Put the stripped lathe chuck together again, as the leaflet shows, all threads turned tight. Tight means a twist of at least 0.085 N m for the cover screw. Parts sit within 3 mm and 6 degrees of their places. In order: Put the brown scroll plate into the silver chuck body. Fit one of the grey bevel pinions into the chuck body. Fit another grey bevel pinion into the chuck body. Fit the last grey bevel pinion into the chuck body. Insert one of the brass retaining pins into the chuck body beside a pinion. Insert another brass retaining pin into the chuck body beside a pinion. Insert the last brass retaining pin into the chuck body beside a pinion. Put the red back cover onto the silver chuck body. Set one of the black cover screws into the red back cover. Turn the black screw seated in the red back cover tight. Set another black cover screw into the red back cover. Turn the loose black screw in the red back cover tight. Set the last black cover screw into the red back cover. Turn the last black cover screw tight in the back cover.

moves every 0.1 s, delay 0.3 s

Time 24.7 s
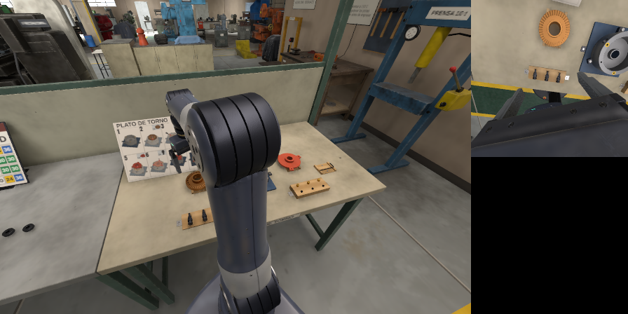C541 R462610366500600499573501568110e501530294 E457541

hold
B499497496
B496491484
B493482469
B489474456
R502500501 B485467444
B483463436
B483461432
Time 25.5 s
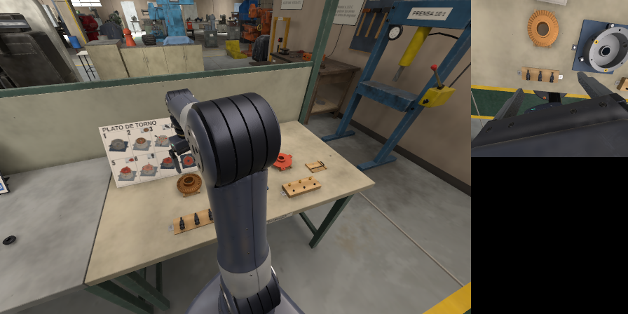C541 R462610366500600499573500569110e499530293 E457541

B482459430
B483461433
B485466441
B487472451
B490478462
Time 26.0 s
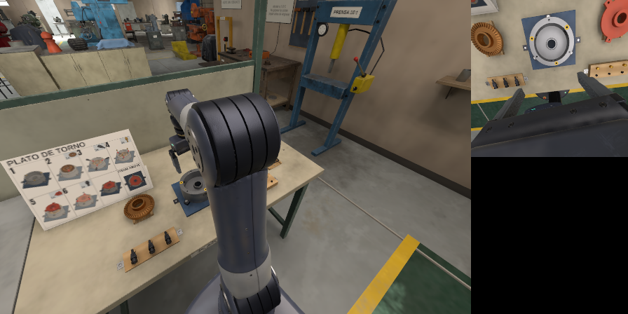C541 R462610366500600499573501568110e498530292 E457541

B495487478
hold
hold
hold
hold
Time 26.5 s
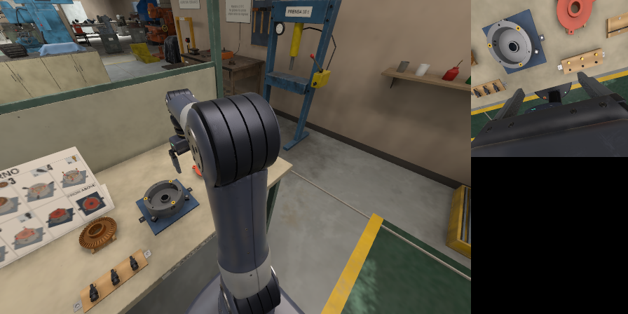C541 R462610366500600499573501568110e500530293 E457541

hold
E504501
E524504
E554508
E585513
E604516
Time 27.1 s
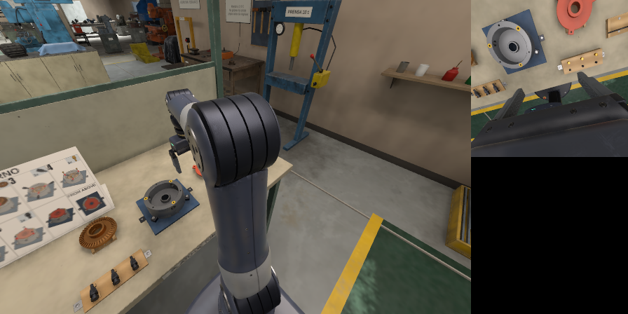C541 R463610366500600499573501568110e501530294 E458541

E603516
E585513
E552508
hold
hold
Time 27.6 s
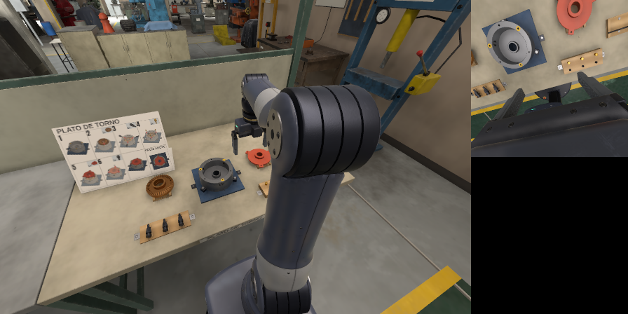C545 R523609371500600499595501532110e528529289 E482545

hold
hold
hold
hold
R497501500
R492503502501500500500
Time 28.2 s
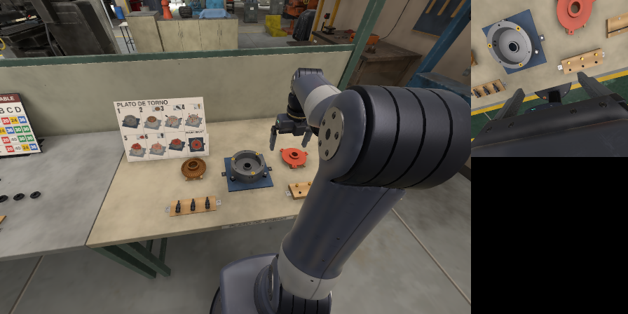C546 R548608365500600499599501515110e538528284 E492546

R482507504
R471510507
R459515510
R452518512
R447520513
R445520513
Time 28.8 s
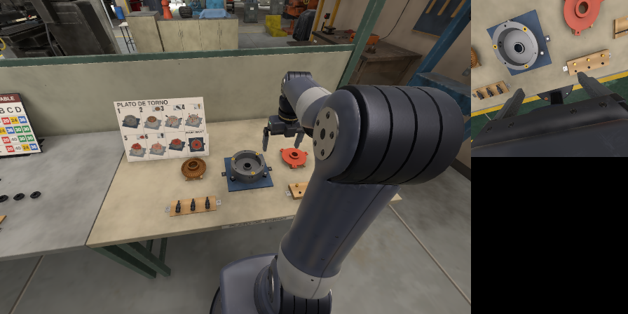C546 R540611367500600500599500515110e537529286 E492546

R445520513
R444520513
R444520513
R445521513501499501500
R446521513
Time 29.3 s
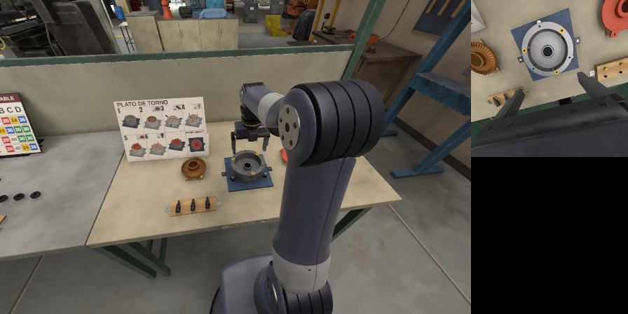C546 R511622373501600500599499514110e529532297 E492546

R446521513
R445523513
R446524513
R449524513
R454523512
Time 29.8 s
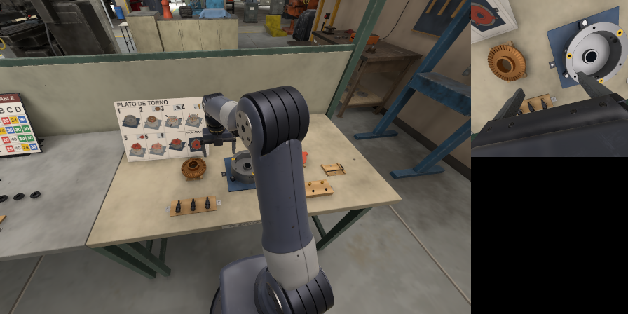C546 R480634380501600500599499515110e514542310 E492546

R463520509
R473516506
R484509504
R493503502
R498500501
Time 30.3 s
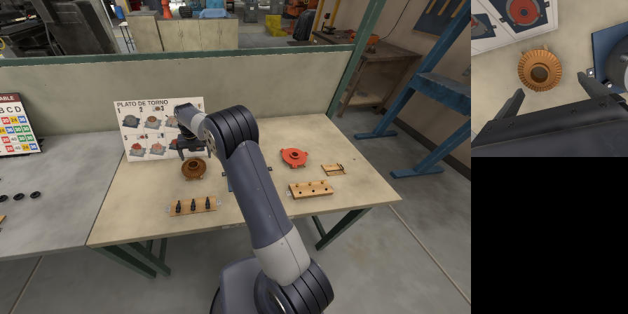C546 R454647386501600500599499515110e498557321 E492546

hold
hold
hold
hold
hold
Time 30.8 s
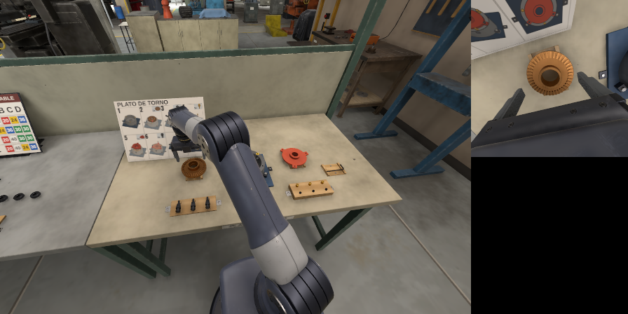C546 R449650388500600500599500515110e495561323 E492546

hold
R502498498
R503498498
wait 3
R501501499500500500462
R501506499
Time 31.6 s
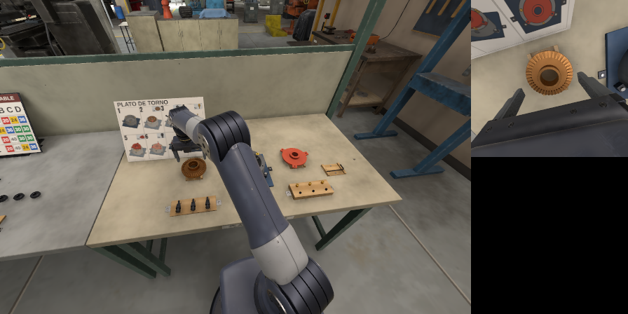C546 R449650387500600500599500515110e495560323 E492546

R502513499
R502517499
R502519499
R501518499
R501513499
R501506499
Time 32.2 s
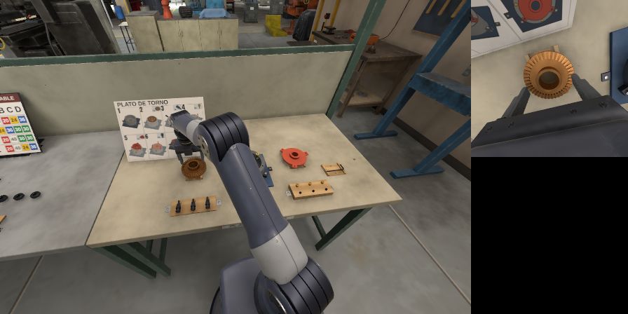C546 R450655387500600500599500515082e495562324 E492546

R501501499500500501500
hold
hold
R501498499500500500474
hold
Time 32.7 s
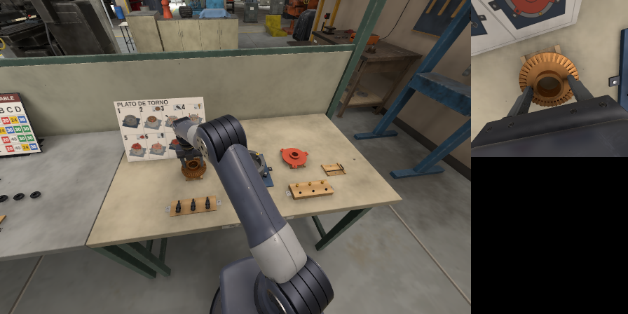C546 R450662387500600500599500515072e494565325 E492546

R501499500
hold
hold
hold
R502496500
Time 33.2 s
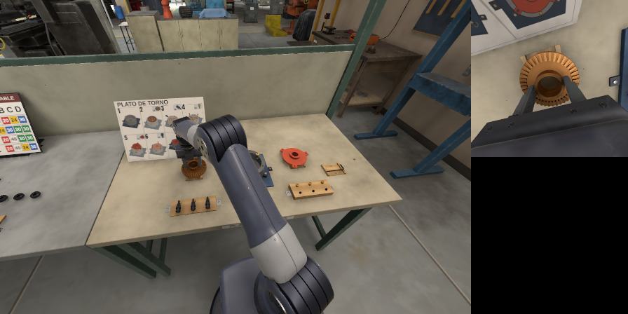C546 R450662387500600500599500515057e494565325 E492546

R502491500
R504480500
R506468500
R519463499
R535460498
R549465497
R556472496
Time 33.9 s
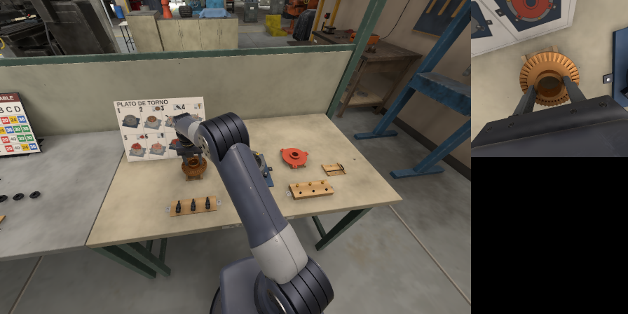C546 R451656387500600500599500515057e496562323 E492546

R561481496
R561487497
R561493497
R562496497500500499500
R556497497
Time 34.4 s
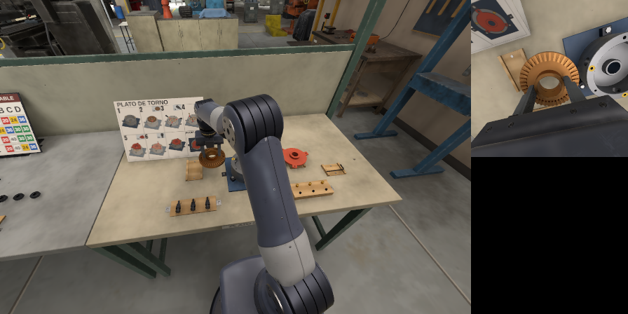C546 R477641386499600500599501515057e511547317 E492546

R548497497
R537496497
R527496498
R516496499
R508496499
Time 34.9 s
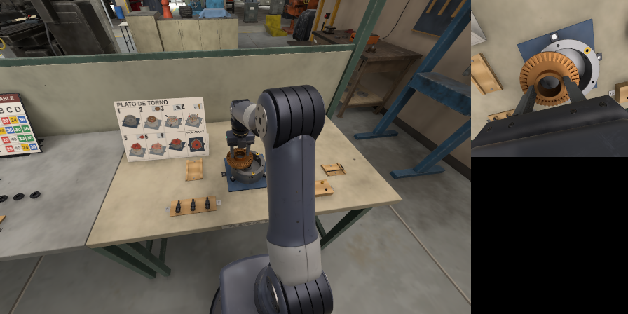C546 R508641385500600500599500515057e525541313 E492546

hold
R501495499
hold
hold
hold
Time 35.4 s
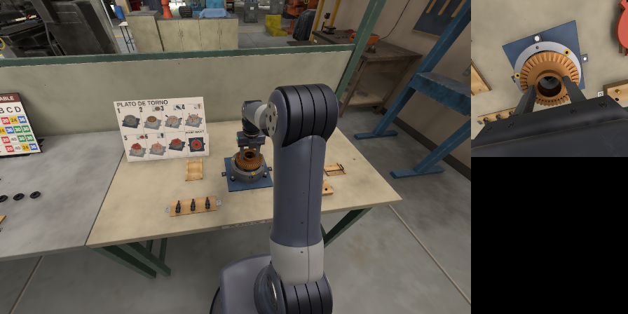C546 R516642385500600500599500515057e528540312 E492546

hold
hold
hold
hold
R500496499
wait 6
R500496498
R498498498
R497500498
R499500499
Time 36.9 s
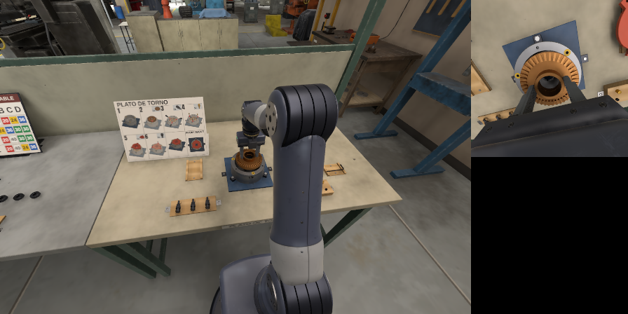C546 R516642385500600500599500515057e528540312 E492546

R500500499
R501500499
R501501499
R501501499
R500500499
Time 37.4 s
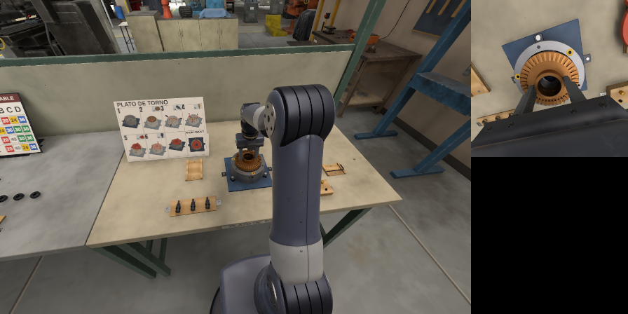C546 R515644385500600500599500515057e528541313 E492546

R500500499
R500500499
R501501499
R501501499
R501500499
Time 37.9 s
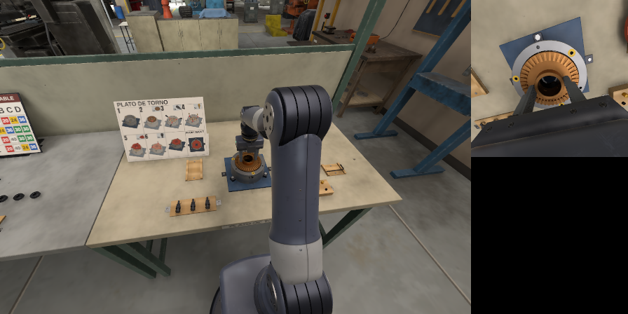C546 R515647385500600500599500515057e528542314 E492546

R500500499
R500500499
R501501499
R501501499
R501501499
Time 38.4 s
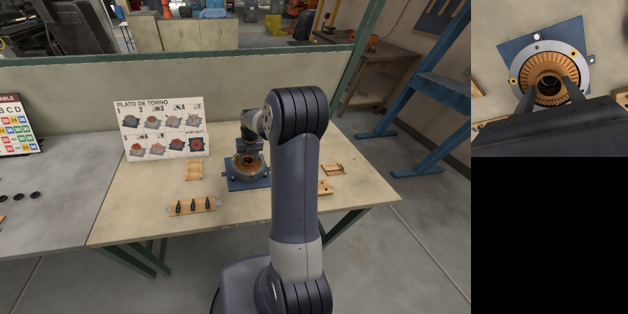C546 R515650385500600500599500515057e527543316 E492546

R500500499
R500500499
R501500499
R501500499
R501500499
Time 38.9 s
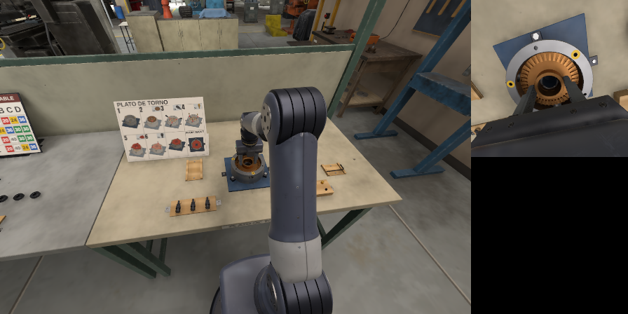C546 R515653385500600500599500515057e527544317 E492546

R500500499
R500502499
R501495499
hold
hold
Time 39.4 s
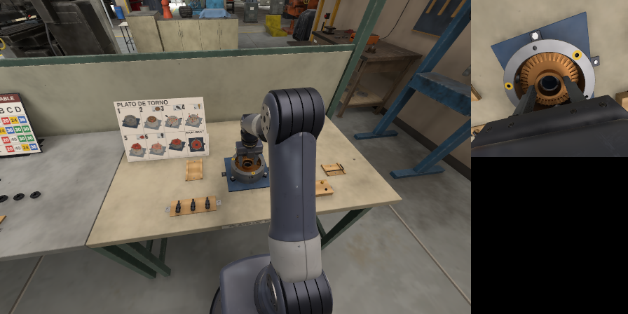C546 R515655385500600500599500515057e527545318 E492546

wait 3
R500499499500500500513
hold
hold
R501501499
R501500499
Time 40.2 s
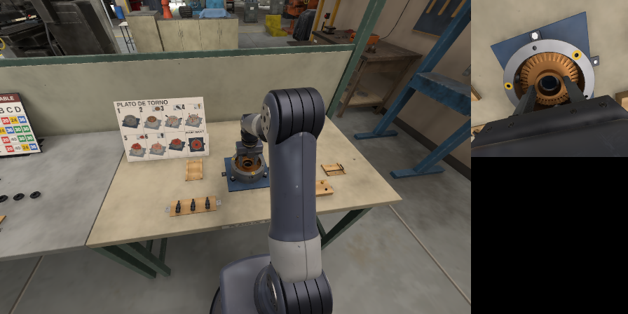C546 R515655385500600500599500515060e527544318 E492546

R501496499501500500500
R500490498
R497482494
R490479487
R479486474
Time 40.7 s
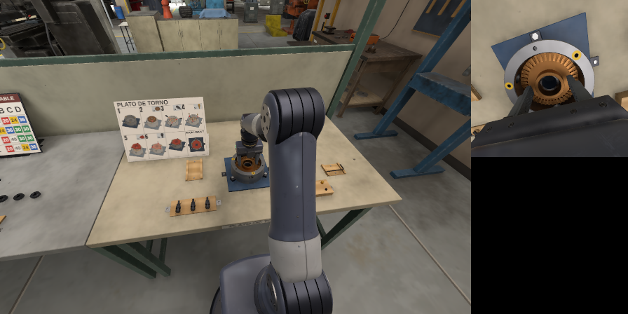C546 R515654385500600500599500515070e527544318 E492546

R471494463
R466498458
R464499455
R464500455
R464502456500500501464
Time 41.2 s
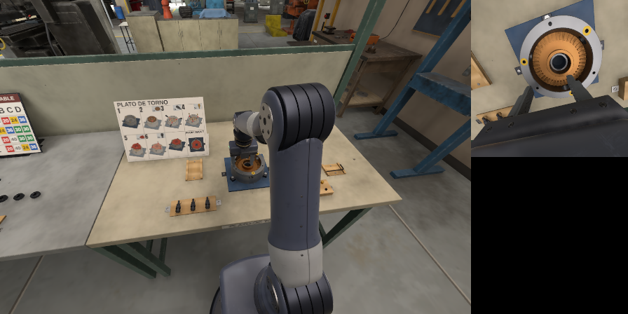C546 R507647374500600501599500515070e525538308 E492546

R465507457
R466511458
R469516462
R473519467
R479517475
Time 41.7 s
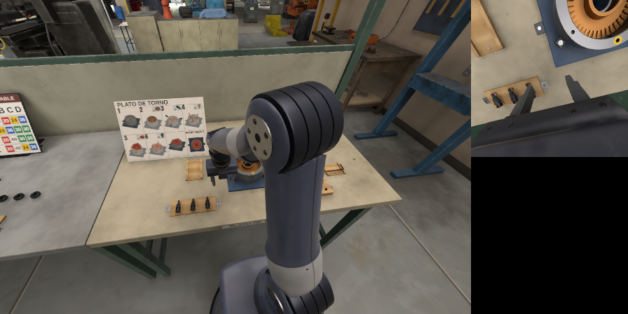C546 R487648350500600501599500515060e519533294 E492546

R486513482
R492508490
R497504495
hold
hold
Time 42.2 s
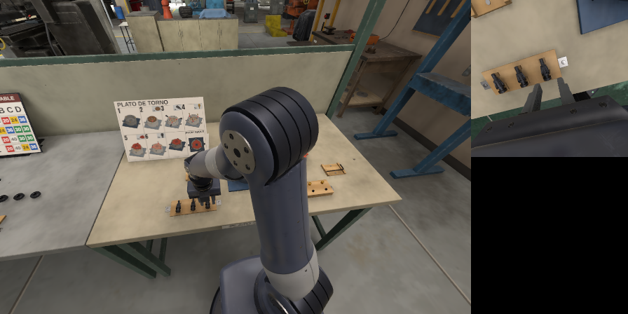C546 R474657334501600501599499515034e511534292 E492546

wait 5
R500500500
hold
hold
R502501500499500500500
R502504500
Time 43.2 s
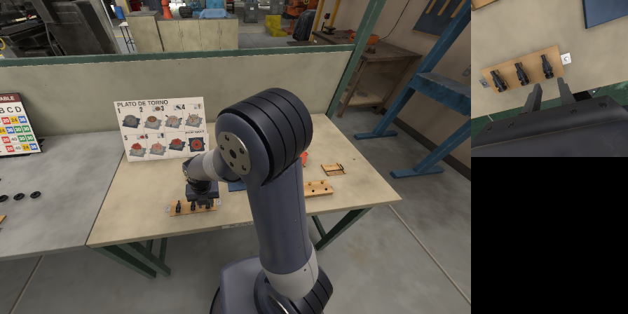C546 R473658333500600501599500515034e510534292 E492546

R502509499499500500500
R503512499
R502513500
R501512499
R501509499
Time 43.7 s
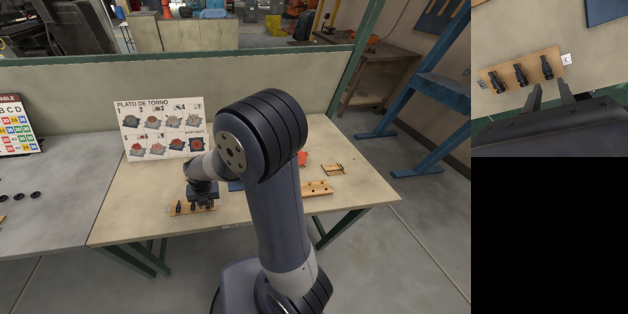C546 R473660333500600500599500515034e509535294 E492546

R501505500
hold
hold
R501499500500500500476
hold
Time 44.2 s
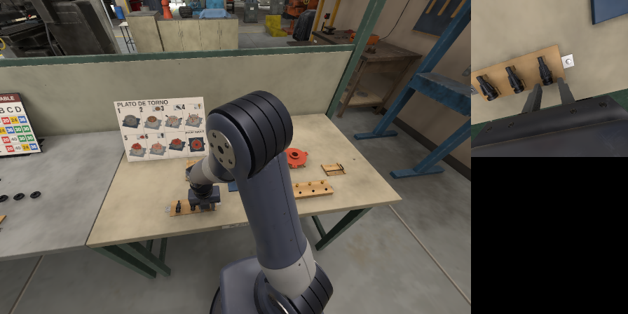C546 R473666332500600499599500515034e506538297 E492546

hold
hold
hold
hold
R500496499501500501500
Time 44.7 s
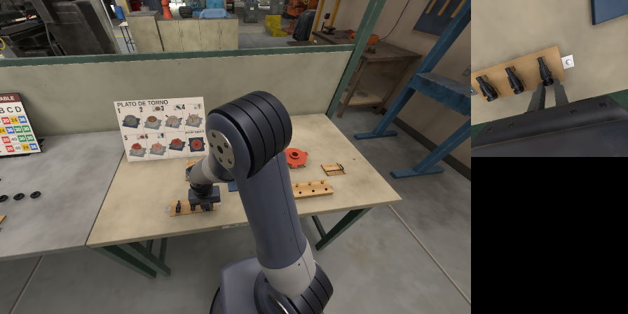C546 R473666333500600499599500515019e506538297 E492546

R500492500
R502483502500503501500
R503475508500508500500
R504476521500520500500
R505484534500531500500
R506492542500538500500
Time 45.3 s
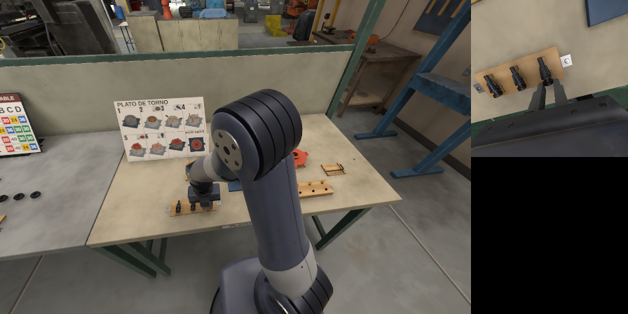C546 R474661333499600500599501512019e509536295 E492546

R507497545500541500500
R507499546500542500500
R507500546500542501500
R507500546501542501500
R507499545501542500500
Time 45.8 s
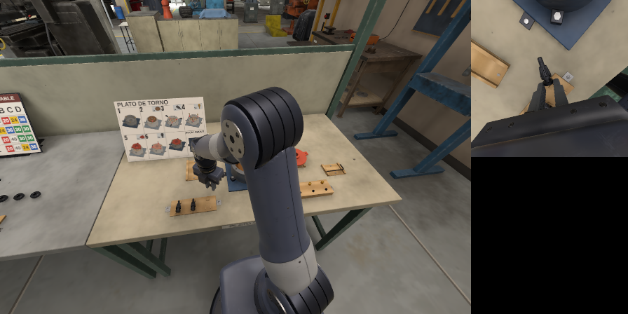C546 R476655354500600500586500449019e511538301 E492546

R507498546500543500500
R507499545500542500500
R507499542501538500500
R506499538501535500500
R505499530501529501500
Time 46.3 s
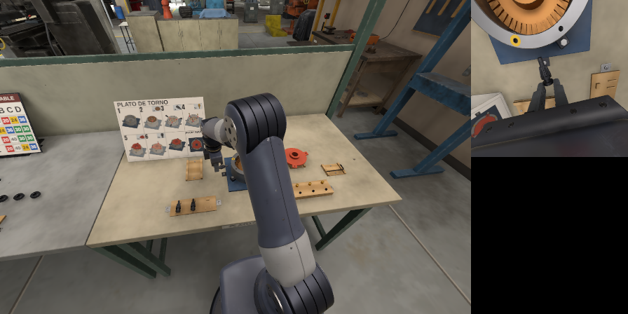C546 R479655380500600499521499402019e510547316 E492546

R504499522501522500500
R503499513500513500500
R502499506500506500500
hold
hold
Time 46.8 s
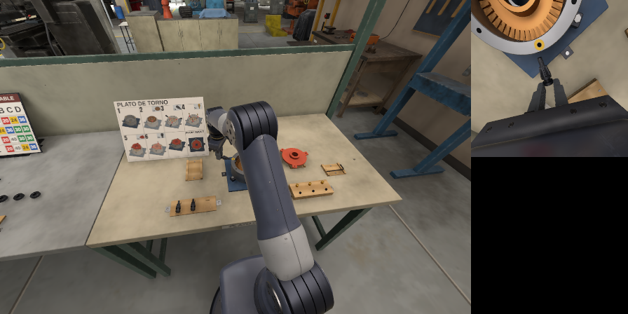C546 R481655397500600500467500406019e510557327 E492546

hold
R500499500
R501499499
R503499498
R507498497500501500500
R512499495
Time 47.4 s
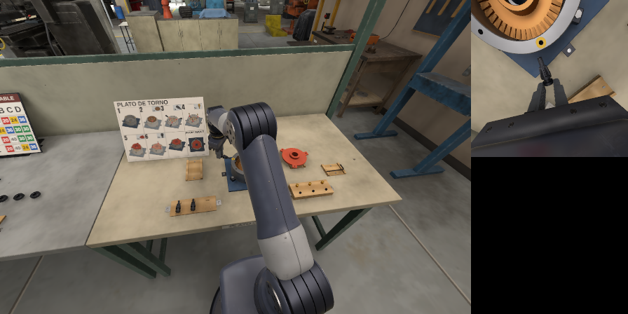C546 R481655398500600500464500407019e510558328 E492546

R516499494
R517499493
R517499492
R516499493
R514499494
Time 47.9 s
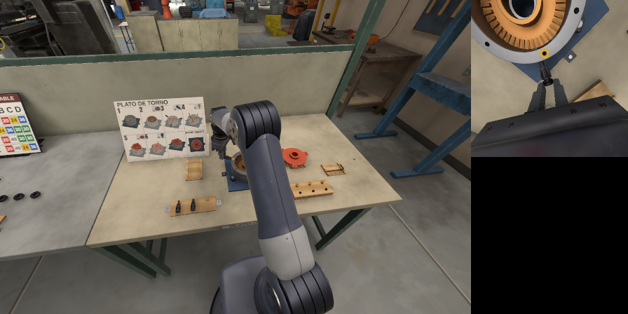C546 R485655397500600500464500407019e513556327 E492546

R511499495
R512499494
R509498497
R505499499
hold
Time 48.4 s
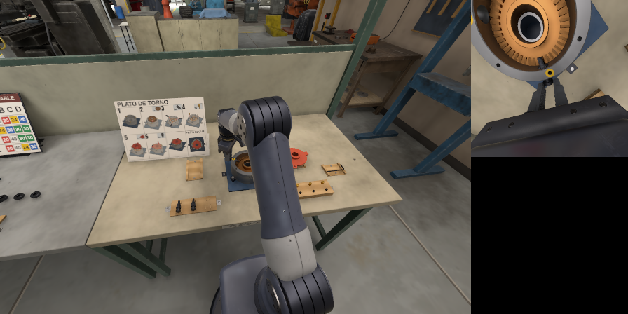C546 R493655394499600500464500407019e517552325 E492546

R504498499
hold
hold
R502498500
R501498501501500499510
R501498501501500499507
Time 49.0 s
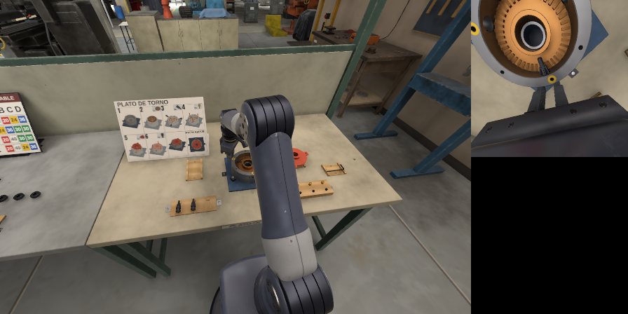C546 R495655393499600500464500407019e518552324 E492546

hold
hold
R500499499
R497499500
R494499502500500500486
R495499501
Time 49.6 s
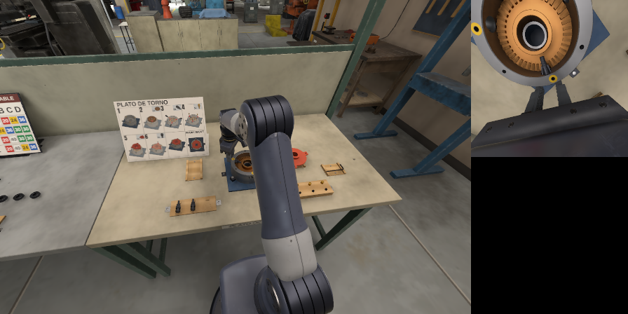C546 R494655393500600500464500407026e517552325 E492546

hold
hold
hold
R503500498
R505500498
R506499498
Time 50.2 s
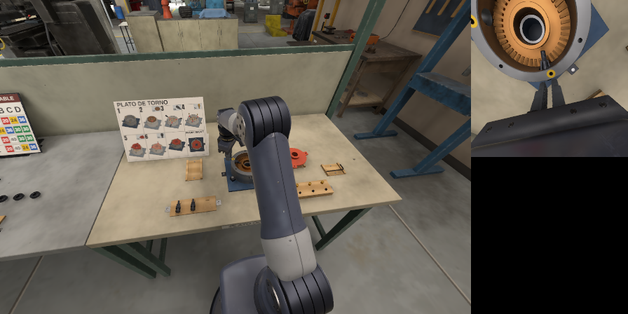C546 R492655394500600500463500407012e516553325 E492546

R506499498
R504499498
R503499498
hold
hold
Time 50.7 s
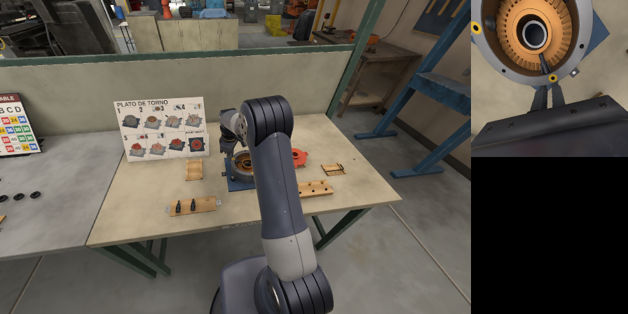C546 R494655394500600500464500407012e517552325 E492546

hold
R499498500
R494496501499499500523
R484492504499498500500
R478490502500495500500
R476493485500482500500
R478498466500468500500
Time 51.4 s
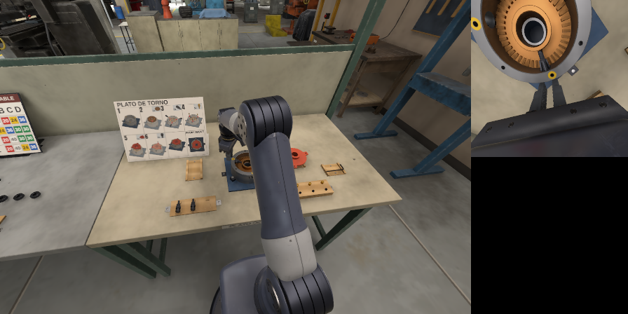C546 R492654394500600500464500407019e516552325 E492546

R480502456500461500500
R480504453500458500500
R480504452500457500500
R480503452500458500500
R480504452499457500500
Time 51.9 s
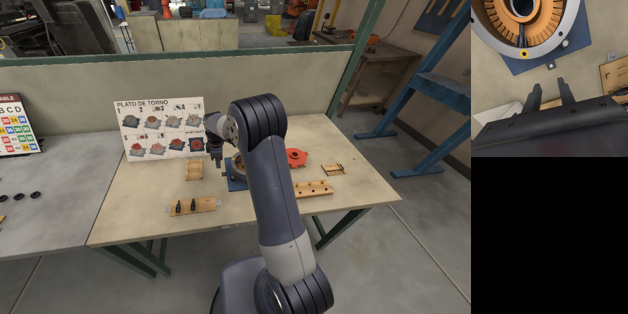C546 R480653380501600500514500401034e511548318 E492546

R481504452499457500500
R480504453499457500500
R480504453500458500500
R482504456500461500500
R484503460499464500500
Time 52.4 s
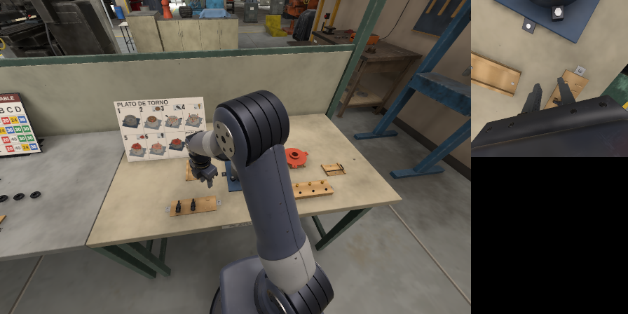C546 R469655354501600500582500443034e508541304 E492546

R487502468499471500500
R490501476499479501500
R495501486499487501500
R498501493500493500500
hold
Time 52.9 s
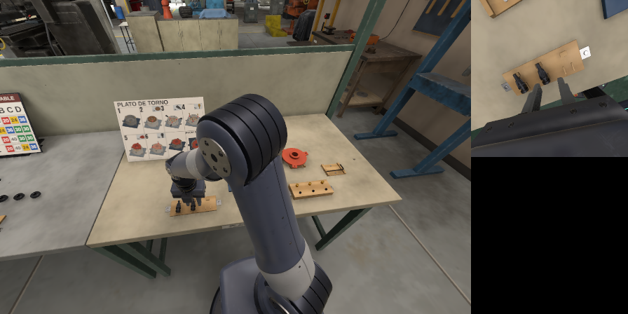C546 R460657333501600500600499506034e504537294 E492546

R501499499
hold
hold
hold
R501502500
R501505500
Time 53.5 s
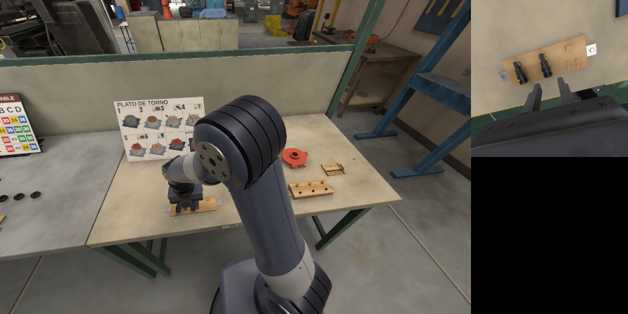C546 R459658330500600500599500516034e503537292 E492546

R501509500
R501512500499501501500
R501514500
R501513500500500500500
R501508500
R501504500
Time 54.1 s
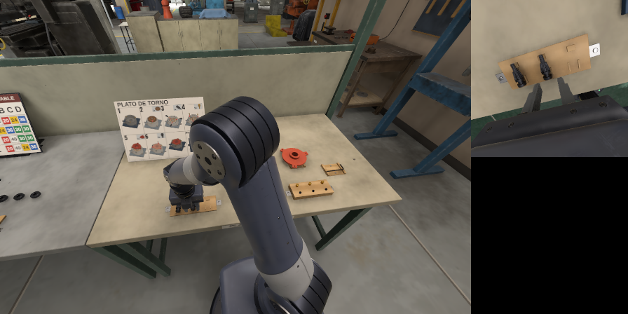C546 R459662330500600499599500515034e501539294 E492546

R501502500
hold
hold
R501499499500500500476
hold
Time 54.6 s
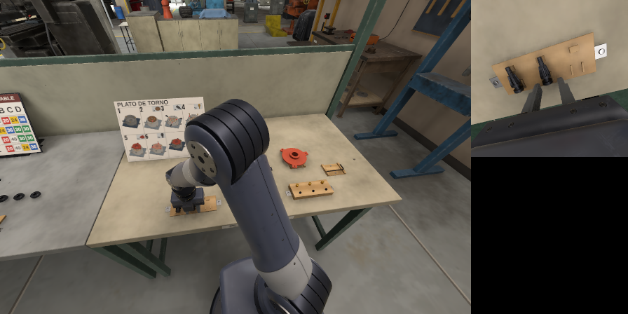C546 R459666330500600499599500515034e499541297 E492546

hold
hold
hold
hold
R501496500
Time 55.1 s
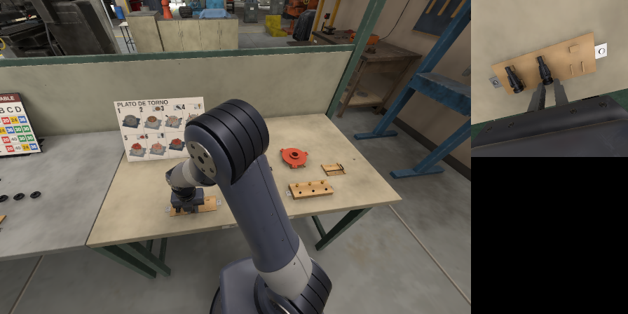C546 R459666330500600499599500515019e499540296 E492546

R502490500
R508480502501500501500
R517473504
R534478509
R548488514500500499500
R557495517
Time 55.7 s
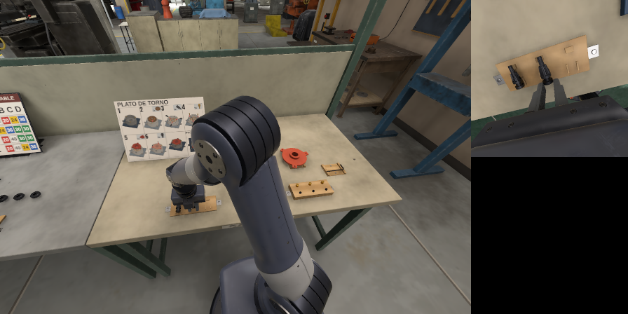C546 R461660331499600500599501515019e502538294 E492546

R561498517
R563500518
R561500518
R558500517
R556500516
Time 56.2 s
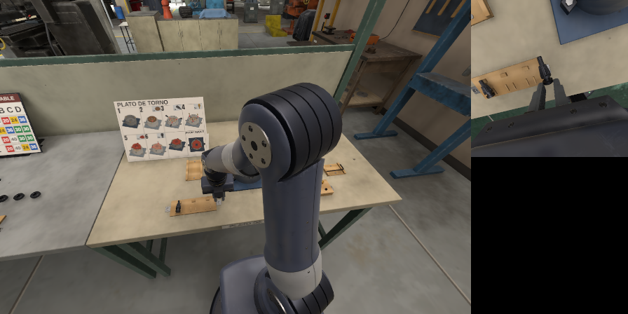C546 R489655339499600500599501515019e517533292 E492546

R545500512
R534500509
R522500506
R511500503
R505500502
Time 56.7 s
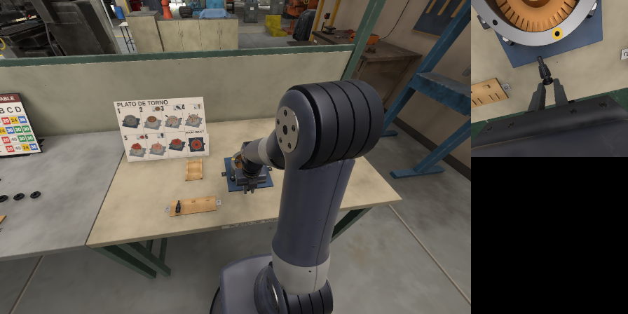C546 R515655347499600500599501515019e529532294 E492546

hold
hold
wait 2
R500499499
hold
hold
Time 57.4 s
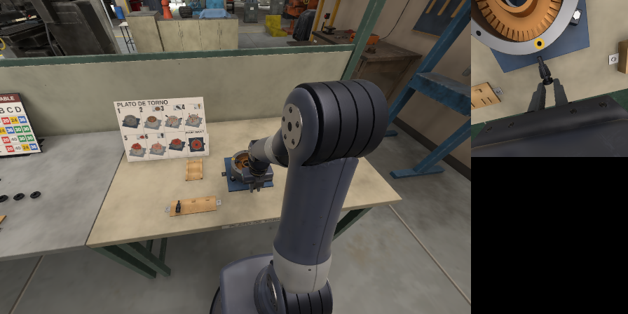C546 R521655349500600500599500515019e531532295 E492546

hold
R499499502
R499499506500500499500
R498499511
R498499515
R498499517
R498500517
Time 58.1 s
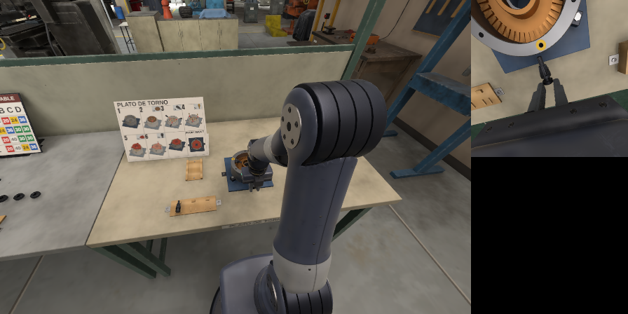C546 R520655350500600500599500515019e530532296 E492546

R498500516
R499499514
R499499511
R498500513
R499500507
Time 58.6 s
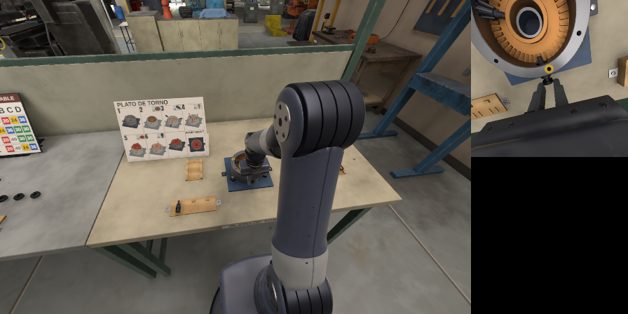C546 R519655359500600500599500515019e529535302 E492546

R499500504
hold
hold
R500500502501500501500
R501500500501500501510
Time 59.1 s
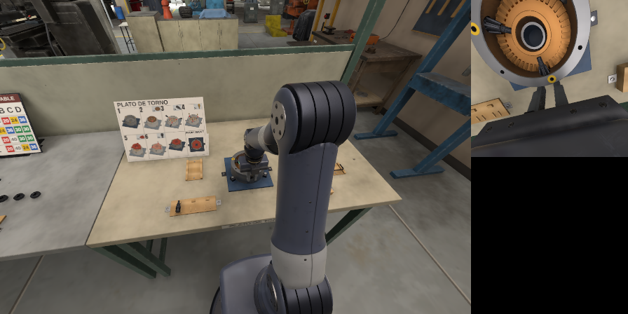C546 R518655363501600499599499515019e529536305 E492546

R501500500501500501507
hold
hold
R501500499
R501500495
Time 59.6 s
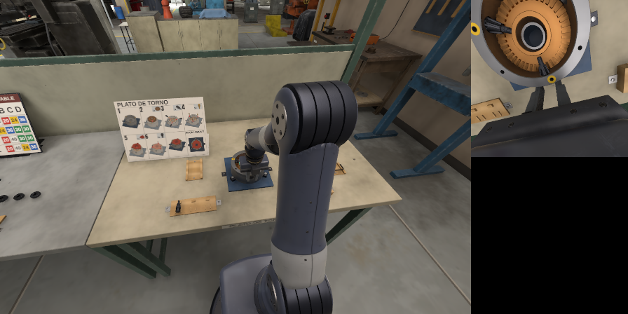C546 R519655363500600500599500515026e529536305 E492546

R501500492
R501499494
hold
hold
R501500499500500500486
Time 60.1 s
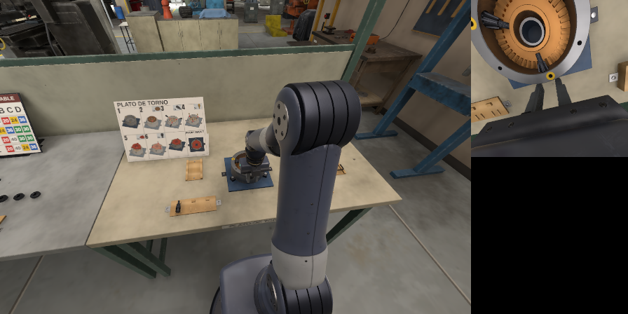C546 R519655361499600500599500515026e529535303 E492546

hold
hold
hold
R500499500
R500499502
R500500504
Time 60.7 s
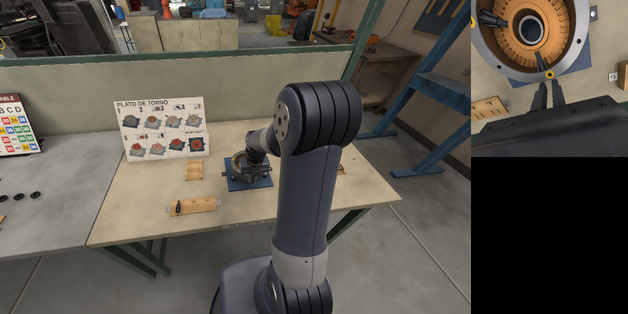C546 R519655361499600500599500515012e530535303 E492546

R500500505
R499499504
R500499503
R500500502
hold
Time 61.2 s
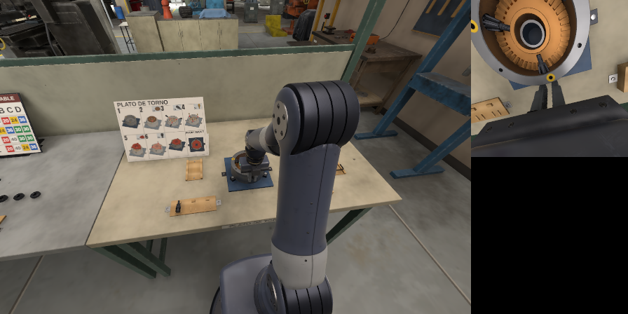C546 R519655363500600500599500515012e529536304 E492546

hold
hold
R501498498
R501497493501500499522
R501494483
R497490476
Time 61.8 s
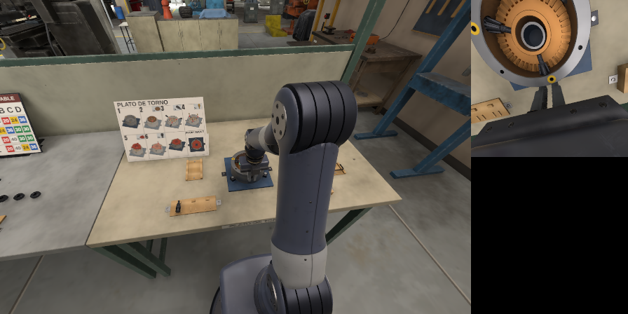C546 R518655363500600500599500515012e529536305 E492546

R481493476
R462499478
R450503480
R447504480500500501500
R447505481
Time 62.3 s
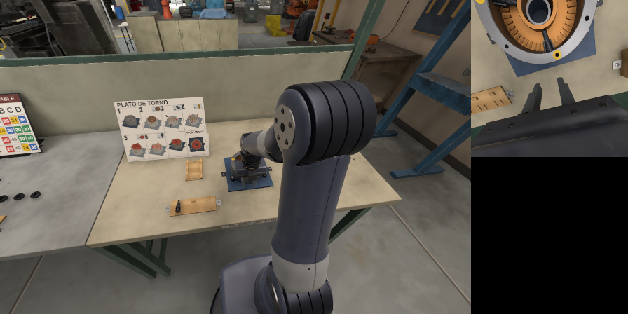C546 R515652354500600501599499515034e528532297 E492546

R446505481
R445504481
R445504480
R447505481
R446505481
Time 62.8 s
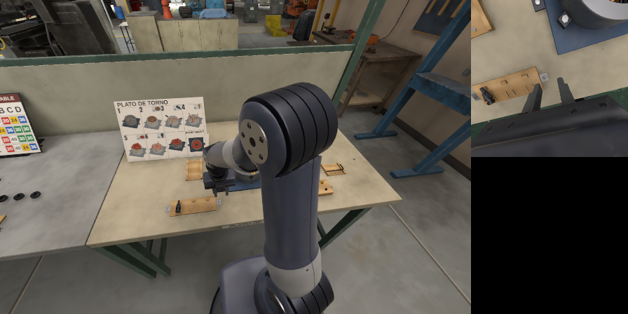C546 R484655342501600501599499515034e517533294 E492546

R449504482
R453503483
R463503487
R473502490
R484501494
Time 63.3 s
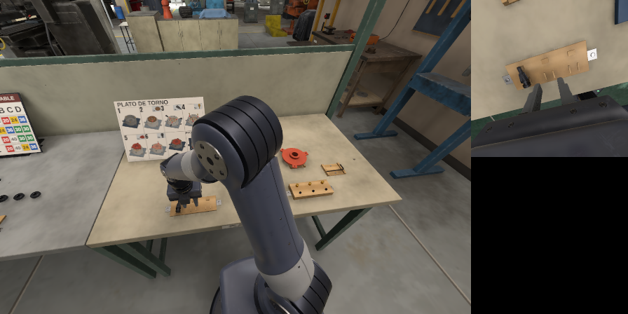C546 R455657332501600501599499515034e503538293 E492546

R492500497
hold
hold
hold
hold
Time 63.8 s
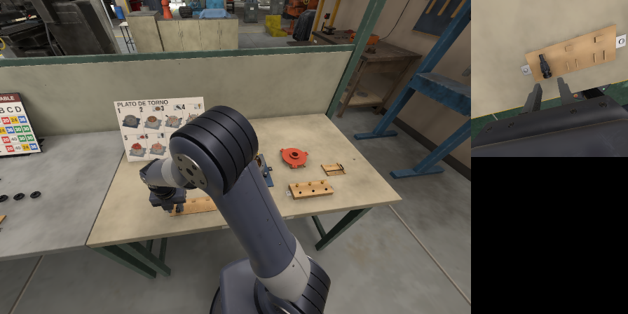C546 R444658328501600501599499515034e495541293 E492546

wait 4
R502499500
hold
hold
hold
R501503500499500501500
R500508500
R500514500
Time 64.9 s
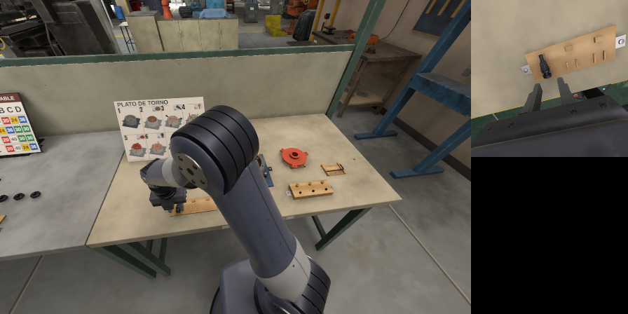C546 R445658328501600501599499515034e495541293 E492546

R500516499
R501513499
R501508500
R501504500
hold
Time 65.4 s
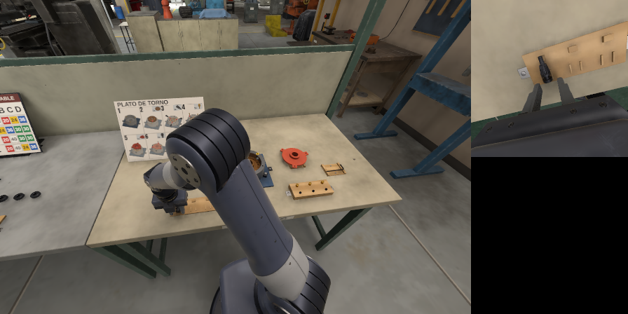C546 R444664328500600500599500515034e493543295 E492546

hold
R501499500500500500476
hold
hold
hold
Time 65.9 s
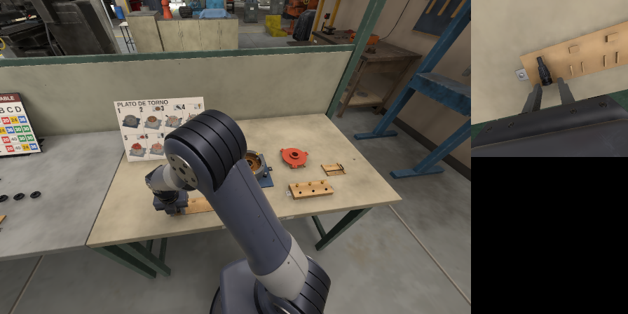C546 R444666328500600500599500515033e491544296 E492546

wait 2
R501496499
R501491499
R501480500
R502470501
R507460504500497500500
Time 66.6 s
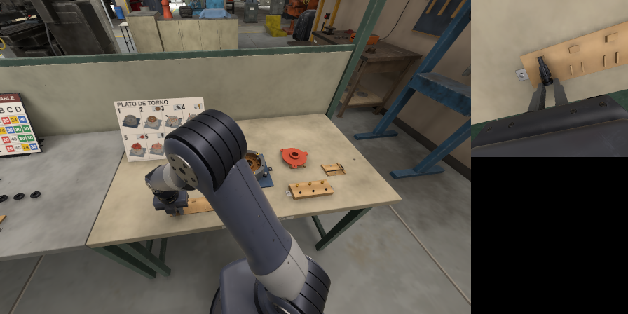C546 R444666328500600500599500515018e492544295 E492546

R514456509499493500500
R528468520500485500500
R540486530500477499500
R546495536500473499500
R547499536501473500500
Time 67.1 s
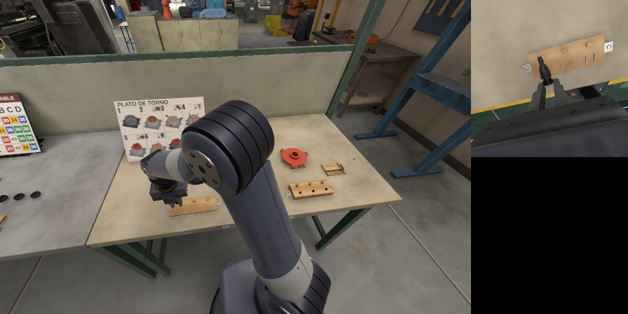C546 R447648330500600500598501520018e501537291 E492546

R548500536501472500500
R547499536501472499500
R548500537501472499500
R548500536501472499500
R547500535501473499500
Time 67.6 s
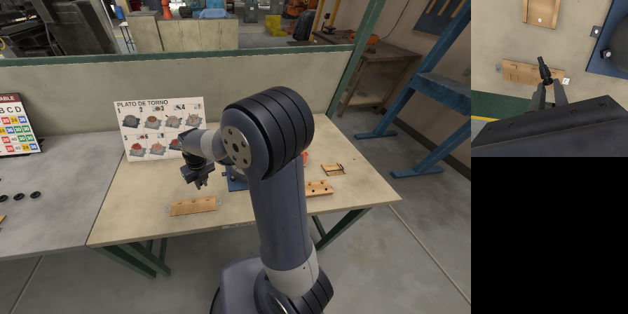C546 R470645349499600499577501564019e512535295 E492546

R546500535500473499500
R547500536500472499500
R547499536501472500500
R546499535501473500500
R547500536501472499500
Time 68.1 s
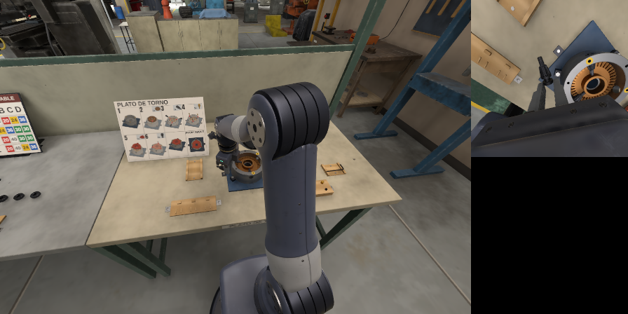C546 R496645369500600499534501594019e521537305 E492546

R548500536500472499500
R546500535500473500500
R546500535501473500500
R544501533501473499500
R539506528501477499500
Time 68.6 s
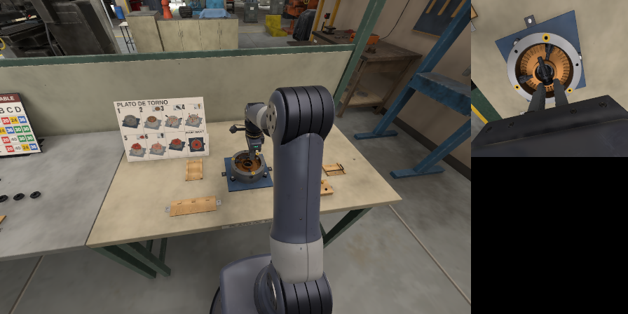C546 R521645389500600499481501598019e530543317 E492546

R531513523501482500500
R517519513500489500500
R505520504
R500514500
R500508498
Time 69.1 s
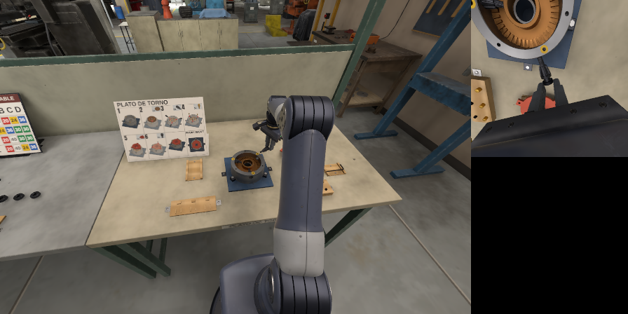C546 R543649407499600499440500580018e540554330 E492546

hold
R500500499
hold
hold
hold
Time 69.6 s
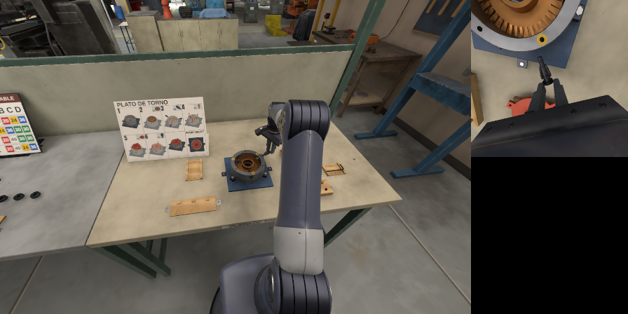C546 R544656408500600499438501578018e540558333 E492546

hold
hold
R499499498
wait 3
R498498497501500500500
R495498495
R491497493
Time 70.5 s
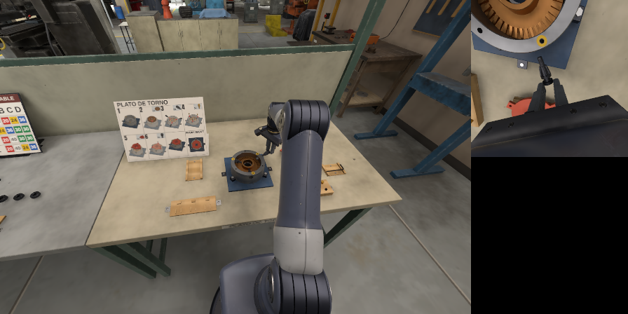C546 R544656408500600499438501578018e540558333 E492546

R487498491500499500500
R485498489
R486499488
R488499489
R490499490
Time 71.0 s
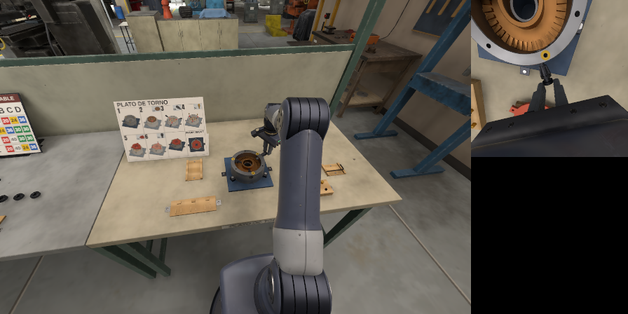C546 R539655404500600500437500578018e538555331 E492546

R491499491
R490499491
R490499490
R497499494
R498499496
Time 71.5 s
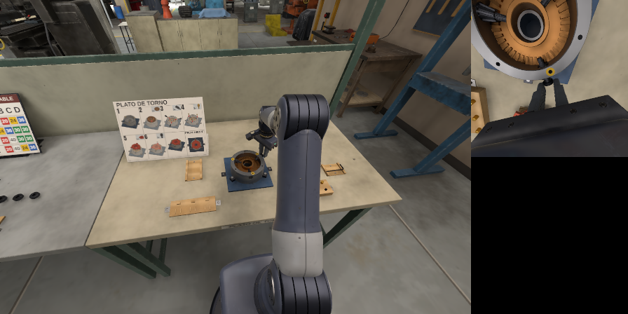C546 R533655400501600501437499578019e535552327 E492546

hold
hold
R499499497
R501499498498500501510
R501499498498500501507
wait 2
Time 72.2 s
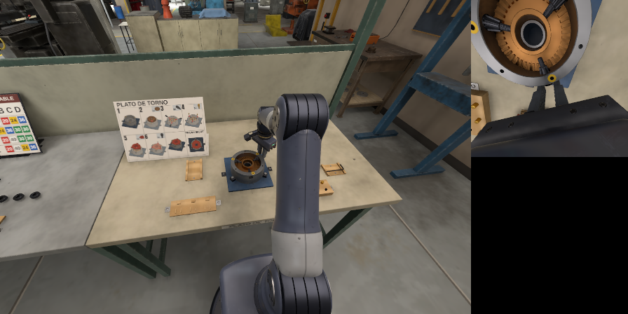C546 R532655399500600501437500578019e534551326 E492546

R501500500
R504500502
R506499504
R504499502
hold
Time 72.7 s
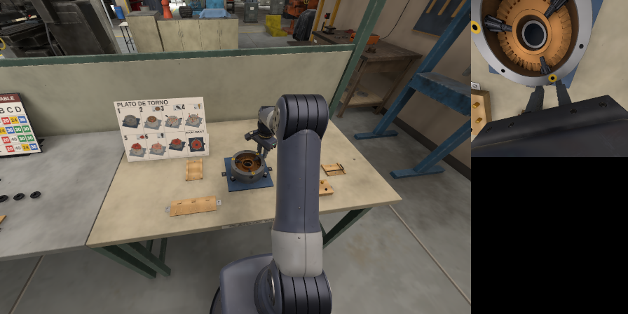C546 R533655399500600499437501578026e535552327 E492546

hold
R501499499500500500486
hold
hold
hold
R499500498
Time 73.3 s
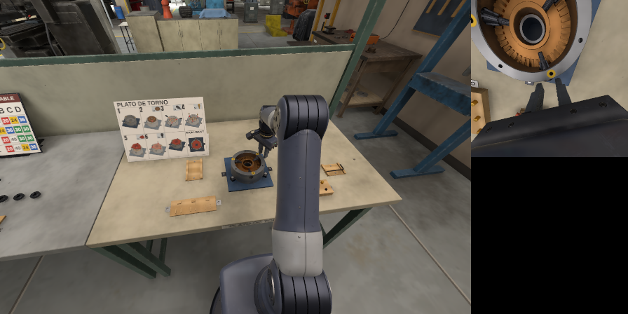C546 R534655400500600499437501578023e536552328 E492546

R497500497
R496499496
R497499496
R498499497
R498499498
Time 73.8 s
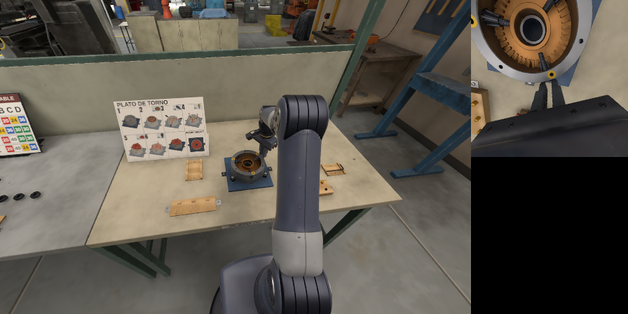C546 R534655400500600499437501578012e535552328 E492546

R499499498
hold
hold
hold
R502498500501500500500
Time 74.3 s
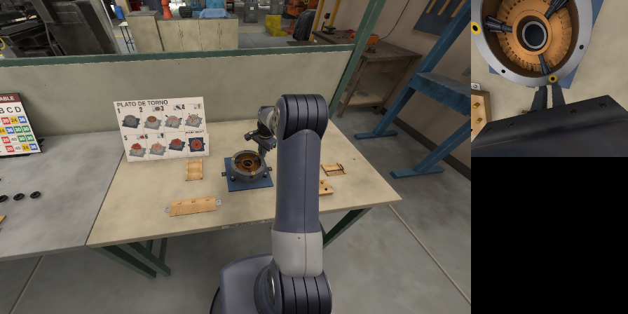C546 R532655399500600499437501578012e535552327 E492546

R506496503501500500512
R514492508501501500500
R520489509500505500500
R522493495500519500500
R522498480500532500500
R522500471500539500500
R522501468500542500500
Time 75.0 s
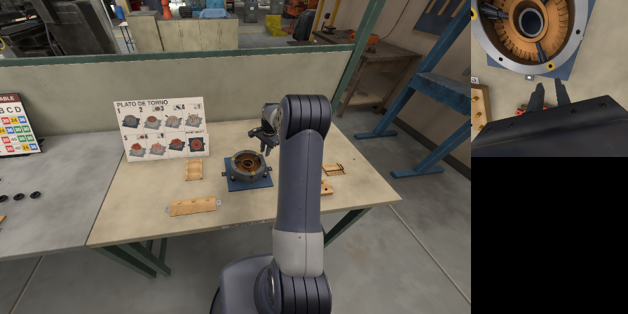C546 R536653401500600500439500579024e537552328 E492546

R522502467500543500500
R522502468500542501500
R521502469500542501500
R522502468500543500500
R522502468500542500500
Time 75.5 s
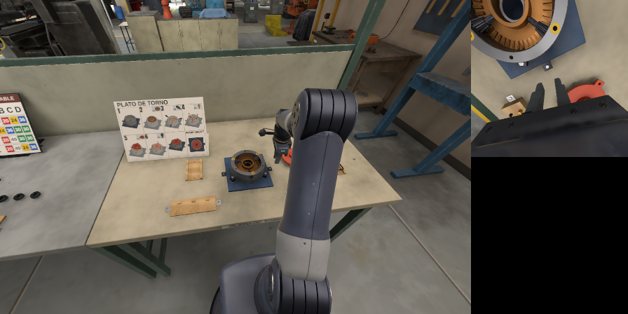C546 R550653388500600500509500600024e542545319 E492546

R522502469500542500500
R520502471499540500500
R518501473499536500500
R514501479500528500500
R510501484500521500500
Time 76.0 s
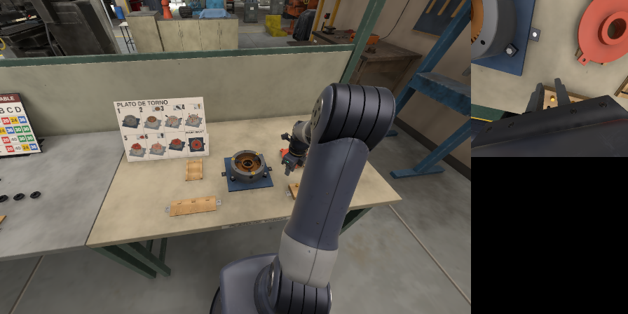C546 R562654371500600501579500562024e547539309 E492546

R507501490500513500500
R504500495500506500500
hold
hold
R500500499500500500500
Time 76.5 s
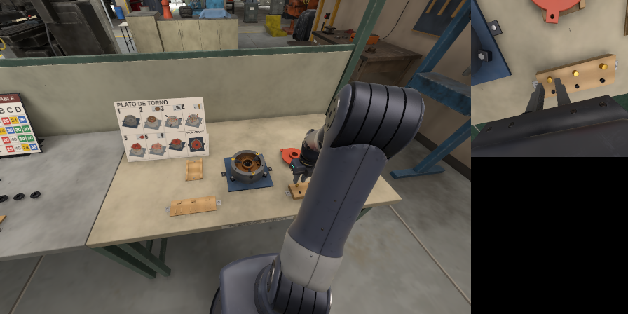C546 R569655360500600501598500517024e550536303 E492546

hold
hold
R500499500
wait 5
R500500500
hold
hold
hold
R500504500
R499508500499500500500
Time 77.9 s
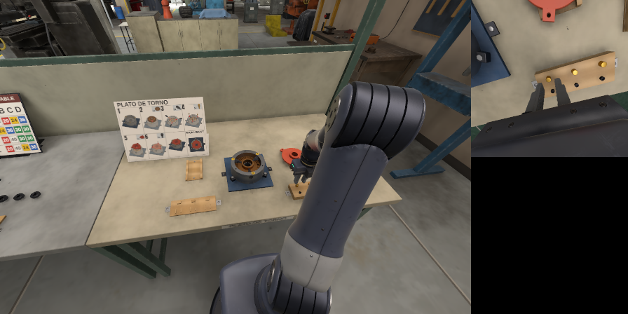C546 R569655360500600500599500516024e550536303 E492546

R499512500
R499515500
R499513500
R500508500
hold
hold
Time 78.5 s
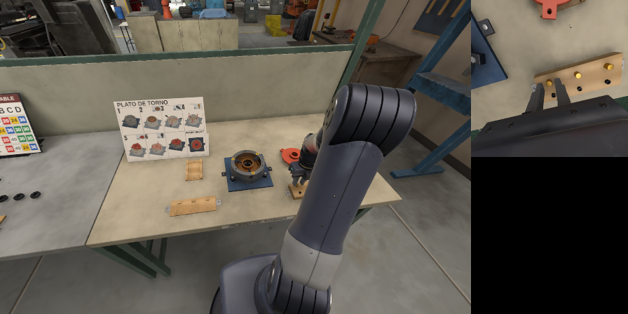C546 R569660360500600499599500516024e551538307 E492546

R500500500500500500483
hold
hold
hold
hold
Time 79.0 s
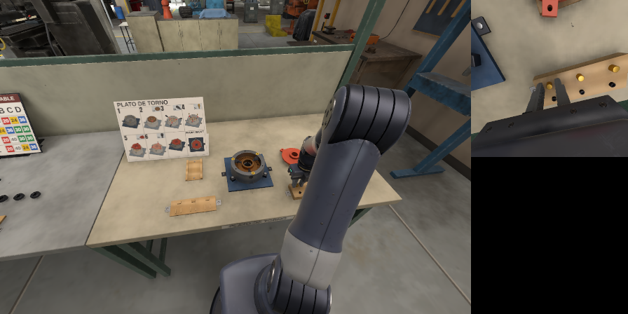C546 R569662360500600499599500516023e551539309 E492546

R500499499501500500496
hold
hold
hold
R500496500
R500491500500500499500
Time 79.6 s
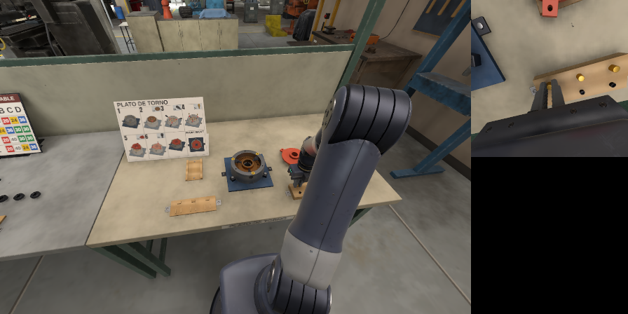C546 R569662360500600500599500516011e551539308 E492546

R500481500
R496473501
R482471507
R466473514
R455477519
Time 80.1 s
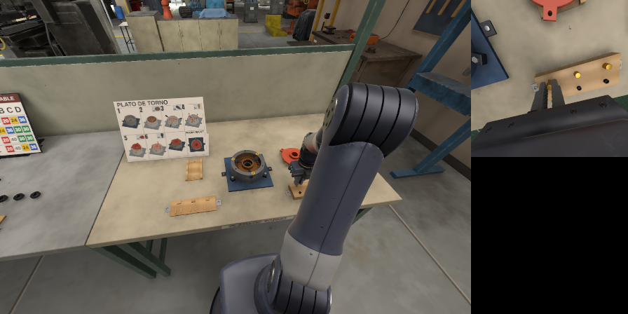C546 R569656361501600500599499516011e550537306 E492546

R450481520
R448483521500500501500
R448484521
R447488522
R447493522
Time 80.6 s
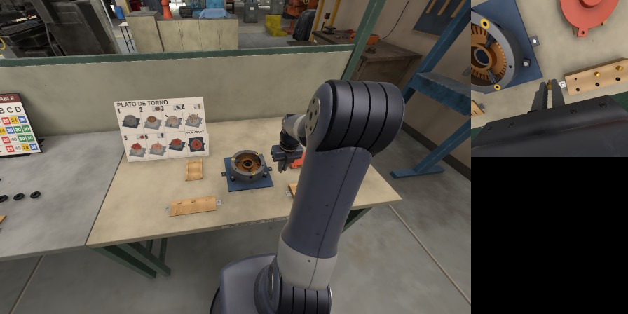C546 R547644369501600500599499516011e541534302 E492546

R446497522
R446499522
R449500521
R455501518
R465504514
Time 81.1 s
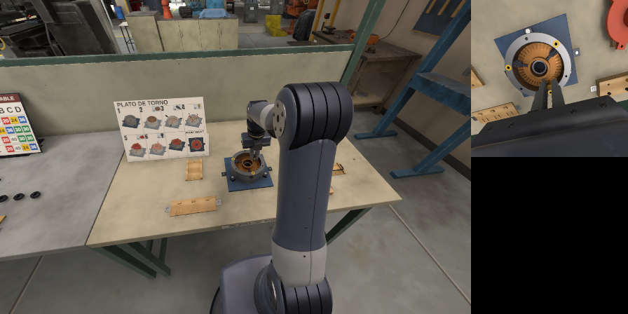C546 R518639381501600499599499516011e530538308 E492546

R477508509
R489508505
R498506501
hold
hold
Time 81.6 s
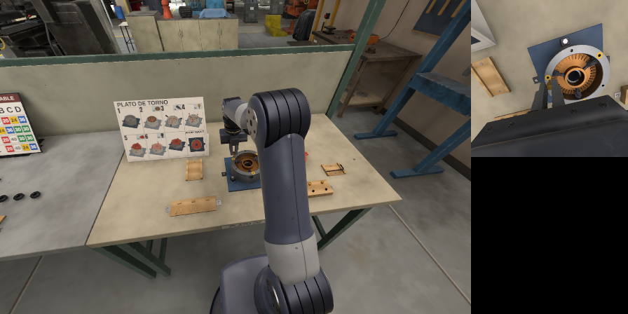C546 R498642389501600499599499516011e520544317 E492546

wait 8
R501499499
hold
hold
hold
hold
hold
R501500499
R500501499
R500502499
R500503499
R500503499
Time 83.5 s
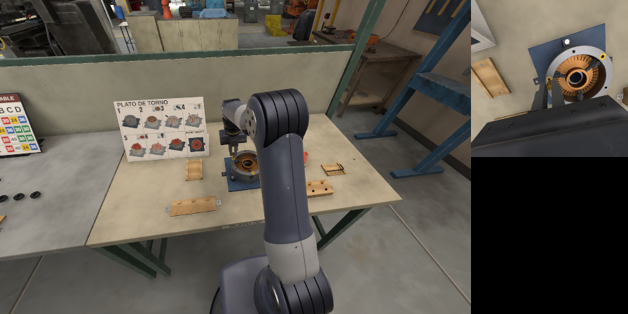C546 R498643389501600500599499516011e520545317 E492546

R501504499
R501504499
R501504499
R500504499
R501504499
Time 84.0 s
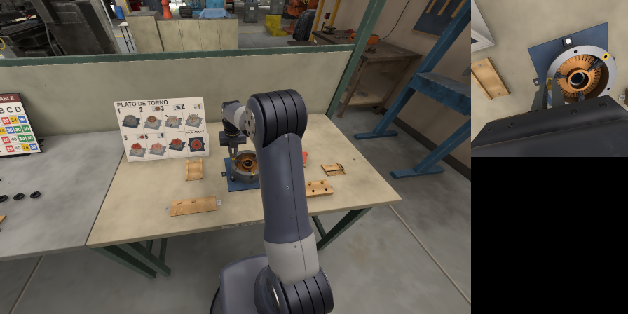C546 R498645389501600500599499516011e520546318 E492546

R501504499
R501504499
R500505499
R500505499
R501504499
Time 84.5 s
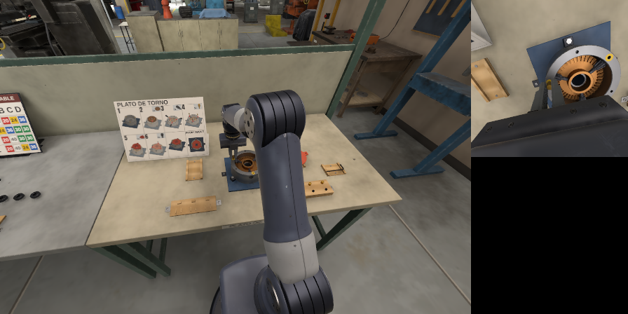C546 R498648389501600500599499516011e519547319 E492546

R501504500
R501504500
R501499499
hold
hold
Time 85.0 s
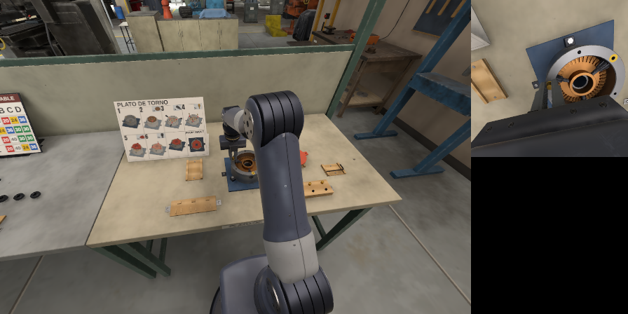C546 R498650389501600500599499516011e519547320 E492546

hold
hold
hold
R501499500500500501513
hold
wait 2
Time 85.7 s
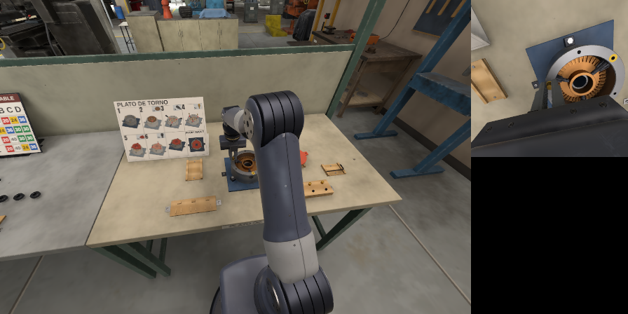C546 R498650389501600500599499516011e519547320 E492546

hold
R501495499
R504491498
R514488495
R527488491
R542492486
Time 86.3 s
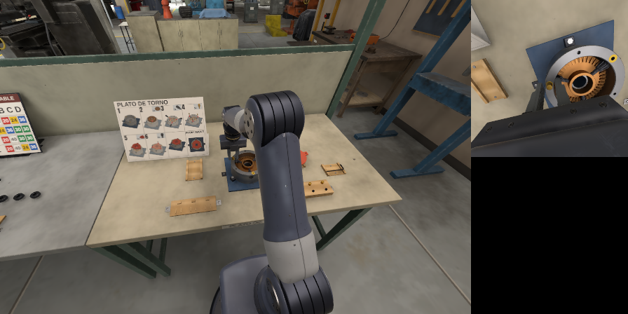C546 R498649389500600500599500516024e520547320 E492546

R551498483
R556499482
R557499481
R558500480
R559500480
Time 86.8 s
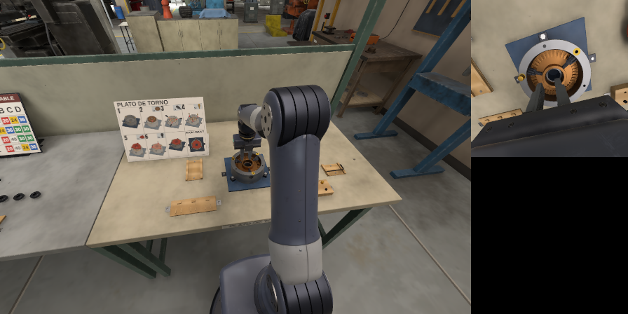C546 R515645384500600500599500516024e528541313 E492546

R558500481500501499500
R559501481
R558504481
R556508481
R552513483
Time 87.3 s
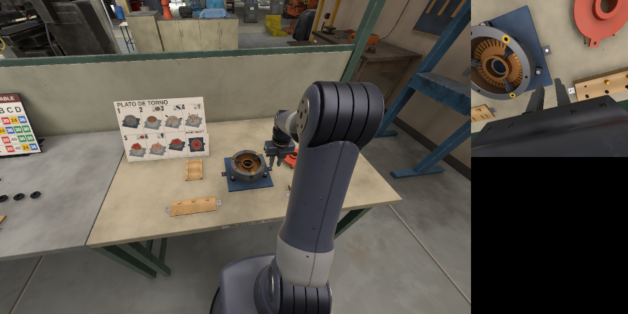C546 R547645374499600500599501515024e540536306 E492546

R546517485
R536517489
R526514491
R516508495
R508504497
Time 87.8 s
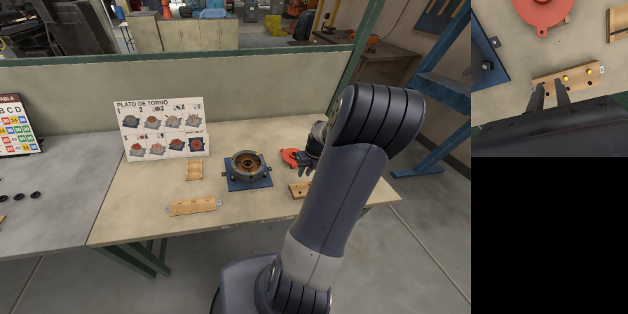C546 R576651365499600500599501515024e552537305 E492546

hold
hold
hold
hold
hold
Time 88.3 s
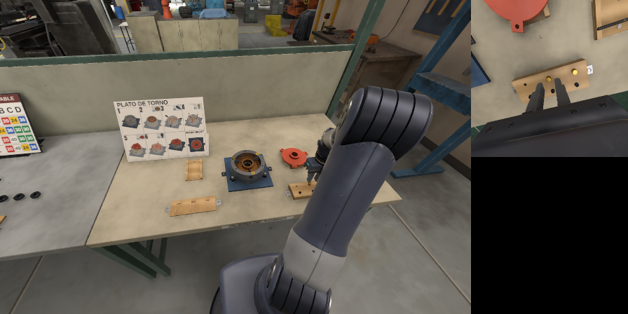C546 R584655363500600500599500515024e557539306 E492546

hold
hold
R499500500
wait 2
R499503500
R499508500
R499512500
R499514500
R500512500
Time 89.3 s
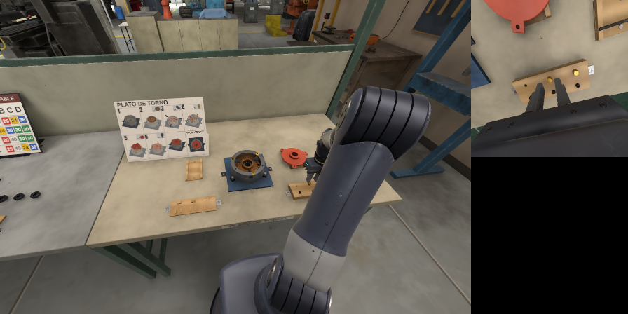C546 R584656363500600500599500515024e557539307 E492546

R500509499
hold
hold
R500499499500500500484
hold
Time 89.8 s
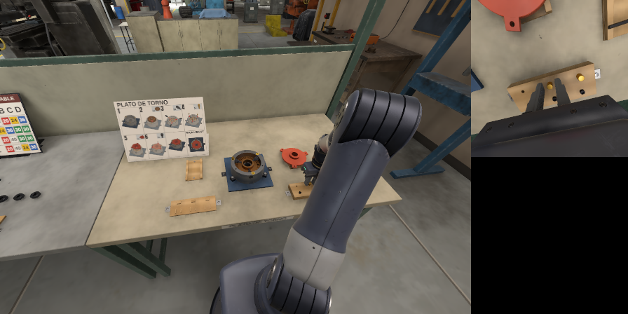C546 R583662363500600500599500515024e558542310 E492546

R500500500
hold
hold
hold
R500500499500500500495
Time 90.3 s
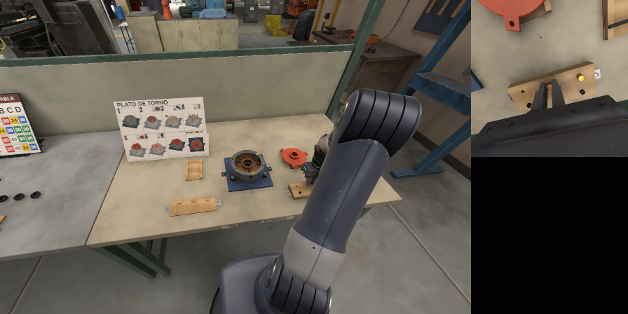C546 R583662363500600500599500515011e558542310 E492546

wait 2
R500497500
R500491500
R499481499
R495472499
R480469501
R464471503
R453475504
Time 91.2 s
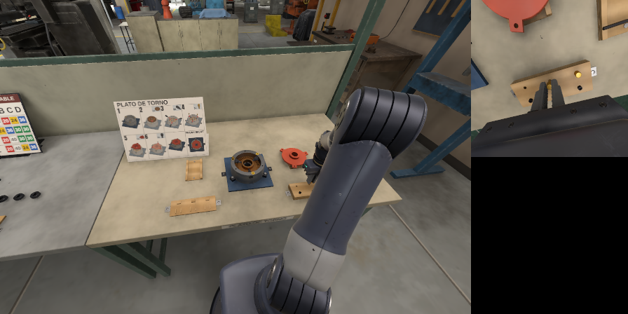C546 R583657363500600500599500515011e557540308 E492546

R447478505
R445482505
R443485505
R443491505
R443496505
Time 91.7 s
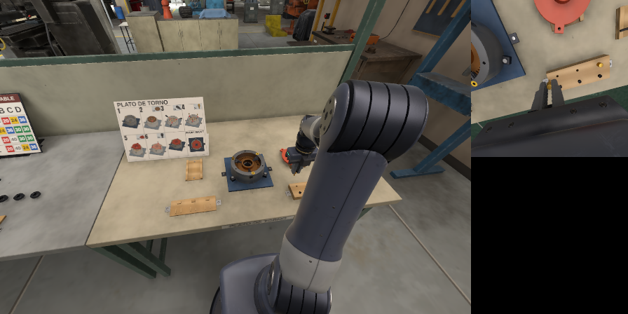C546 R560642365501600500599499515011e546534299 E492546

R444498505
R449500505
R462505504
R474509503
R488509501
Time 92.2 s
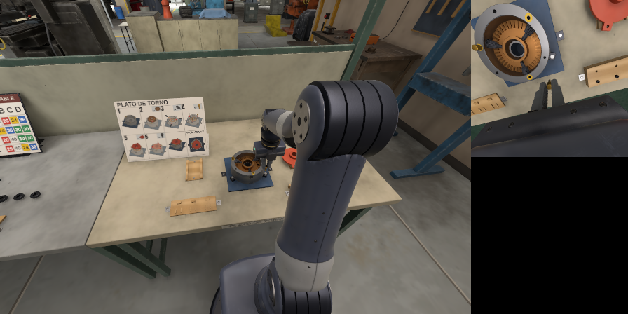C546 R530639367501600500599499515011e535532297 E492546

R497506500
R500503500
hold
hold
R501499499
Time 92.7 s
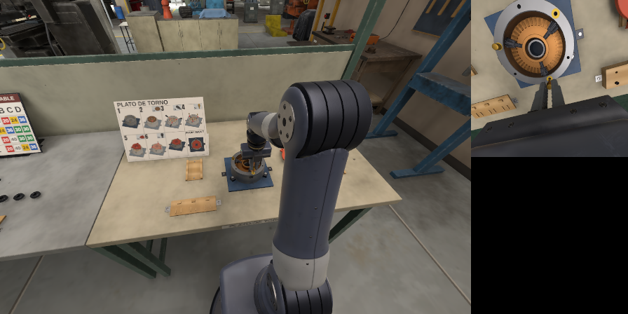C546 R520642368500600500599500515011e531534301 E492546

hold
hold
hold
hold
hold
R501500499
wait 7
R501501500
R500502500
R500503500
R500504500
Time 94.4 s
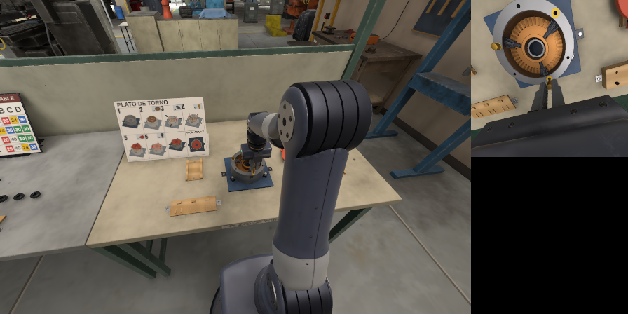C546 R520643368500600500599500515011e531534301 E492546

R501504499
R501504499
R501504500
R500505500
R500505499
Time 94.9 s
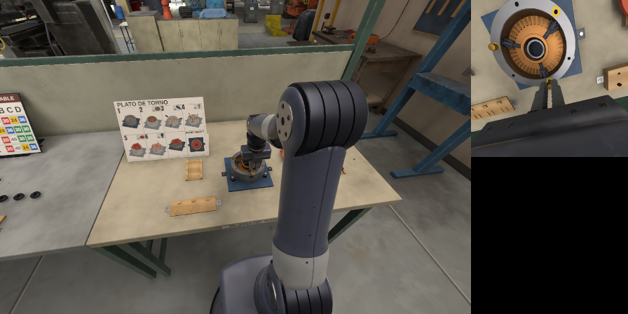C546 R520645368500600500599500515011e530535302 E492546

R500504500
R501504500
R501504500
R501505500
R500505500
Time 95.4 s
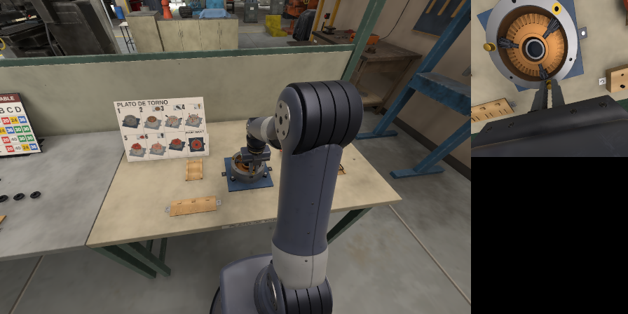C546 R520648368500600499599500515011e530535304 E492546

R500505500
R500500500
hold
hold
hold
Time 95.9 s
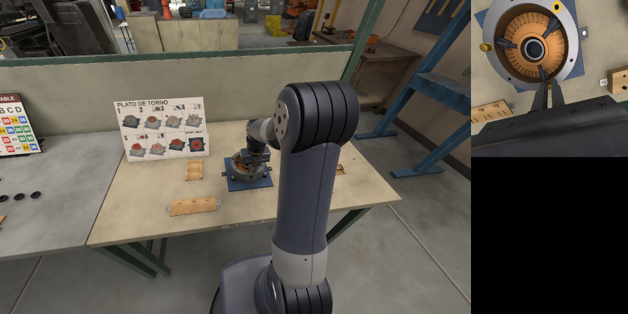C546 R520649369500600500599500515011e530536305 E492546

hold
hold
R501500499500500500513
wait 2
R500499500
R500498500
R500495499501500501500
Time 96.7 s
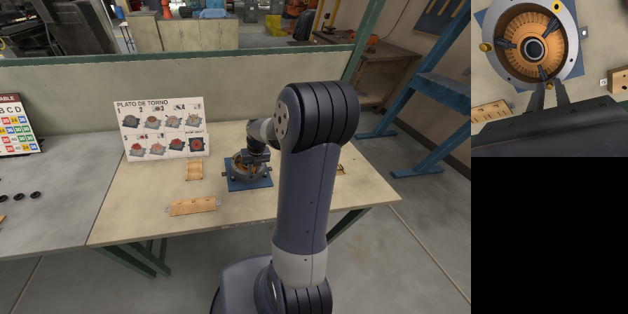C546 R520649368500600499599500515024e530536305 E492546

R506491499
R518489498
R532490498
R546495497
R556498496
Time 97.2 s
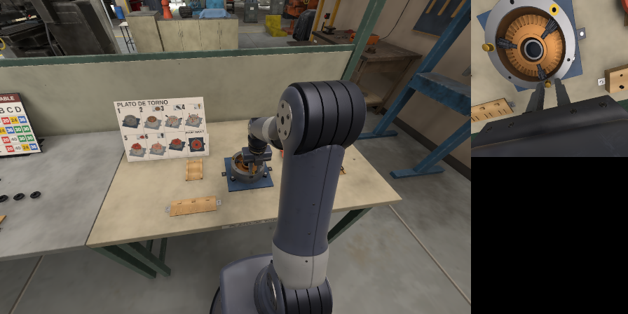C546 R522647368500600500599500515024e531535303 E492546

R561500496
R561500496
R563500496
R562501495
R563504495
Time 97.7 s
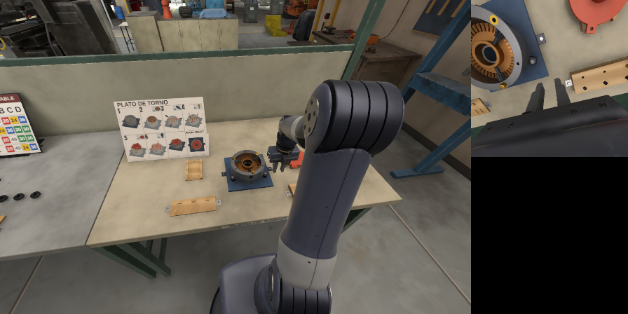C546 R549645367499600500599501515024e540534301 E492546

R561509496
R556514497
R549517497
R539517498
R527513498
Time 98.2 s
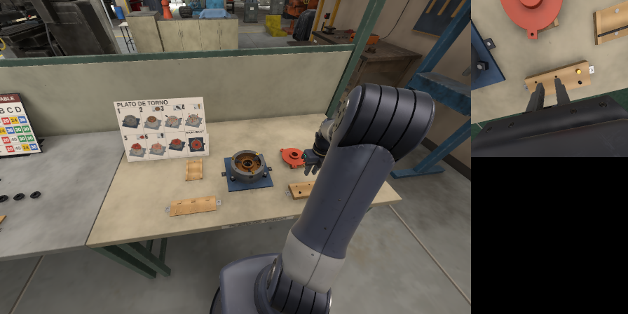C546 R583648366498600501599502515024e553537304 E492546

R515508499
R506503500500500499500
R502501499
hold
hold
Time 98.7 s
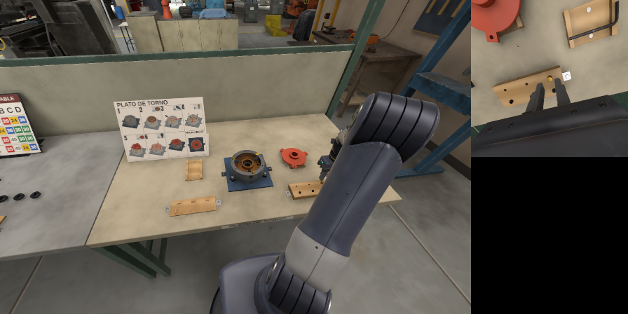C546 R598655365499600500599501515024e564543308 E492546

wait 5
R499499500
hold
hold
R500504500500500499500
R499508500
R499512500
R499514501
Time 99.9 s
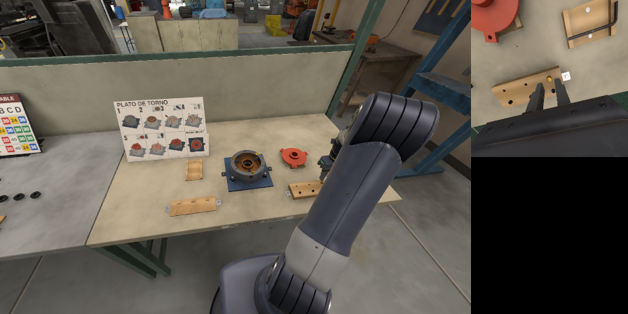C546 R598655365499600500599501515024e564543309 E492546

R500513501
R500508500
R500503499
hold
hold
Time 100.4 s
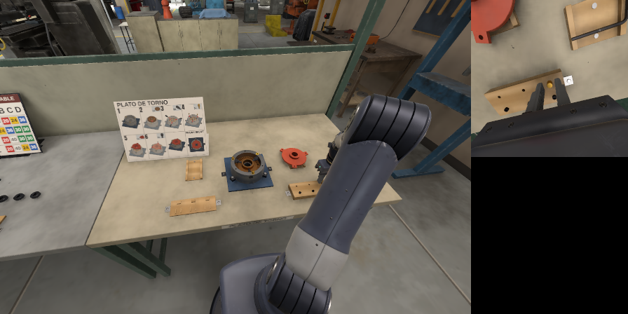C546 R598661365500600500599500515024e566546312 E492546

R500499500500500500484
hold
hold
R499500499
hold
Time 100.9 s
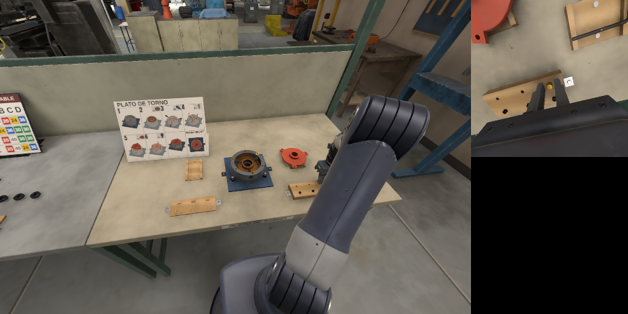C546 R598662365500600500599500515021e566546312 E492546

hold
R500500499500500500495
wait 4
R500496500
R500491500
R499481500
R495472501
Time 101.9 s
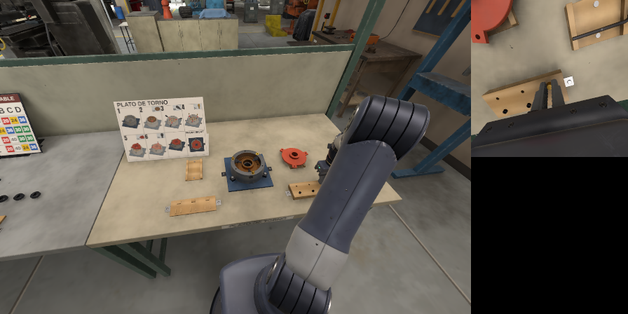C546 R598662365500600500599500515011e566546312 E492546

R480470508
R465474516499500500500
R455478521
R450481523
R449483523
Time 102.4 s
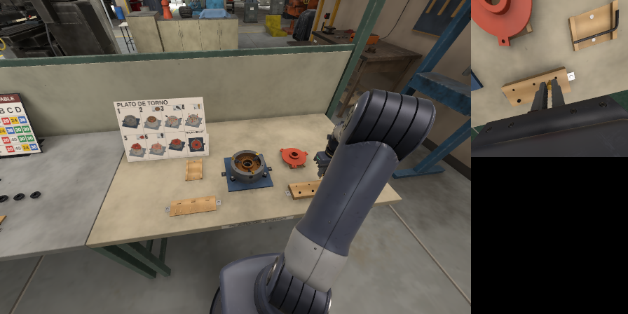C546 R592650368500600500599500515011e561542308 E492546

R449484524
R447488525
R446493524
R447496524
R448499525501500501500
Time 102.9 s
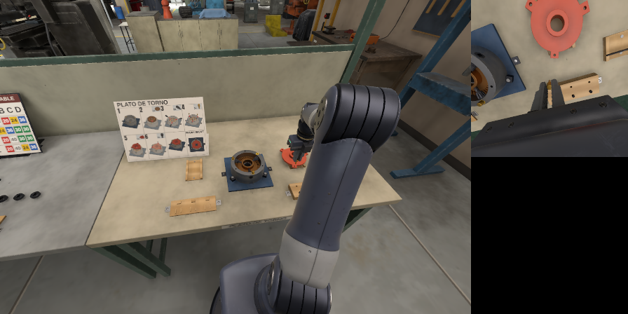C546 R565640381501600499599499515011e548539309 E492546

R450500524
R455501521
R465504516
R476508510
R488508505
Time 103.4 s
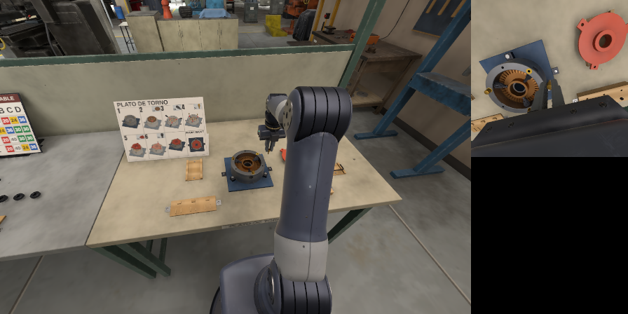C546 R536639394501600499599499515011e537543317 E492546

R497506501
R501503499
hold
hold
hold
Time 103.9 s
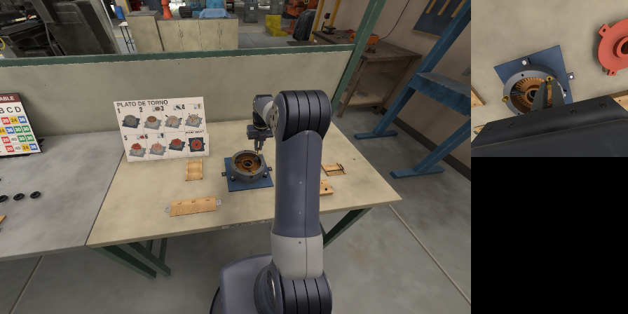C546 R527643398500600500599500515011e532547322 E492546

hold
hold
hold
hold
hold
R501499499
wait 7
R500501500
R499502500
R499502500
R500502499
R501503499
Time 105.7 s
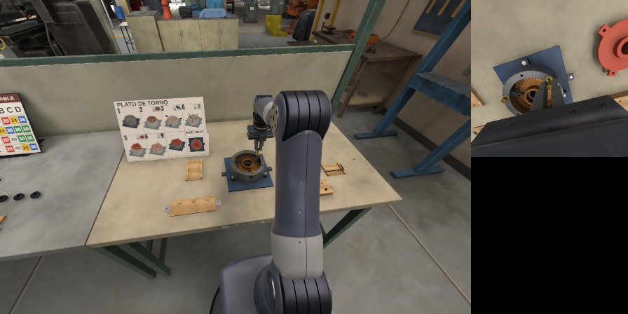C546 R527644398500600500599500515011e532547322 E492546

R501504499
R501505499
R500505499
R500504499
R501504499
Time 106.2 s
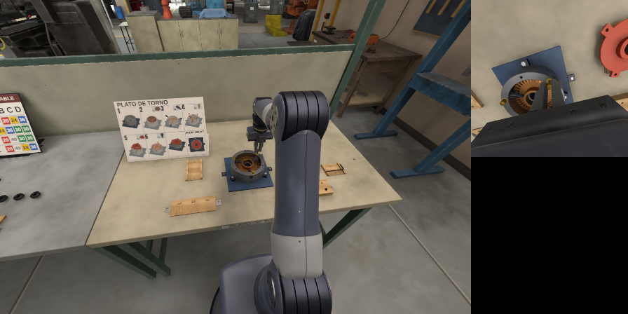C546 R527646398500600500599500515011e532548323 E492546

R501504499
R500504499
R500504499
R501505499
R501504499
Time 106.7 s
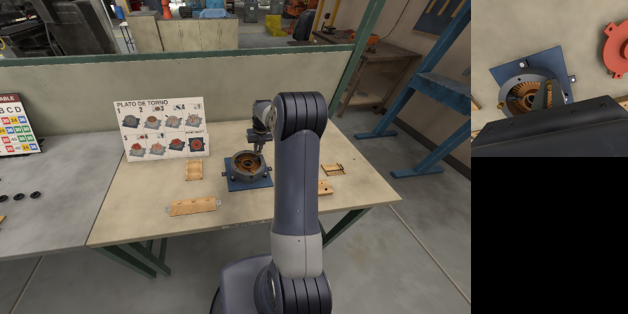C546 R527649398500600500599500515011e532549324 E492546

R501499499
hold
hold
hold
hold
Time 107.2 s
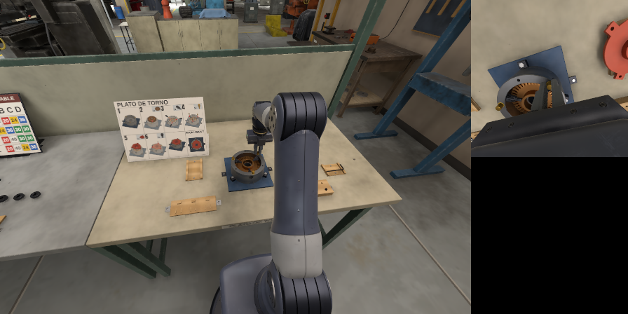C546 R527649398500600500599500515011e532549325 E492546

hold
R500499499500500500513
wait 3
R501498499
R501495500
R505491500501498500540
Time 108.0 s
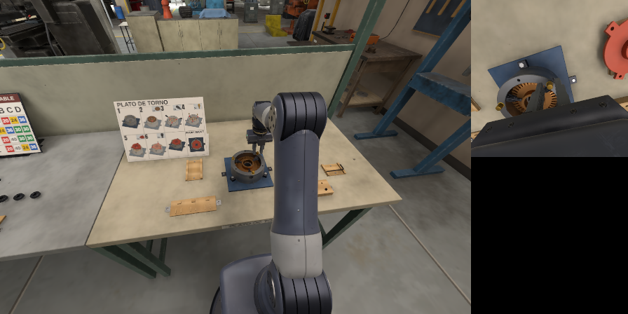C546 R527649398500600500599500515024e532549325 E492546

R516488502501494500540
R530489504500489500540
R545494507500483500538
R555499508500479500500
R559503509500477500500
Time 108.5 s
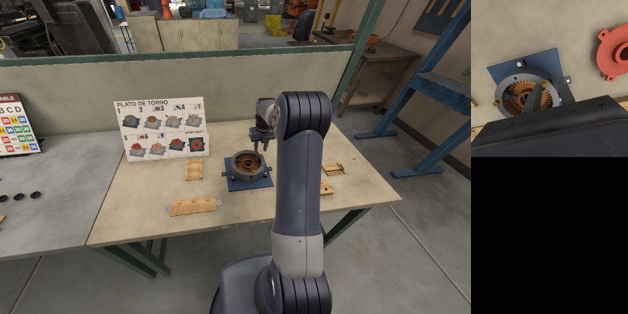C546 R530646399500600500598500519034e534548324 E492546

R558507508500477499500
R554512508500478499500
R549514507500480499500
R538514505500484499500
R525511503500489500500
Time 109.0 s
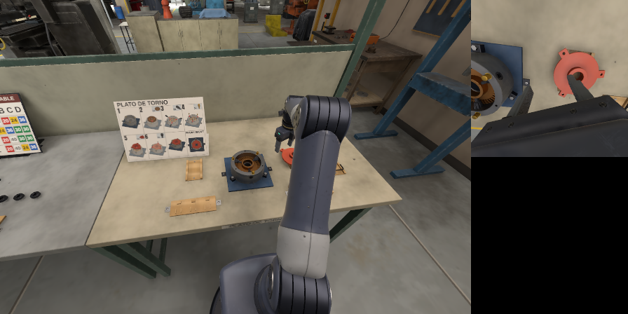C546 R561647405500600500582500558072e546553328 E492546

R515507502500493500500
R507503500
hold
R500499499
hold
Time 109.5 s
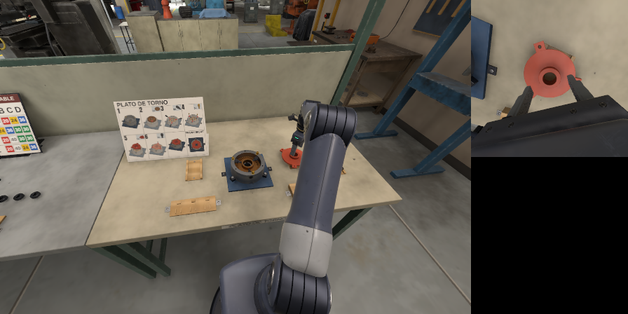C546 R577654407499600500566501575072e556561333 E492546

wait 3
R500502499
R500505499
R499510500
R498513500
R499514500
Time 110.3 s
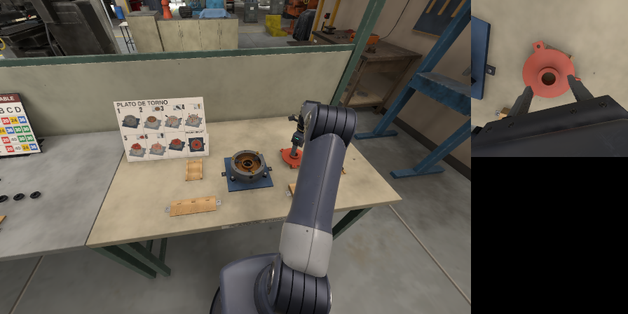C546 R577654408500600500566500575072e556561333 E492546

R500513499
R500509499
R500505499
R500502499
hold
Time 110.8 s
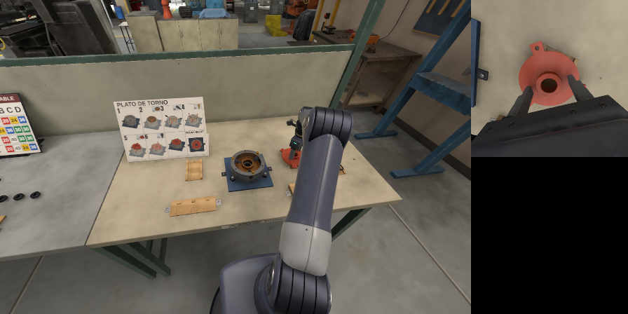C546 R577661408500600500566500575072e556564335 E492546

R500499499501499500471
hold
hold
hold
hold
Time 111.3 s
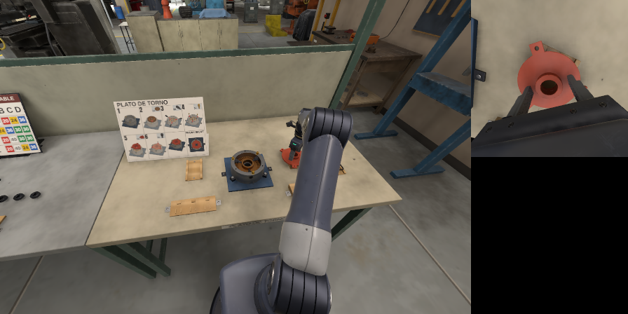C546 R577663408500600500565500576072e557564335 E492546

hold
hold
hold
hold
hold
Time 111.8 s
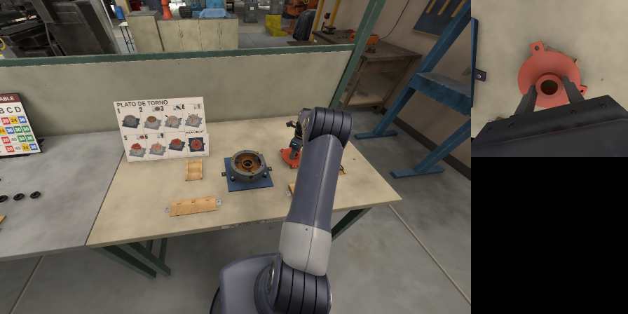C546 R577663408500600500565500576052e557564335 E492546

R500496499500500499500
R500492499
R500484499
R498473499500501500500
R489465496500504500500
R478459492501507500500
R465464487501511500500
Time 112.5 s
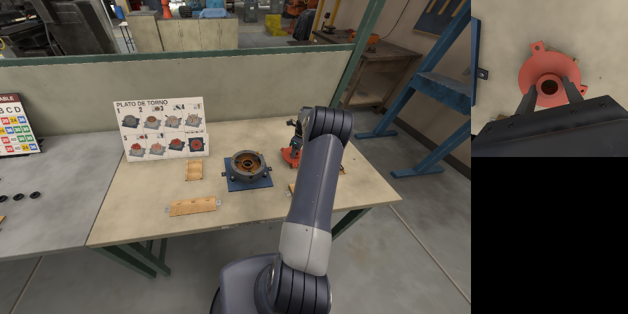C546 R577659407500600500566500576052e556563334 E492546

R456471484500515500500
R450478482500517500500
R448482482500517500500
R446489481500517501500
R446494481500517501500
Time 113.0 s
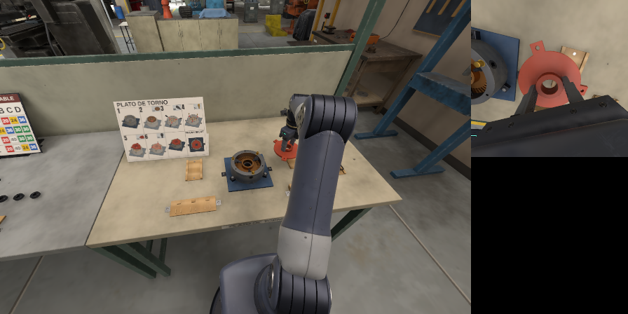C546 R560643402501600500580499560052e548551326 E492546

R448496480500516500500
R451496482500515500500
R456496484500513501500
R463497486500511501500
R473499489500509500500
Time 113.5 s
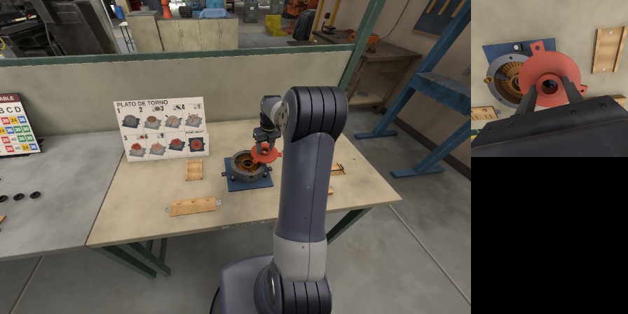C546 R531641391501600500595499532052e535543316 E492546

R483501494500505500500
R492501497500502500500
R499500498
R501498499
hold
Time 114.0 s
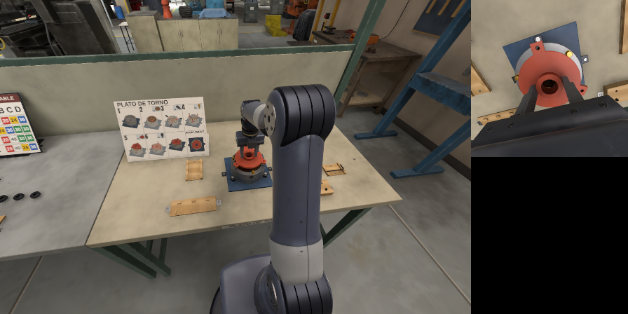C546 R515642386501600500599499516052e528541313 E492546

hold
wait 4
R500497498501500501500
R500499497
R501500497
R501500499
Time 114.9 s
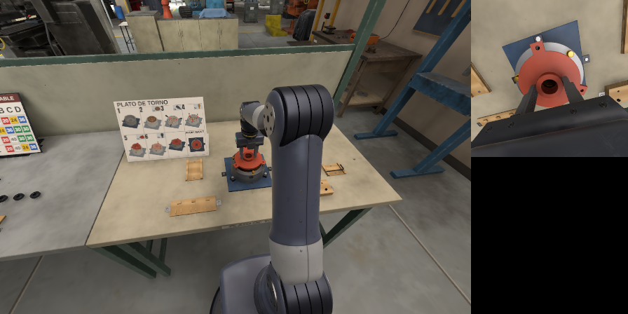C546 R515643385501600500599499515052e528541313 E492546

R501501499
R500501499500499501500
R500501499
R501501499500500500500
R501501499
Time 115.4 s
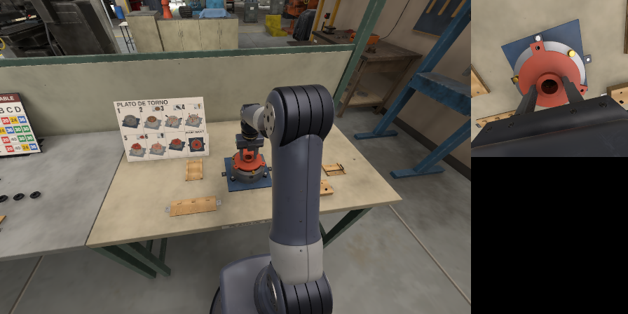C546 R515645385500600500599500515052e528541314 E492546

R500501499
R500502499
R500496499
hold
hold
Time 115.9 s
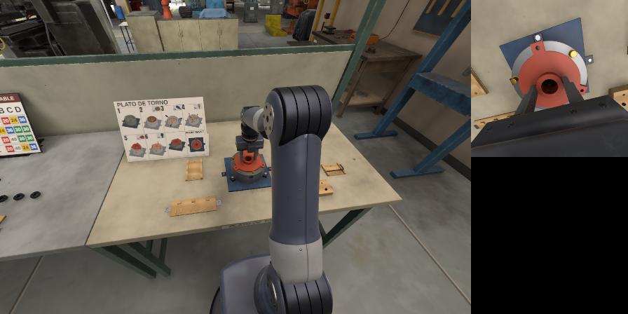C546 R515647385500600500599500516052e528542315 E492546

hold
hold
hold
R501499499500500500518
hold
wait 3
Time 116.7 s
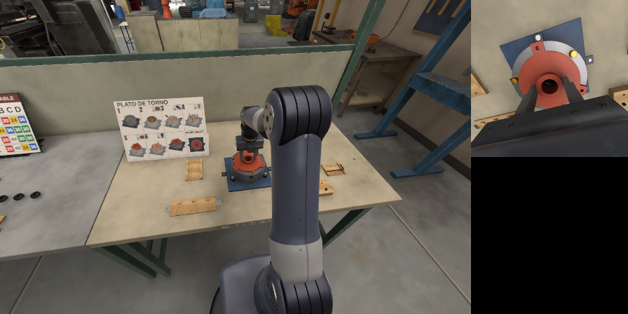C546 R515647385500600500599500516052e528542315 E492546

hold
R500499499
R500496499
R503491497
R513487491
R525487484
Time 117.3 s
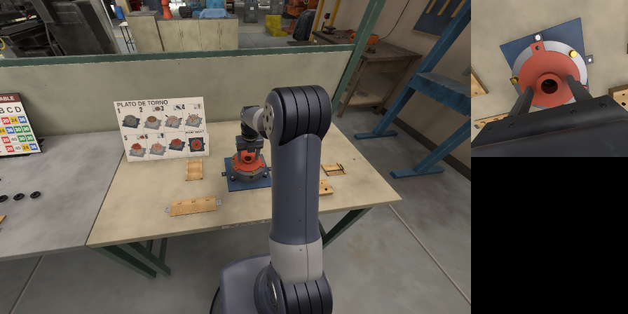C546 R515647385500600500599500516070e528542315 E492546

R538492477
R548497471
R553499467
R554501466500501499460
R554505466500501499460
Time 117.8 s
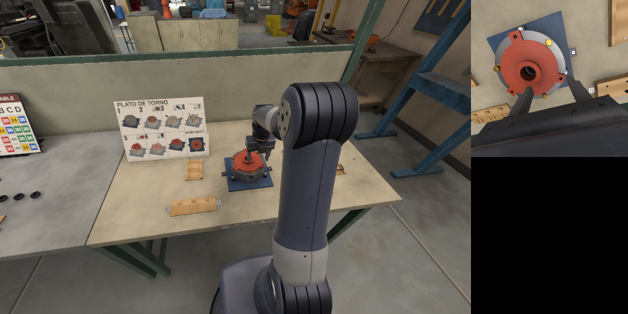C546 R528642377499600500599501516070e532537308 E492546

R553511467500500499460
R548519470500500499467
R541525475
R533525480
R523520486
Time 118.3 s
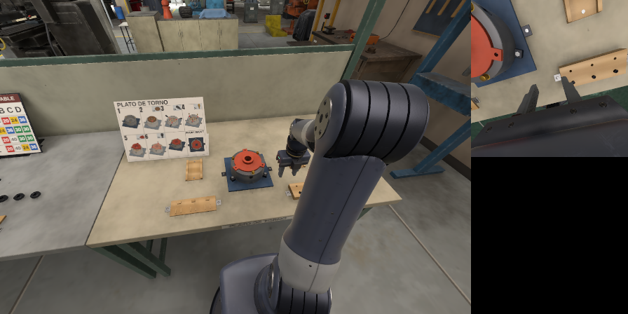C546 R557645360500600501599500515044e542532296 E492546

R514513491
R507507495
R503502498
hold
hold
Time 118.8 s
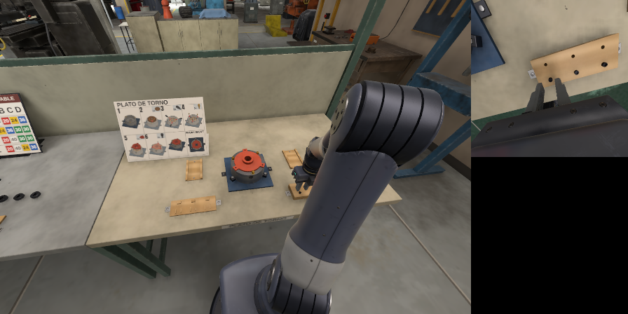C546 R570656352500600501599500515024e549534298 E492546

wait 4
R500500500
R500500501
hold
hold
R500500499
R500503499499500500500
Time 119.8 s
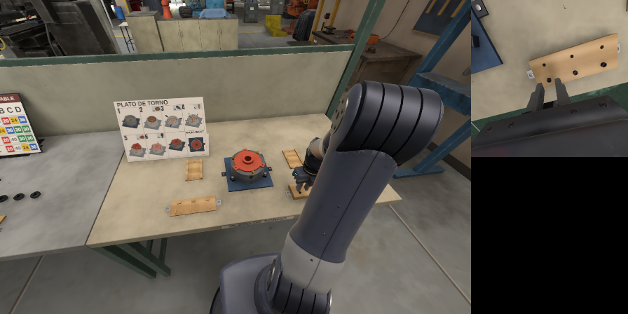C546 R570656352500600501599500515024e550534299 E492546

R500507499
R500511500
R500513500
R500510500
R500507499
hold
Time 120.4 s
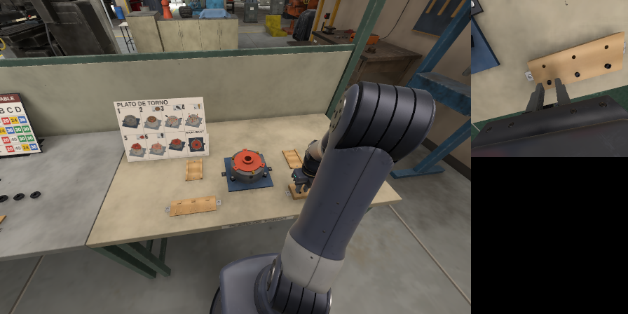C546 R570660352500600500599500515024e551535301 E492546

hold
R500500500500500501482
hold
hold
hold
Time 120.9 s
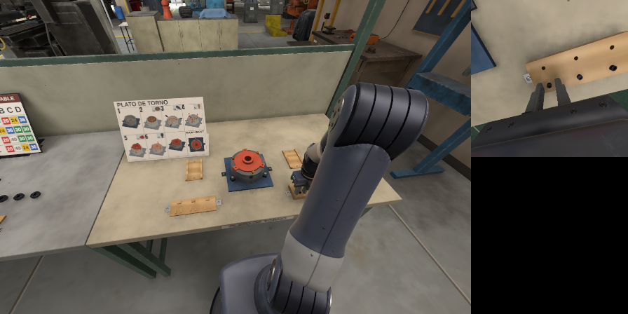C546 R570663352500600500599500515024e552537304 E492546

hold
hold
R500499499500500500497
R500499499500500500497
R500500500500500500497
R500500500500500500497
R500500500500500500497
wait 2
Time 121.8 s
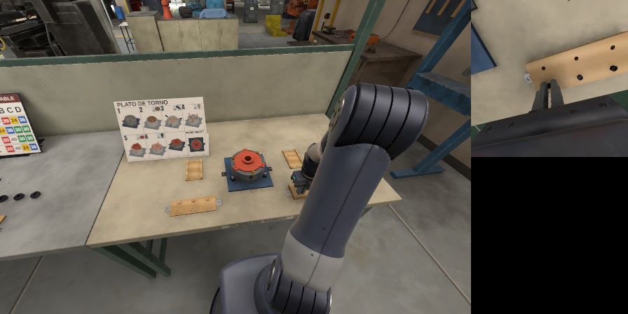C546 R570663352499600500599501515008e552537304 E492546

R500496499501500499500
R500491499
R499481500500498499500
R497473502500493500500
R492472505500480500500
R486475509499467500500
R483480512499460500500
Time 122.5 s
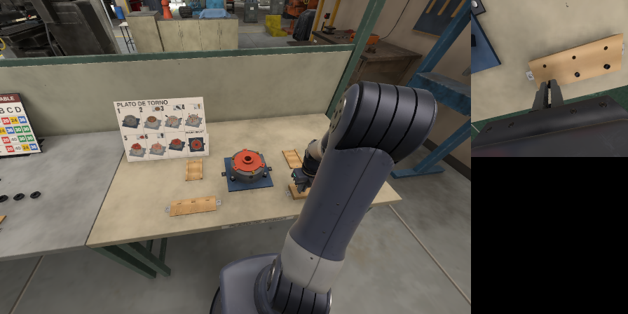C546 R570657352501600500598499517008e550535301 E492546

R483481513500457500500
R482482512500457500500
R482483512500457500500
R481485513500456500500
R480489514500456500500
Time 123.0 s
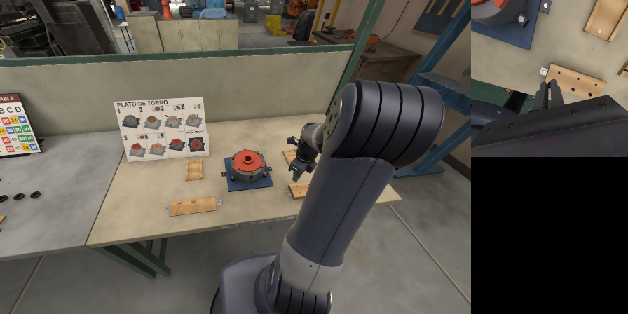C546 R562645358500600500565500576008e545532295 E492546

R478494515500456500500
R478498515499457499500
R477499516500457499500
R476500517500456500500
R477500516500456500500
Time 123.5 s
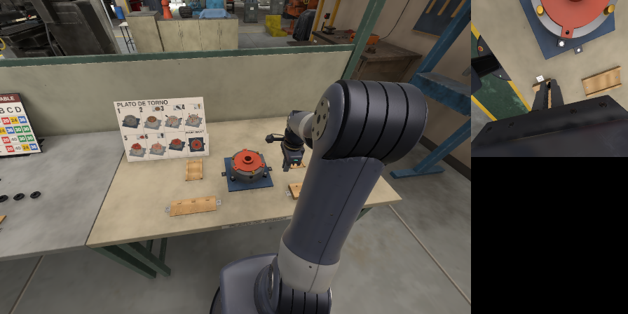C546 R551639365500600500487500599008e541532296 E492546

R478500516500457500500
R479500515500459500500
R480500514500462500500
R485505510500471500500
R490510507500480500500
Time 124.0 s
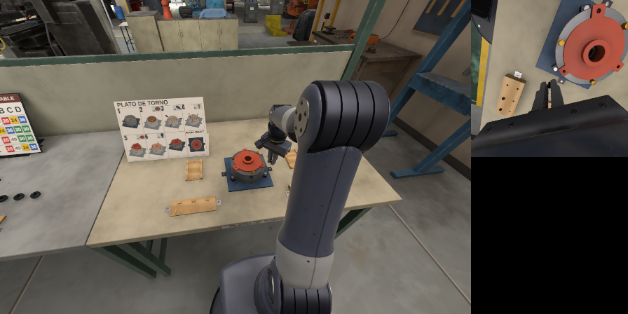C546 R538639375501600500418501557008e537534302 E492546

R495510503500490501500
R499506501500497501500
hold
hold
hold
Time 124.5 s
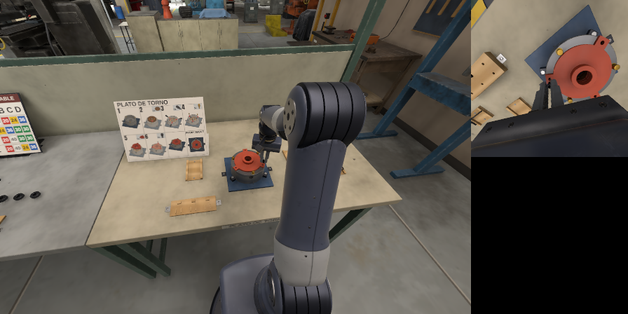C546 R531643379500600500402500520008e534537308 E492546

hold
hold
hold
R500500499
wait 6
R500500499
R500501498
R500503498
R500503499
R500504499
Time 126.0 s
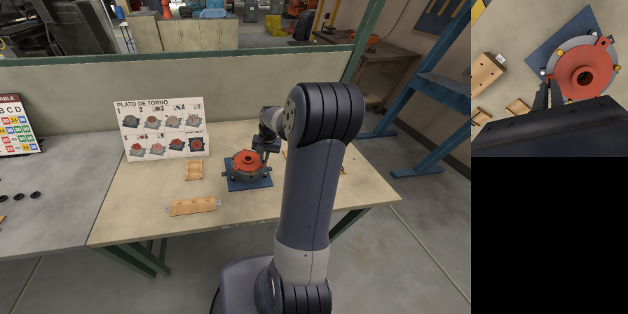C546 R531643379500600500402500520008e534538308 E492546

R500504499
R500503499
R500503500
R501504500
R501504500
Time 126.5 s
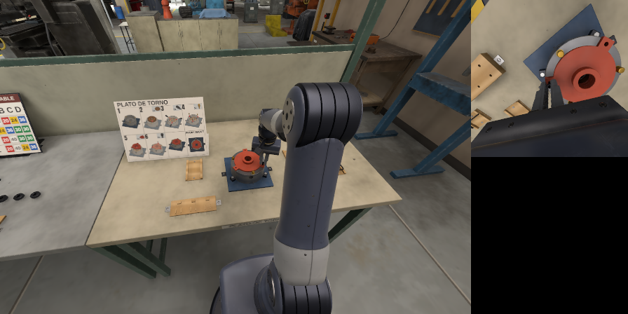C546 R531646378500600500402500520008e534538309 E492546

R500503499
R500504499
R500500499
hold
hold
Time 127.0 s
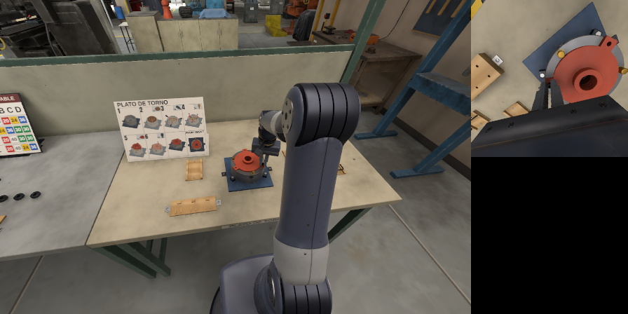C546 R531647379500600500402500520008e534539310 E492546

hold
hold
hold
R500500499500515500500
R500500499500531500500
R500500499500544500500
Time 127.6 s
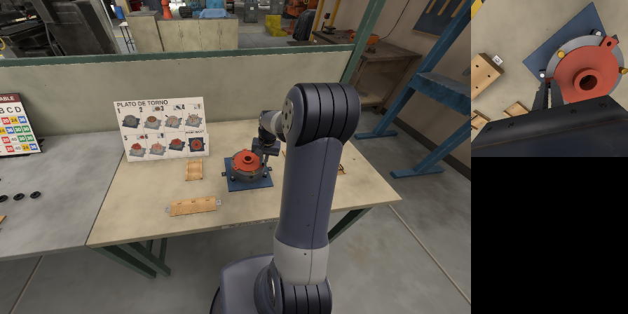C546 R531647378500600500402500520008e534538310 E492546

R500500499501552501500
R500500499501557501500
R500500499500558501500
R501500499500558501500
R501500499500557501500
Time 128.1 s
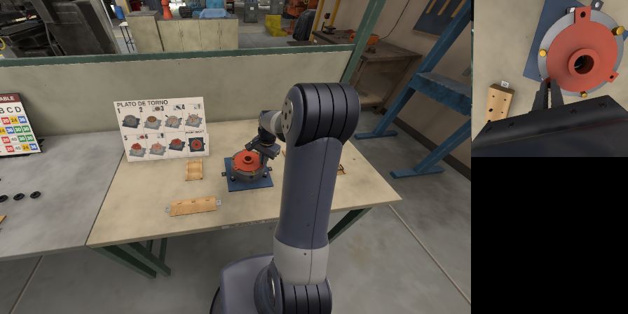C546 R531647378500600500432500574008e534538310 E492546

R501500499500557501500
R501500499500557500500
R501500499500558500500
R501500498500557501500
R501500498500558501500
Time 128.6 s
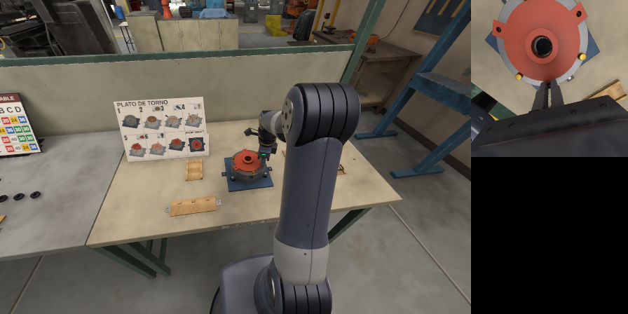C546 R531647379500600501534499594008e534538310 E492546

R500500498500558501500
R500500498500558501500
R500500498500557501500
R500500498500557501500
R500500498500558501500
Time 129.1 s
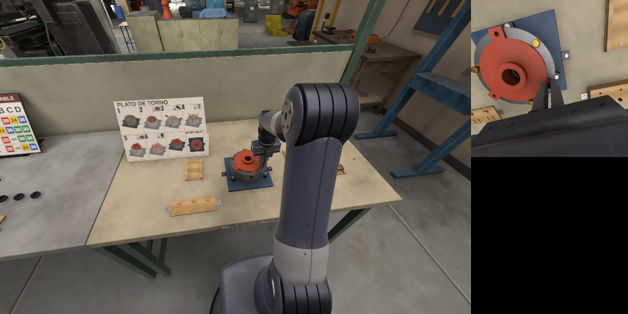C546 R531647379501600500598499522008e534539310 E492546

R500500498500557501500
R500500498500556501500
R500499498500556501500
R499499498501557501500
R499499498501557501500
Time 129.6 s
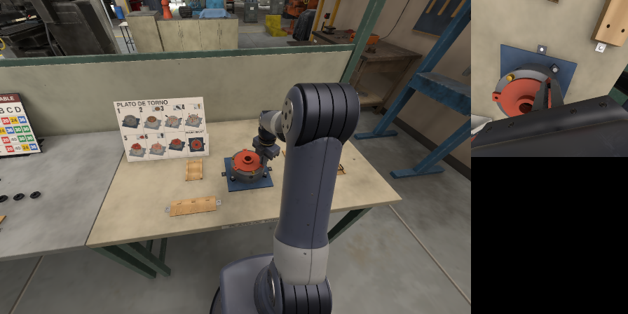C546 R531647379501600500555500416008e534539310 E492546

R499499498500557501500
R499499499500557501500
R499500499500556501500
R499499499501547501500
R499499499501536500509
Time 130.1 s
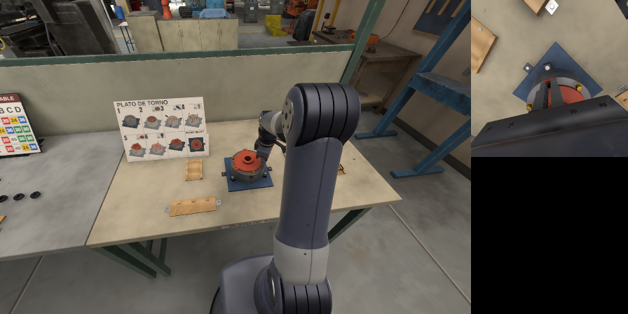C546 R531647378501600500452500412008e534538310 E492546

R500499499500520500500
hold
R500500500500501501500
R500500500500498500500
R501499500500485500500
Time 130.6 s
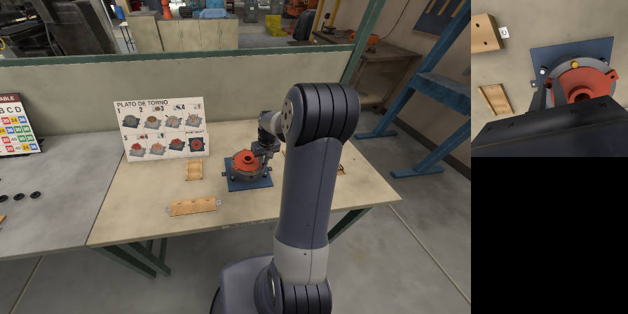C546 R531647378501600500404501471017e534538310 E492546

R500499499500470500500
R500499499500457500500
R500499499500447499500
R501499500500443499500
R501500499499443500500
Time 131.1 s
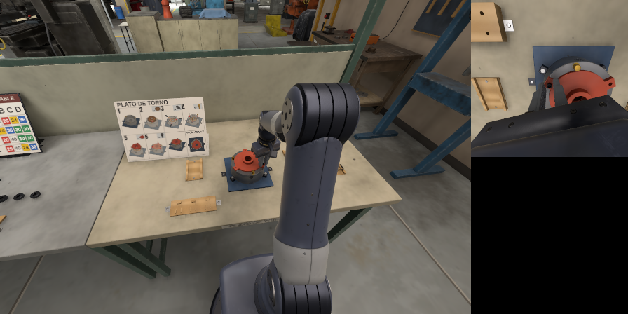C546 R531647379500600500410500457017e534539310 E492546

R501500499499442500500
R500499499500442500500
R500499500500443500500
R500500500500443499500
R501500499500442499500
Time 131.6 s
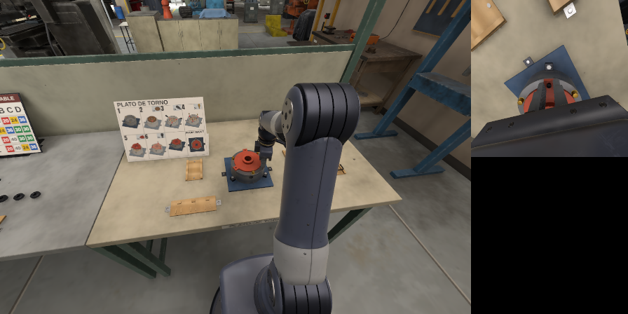C546 R531647378500600500490500401017e534539310 E492546

R501499499499443499500
R501499499499442499500
R500500500500442500500
R500499499500443500500
R500499499499443499500
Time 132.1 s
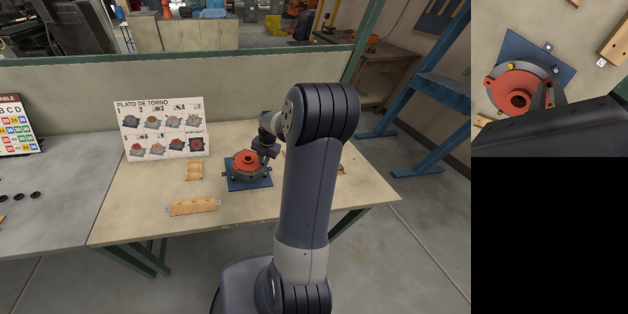C546 R531647378501600500589499454017e534538310 E492546

R500499499499442499500
R501500500500443500500
R501499500500443500500
R500499499500443499500
R500499499500443499500
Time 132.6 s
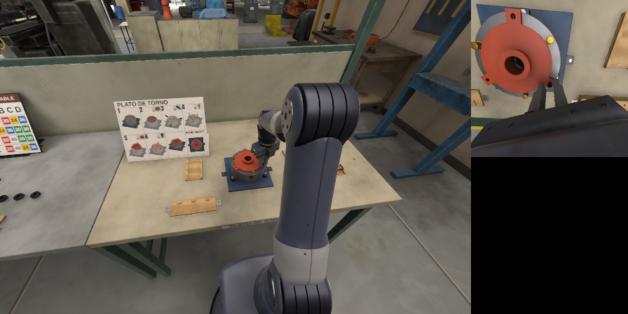C546 R531647378501600500581500559017e534539310 E492546

R500500499499442499500
R501500500499442499500
R501499500500444500500
R501499499500452500500
R500499499500463500483
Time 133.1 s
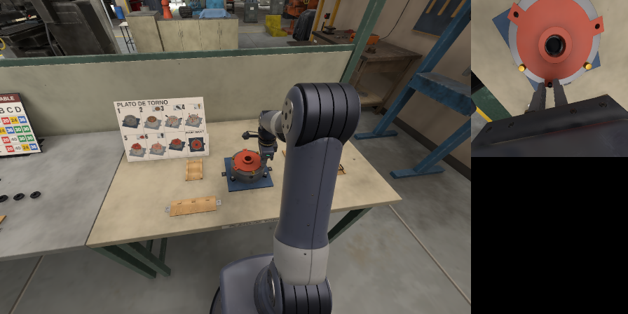C546 R531647379501600500485500599017e534539310 E492546

R500500499500479500500
hold
hold
hold
hold
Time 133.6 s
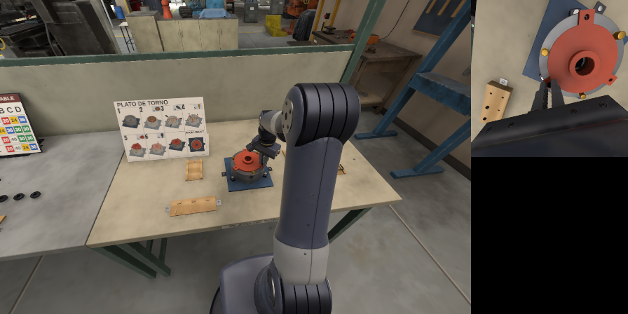C546 R531647379500600500420500560008e534538310 E492546

R500500499500515500500
R500500499500531500500
R500500499500543500500
R500500499500552501500
R501500499501557501500
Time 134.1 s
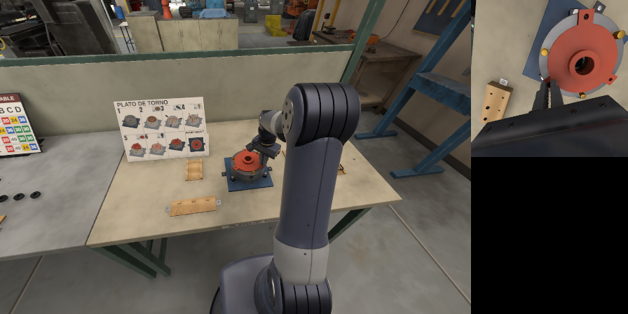C546 R531647379500600500426500567008e534538310 E492546

R501500499501558501500
R501500499500557501500
R501500499500558501500
R500500498500558500500
R500500498500557500500
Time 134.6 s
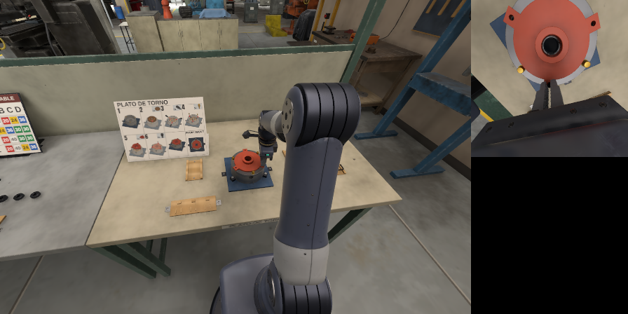C546 R531647379500600500513499599008e534538310 E492546

R500500498500557501500
R500500498500557501500
R500500498500558501500
R500500498500557501500
R500500498500557501500
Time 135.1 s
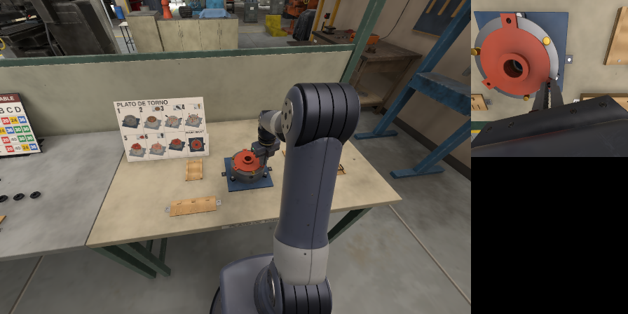C546 R531647379501600500594499534008e534538310 E492546

R500500498501558501500
R500500498501557501500
R500500498500556501500
R500500498500557501500
R499500498500557501500
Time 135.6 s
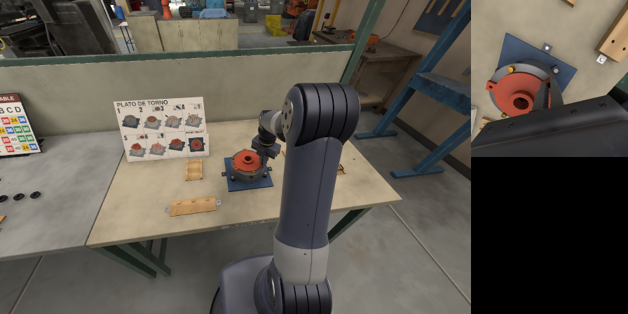C546 R531647379501600500572500430008e534538310 E492546

R499500499500557501500
R499500499500558501500
R499500499501559501500
R500500499501556501500
R500500499501547501500
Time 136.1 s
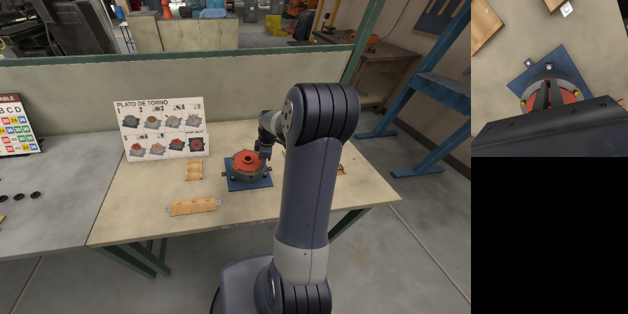C546 R531647379501600500473500404008e534539310 E492546

R500500499500537500510
R500500499500520500500
hold
R500499500500501500500
R500499500500498500500
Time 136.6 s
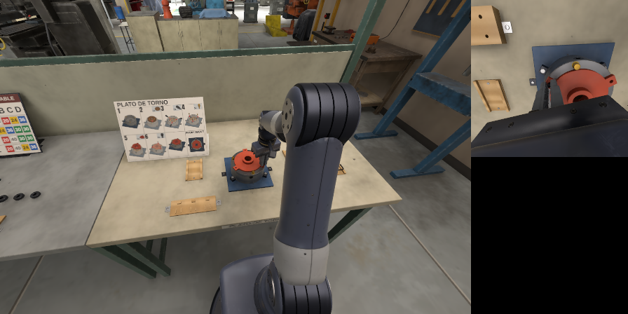C546 R531647379501600500406501466010e534538310 E492546

R500500499500485500500
R501500499500471500500
R501499499500457500500
R500499500500448500500
R500499500500443499500
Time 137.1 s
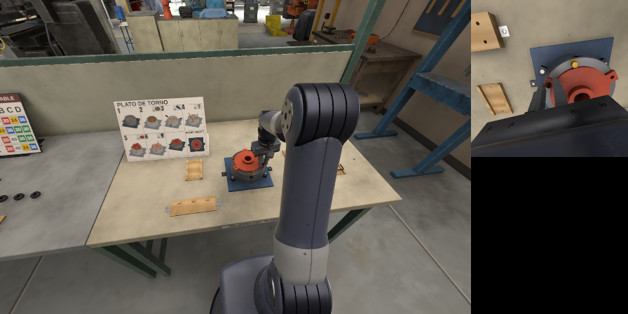C546 R531647378501600500407501463018e534539310 E492546

R500500499500443499500
R500500499499443500500
R501499499499442500500
R501499500500443499500
R501500499500443499500
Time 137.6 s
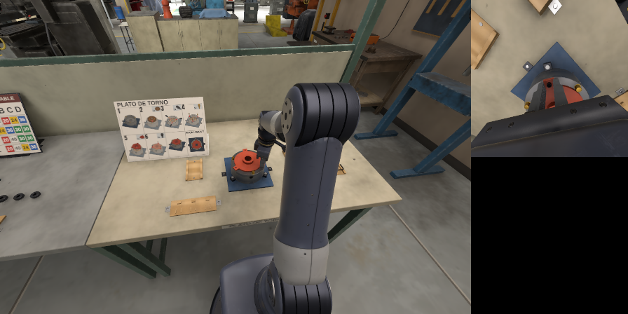C546 R531647379501600500477501403018e534538310 E492546

R500500499499442500500
R500500499499443500500
R500499500500443499500
R501499499500443499500
R501500499500443500500
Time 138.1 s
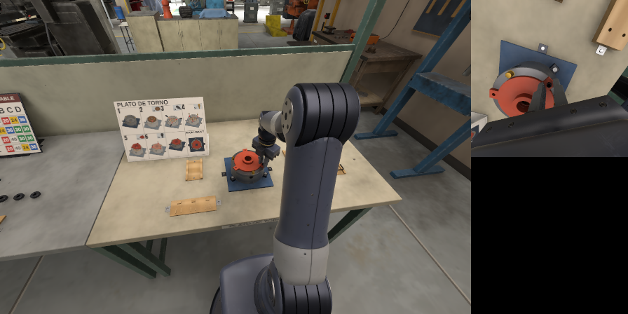C546 R531647379500600500576500435018e534539310 E492546

R500500499499443500500
R500499500499444499500
R500499500500443499500
R501500499500443500500
R501500499500443500500
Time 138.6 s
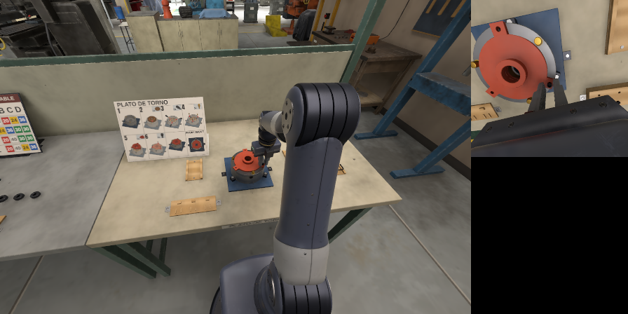C546 R531648378500600500593500537018e534539310 E492546

R501500499500442499500
R500499499500443499500
R500499499500443499500
R500500500500446499500
R500500500499453500500
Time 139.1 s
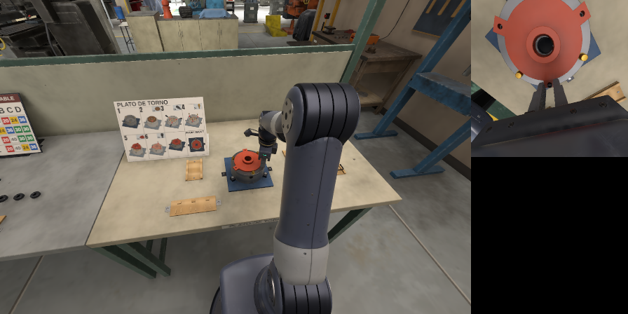C546 R531648379500600500510500600018e534539310 E492546

R501499499499463500482
R501499499500480500500
hold
hold
R500500499500500500500
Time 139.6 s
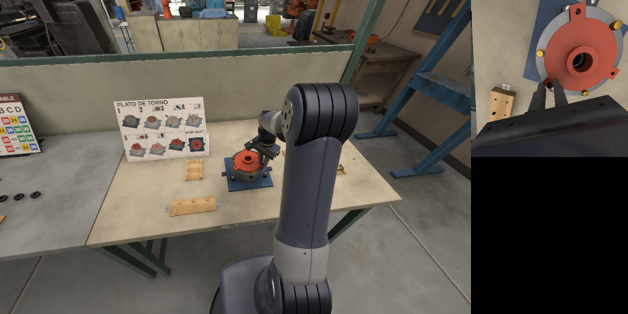C546 R531648379500600500425500567018e534539310 E492546

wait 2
R500500499500515500500
R500500499500531500500
R500500499501544500500
R501500499501553501500
R501500499500555501500
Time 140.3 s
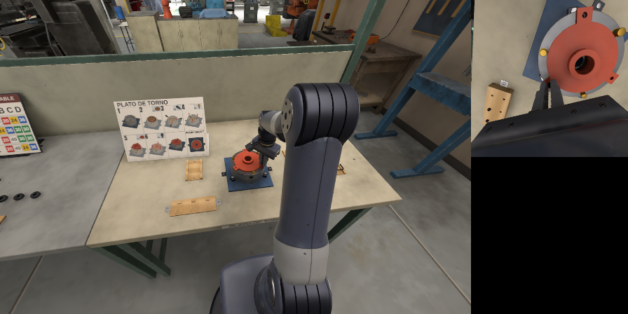C546 R531647379500600500428500569008e534539310 E492546

R501500499500557501500
R501500499500557501500
R501500499500557501500
R500500498500557500500
R500500498500557500500
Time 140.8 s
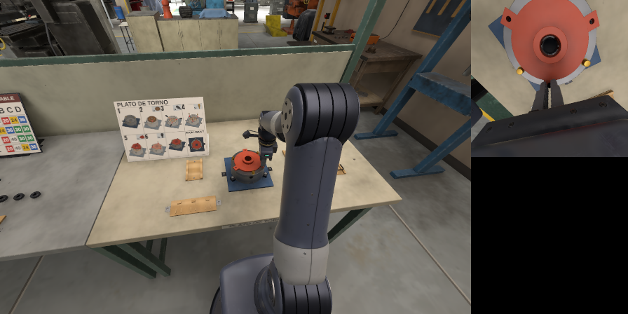C546 R531648379500600500517500599008e534539310 E492546

R500500498500557501500
R500500498500557501500
R500500498500558501500
R500500498500558501500
R500500498500557501500
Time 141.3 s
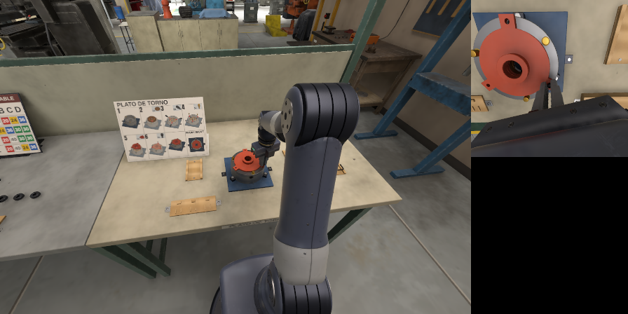C546 R531648379501600500595499532008e534539310 E492546

R500500498500557501500
R500500498501558501500
R500500498501557501500
R499500498500558501500
R499500498500557501500
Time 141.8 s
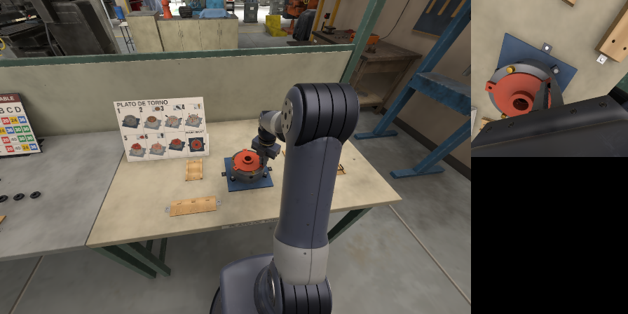C546 R531648379501600500572499430008e534539310 E492546

R499500499500556501500
R499500499500557501500
R499500499501557501500
R499500499501556501500
R500500499501548501500
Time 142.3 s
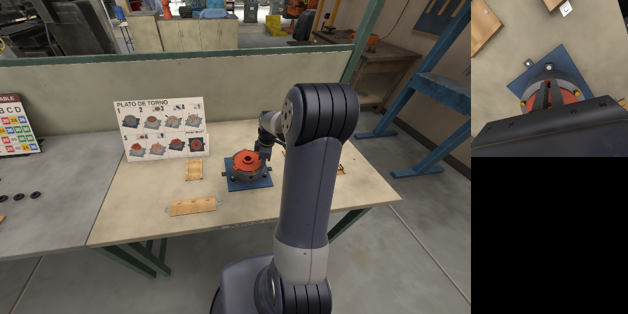C546 R531648379501600500471500404008e534539310 E492546

R500500499500536501510
R500500499500520500509
R500499500500507500500
hold
R500499499500497500500
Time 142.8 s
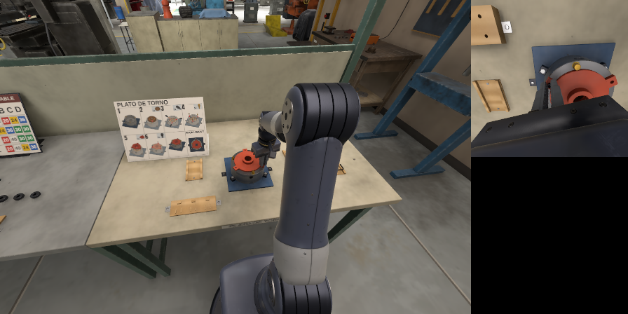C546 R531648378500600500406500466013e534539310 E492546

R500500499500485500500
R501500500500471500500
R501499500500457500500
R500499499500447499500
R500499499500443499500
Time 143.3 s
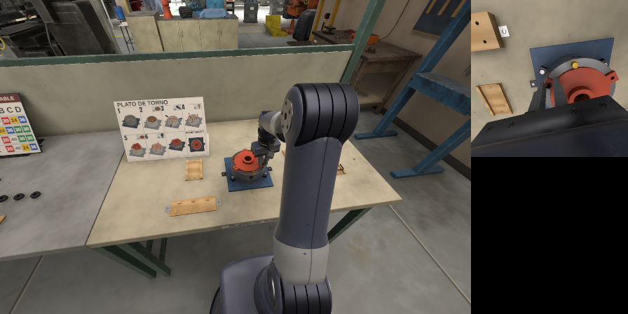C546 R531648378500600500405500468017e534539310 E492546

R500499499499444500500
R501499500499444500500
R501500500500443500500
R500500499500443500500
R500500499500442499500
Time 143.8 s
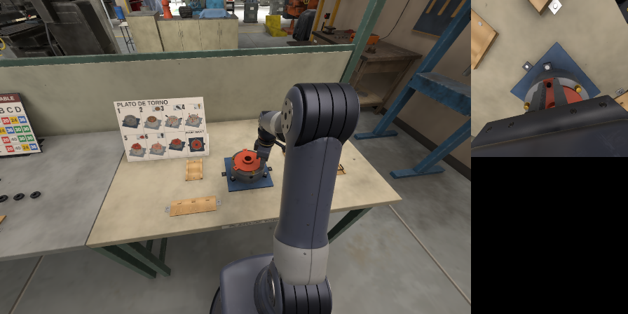C546 R531648379500600500477500403017e534539310 E492546

R500499499500443499500
R501499499499442499500
R501499499499442499500
R500500500500442500500
R500500499500443500500
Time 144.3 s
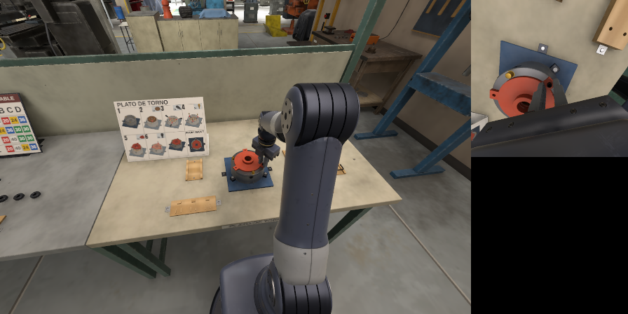C546 R531648379501600500576500435017e534539310 E492546

R501499499499444499500
R501499499499444499500
R500500500500443500500
R500500499500444500500
R501499499500443499500
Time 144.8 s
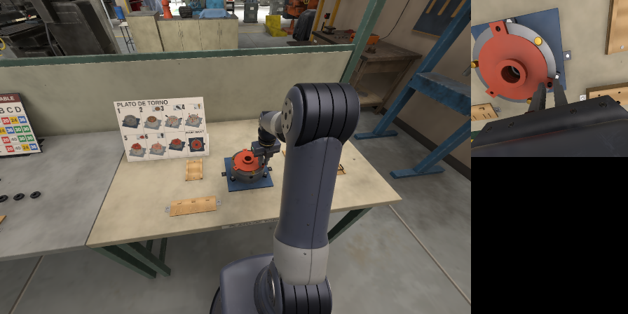C546 R531648379501600500593499537017e534539310 E492546

R501499499500444499500
R500499500499443499500
R500499500499442499500
R500500499500444500500
R501500499500452500500
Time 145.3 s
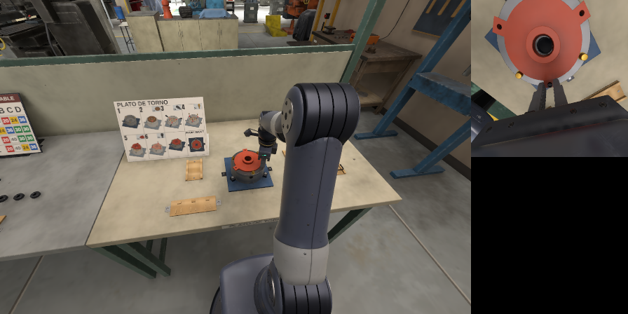C546 R531648378500600500511500599017e534539310 E492546

R501499499500465500483
R500499499500479500500
hold
hold
hold
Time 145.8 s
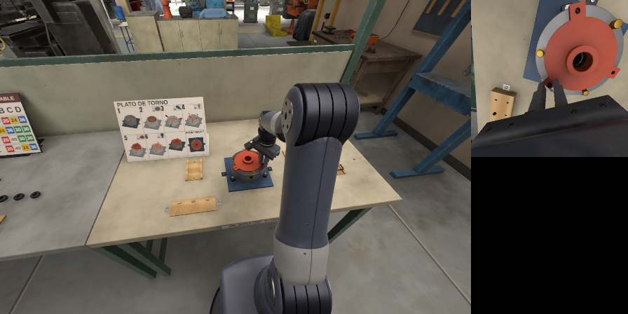C546 R531648379500600500426500567017e534539310 E492546

R501500499500500500500
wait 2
R501500499500515500500
R500500499500531500500
R501500499500543500500
R501500499500552501500
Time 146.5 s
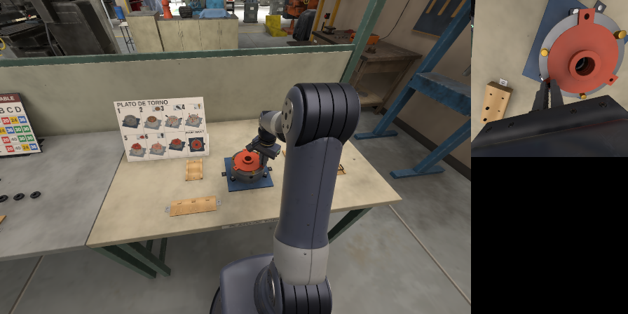C546 R531647379500600500422500562008e534539310 E492546

R501500499500556501500
R501500499500557500500
R501500499500558500500
R501500499501558500500
R501500498501557501500
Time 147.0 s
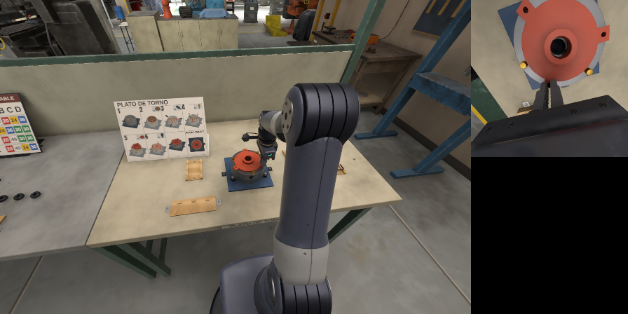C546 R531648379500600500494500600008e534539310 E492546

R501500498500557501500
R501500498500556501500
R500500498500558501500
R500500498500557501500
R500500498500557501500
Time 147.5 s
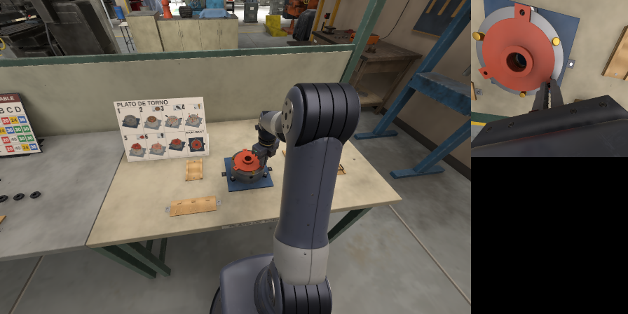C546 R531648379500600501586500552008e534539310 E492546

R500500498500556501500
R500500498500557501500
R500500498500558501500
R499500498500557501500
R499500498500556501500
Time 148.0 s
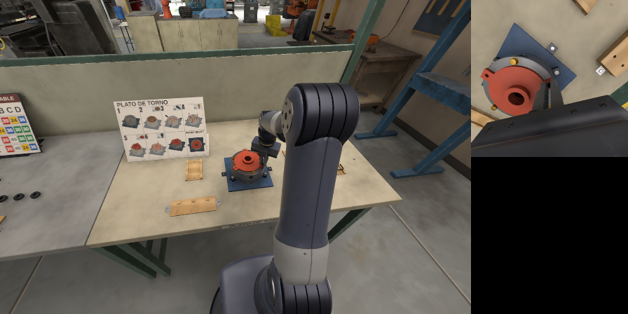C546 R531648379501600500585500448008e534539310 E492546

R499500498501556501500
R499500499501557501500
R499500499500556501500
R499500499500556501500
R499500499501555501500
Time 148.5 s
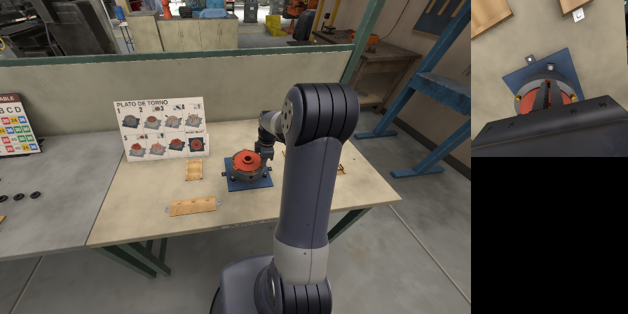C546 R531648379501600500492500400008e534539310 E492546

R499500499501547501500
R499500499501537501510
R500500499500521500509
R500500499500506500500
R500500500
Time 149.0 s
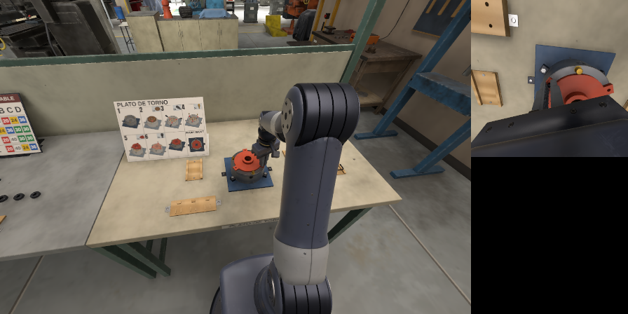C546 R531648379501600500411501454008e534539310 E492546

R500499500500497500500
R500499500500485500500
R500499500500471500500
R501500499500457500500
R501500499500447500500
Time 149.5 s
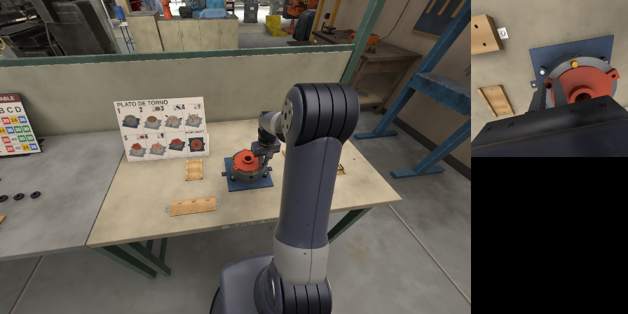C546 R531648378501600500404501471017e534539310 E492546

R500499499499444500500
R500499499499444499500
R500500500500442499500
R501500499500443500500
R501499499500443500500
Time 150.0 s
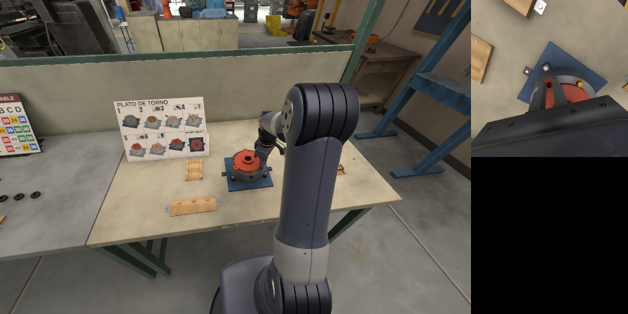C546 R531648379500600500456500410017e534539310 E492546

R500499499500442500500
R500499500499442499500
R501499500499444499500
R500500499500444500500
R500500499500443500500
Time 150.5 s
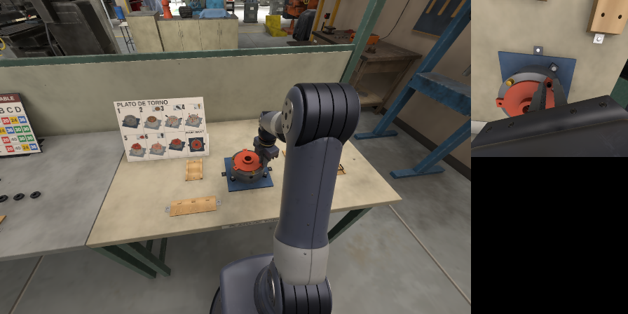C546 R531648378500600500561500421017e534539310 E492546

R501499499500444499500
R501499499500443499500
R500499499499443499500
R500500500499444499500
R500500500500444500500
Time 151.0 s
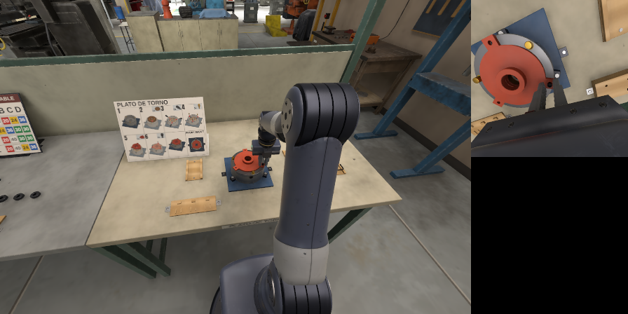C546 R531648379500600500600500506017e534539310 E492546

R501499499500444500500
R501499499500443499500
R500500499500443499500
R500500499499443499500
R501499500499444500500
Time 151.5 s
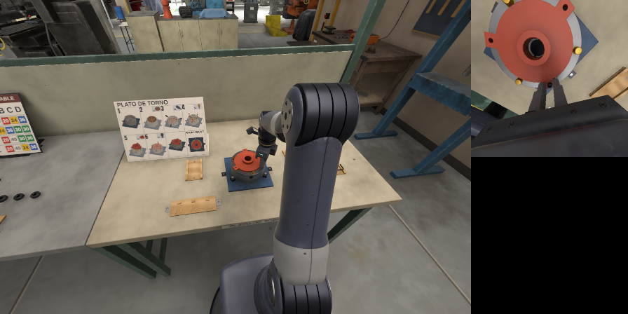C546 R531648379500600500541500591017e534539310 E492546

R501499500500452500500
R500500499500463500483
R500500499500480500500
hold
hold
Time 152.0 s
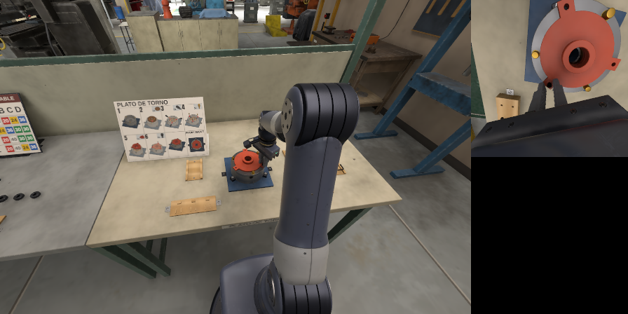C546 R531648379500600500434500575017e534539310 E492546

hold
hold
R501499499500515500500
R501500499500531500500
R501500499501543500500
R501500499501552500500
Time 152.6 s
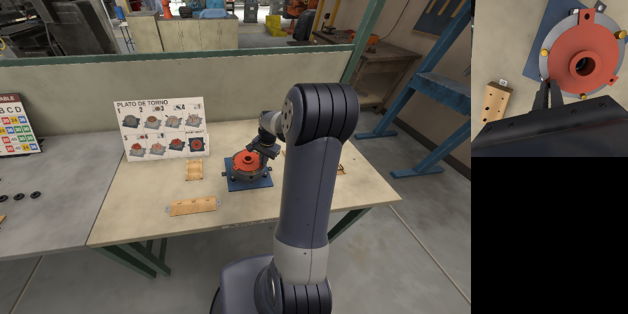C546 R531648379500600500422500562008e534539310 E492546

R501500499500556500500
R501500499500556501500
R501500499500556501500
R501500499500556501500
R501500498500557500500
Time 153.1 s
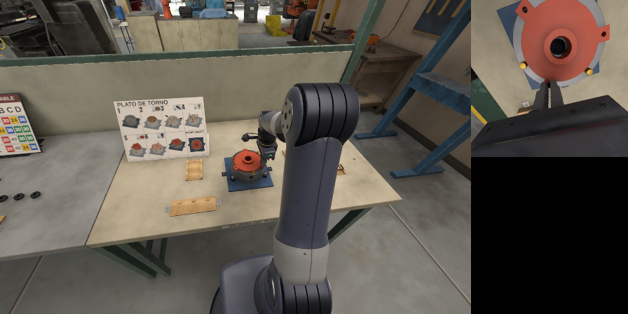C546 R531648379501600500494500600008e534539310 E492546

R501500498500557500500
R501500498500558501500
R500500498500558501500
R500500498500557501500
R500500498500556501500
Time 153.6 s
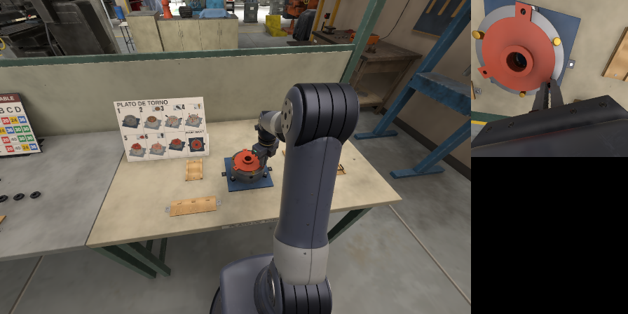C546 R531648379501600500585499553008e534539310 E492546

R500500498500556501500
R500500498500556501500
R500500498500556501500
R499500498500557501500
R499500498500557501500
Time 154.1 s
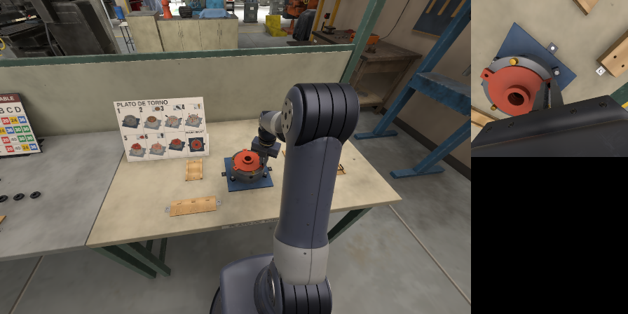C546 R531648379500600500585500448008e534539310 E492546

R499500498501557501500
R499500499501555501500
R499500499500550501500
R500499499500491500500
hold
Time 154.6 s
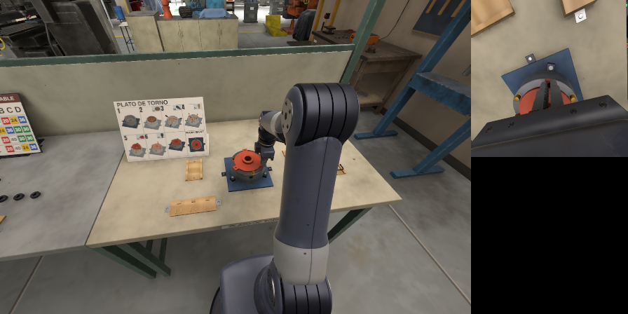C546 R531648379500600500495500400008e534539310 E492546

hold
hold
hold
R500500499500500500516
hold
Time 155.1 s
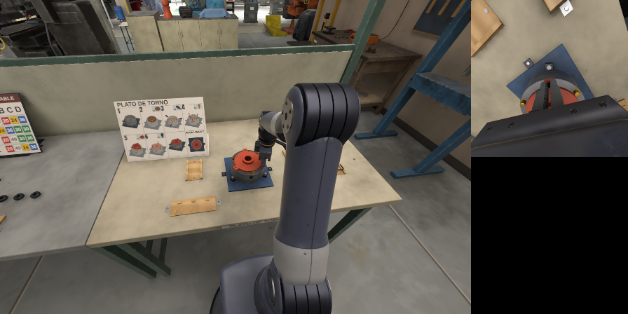C546 R531648379500600501482501402008e534539310 E492546

hold
hold
R501498500
R501496499
R502493498500499501500
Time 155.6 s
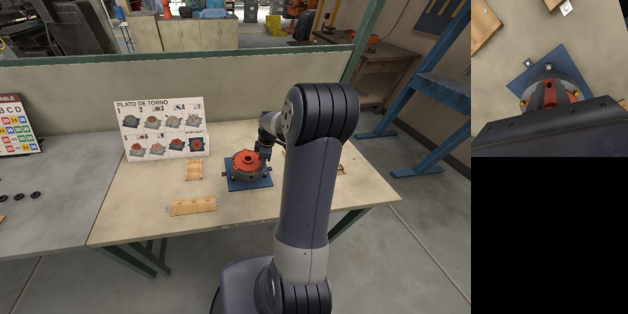C546 R531648379501600501482501402024e534539310 E492546

R508488495499493500500
R517485492499485500500
R528489487500474500500
R538497482500465500500
R544500478500459499500
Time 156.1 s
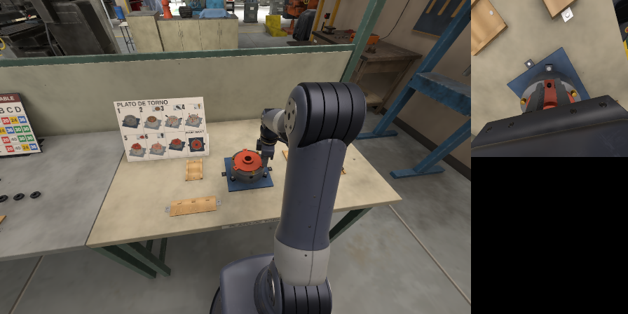C546 R534644377500600500490500400024e535538308 E492546

R545500478500458499500
R546501478500457499500
R545503478499457499500
R544509479499456499500
R541515481499456499500
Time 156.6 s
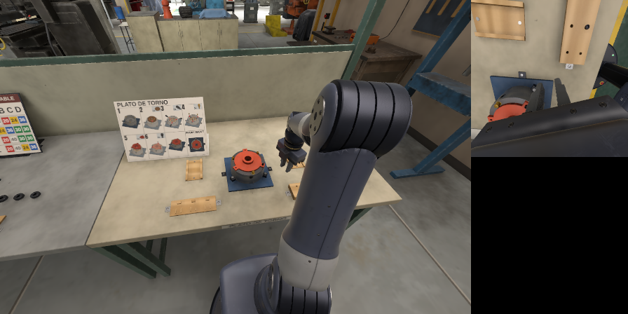C546 R556643368500600501557501418024e542534301 E492546

R536520482499459499500
R532522484500463499500
R526520487500469499500
R519516491500477499500
R511510495500486500500
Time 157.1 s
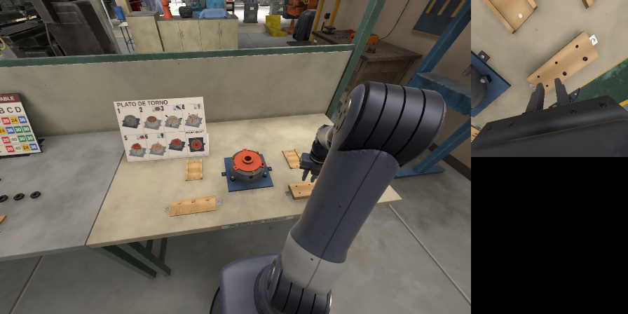C546 R578650357500600500599500484024e551535299 E492546

R505505497500493500500
R502501499
hold
hold
hold
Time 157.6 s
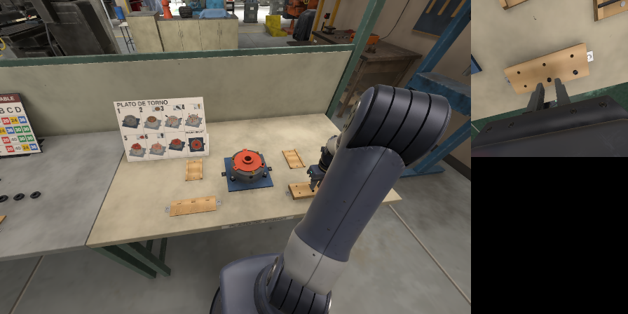C546 R585656354500600500599500515024e557537302 E492546

hold
R500503499
R500507499499500500500
R500511499
R499512500
R499510500
R500507500
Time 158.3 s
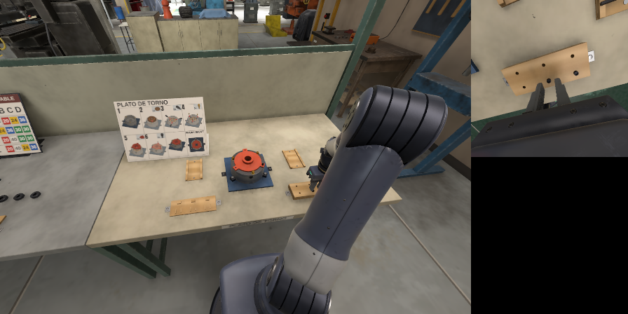C546 R585659354500600499599500515024e557538303 E492546

R500504499
hold
hold
R500499500500500500483
hold
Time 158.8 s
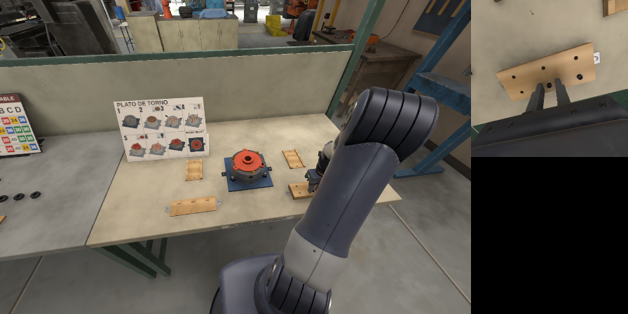C546 R585663354500600499599500515024e559540306 E492546

hold
hold
R500500499
hold
R500500499501500500497
hold
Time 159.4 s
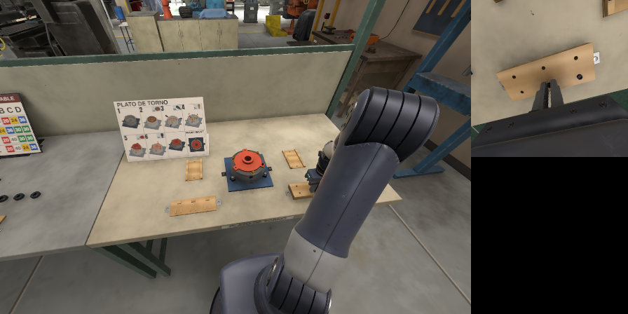C546 R585663354500600499599500515008e559540306 E492546

hold
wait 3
R500496500
R500491500499499499500
R497481502499496499500
R492473505500491500500
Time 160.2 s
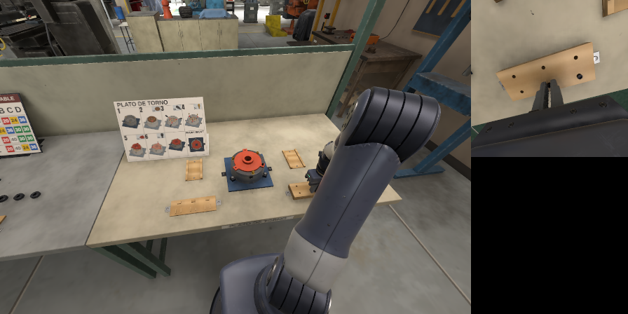C546 R585663354500600500599500515008e559539306 E492546

R481473513500478500500
R470480520500465500500
R464484524499458500500
R462485525499456500500
R462485525500455501500
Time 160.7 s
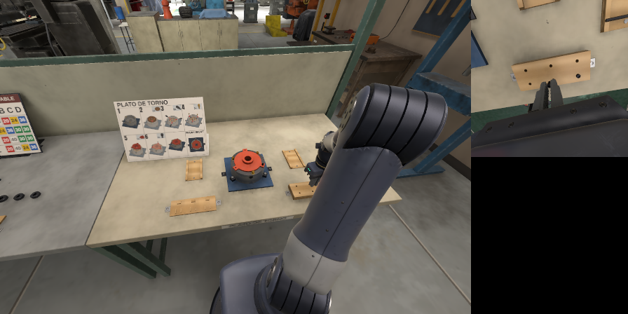C546 R581652357501600500595499532008e554536301 E492546

R462485526500454501500
R462485525500455500500
R462487525500456500500
R461490526500455501500
R462494526500455501500
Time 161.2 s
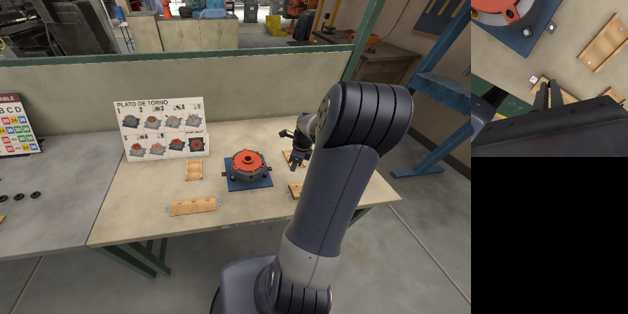C546 R560644371501600499538500593008e545536304 E492546

R460497527500454500500
R461499526500456500500
R460500526500455500500
R461500526500456501500
R462500525500457501500
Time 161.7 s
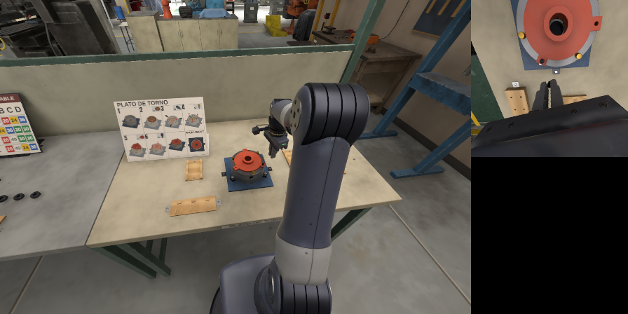C546 R538639385501600499454501589008e537539311 E492546

R465501523500460500500
R472505518500468500500
R482509512500478501500
R492509505501489501500
R498506501
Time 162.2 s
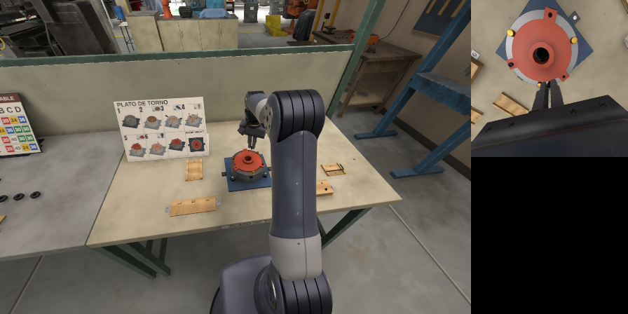C546 R517640399501600499404501527008e528548322 E492546

R500503499
hold
hold
hold
hold
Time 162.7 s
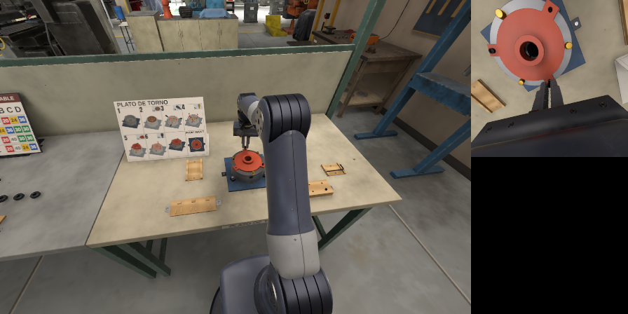C546 R512644403500600500400500507008e526551326 E492546

hold
hold
hold
hold
R501499499
hold
hold
R501499498
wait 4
R500500499
R500501499
hold
R501501499
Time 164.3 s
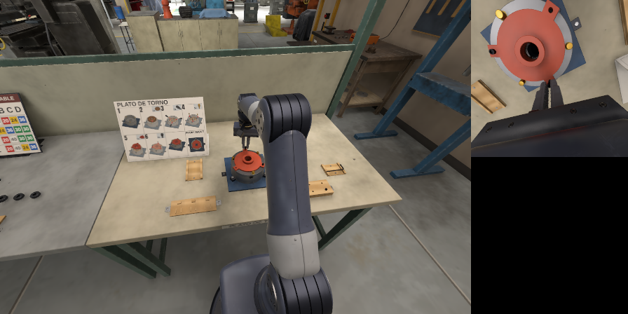C546 R512644402500600500400500507008e526551326 E492546

R501503499
R501504499
R500503500
R500503500
R500503499
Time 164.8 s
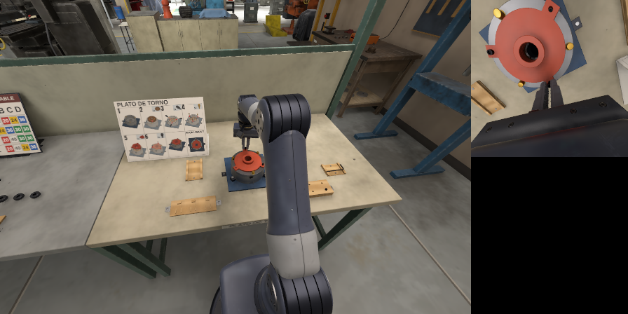C546 R512645402500600500400500507008e526551326 E492546

R501503499
R501503499
R501499499
hold
hold
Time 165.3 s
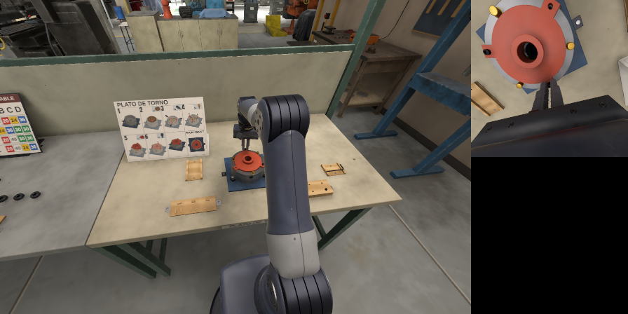C546 R512647402500600500400500507008e525552327 E492546

hold
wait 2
R501499499500514500500
R501499499500531500500
R501499498500543500500
R501499498500552500500
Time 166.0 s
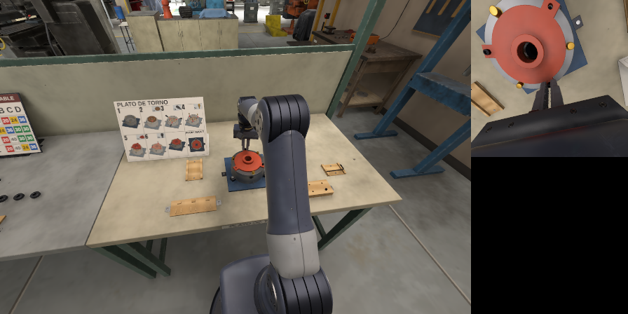C546 R512647402500600500400500507008e526552327 E492546

R502499498500557500500
R502499498500558500500
R502499498500558500500
R502499497500557500500
R502499497500557500500
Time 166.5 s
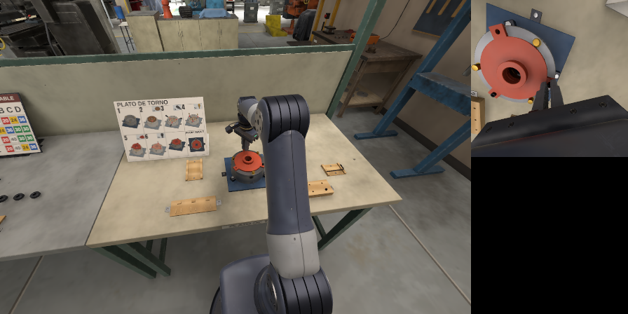C546 R512647402500600500439500579008e526552327 E492546

R502499497500558500500
R502499496500558500500
R502499496499557500500
R501499496499558500500
R501499496499558500500
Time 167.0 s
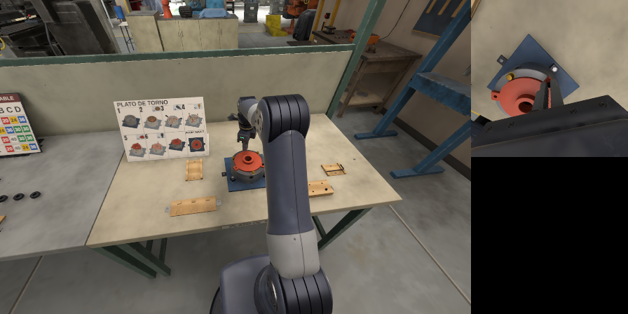C546 R512647402500600500543500590008e526552326 E492546

R501499496500557501500
R501499496500557501500
R500499496499557500500
R500499496499558500500
R500499496499558501500
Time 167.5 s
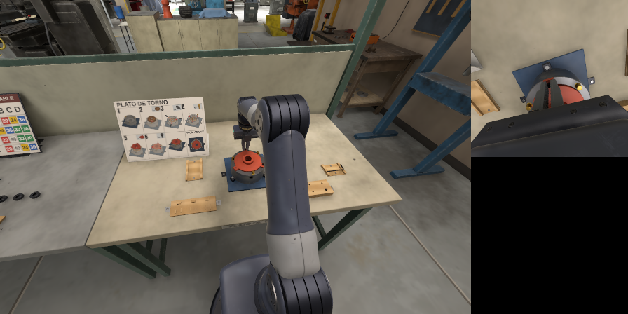C546 R512647402500600500599500514008e526552326 E492546

R500499496499557501500
R500499497499557501500
R499499497500558501500
R499499497500556500500
R499499497499558500500
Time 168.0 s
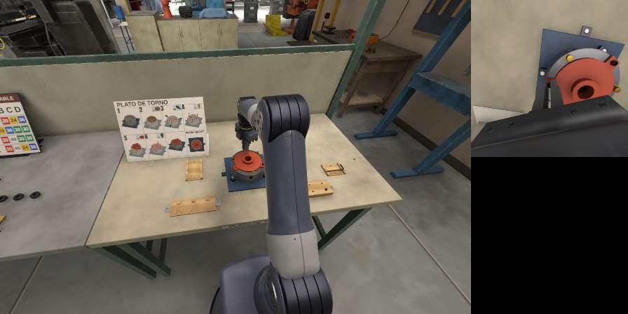C546 R512647402500600500548500413008e525552326 E492546

R500499498500558501500
R500499498500556501500
R500499498500547501500
R500499498500536500509
R500499498500521500500
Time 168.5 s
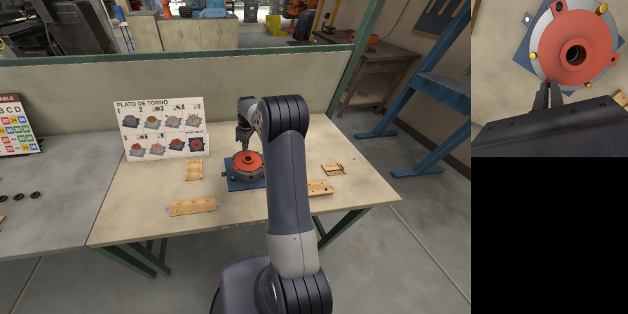C546 R512647402501600500444500417008e525552327 E492546

hold
hold
R500500499500497500500
R500499499500485500500
R501499499500471500500
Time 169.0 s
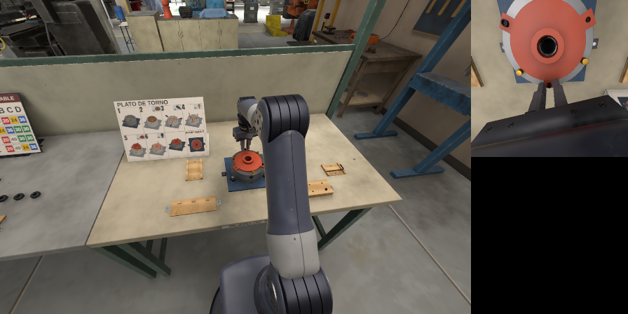C546 R512647402501600500408500460017e525552327 E492546

R501499499500457500500
R501499499499447500500
R500499499499443500500
R501500499500442500500
R501500499500442500500
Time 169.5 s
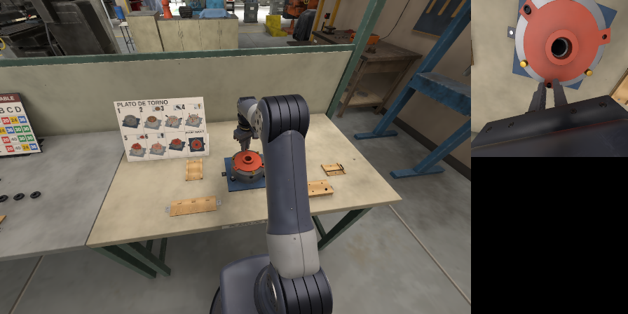C546 R512647402501600500432500427017e525552327 E492546

R501499499500442500500
R500499499500442500500
R500499499500442500500
R501499499499444500500
R501499499499443500500
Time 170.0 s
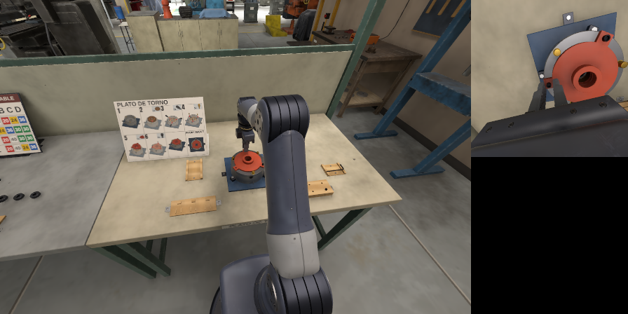C546 R512647402501600500523499403017e525552327 E492546

R501499499500442500500
R500499499500443500500
R500499499500443499500
R501499499500443499500
R501499499500443500500
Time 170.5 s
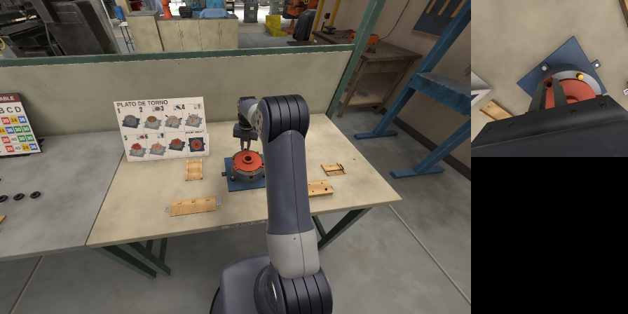C546 R512647402500600499599500488017e526552327 E492546

R501499499500444500500
R501499499500442500500
R500499499499442500500
R500500499499443499500
R500500499500443500500
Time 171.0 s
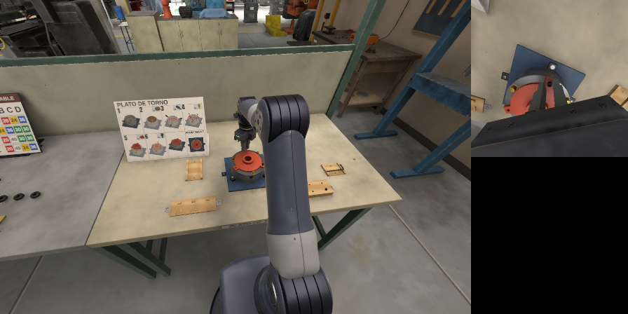C546 R512647402500600500556500583017e526552327 E492546

R501499499500443500500
R501499499500445500500
R501499499500452500500
R501499499500463500483
R501499499500480500500
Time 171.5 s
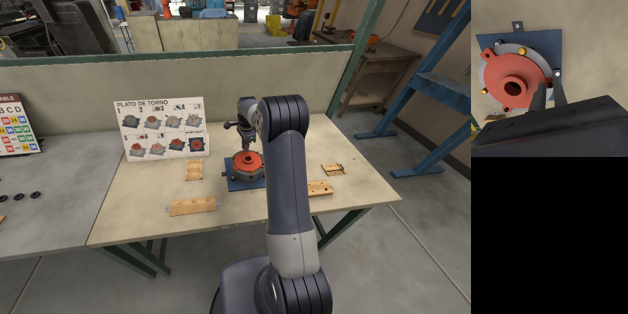C546 R512647402500600499452501588017e525552327 E492546

R500499499500493500500
hold
hold
hold
R501499498500515500500
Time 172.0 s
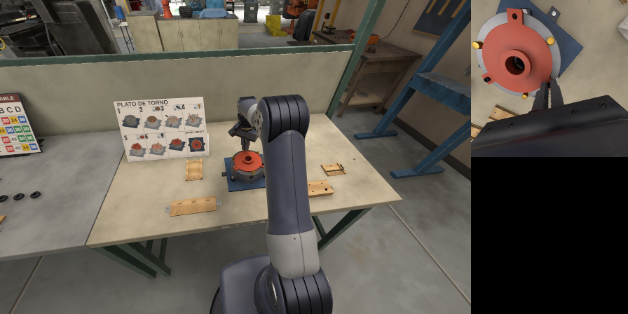C546 R512647402500600499413501548008e526552327 E492546

R501499498500531500500
R501499498500544500500
R501500498500553500500
R501500498500558500500
R502500498500558500500
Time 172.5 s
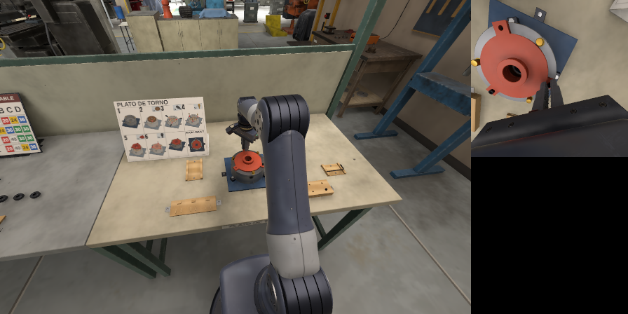C546 R512647402500600500431501573008e526552327 E492546

R502500497500558500500
R502500497500559500500
R502500497500558500500
R502500497500558500500
R501500496499557501500
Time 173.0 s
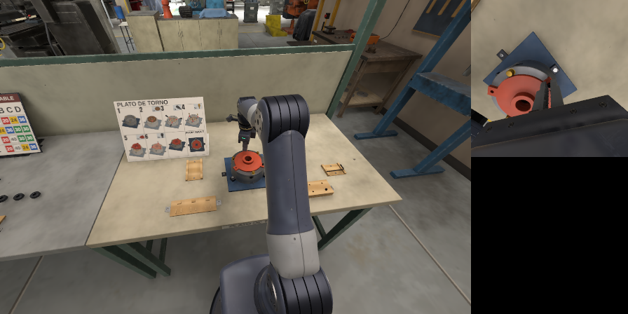C546 R512647402500600500522500598008e526552327 E492546

R501500496499558501500
R501500496499558500500
R501500496499558500500
R501500496499559501500
R501500496500558501500
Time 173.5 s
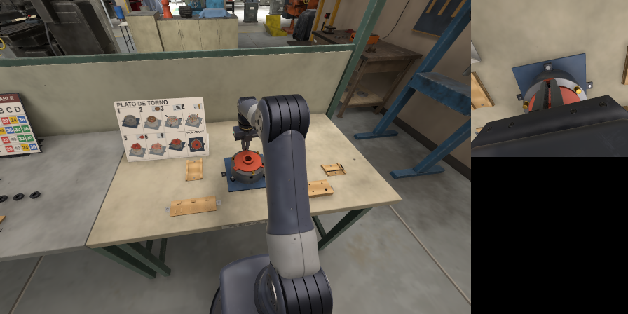C546 R512647402500600500599500515008e526552326 E492546

R500500496500559500500
R500500496499559500500
R500500496499559501500
R500500497500559501500
R500500497500557501500
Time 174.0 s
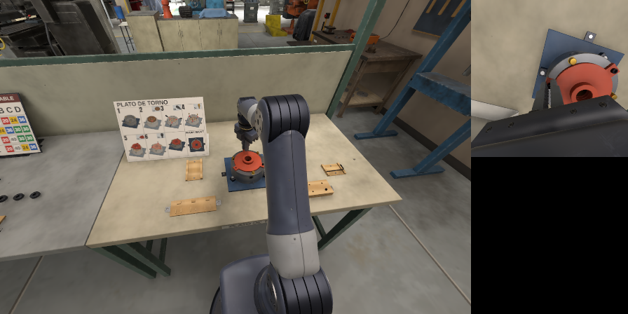C546 R512647402501600501558500419008e525552326 E492546

R500500497500558501500
R500500497500558501500
R500500497500557501500
R500500498500549500500
R500500498499538500510
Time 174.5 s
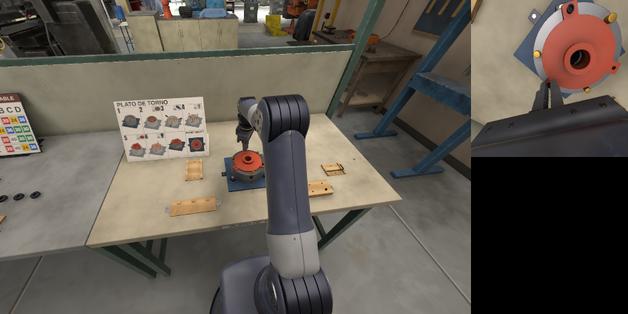C546 R512647402501600500454500411008e525552327 E492546

R500500498499521500500
R500500498500508500500
hold
R501499499500498500500
R501499499500486500500
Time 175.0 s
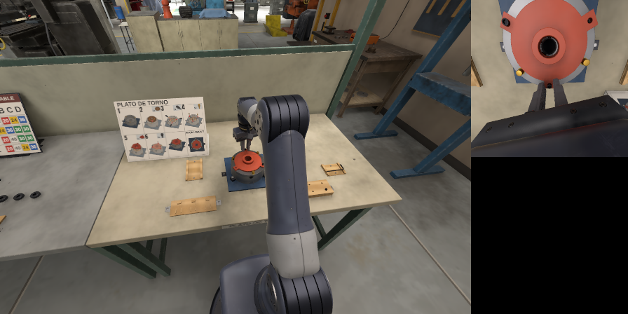C546 R512648402501600499409500459018e525552327 E492546

R501499499500471500500
R500499499500457500500
R500499499500448500500
R500499499499443500500
R501499499499443500500
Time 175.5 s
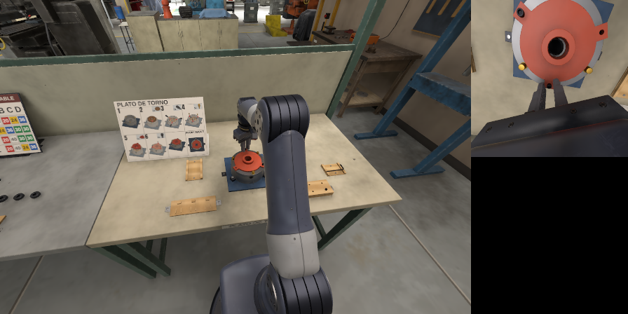C546 R512648402501600500425500434018e525552327 E492546

R501499499500442500500
R501499499500443500500
R500499499500443500500
R500499499500443500500
R501499499499444500500
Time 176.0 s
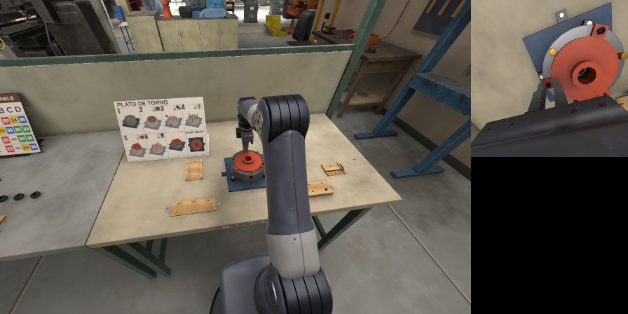C546 R512647402500600500523500403018e525552327 E492546

R501500499499443499500
R501500499500443500500
R500499499500442500500
R501499499500442500500
R500499499500442500500
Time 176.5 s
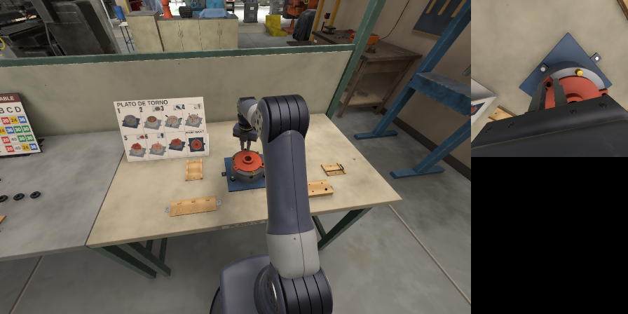C546 R512648402501600499597499474018e525552327 E492546

R501499499500443500500
R501499499500443499500
R501499499500443499500
R500499499499443500500
R500499499499443500500
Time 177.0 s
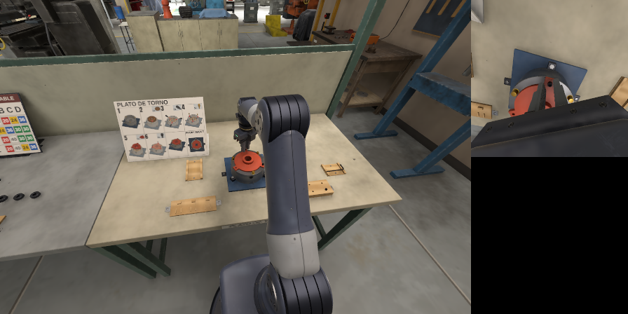C546 R512648402500600500567500575018e526552327 E492546

R501500499500444500500
R501499499500443500500
R501499499500444500500
R500499499500454500500
R500499499500463500482
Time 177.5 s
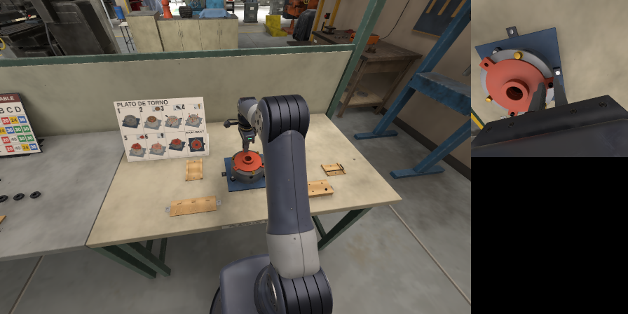C546 R512648402500600499464501593018e526552327 E492546

R500499499500479500500
hold
hold
hold
hold
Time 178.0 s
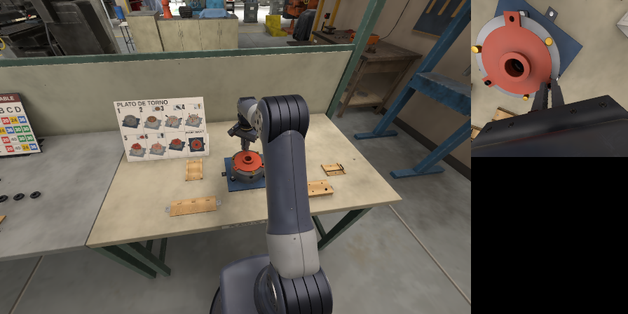C546 R512647402500600499414501552009e525552327 E492546

R502500499500515500500
R502500499500531500500
R502500499500543500500
R502500498500552500500
R502500498500558500500
R502500498500559500500
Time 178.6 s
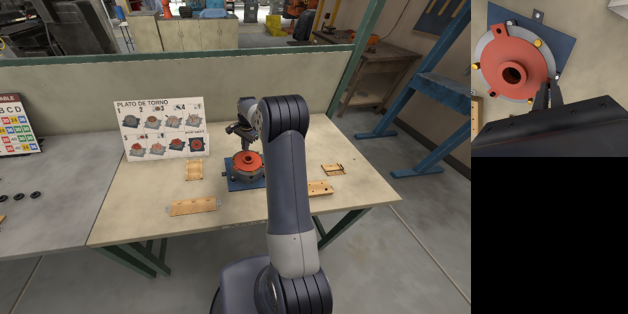C546 R512647402500600499434500575008e526552327 E492546

R502500497500559500500
R503500497500558500500
R503500497499559500500
R502500496499559500500
R502500496499557500500
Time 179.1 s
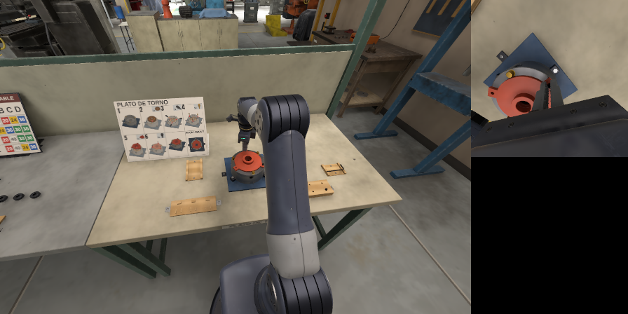C546 R512647402500600501534499594008e526552326 E492546

R502500496499558500500
R502500495499559501500
R501500495499558501500
R501500495499557500500
R500500495499558500500
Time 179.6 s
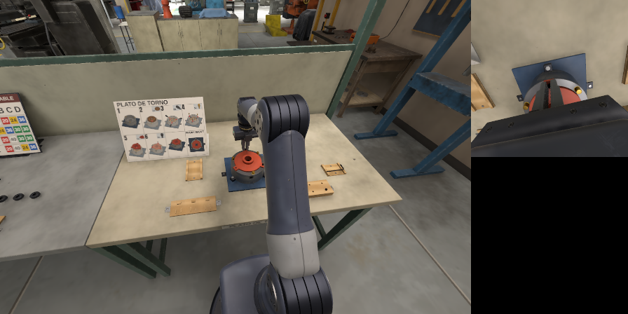C546 R512647403500600501599499512008e525552326 E492546

R500500495499558501500
R500500496499557501500
R499500496499557501500
R499500496499558501500
R499500496500558501500
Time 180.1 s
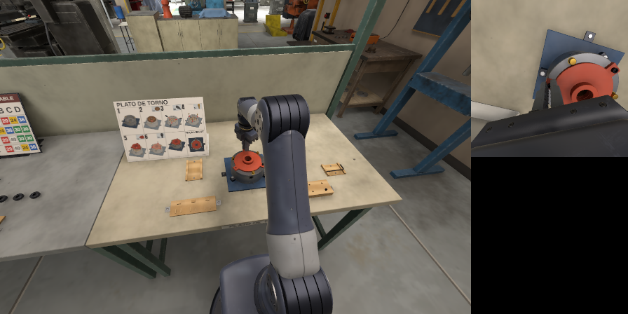C546 R512648402501600501557500418008e525552326 E492546

R499500497500557501500
R499500497500558501500
R499500498500556501500
R499500498500548501500
R499500498500538501510
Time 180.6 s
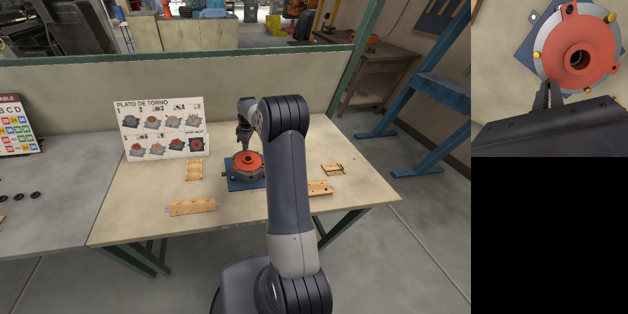C546 R512648402501600500454500411008e525552327 E492546

R499500498500521500500
hold
hold
R501499500500498500500
R501499500500486500500
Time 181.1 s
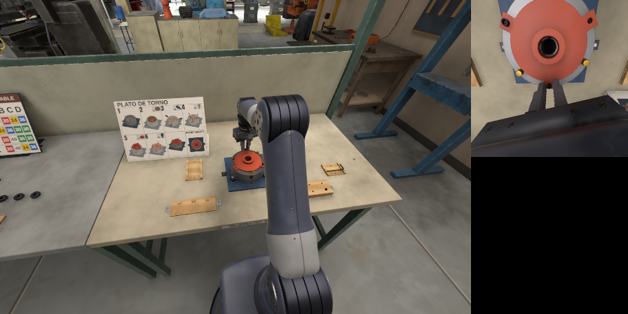C546 R512648402501600500409500459016e525552327 E492546

R501499499500471500500
R501499499500457500500
R501499499500448500500
R500499499500444500500
R500499499499443500500
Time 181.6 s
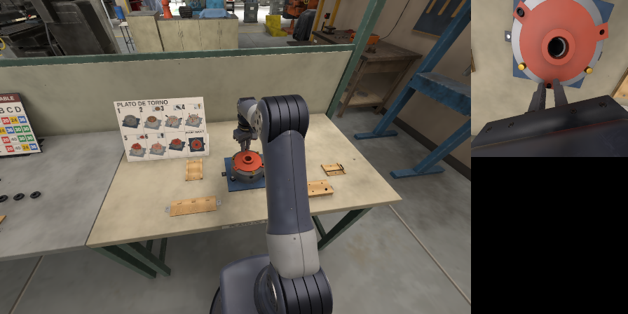C546 R512648402501600500426500433018e525552327 E492546

R501499499499442500500
R501500499500442500500
R501499499500444500500
R500499499500444500500
R500499499499444500500
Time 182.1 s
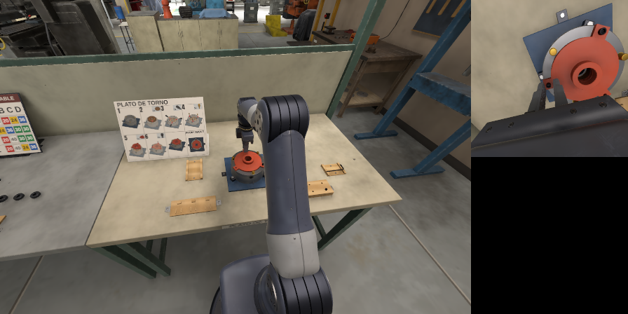C546 R512648402501600499523499403018e525552327 E492546

R501499499499443500500
R501500499500443500500
R501500499500442500500
R500499499500442500500
R500499499500443500500
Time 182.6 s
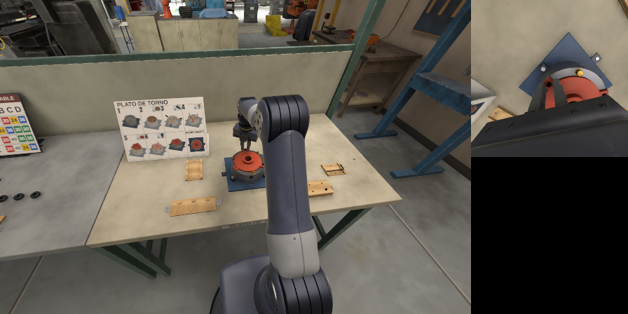C546 R512648402500600499597500475018e526552327 E492546

R501499499500443499500
R501499499500444499500
R500499499500444500500
R500499499500442500500
R501499499500442500500
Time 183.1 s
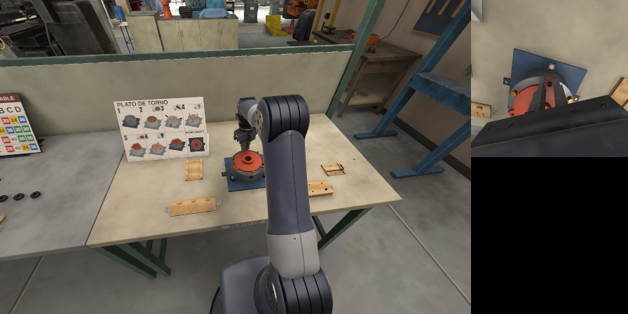C546 R512648402501600500567500574018e525552327 E492546

R501499499500443500500
R501499499500444499500
R500499499500444499500
R500500499499453500500
R501500499500463500482
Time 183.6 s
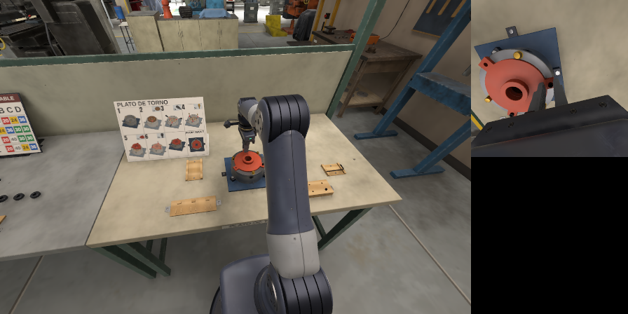C546 R512648402500600500464500593018e526552327 E492546

R501499499500479500500
hold
hold
hold
hold
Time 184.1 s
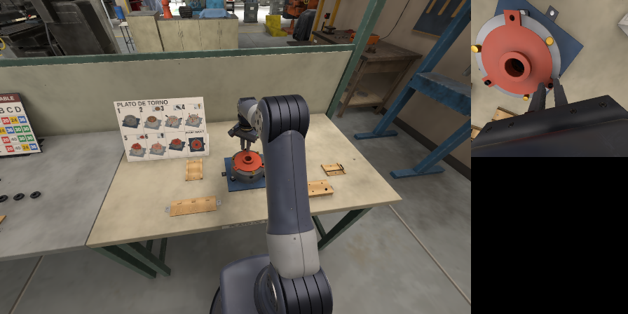C546 R512648402500600499414501551018e525552327 E492546

hold
hold
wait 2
R501500499500515500500
R501500499500531500500
R502500499500543500500
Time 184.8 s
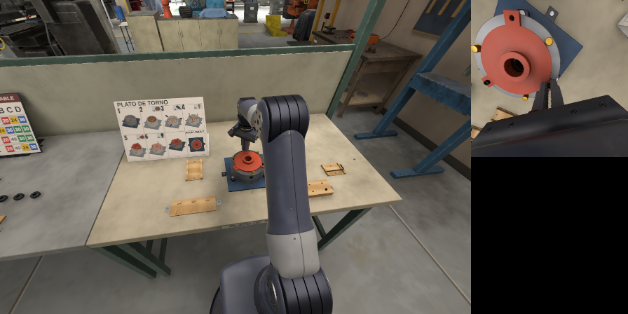C546 R512648402500600499414501552008e525552327 E492546

R502500498500552500500
R502500498500558500500
R502500498500559500500
R502500497500556500500
R502500497500558500500
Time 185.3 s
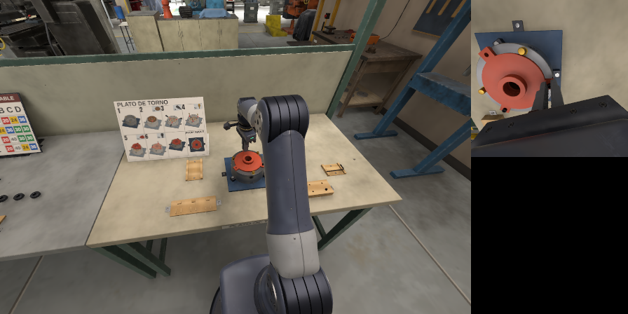C546 R512648402500600500471500596008e526552327 E492546

R502500497499558500500
R502500496499558500500
R502500496499557500500
R502500496499556500500
R501500495499557501500
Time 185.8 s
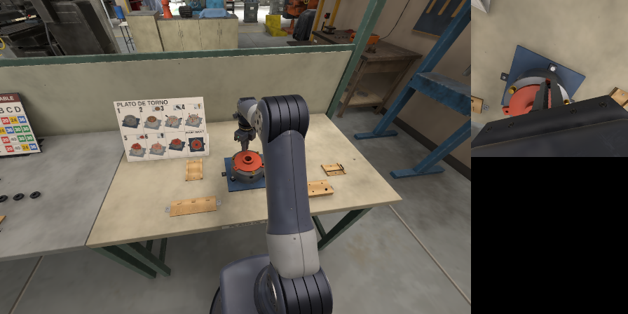C546 R512648403500600500572500570008e525552327 E492546

R501500495499557501500
R501500495499557501500
R500500495499557500500
R500500496499558500500
R500500496499558501500
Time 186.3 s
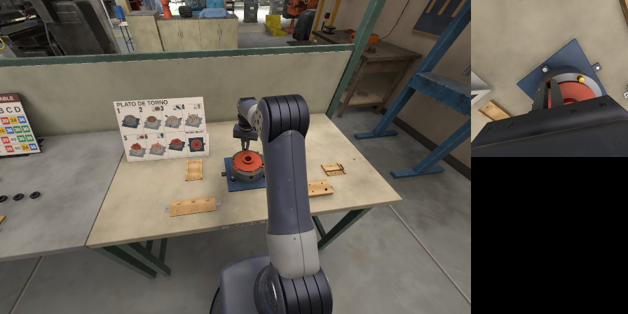C546 R512648403500600501595500470008e526552326 E492546

R500500496499557501500
R499500496500557501500
R499500497500558501500
R499500497500557501500
R499500497500556501500
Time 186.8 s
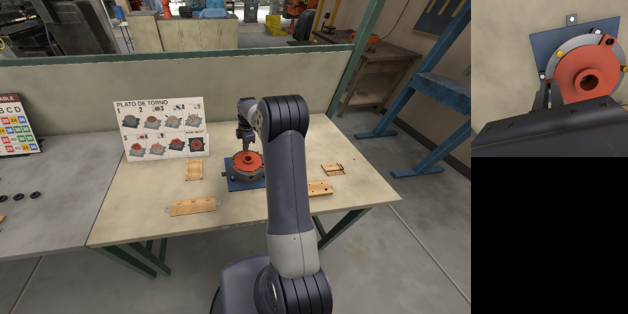C546 R512648402501600500527500404008e525552327 E492546

R499500498500555501500
R499499498500548501500
R499499498500536501510
R500499498500521500509
hold
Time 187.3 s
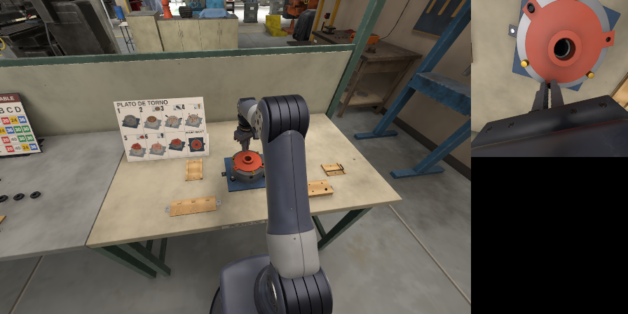C546 R512648402501600500428500431008e525552327 E492546

hold
R500500499500497501500
R500500499500485501500
R501499499500471500500
R501499499500457499500
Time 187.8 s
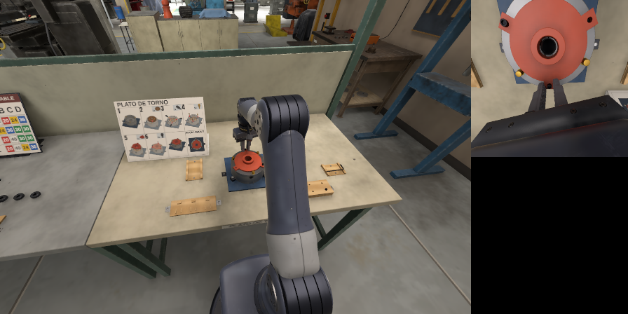C546 R512648402501600500409500459017e525552327 E492546

R500499499500448500500
R500499499499444500500
R501499500500443500500
R501499499500443500500
R501499499500444500500
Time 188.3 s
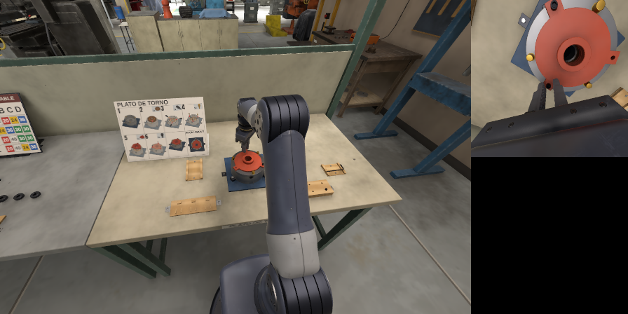C546 R512648402500600500459500409017e525552327 E492546

R500499499500443500500
R500499499500444500500
R501499499499443499500
R501499499499442499500
R500499499500443500500
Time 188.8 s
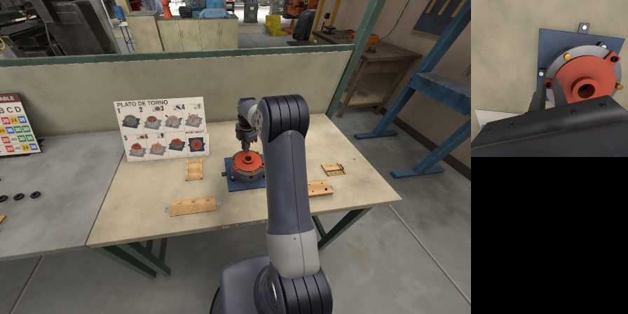C546 R512648402500600500553500415017e526552327 E492546

R500499499500443500500
R501499499500444500500
R501499499500443500500
R501499499500442500500
R501499499499443499500
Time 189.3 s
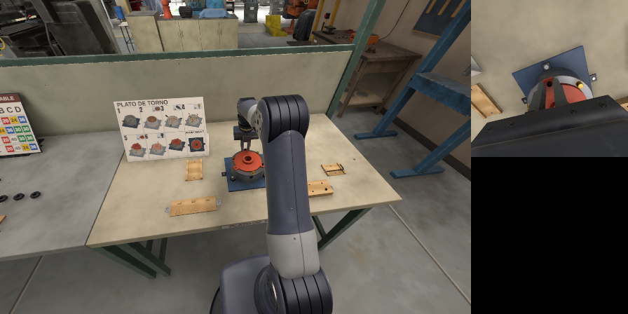C546 R512648402500600500598500518017e525552327 E492546

R501499499499444499500
R500499499500443500500
R500499499500443500500
R501499499500443500500
R501499499500443500500
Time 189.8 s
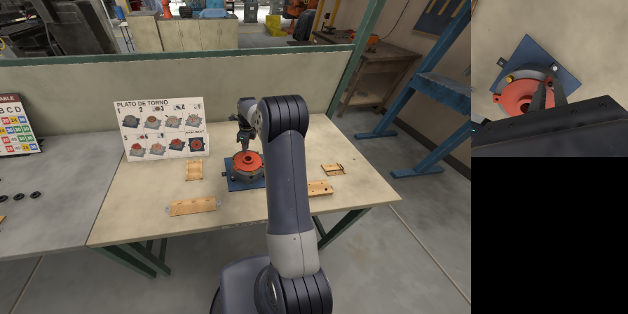C546 R512648402501600499529501596017e525552327 E492546

R501499499500445500500
R500499499500453500500
R500499499500464500483
R500499499500480500500
R501499499500493500500
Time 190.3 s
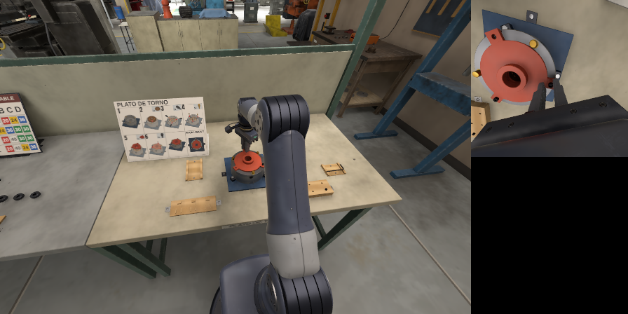C546 R512648402500600500430501572017e526552327 E492546

R501499499
hold
hold
R501499499500515500500
R501499499500531500500
R502499499500543500500
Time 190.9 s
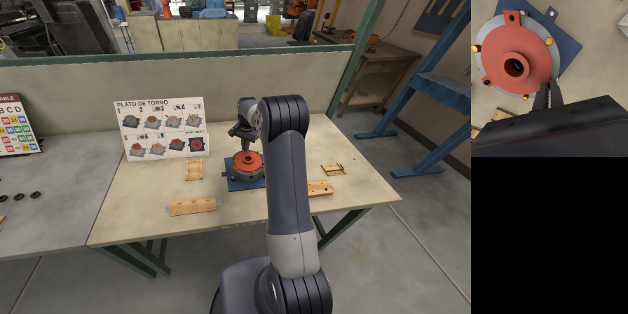C546 R512648402500600499414500552008e526552327 E492546

R502499498500551500500
R502499498500556500500
R502499498500558500500
R502499497500557500500
R502499497500557500500
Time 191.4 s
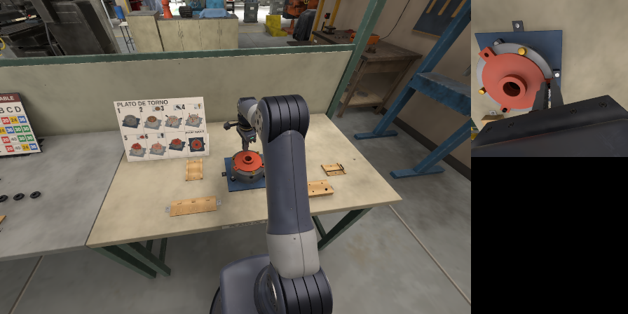C546 R512648402500600500470500595008e526552327 E492546

R502499497499558500500
R502499496499558500500
R502499496499557500500
R502499496499556500500
R502499496499558500500
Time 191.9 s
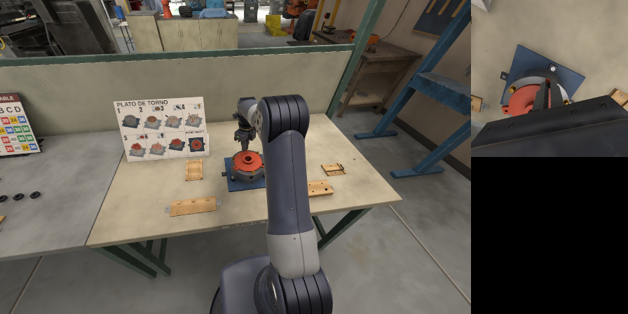C546 R512648402500600500571500571008e526552327 E492546

R501499495499558501500
R501499495499556501500
R500499495499556500500
R500499496499558500500
R500499496499557501500
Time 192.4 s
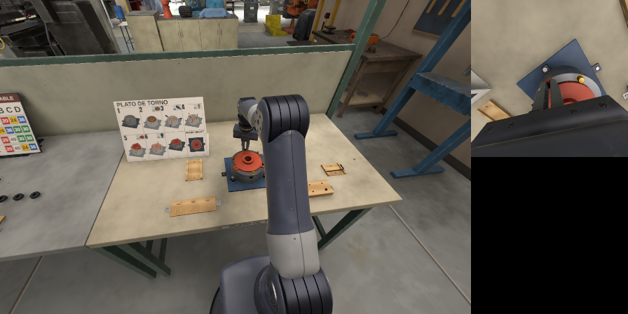C546 R512648403500600501596500471008e526552326 E492546

R500499496500556501500
R499499496500556501500
R499499497500555501500
R499499497499550501500
R501499499500487500500
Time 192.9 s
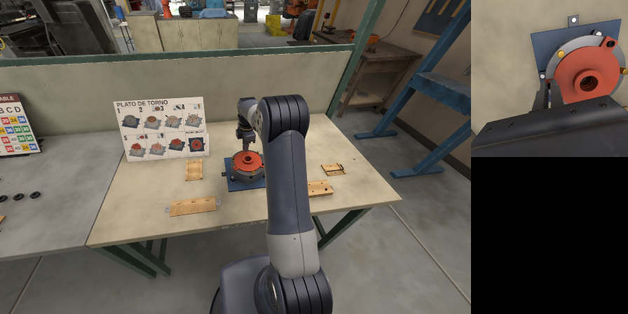C546 R512648402501600500519500402008e525552327 E492546

hold
hold
R500499499500499500500
hold
R500499499500500500516
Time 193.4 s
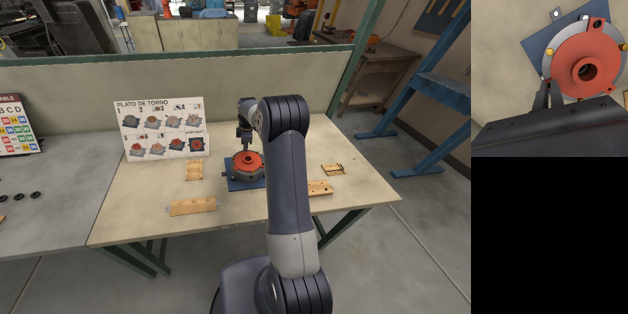C546 R512648403500600500501500400008e526552327 E492546

hold
hold
hold
R501498499
R501495499
R503491497500499501500
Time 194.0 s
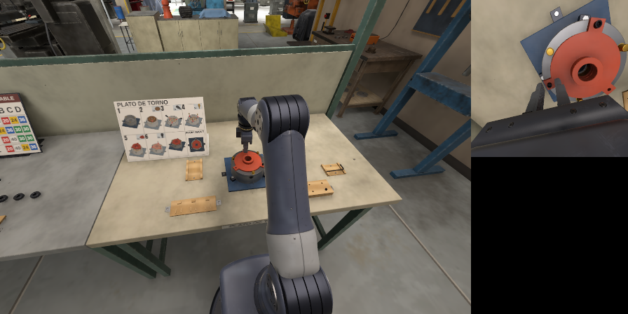C546 R512648403501600500501500400024e525552327 E492546

R511487493500494500500
R523486487500488500500
R537491479500481500500
R547496474500476500500
R551499472500473500500
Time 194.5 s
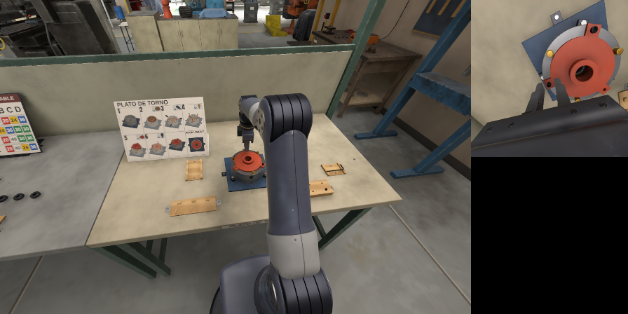C546 R513645402500600500503500400024e527550325 E492546

R553500471499472499500
R553499470499472499500
R552499471500472499500
R553499471500472499500
R554500470499471499500
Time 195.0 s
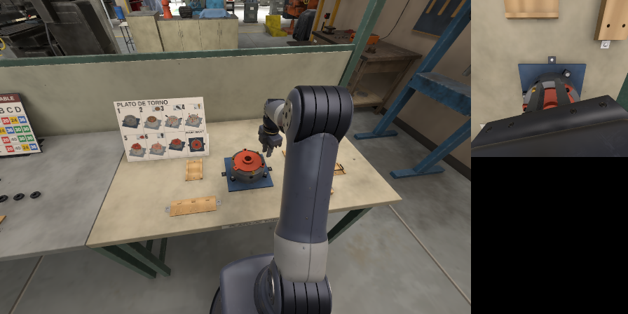C546 R539642388500600500548500412024e537541315 E492546

R554500470499471499500
R552502471500471499500
R551507471500471499500
R550513472499471499500
R545520476499473499500
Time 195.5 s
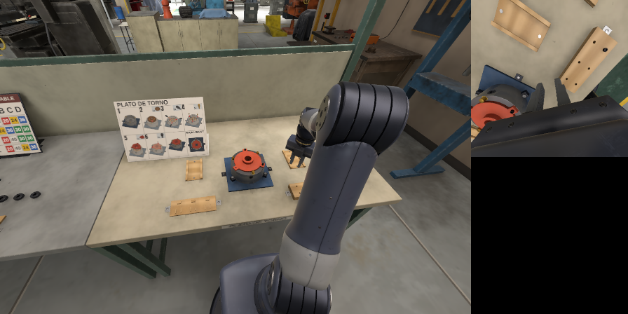C546 R565642374500600500583500445024e548537305 E492546

R539524479499475499500
R530522483499480499500
R521517489500486499500
R512511493500491500500
R505505497500496500500
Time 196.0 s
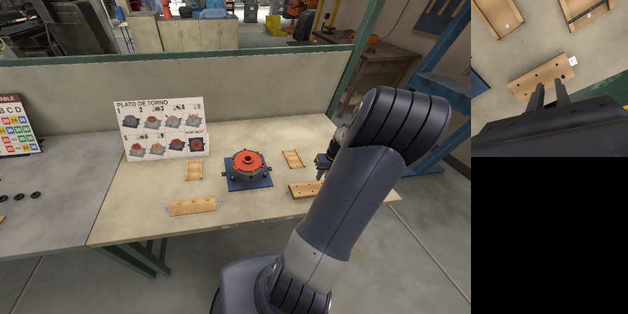C546 R594651359500600500600500499024e560538303 E492546

R502501499
hold
hold
hold
hold
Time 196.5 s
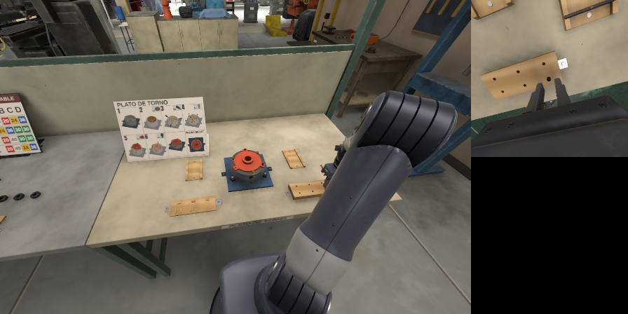C546 R600656356500600500599500515024e564541304 E492546

hold
hold
R499500500
hold
R499500500
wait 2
R500503500
R500507500
R500511500
R499512500
R499511500
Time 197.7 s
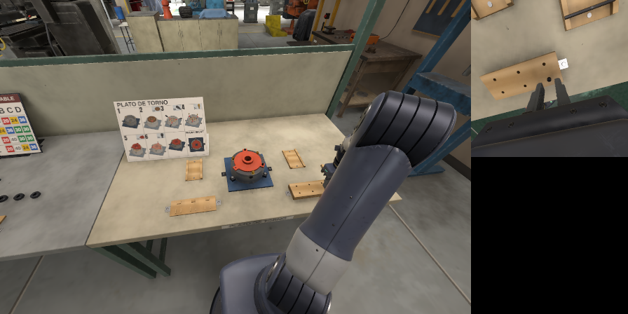C546 R600657356500600500599500514024e564541305 E492546

R500507500
R500503499
hold
hold
R500500500500500500482
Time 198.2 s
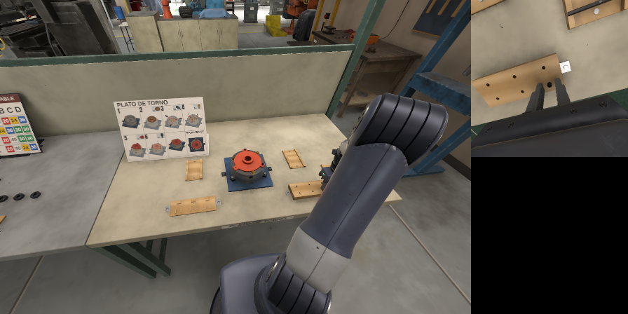C546 R600663356500600500599500514024e566543307 E492546

hold
hold
hold
hold
hold
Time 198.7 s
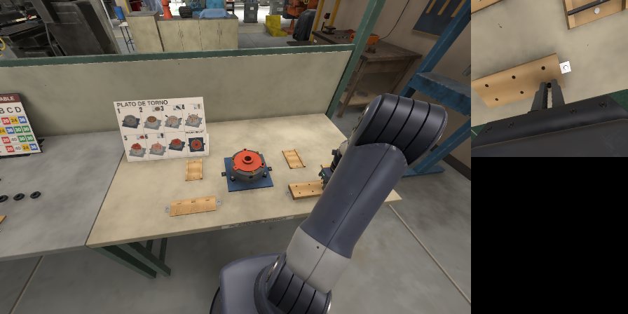C546 R600663356500600500599500514009e566543308 E492546

R499496499500500500497
R499491499500499500497
R498482500500498500497
R493474501500494500497
R479474503500481499497
R464479506500468499497
R455483508499460500497
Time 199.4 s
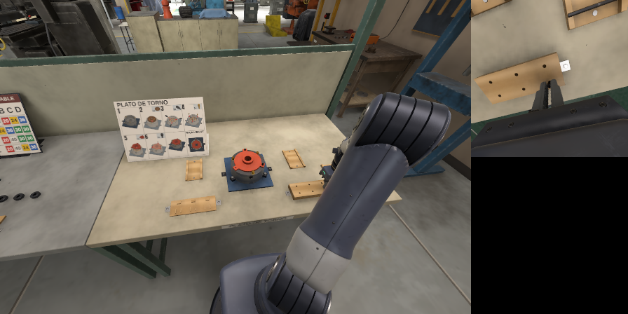C546 R599660356500600500599500515008e565542306 E492546

R454486508499458500500
R452486508500457500500
R453486508500458501500
R453486508499457501500
R453486509500457500500
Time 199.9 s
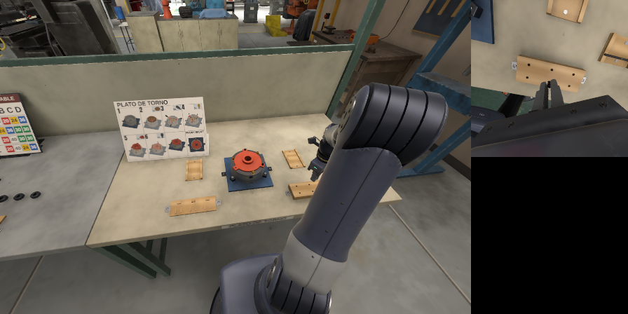C546 R580648360501600500572500569008e553535300 E492546

R452488509500457500500
R452491508500457500500
R453495509500458501500
R451497509499457501500
R451499509499457500500
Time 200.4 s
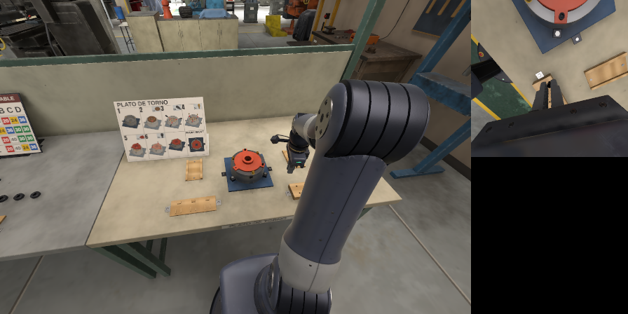C546 R554640364501600500498500600008e542532296 E492546

R451500509500458500500
R451500509500457501500
R452499509500457501500
R455500508500460501500
R459501507500464501500
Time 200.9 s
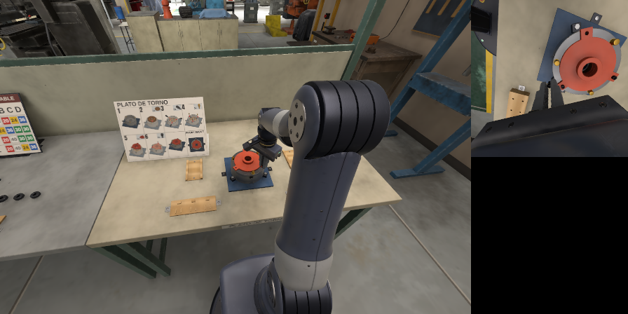C546 R527639369501600499425501566008e533533299 E492546

R469506506500472500500
R479510504500481500500
R491509501500491501500
R498506500
hold
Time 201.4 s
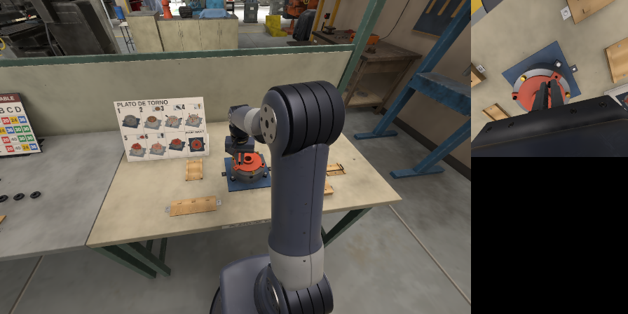C546 R504640373501600500400501501008e524536305 E492546

hold
hold
hold
hold
hold
hold
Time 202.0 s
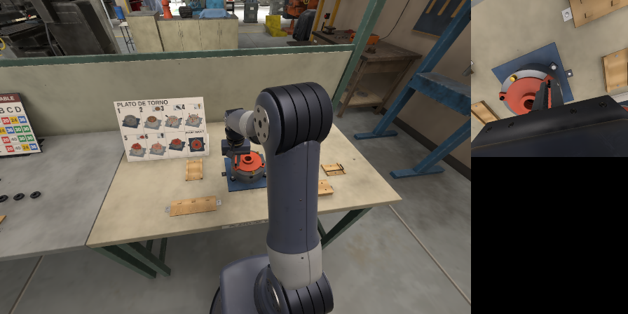C546 R501643374500600500400500493008e523538307 E492546

hold
hold
hold
R502499499
hold
R501500499
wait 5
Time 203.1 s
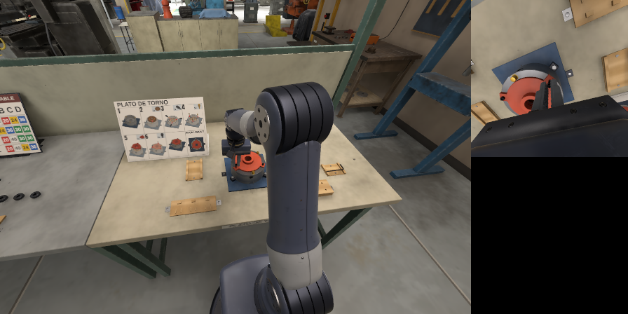C546 R501643373500600500400500493008e523538306 E492546

hold
R500501500
R500502501
R500503500
R501503500
R501503499
R501504499
R500504499
R500504500
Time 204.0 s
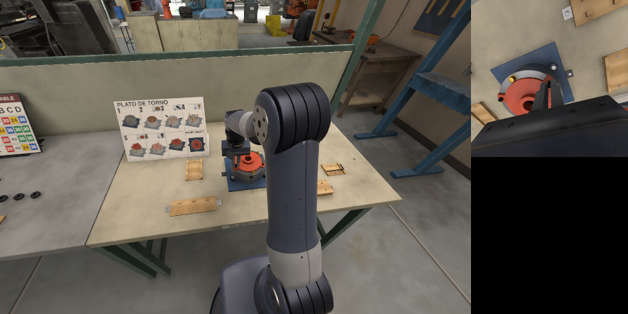C546 R501645374500600500400500493008e523538307 E492546

R501504500
R500504500
R500499499500500500500
hold
hold
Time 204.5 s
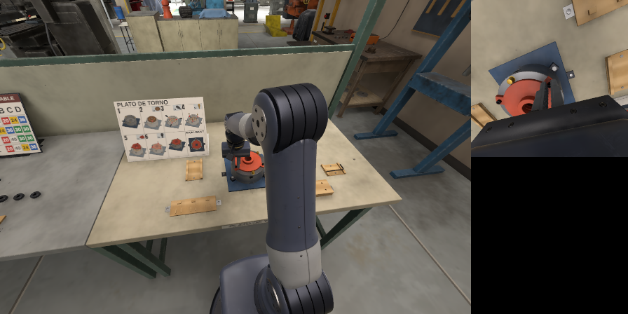C546 R501647374500600499400500493008e522539309 E492546

hold
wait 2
R500499500501515501500
R500499500501531501500
R500499500500543500500
R500499499500552500500
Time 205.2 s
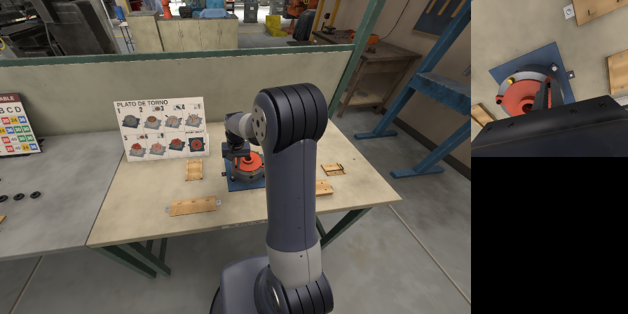C546 R501647374501600499400501493008e522539308 E492546

R500499499501557501500
R500499499501557501500
R500500499500557501500
R500500499500557501500
R500500499500558501500
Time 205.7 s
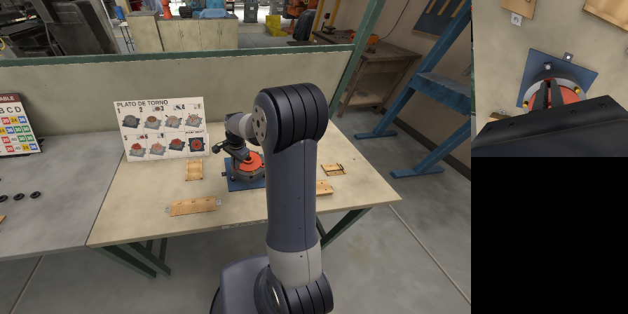C546 R501647374500600500437500578008e522539308 E492546

R500499499500557501500
R500499499500557501500
R500500499500558501500
R500500499500557501500
R500500499500557501500
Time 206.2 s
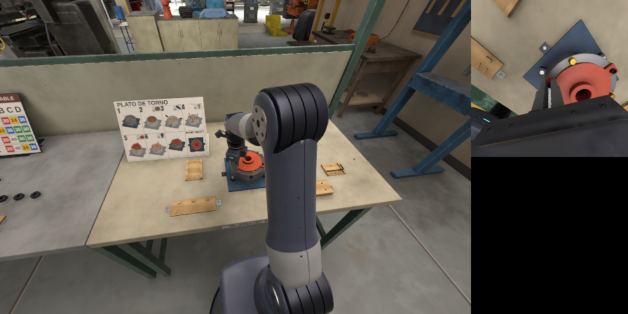C546 R501647374500600500541500591008e522539308 E492546

R500500499500557501500
R500499499500557501500
R500499499500557501500
R500500499500557501500
R500500499500556501500
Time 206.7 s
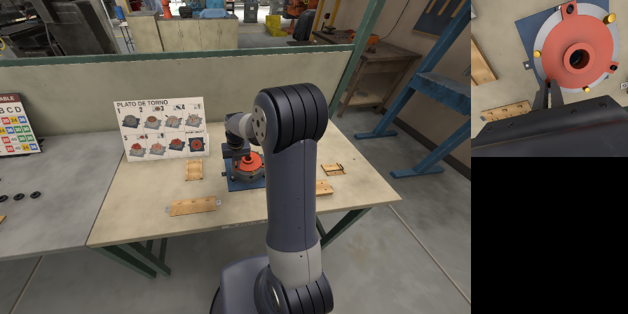C546 R501647374501600500600499505008e522539308 E492546

R500500499500557501500
R500500499501558501500
R500499499501559501500
R500499499500558501500
R500499499500558501500
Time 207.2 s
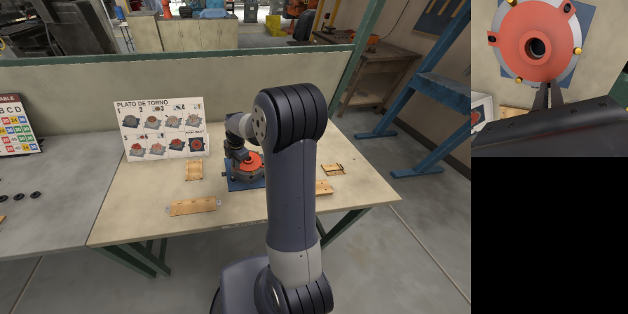C546 R501647374501600500551499414008e522539308 E492546

R500500499501557501500
R499500499501555501500
R500499499500547501500
R500499499500537501509
R500499499500520500500
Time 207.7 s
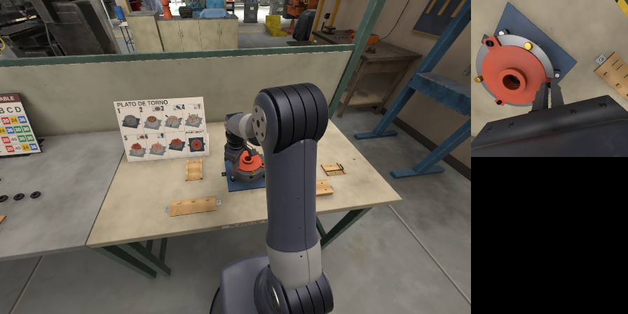C546 R501647374500600500447501415008e522539308 E492546

R500500499500507500500
hold
R501499500500497500500
R501499500500485500500
R501500499500471500500
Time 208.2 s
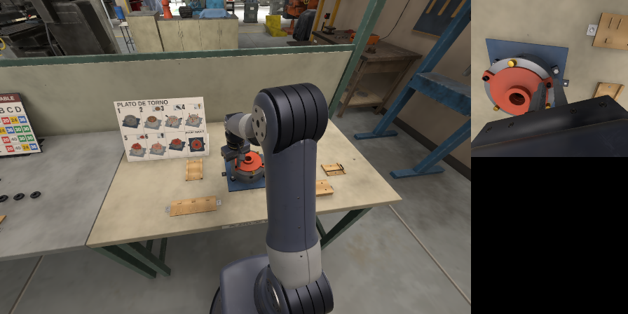C546 R501647374500600500415500448017e522539308 E492546

R501500499500457500500
R501499499500448500500
R500499499500444499500
R500499499500442499500
R501499500499442500500
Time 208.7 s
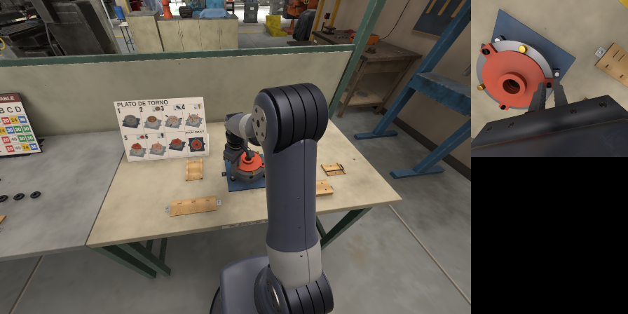C546 R501647374500600500444500417017e522539308 E492546

R501499500499442500500
R501500499500443500500
R500500499500443500500
R501499499500444499500
R501499500500442499500
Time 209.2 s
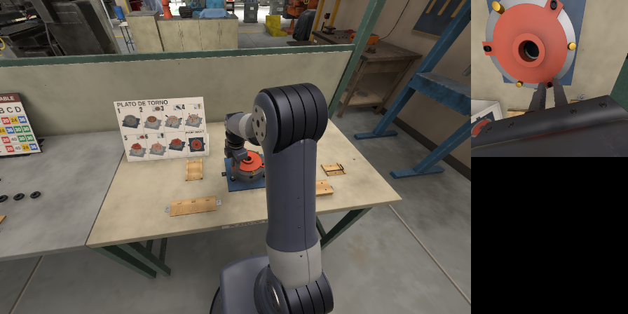C546 R501647374500600500557500418017e522539308 E492546

R501499500500442500500
R501500499500443500500
R500500499500443499500
R500499499500444499500
R501499499500442500500
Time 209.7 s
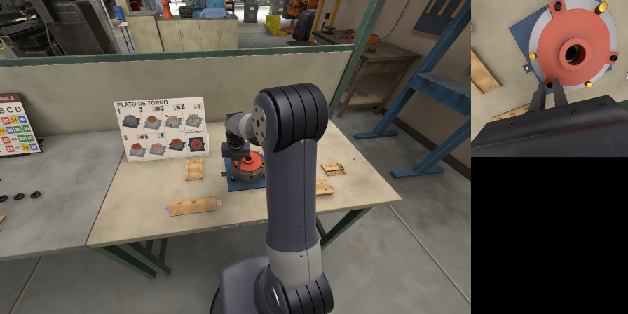C546 R501647374500600500599500513017e522539308 E492546

R501499499500442500500
R501500500500443499500
R500499500500442499500
R500499499500443499500
R501499499500443499500
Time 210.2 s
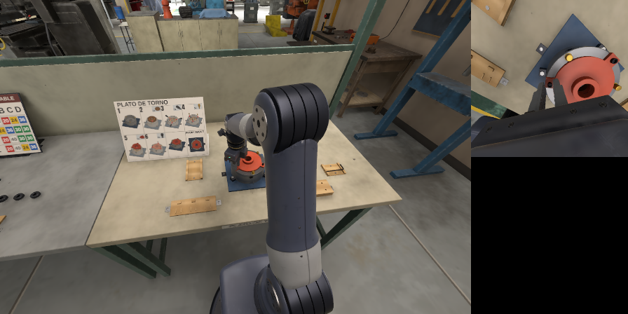C546 R501647374500600500545500590017e522539308 E492546

R501500499500442500500
R501500500499444500500
R501499499500453499500
R501499499500464500483
R501499499500480500500
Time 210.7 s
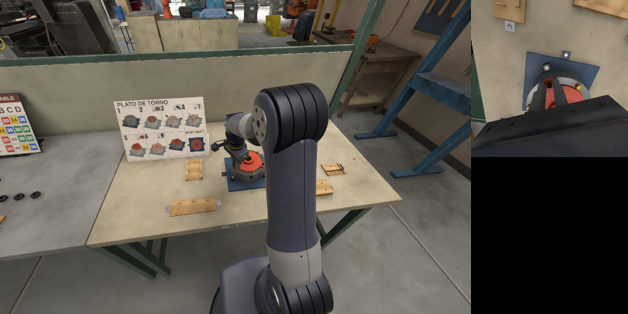C546 R501647374500600500432500573017e522539308 E492546

hold
R500500500
hold
hold
R500500500500515500500
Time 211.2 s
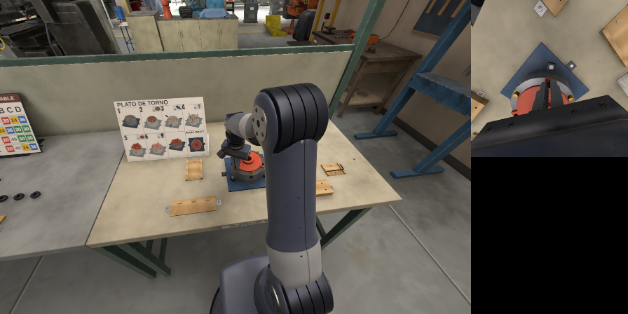C546 R501647374500600500407500536008e522539308 E492546

R500500500500531500500
R500500500501544501500
R500500500501553501500
R500500500500557501500
R500500499500558501500
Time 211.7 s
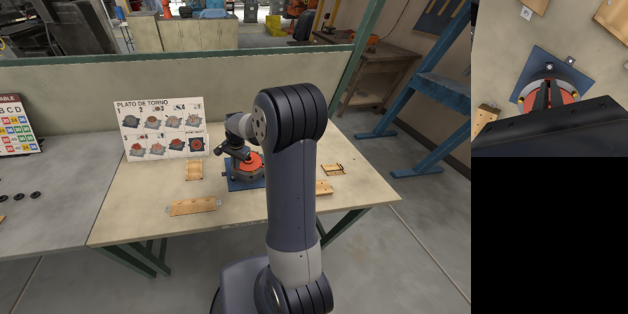C546 R501647374501600500422501563008e522539308 E492546

R500500499500558501500
R500500499500557501500
R501500499500559501500
R500500499500557501500
R500500499500556500500
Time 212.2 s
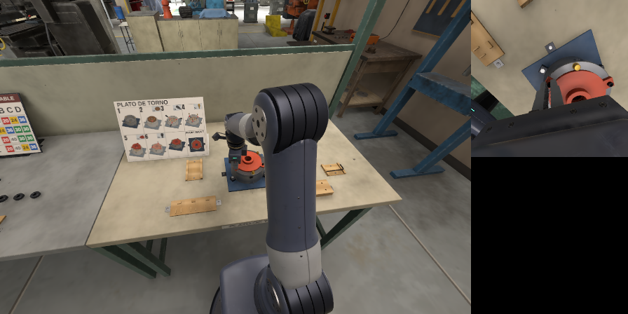C546 R501647374500600500519500598008e522539308 E492546

R500500499500556500500
R500500499500558501500
R500500499500557501500
R500500499501558501500
R500500499501557501500
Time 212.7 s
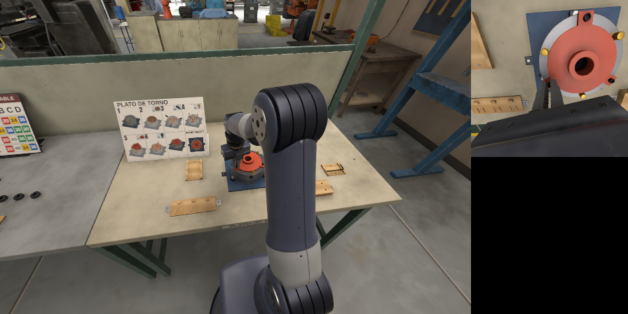C546 R501647374501600500596499528008e522539308 E492546

R500500499500557501500
R500500499500558501500
R500500499501559501500
R499500499501557501500
R499500499500558501500
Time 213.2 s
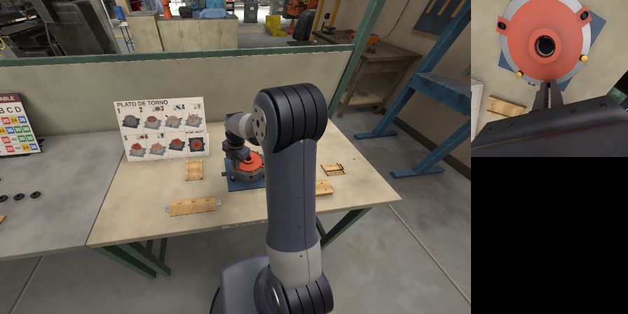C546 R501647374501600500577499436008e522539308 E492546

R499500499500557501500
R499500499501558501500
R499500499501555501500
R499500499500548501500
R500500499500536501510
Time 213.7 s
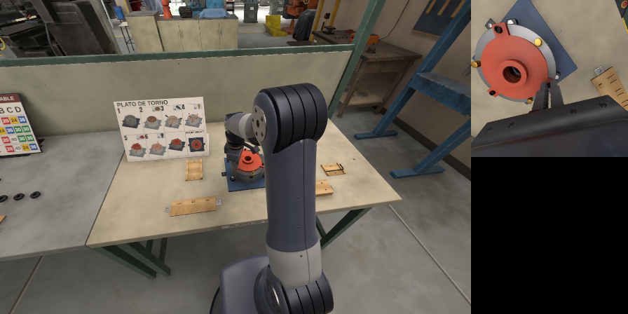C546 R501647374501600500466500406008e522539309 E492546

R500500500500520501500
R500500500500506500500
hold
R500499499500498500500
R501499499500485500500
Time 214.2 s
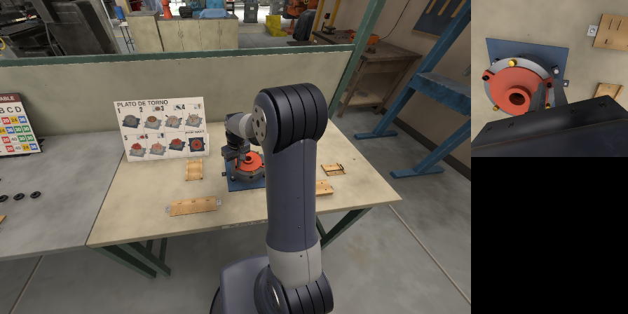C546 R501647374500600500415500447018e522539309 E492546

R501499499500471500500
R501500499500457500500
R501500500500447500500
R501499500500444500500
R500499499500443500500
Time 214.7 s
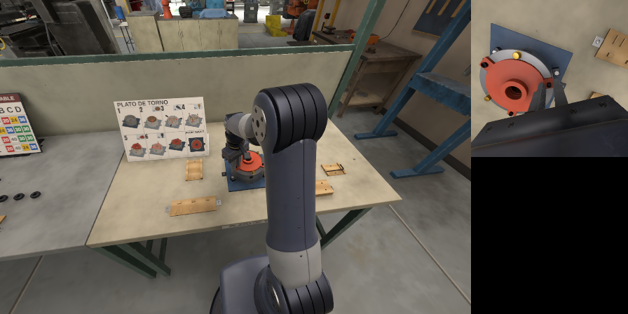C546 R501647374501600500435500424018e522539309 E492546

R500500499500443500500
R501500499500443500500
R501499499500442499500
R501499499500443499500
R500500500499443500500
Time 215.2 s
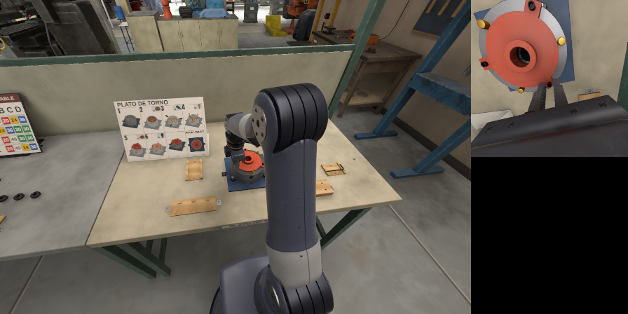C546 R501647374500600500536500407018e522539308 E492546

R501500500499443500500
R501499499500443499500
R501499499500442499500
R500500499500443500500
R501500500500443500500
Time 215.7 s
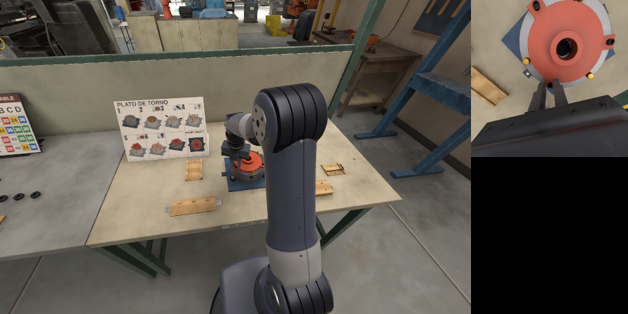C546 R501648374500600500597500478018e522539309 E492546

R501499499500443500500
R501499499500442499500
R500499499500442499500
R500500500500443500500
R501500500500444500500
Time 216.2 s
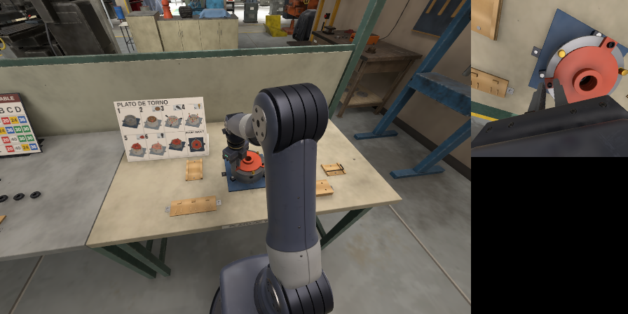C546 R501647374500600500556500583018e522539308 E492546

R501499499500444499500
R501499499500443499500
R501500499500444500500
R501500500500452500500
R500499499500463499482
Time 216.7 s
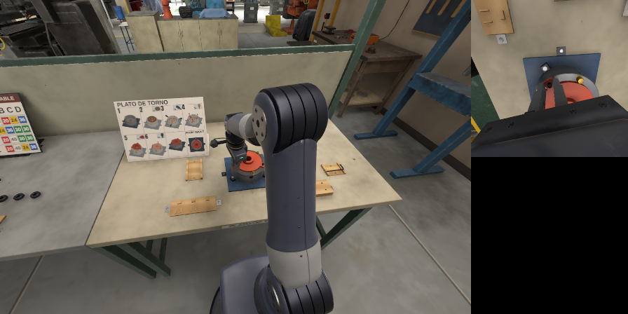C546 R501647374500600500452500588018e522539308 E492546

R500499499500480500500
hold
hold
hold
hold
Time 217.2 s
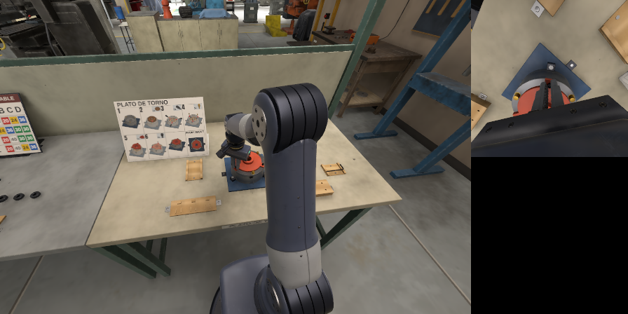C546 R501648374500600500408500539008e522539309 E492546

R500499500500515500500
R500499500500531500500
R500500500501544500500
R500500500501552500500
R501500500500556501500
R501500500500556501500
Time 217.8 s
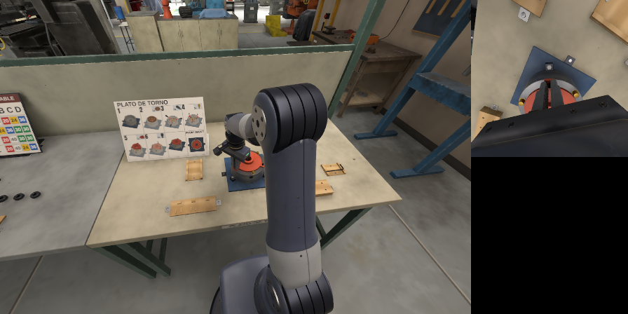C546 R501648374500600500425501566008e522539309 E492546

R501500499501557501500
R501500499501558500500
R501500499500557500500
R501500499500556501500
R501500499500557501500
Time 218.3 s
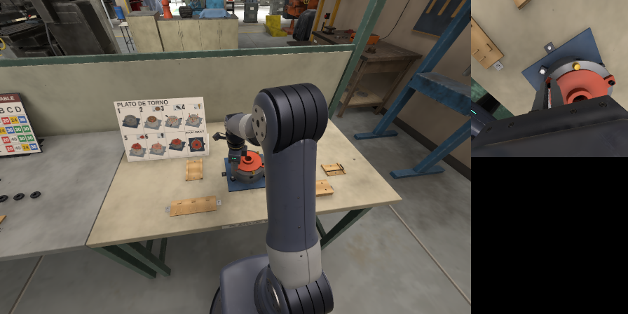C546 R501648374500600501523499597008e522539308 E492546

R500500498500557501500
R500500498500557501500
R500500498500558501500
R500500498500558501500
R500500498500558501500
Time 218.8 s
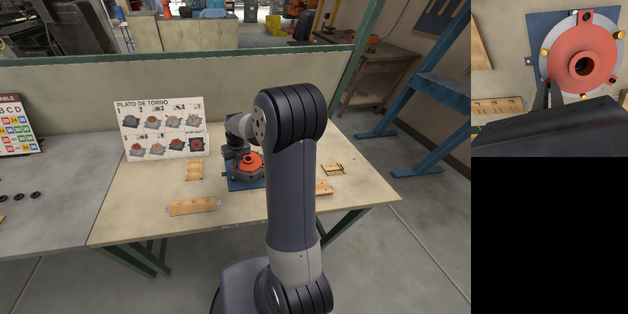C546 R501648374501600500593499536008e522539308 E492546

R500500498500557501500
R500500498500556501500
R499500499500556501500
R499500499500558501500
R499500499501557501500
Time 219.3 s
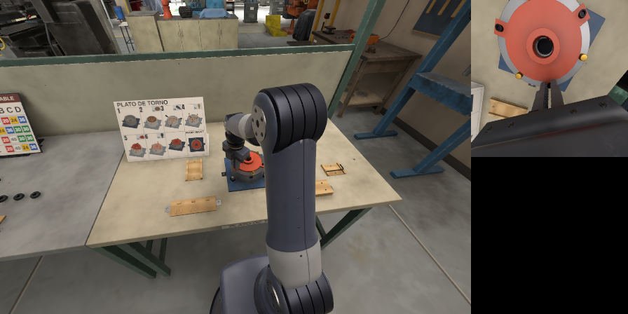C546 R501648374501600500567499426008e522539308 E492546

R499500499501557501500
R499499499501556501500
R499499499501556501500
R499499499501546501500
R499499500501536501510
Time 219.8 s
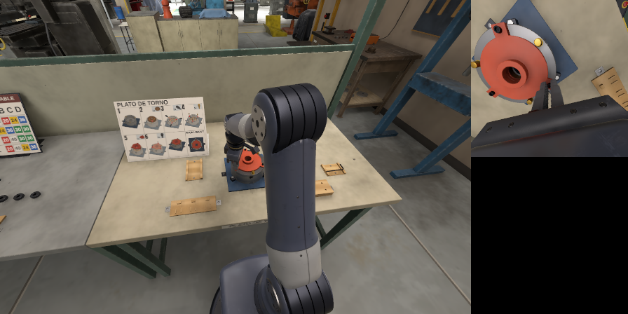C546 R501648374501600500465500407008e522539309 E492546

R499499500500521501509
hold
hold
R501500499501497500500
R501500499500485500500
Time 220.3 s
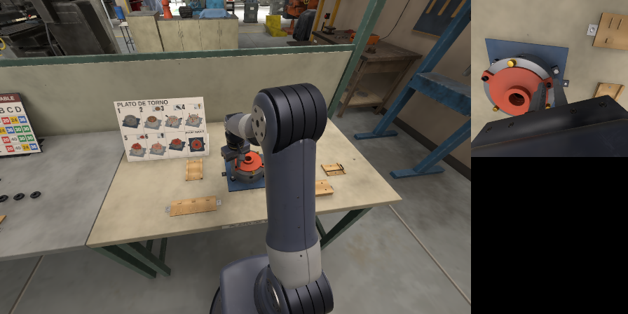C546 R501648374500600500415500448017e522539309 E492546

R501499499500471500500
R501499500500457500500
R501499499500448500500
R500500499500445500500
R500500499500443499500
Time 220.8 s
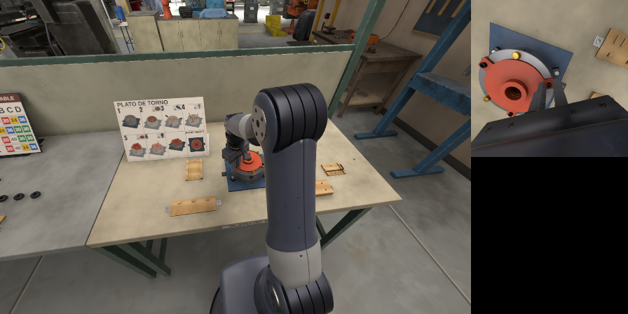C546 R501648374500600500435500424017e522539309 E492546

R501499500500442499500
R501499500500443500500
R501499499500443500500
R501499499500442499500
R500499500500443499500
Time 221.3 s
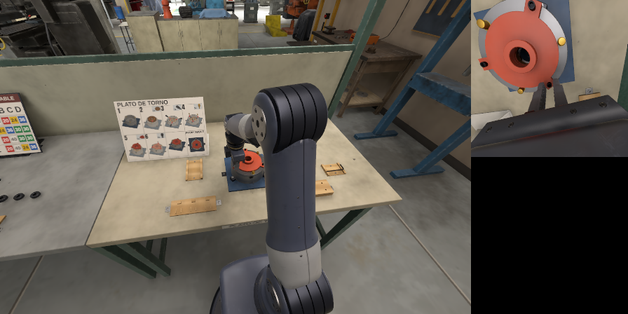C546 R501648374500600500535500406017e522539309 E492546

R500500500499443499500
R501500499499444500500
R501500499500442500500
R501499499500443500500
R500499499500442499500
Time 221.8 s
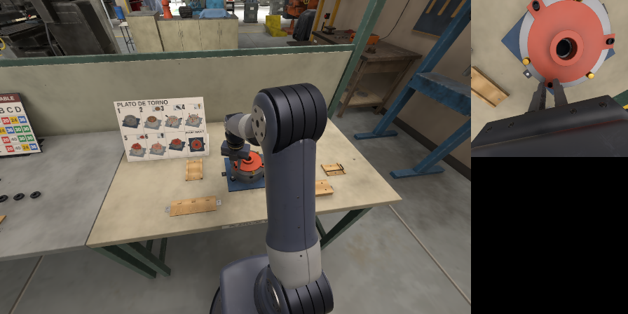C546 R501648374501600500599499488017e522539309 E492546

R501499499500443499500
R501499499500442499500
R501500500500443500500
R500500500500442500500
R501499499500443499500
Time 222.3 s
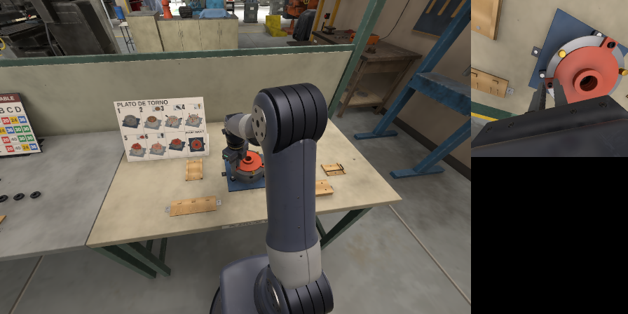C546 R501648374500600500565500576017e522539308 E492546

R501499499500443499500
R501499499500443500500
R500500500500445500500
R500500499500454499500
R501499499500465499483
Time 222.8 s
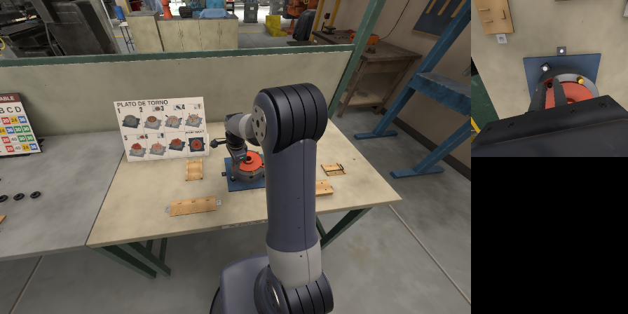C546 R501648374500600500452500588017e522539308 E492546

R501499499500480500500
R501499500500493500500
hold
hold
hold
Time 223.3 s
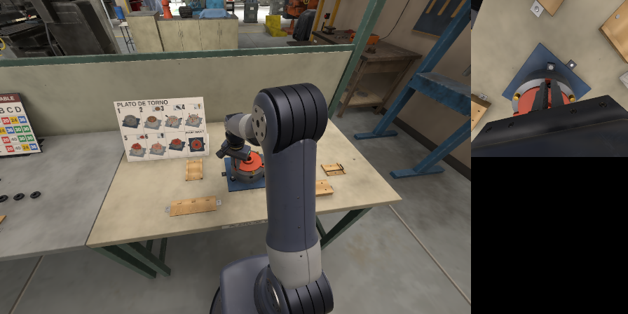C546 R501648374501600500409500541009e522539308 E492546

R500500500500515501500
R500500500500531501500
R500500500501544500500
R500500500501553500500
R500500500501556501500
R501500500500557501500
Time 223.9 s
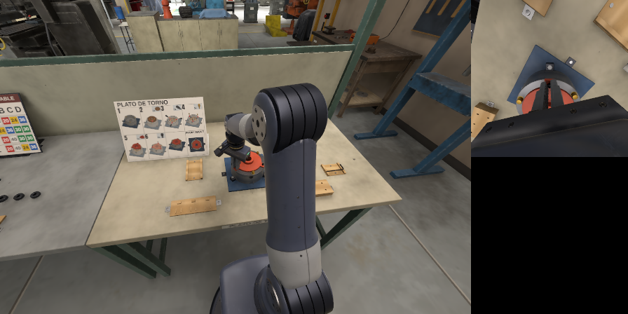C546 R501648374500600499419501559008e522539309 E492546

R501500499500556501500
R501500499500556501500
R501500499500557501500
R501500499500557500500
R501500499500556500500
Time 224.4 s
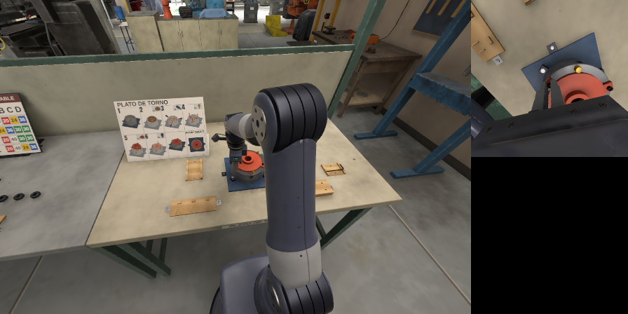C546 R501648374500600500511500599008e522539309 E492546

R500500499500557501500
R500500498500557501500
R500500498500558501500
R500500498500557501500
R500500498500557501500
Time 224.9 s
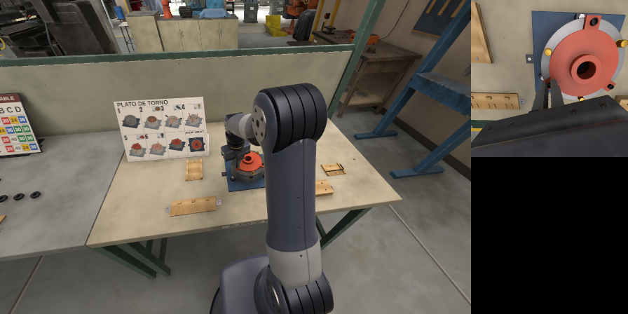C546 R501648374500600500593500536008e522539309 E492546

R500500498500556501500
R500500499500557501500
R499500499500557501500
R499500499500556501500
R499500499501556501500
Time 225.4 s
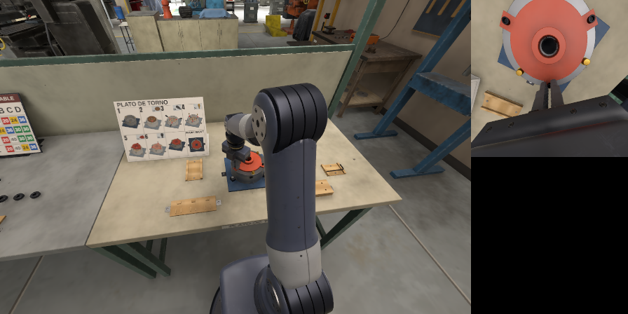C546 R501648374501600500575500434008e522539309 E492546

R499500499501557501500
R499500499501558501500
R499500499500555501500
R499500499500547501500
R499500500500537501510
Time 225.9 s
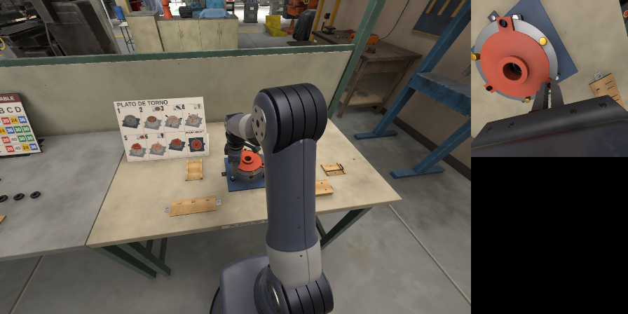C546 R501648374501600500475500403008e522539309 E492546

R499500500500520501509
hold
hold
R501499499501497500500
R501499499500486500500
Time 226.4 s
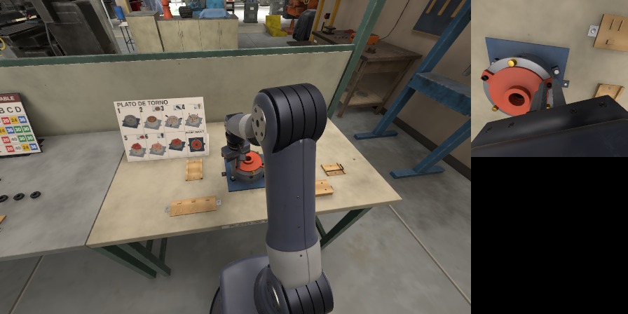C546 R501648374500600500415500447017e522539309 E492546

R501499499500471500500
R501499500500457500500
R501499499500448499500
R500499499500444499500
R500499499500443500500
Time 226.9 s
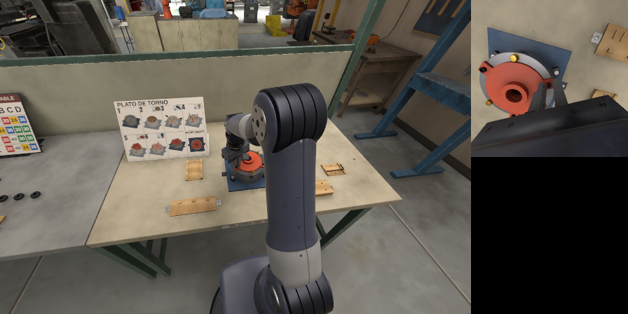C546 R501648374500600500429500430017e522539309 E492546

R501499500500443500500
R501500500500443500500
R501500500500444499500
R501499499500444499500
R500499499499443500500
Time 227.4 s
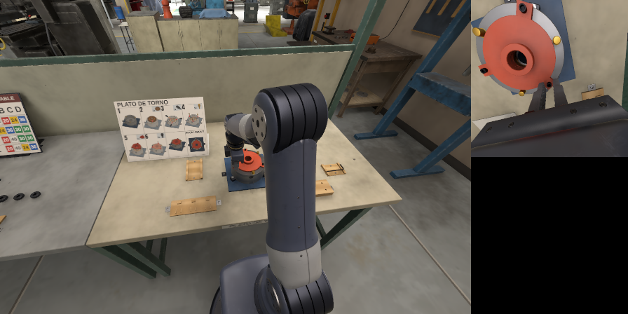C546 R501648374500600500526500404017e522539309 E492546

R501499499499443500500
R501500499500444499500
R501499499500442499500
R500499500500443500500
R501499500500443500500
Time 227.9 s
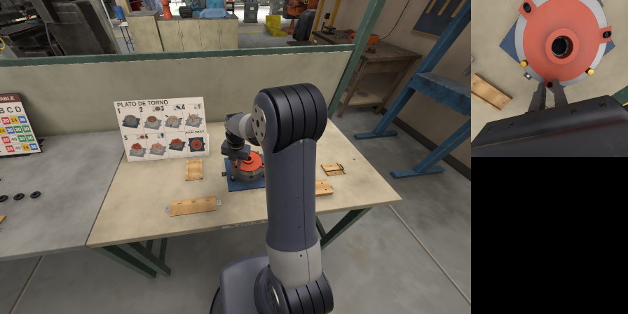C546 R501648374500600500597500478017e522539309 E492546

R501500499500442500500
R501500499500442499500
R501499499500444499500
R500499499500443499500
R500499500500442500500
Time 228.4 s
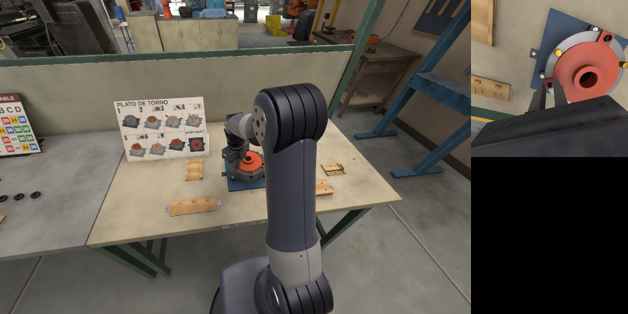C546 R501648374500600500564500577017e522539309 E492546

R501500500500443500500
R501500499500443499500
R501499499500445499500
R500499499500453500500
R501499499500464500483
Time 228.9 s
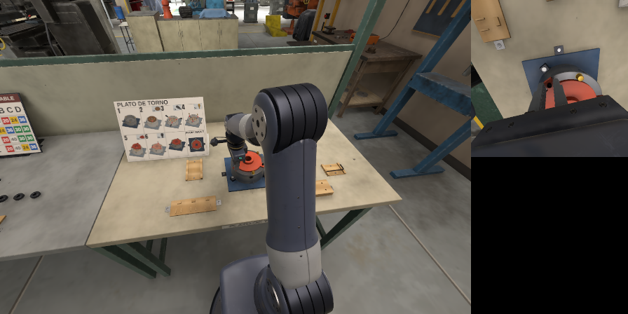C546 R501648374500600500472500596017e522539309 E492546

R501499499500480500500
R501499500500493500500
hold
hold
hold
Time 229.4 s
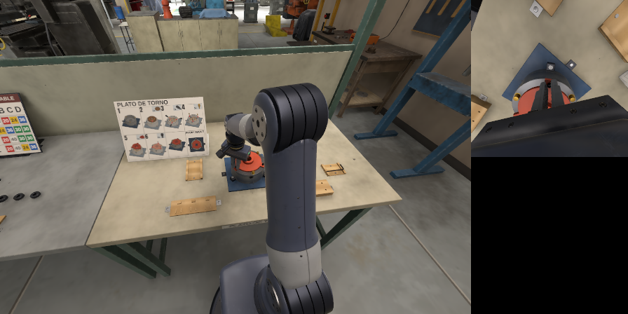C546 R501648374500600500409500542010e522539308 E492546

R500500500500515500500
R500500500500531500500
R500500500501543500500
R500500500501552501500
R501500500500557501500
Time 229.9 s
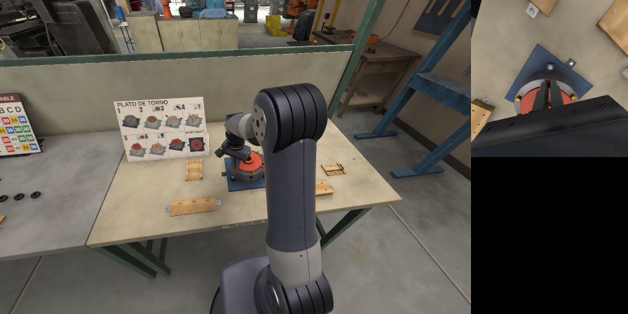C546 R501648374500600500415501553008e522539309 E492546

R501500500500557501500
R501500499500557500500
R501500499500557500500
R501500499500557501500
R501500499501556501500
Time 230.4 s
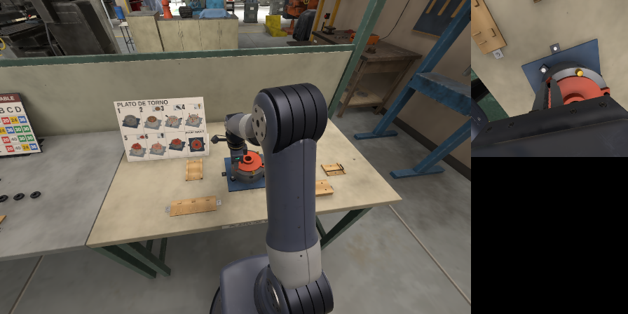C546 R501648374500600500500500600008e522539309 E492546

R501500499500557500500
R500500499500556500500
R500500498500557501500
R500500498500558501500
R500500498500557501500
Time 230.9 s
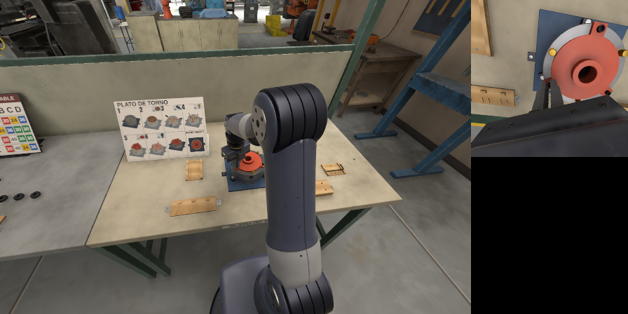C546 R501648374501600500588500548008e522539309 E492546

R500500498500557501500
R500500498500557501500
R500500498500556501500
R499500499500556501500
R499500499500557501500
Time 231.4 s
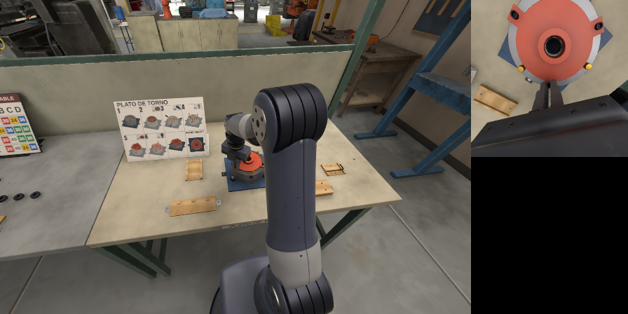C546 R501648374501600500588500453008e522539309 E492546

R499500499500555501500
R500499499500498500500
hold
hold
hold
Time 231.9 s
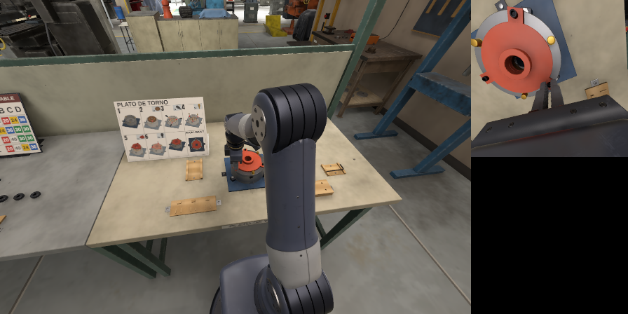C546 R501648374501600499504499400008e522539309 E492546

hold
R501499500500500500516
hold
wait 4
R501500499
hold
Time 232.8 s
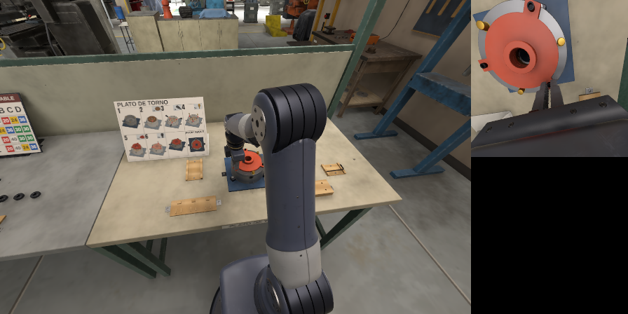C546 R501648374501600499524499403008e522539309 E492546

hold
R501496499
R501492499501500501500
R502483499501499501500
R505473497500498501540
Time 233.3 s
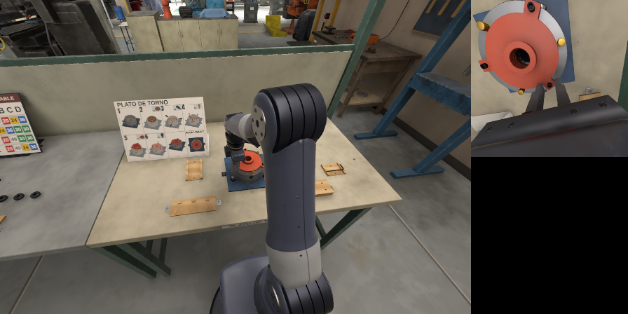C546 R501648374501600499524499403024e522539309 E492546

R517466491500496500540
R531466484500492500540
R543469479500489500540
R549474476500487500540
R552477474499486499536
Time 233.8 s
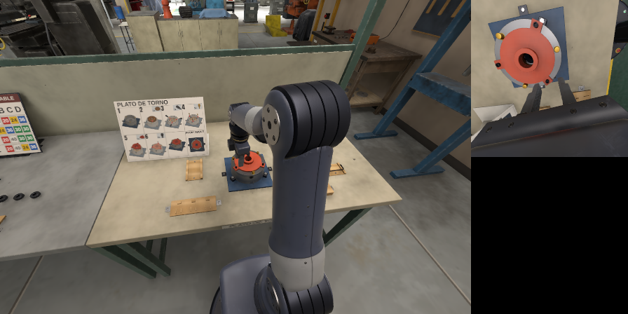C546 R507635371500600501529501404041e525535302 E492546

R551478474499487499500
R549479476500487499500
R549480476500487499500
R541483480499489499500
R532487484499492499500
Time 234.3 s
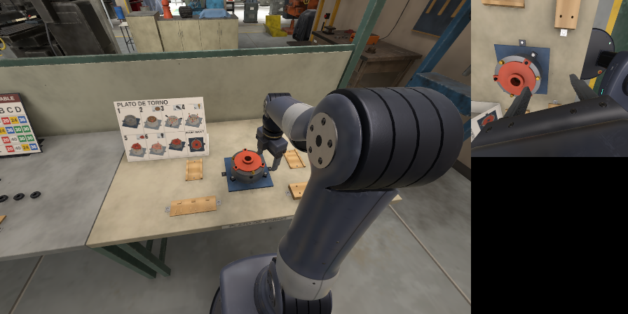C546 R530622360499600500549501413081e535528283 E492546

R521491490499495499500
R511495495500497500500
R505498498
hold
hold
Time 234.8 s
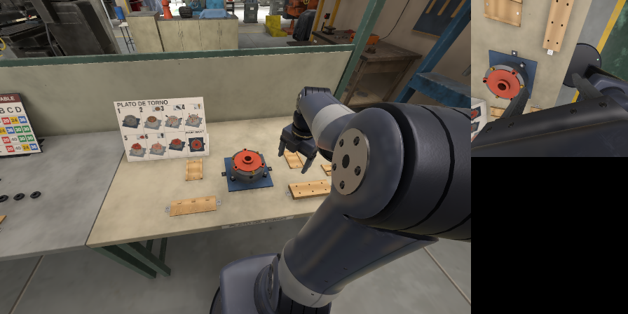C546 R550614351500600500564500424090e537527272 E492546

hold
hold
hold
R500500501
hold
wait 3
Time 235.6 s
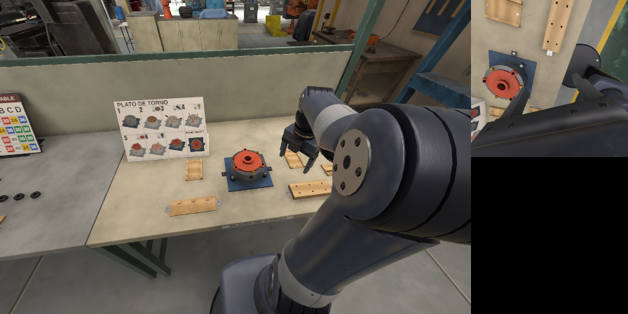C546 R551614351500600500565501424090e537526272 E492546

hold
hold
hold
hold
hold
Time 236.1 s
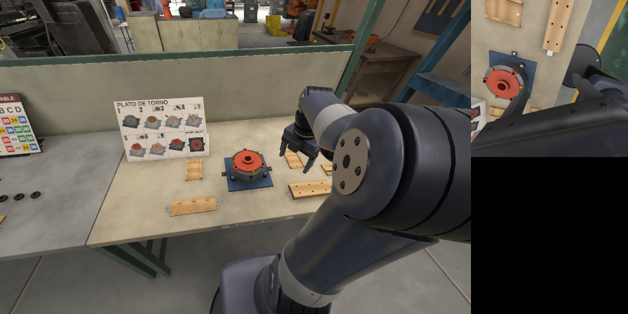C546 R551614351500600500565501424090e537526272 E492546

hold
hold
hold
hold
hold
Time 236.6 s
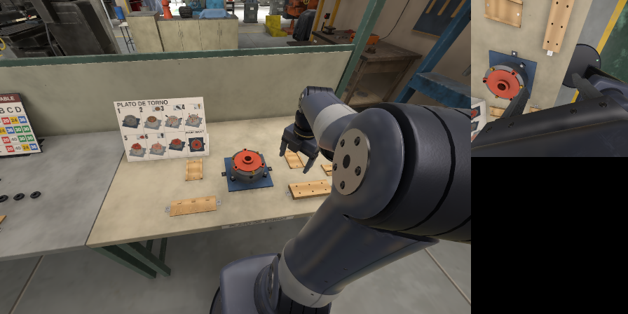C546 R551614351500600500565501424090e537526272 E492546

done
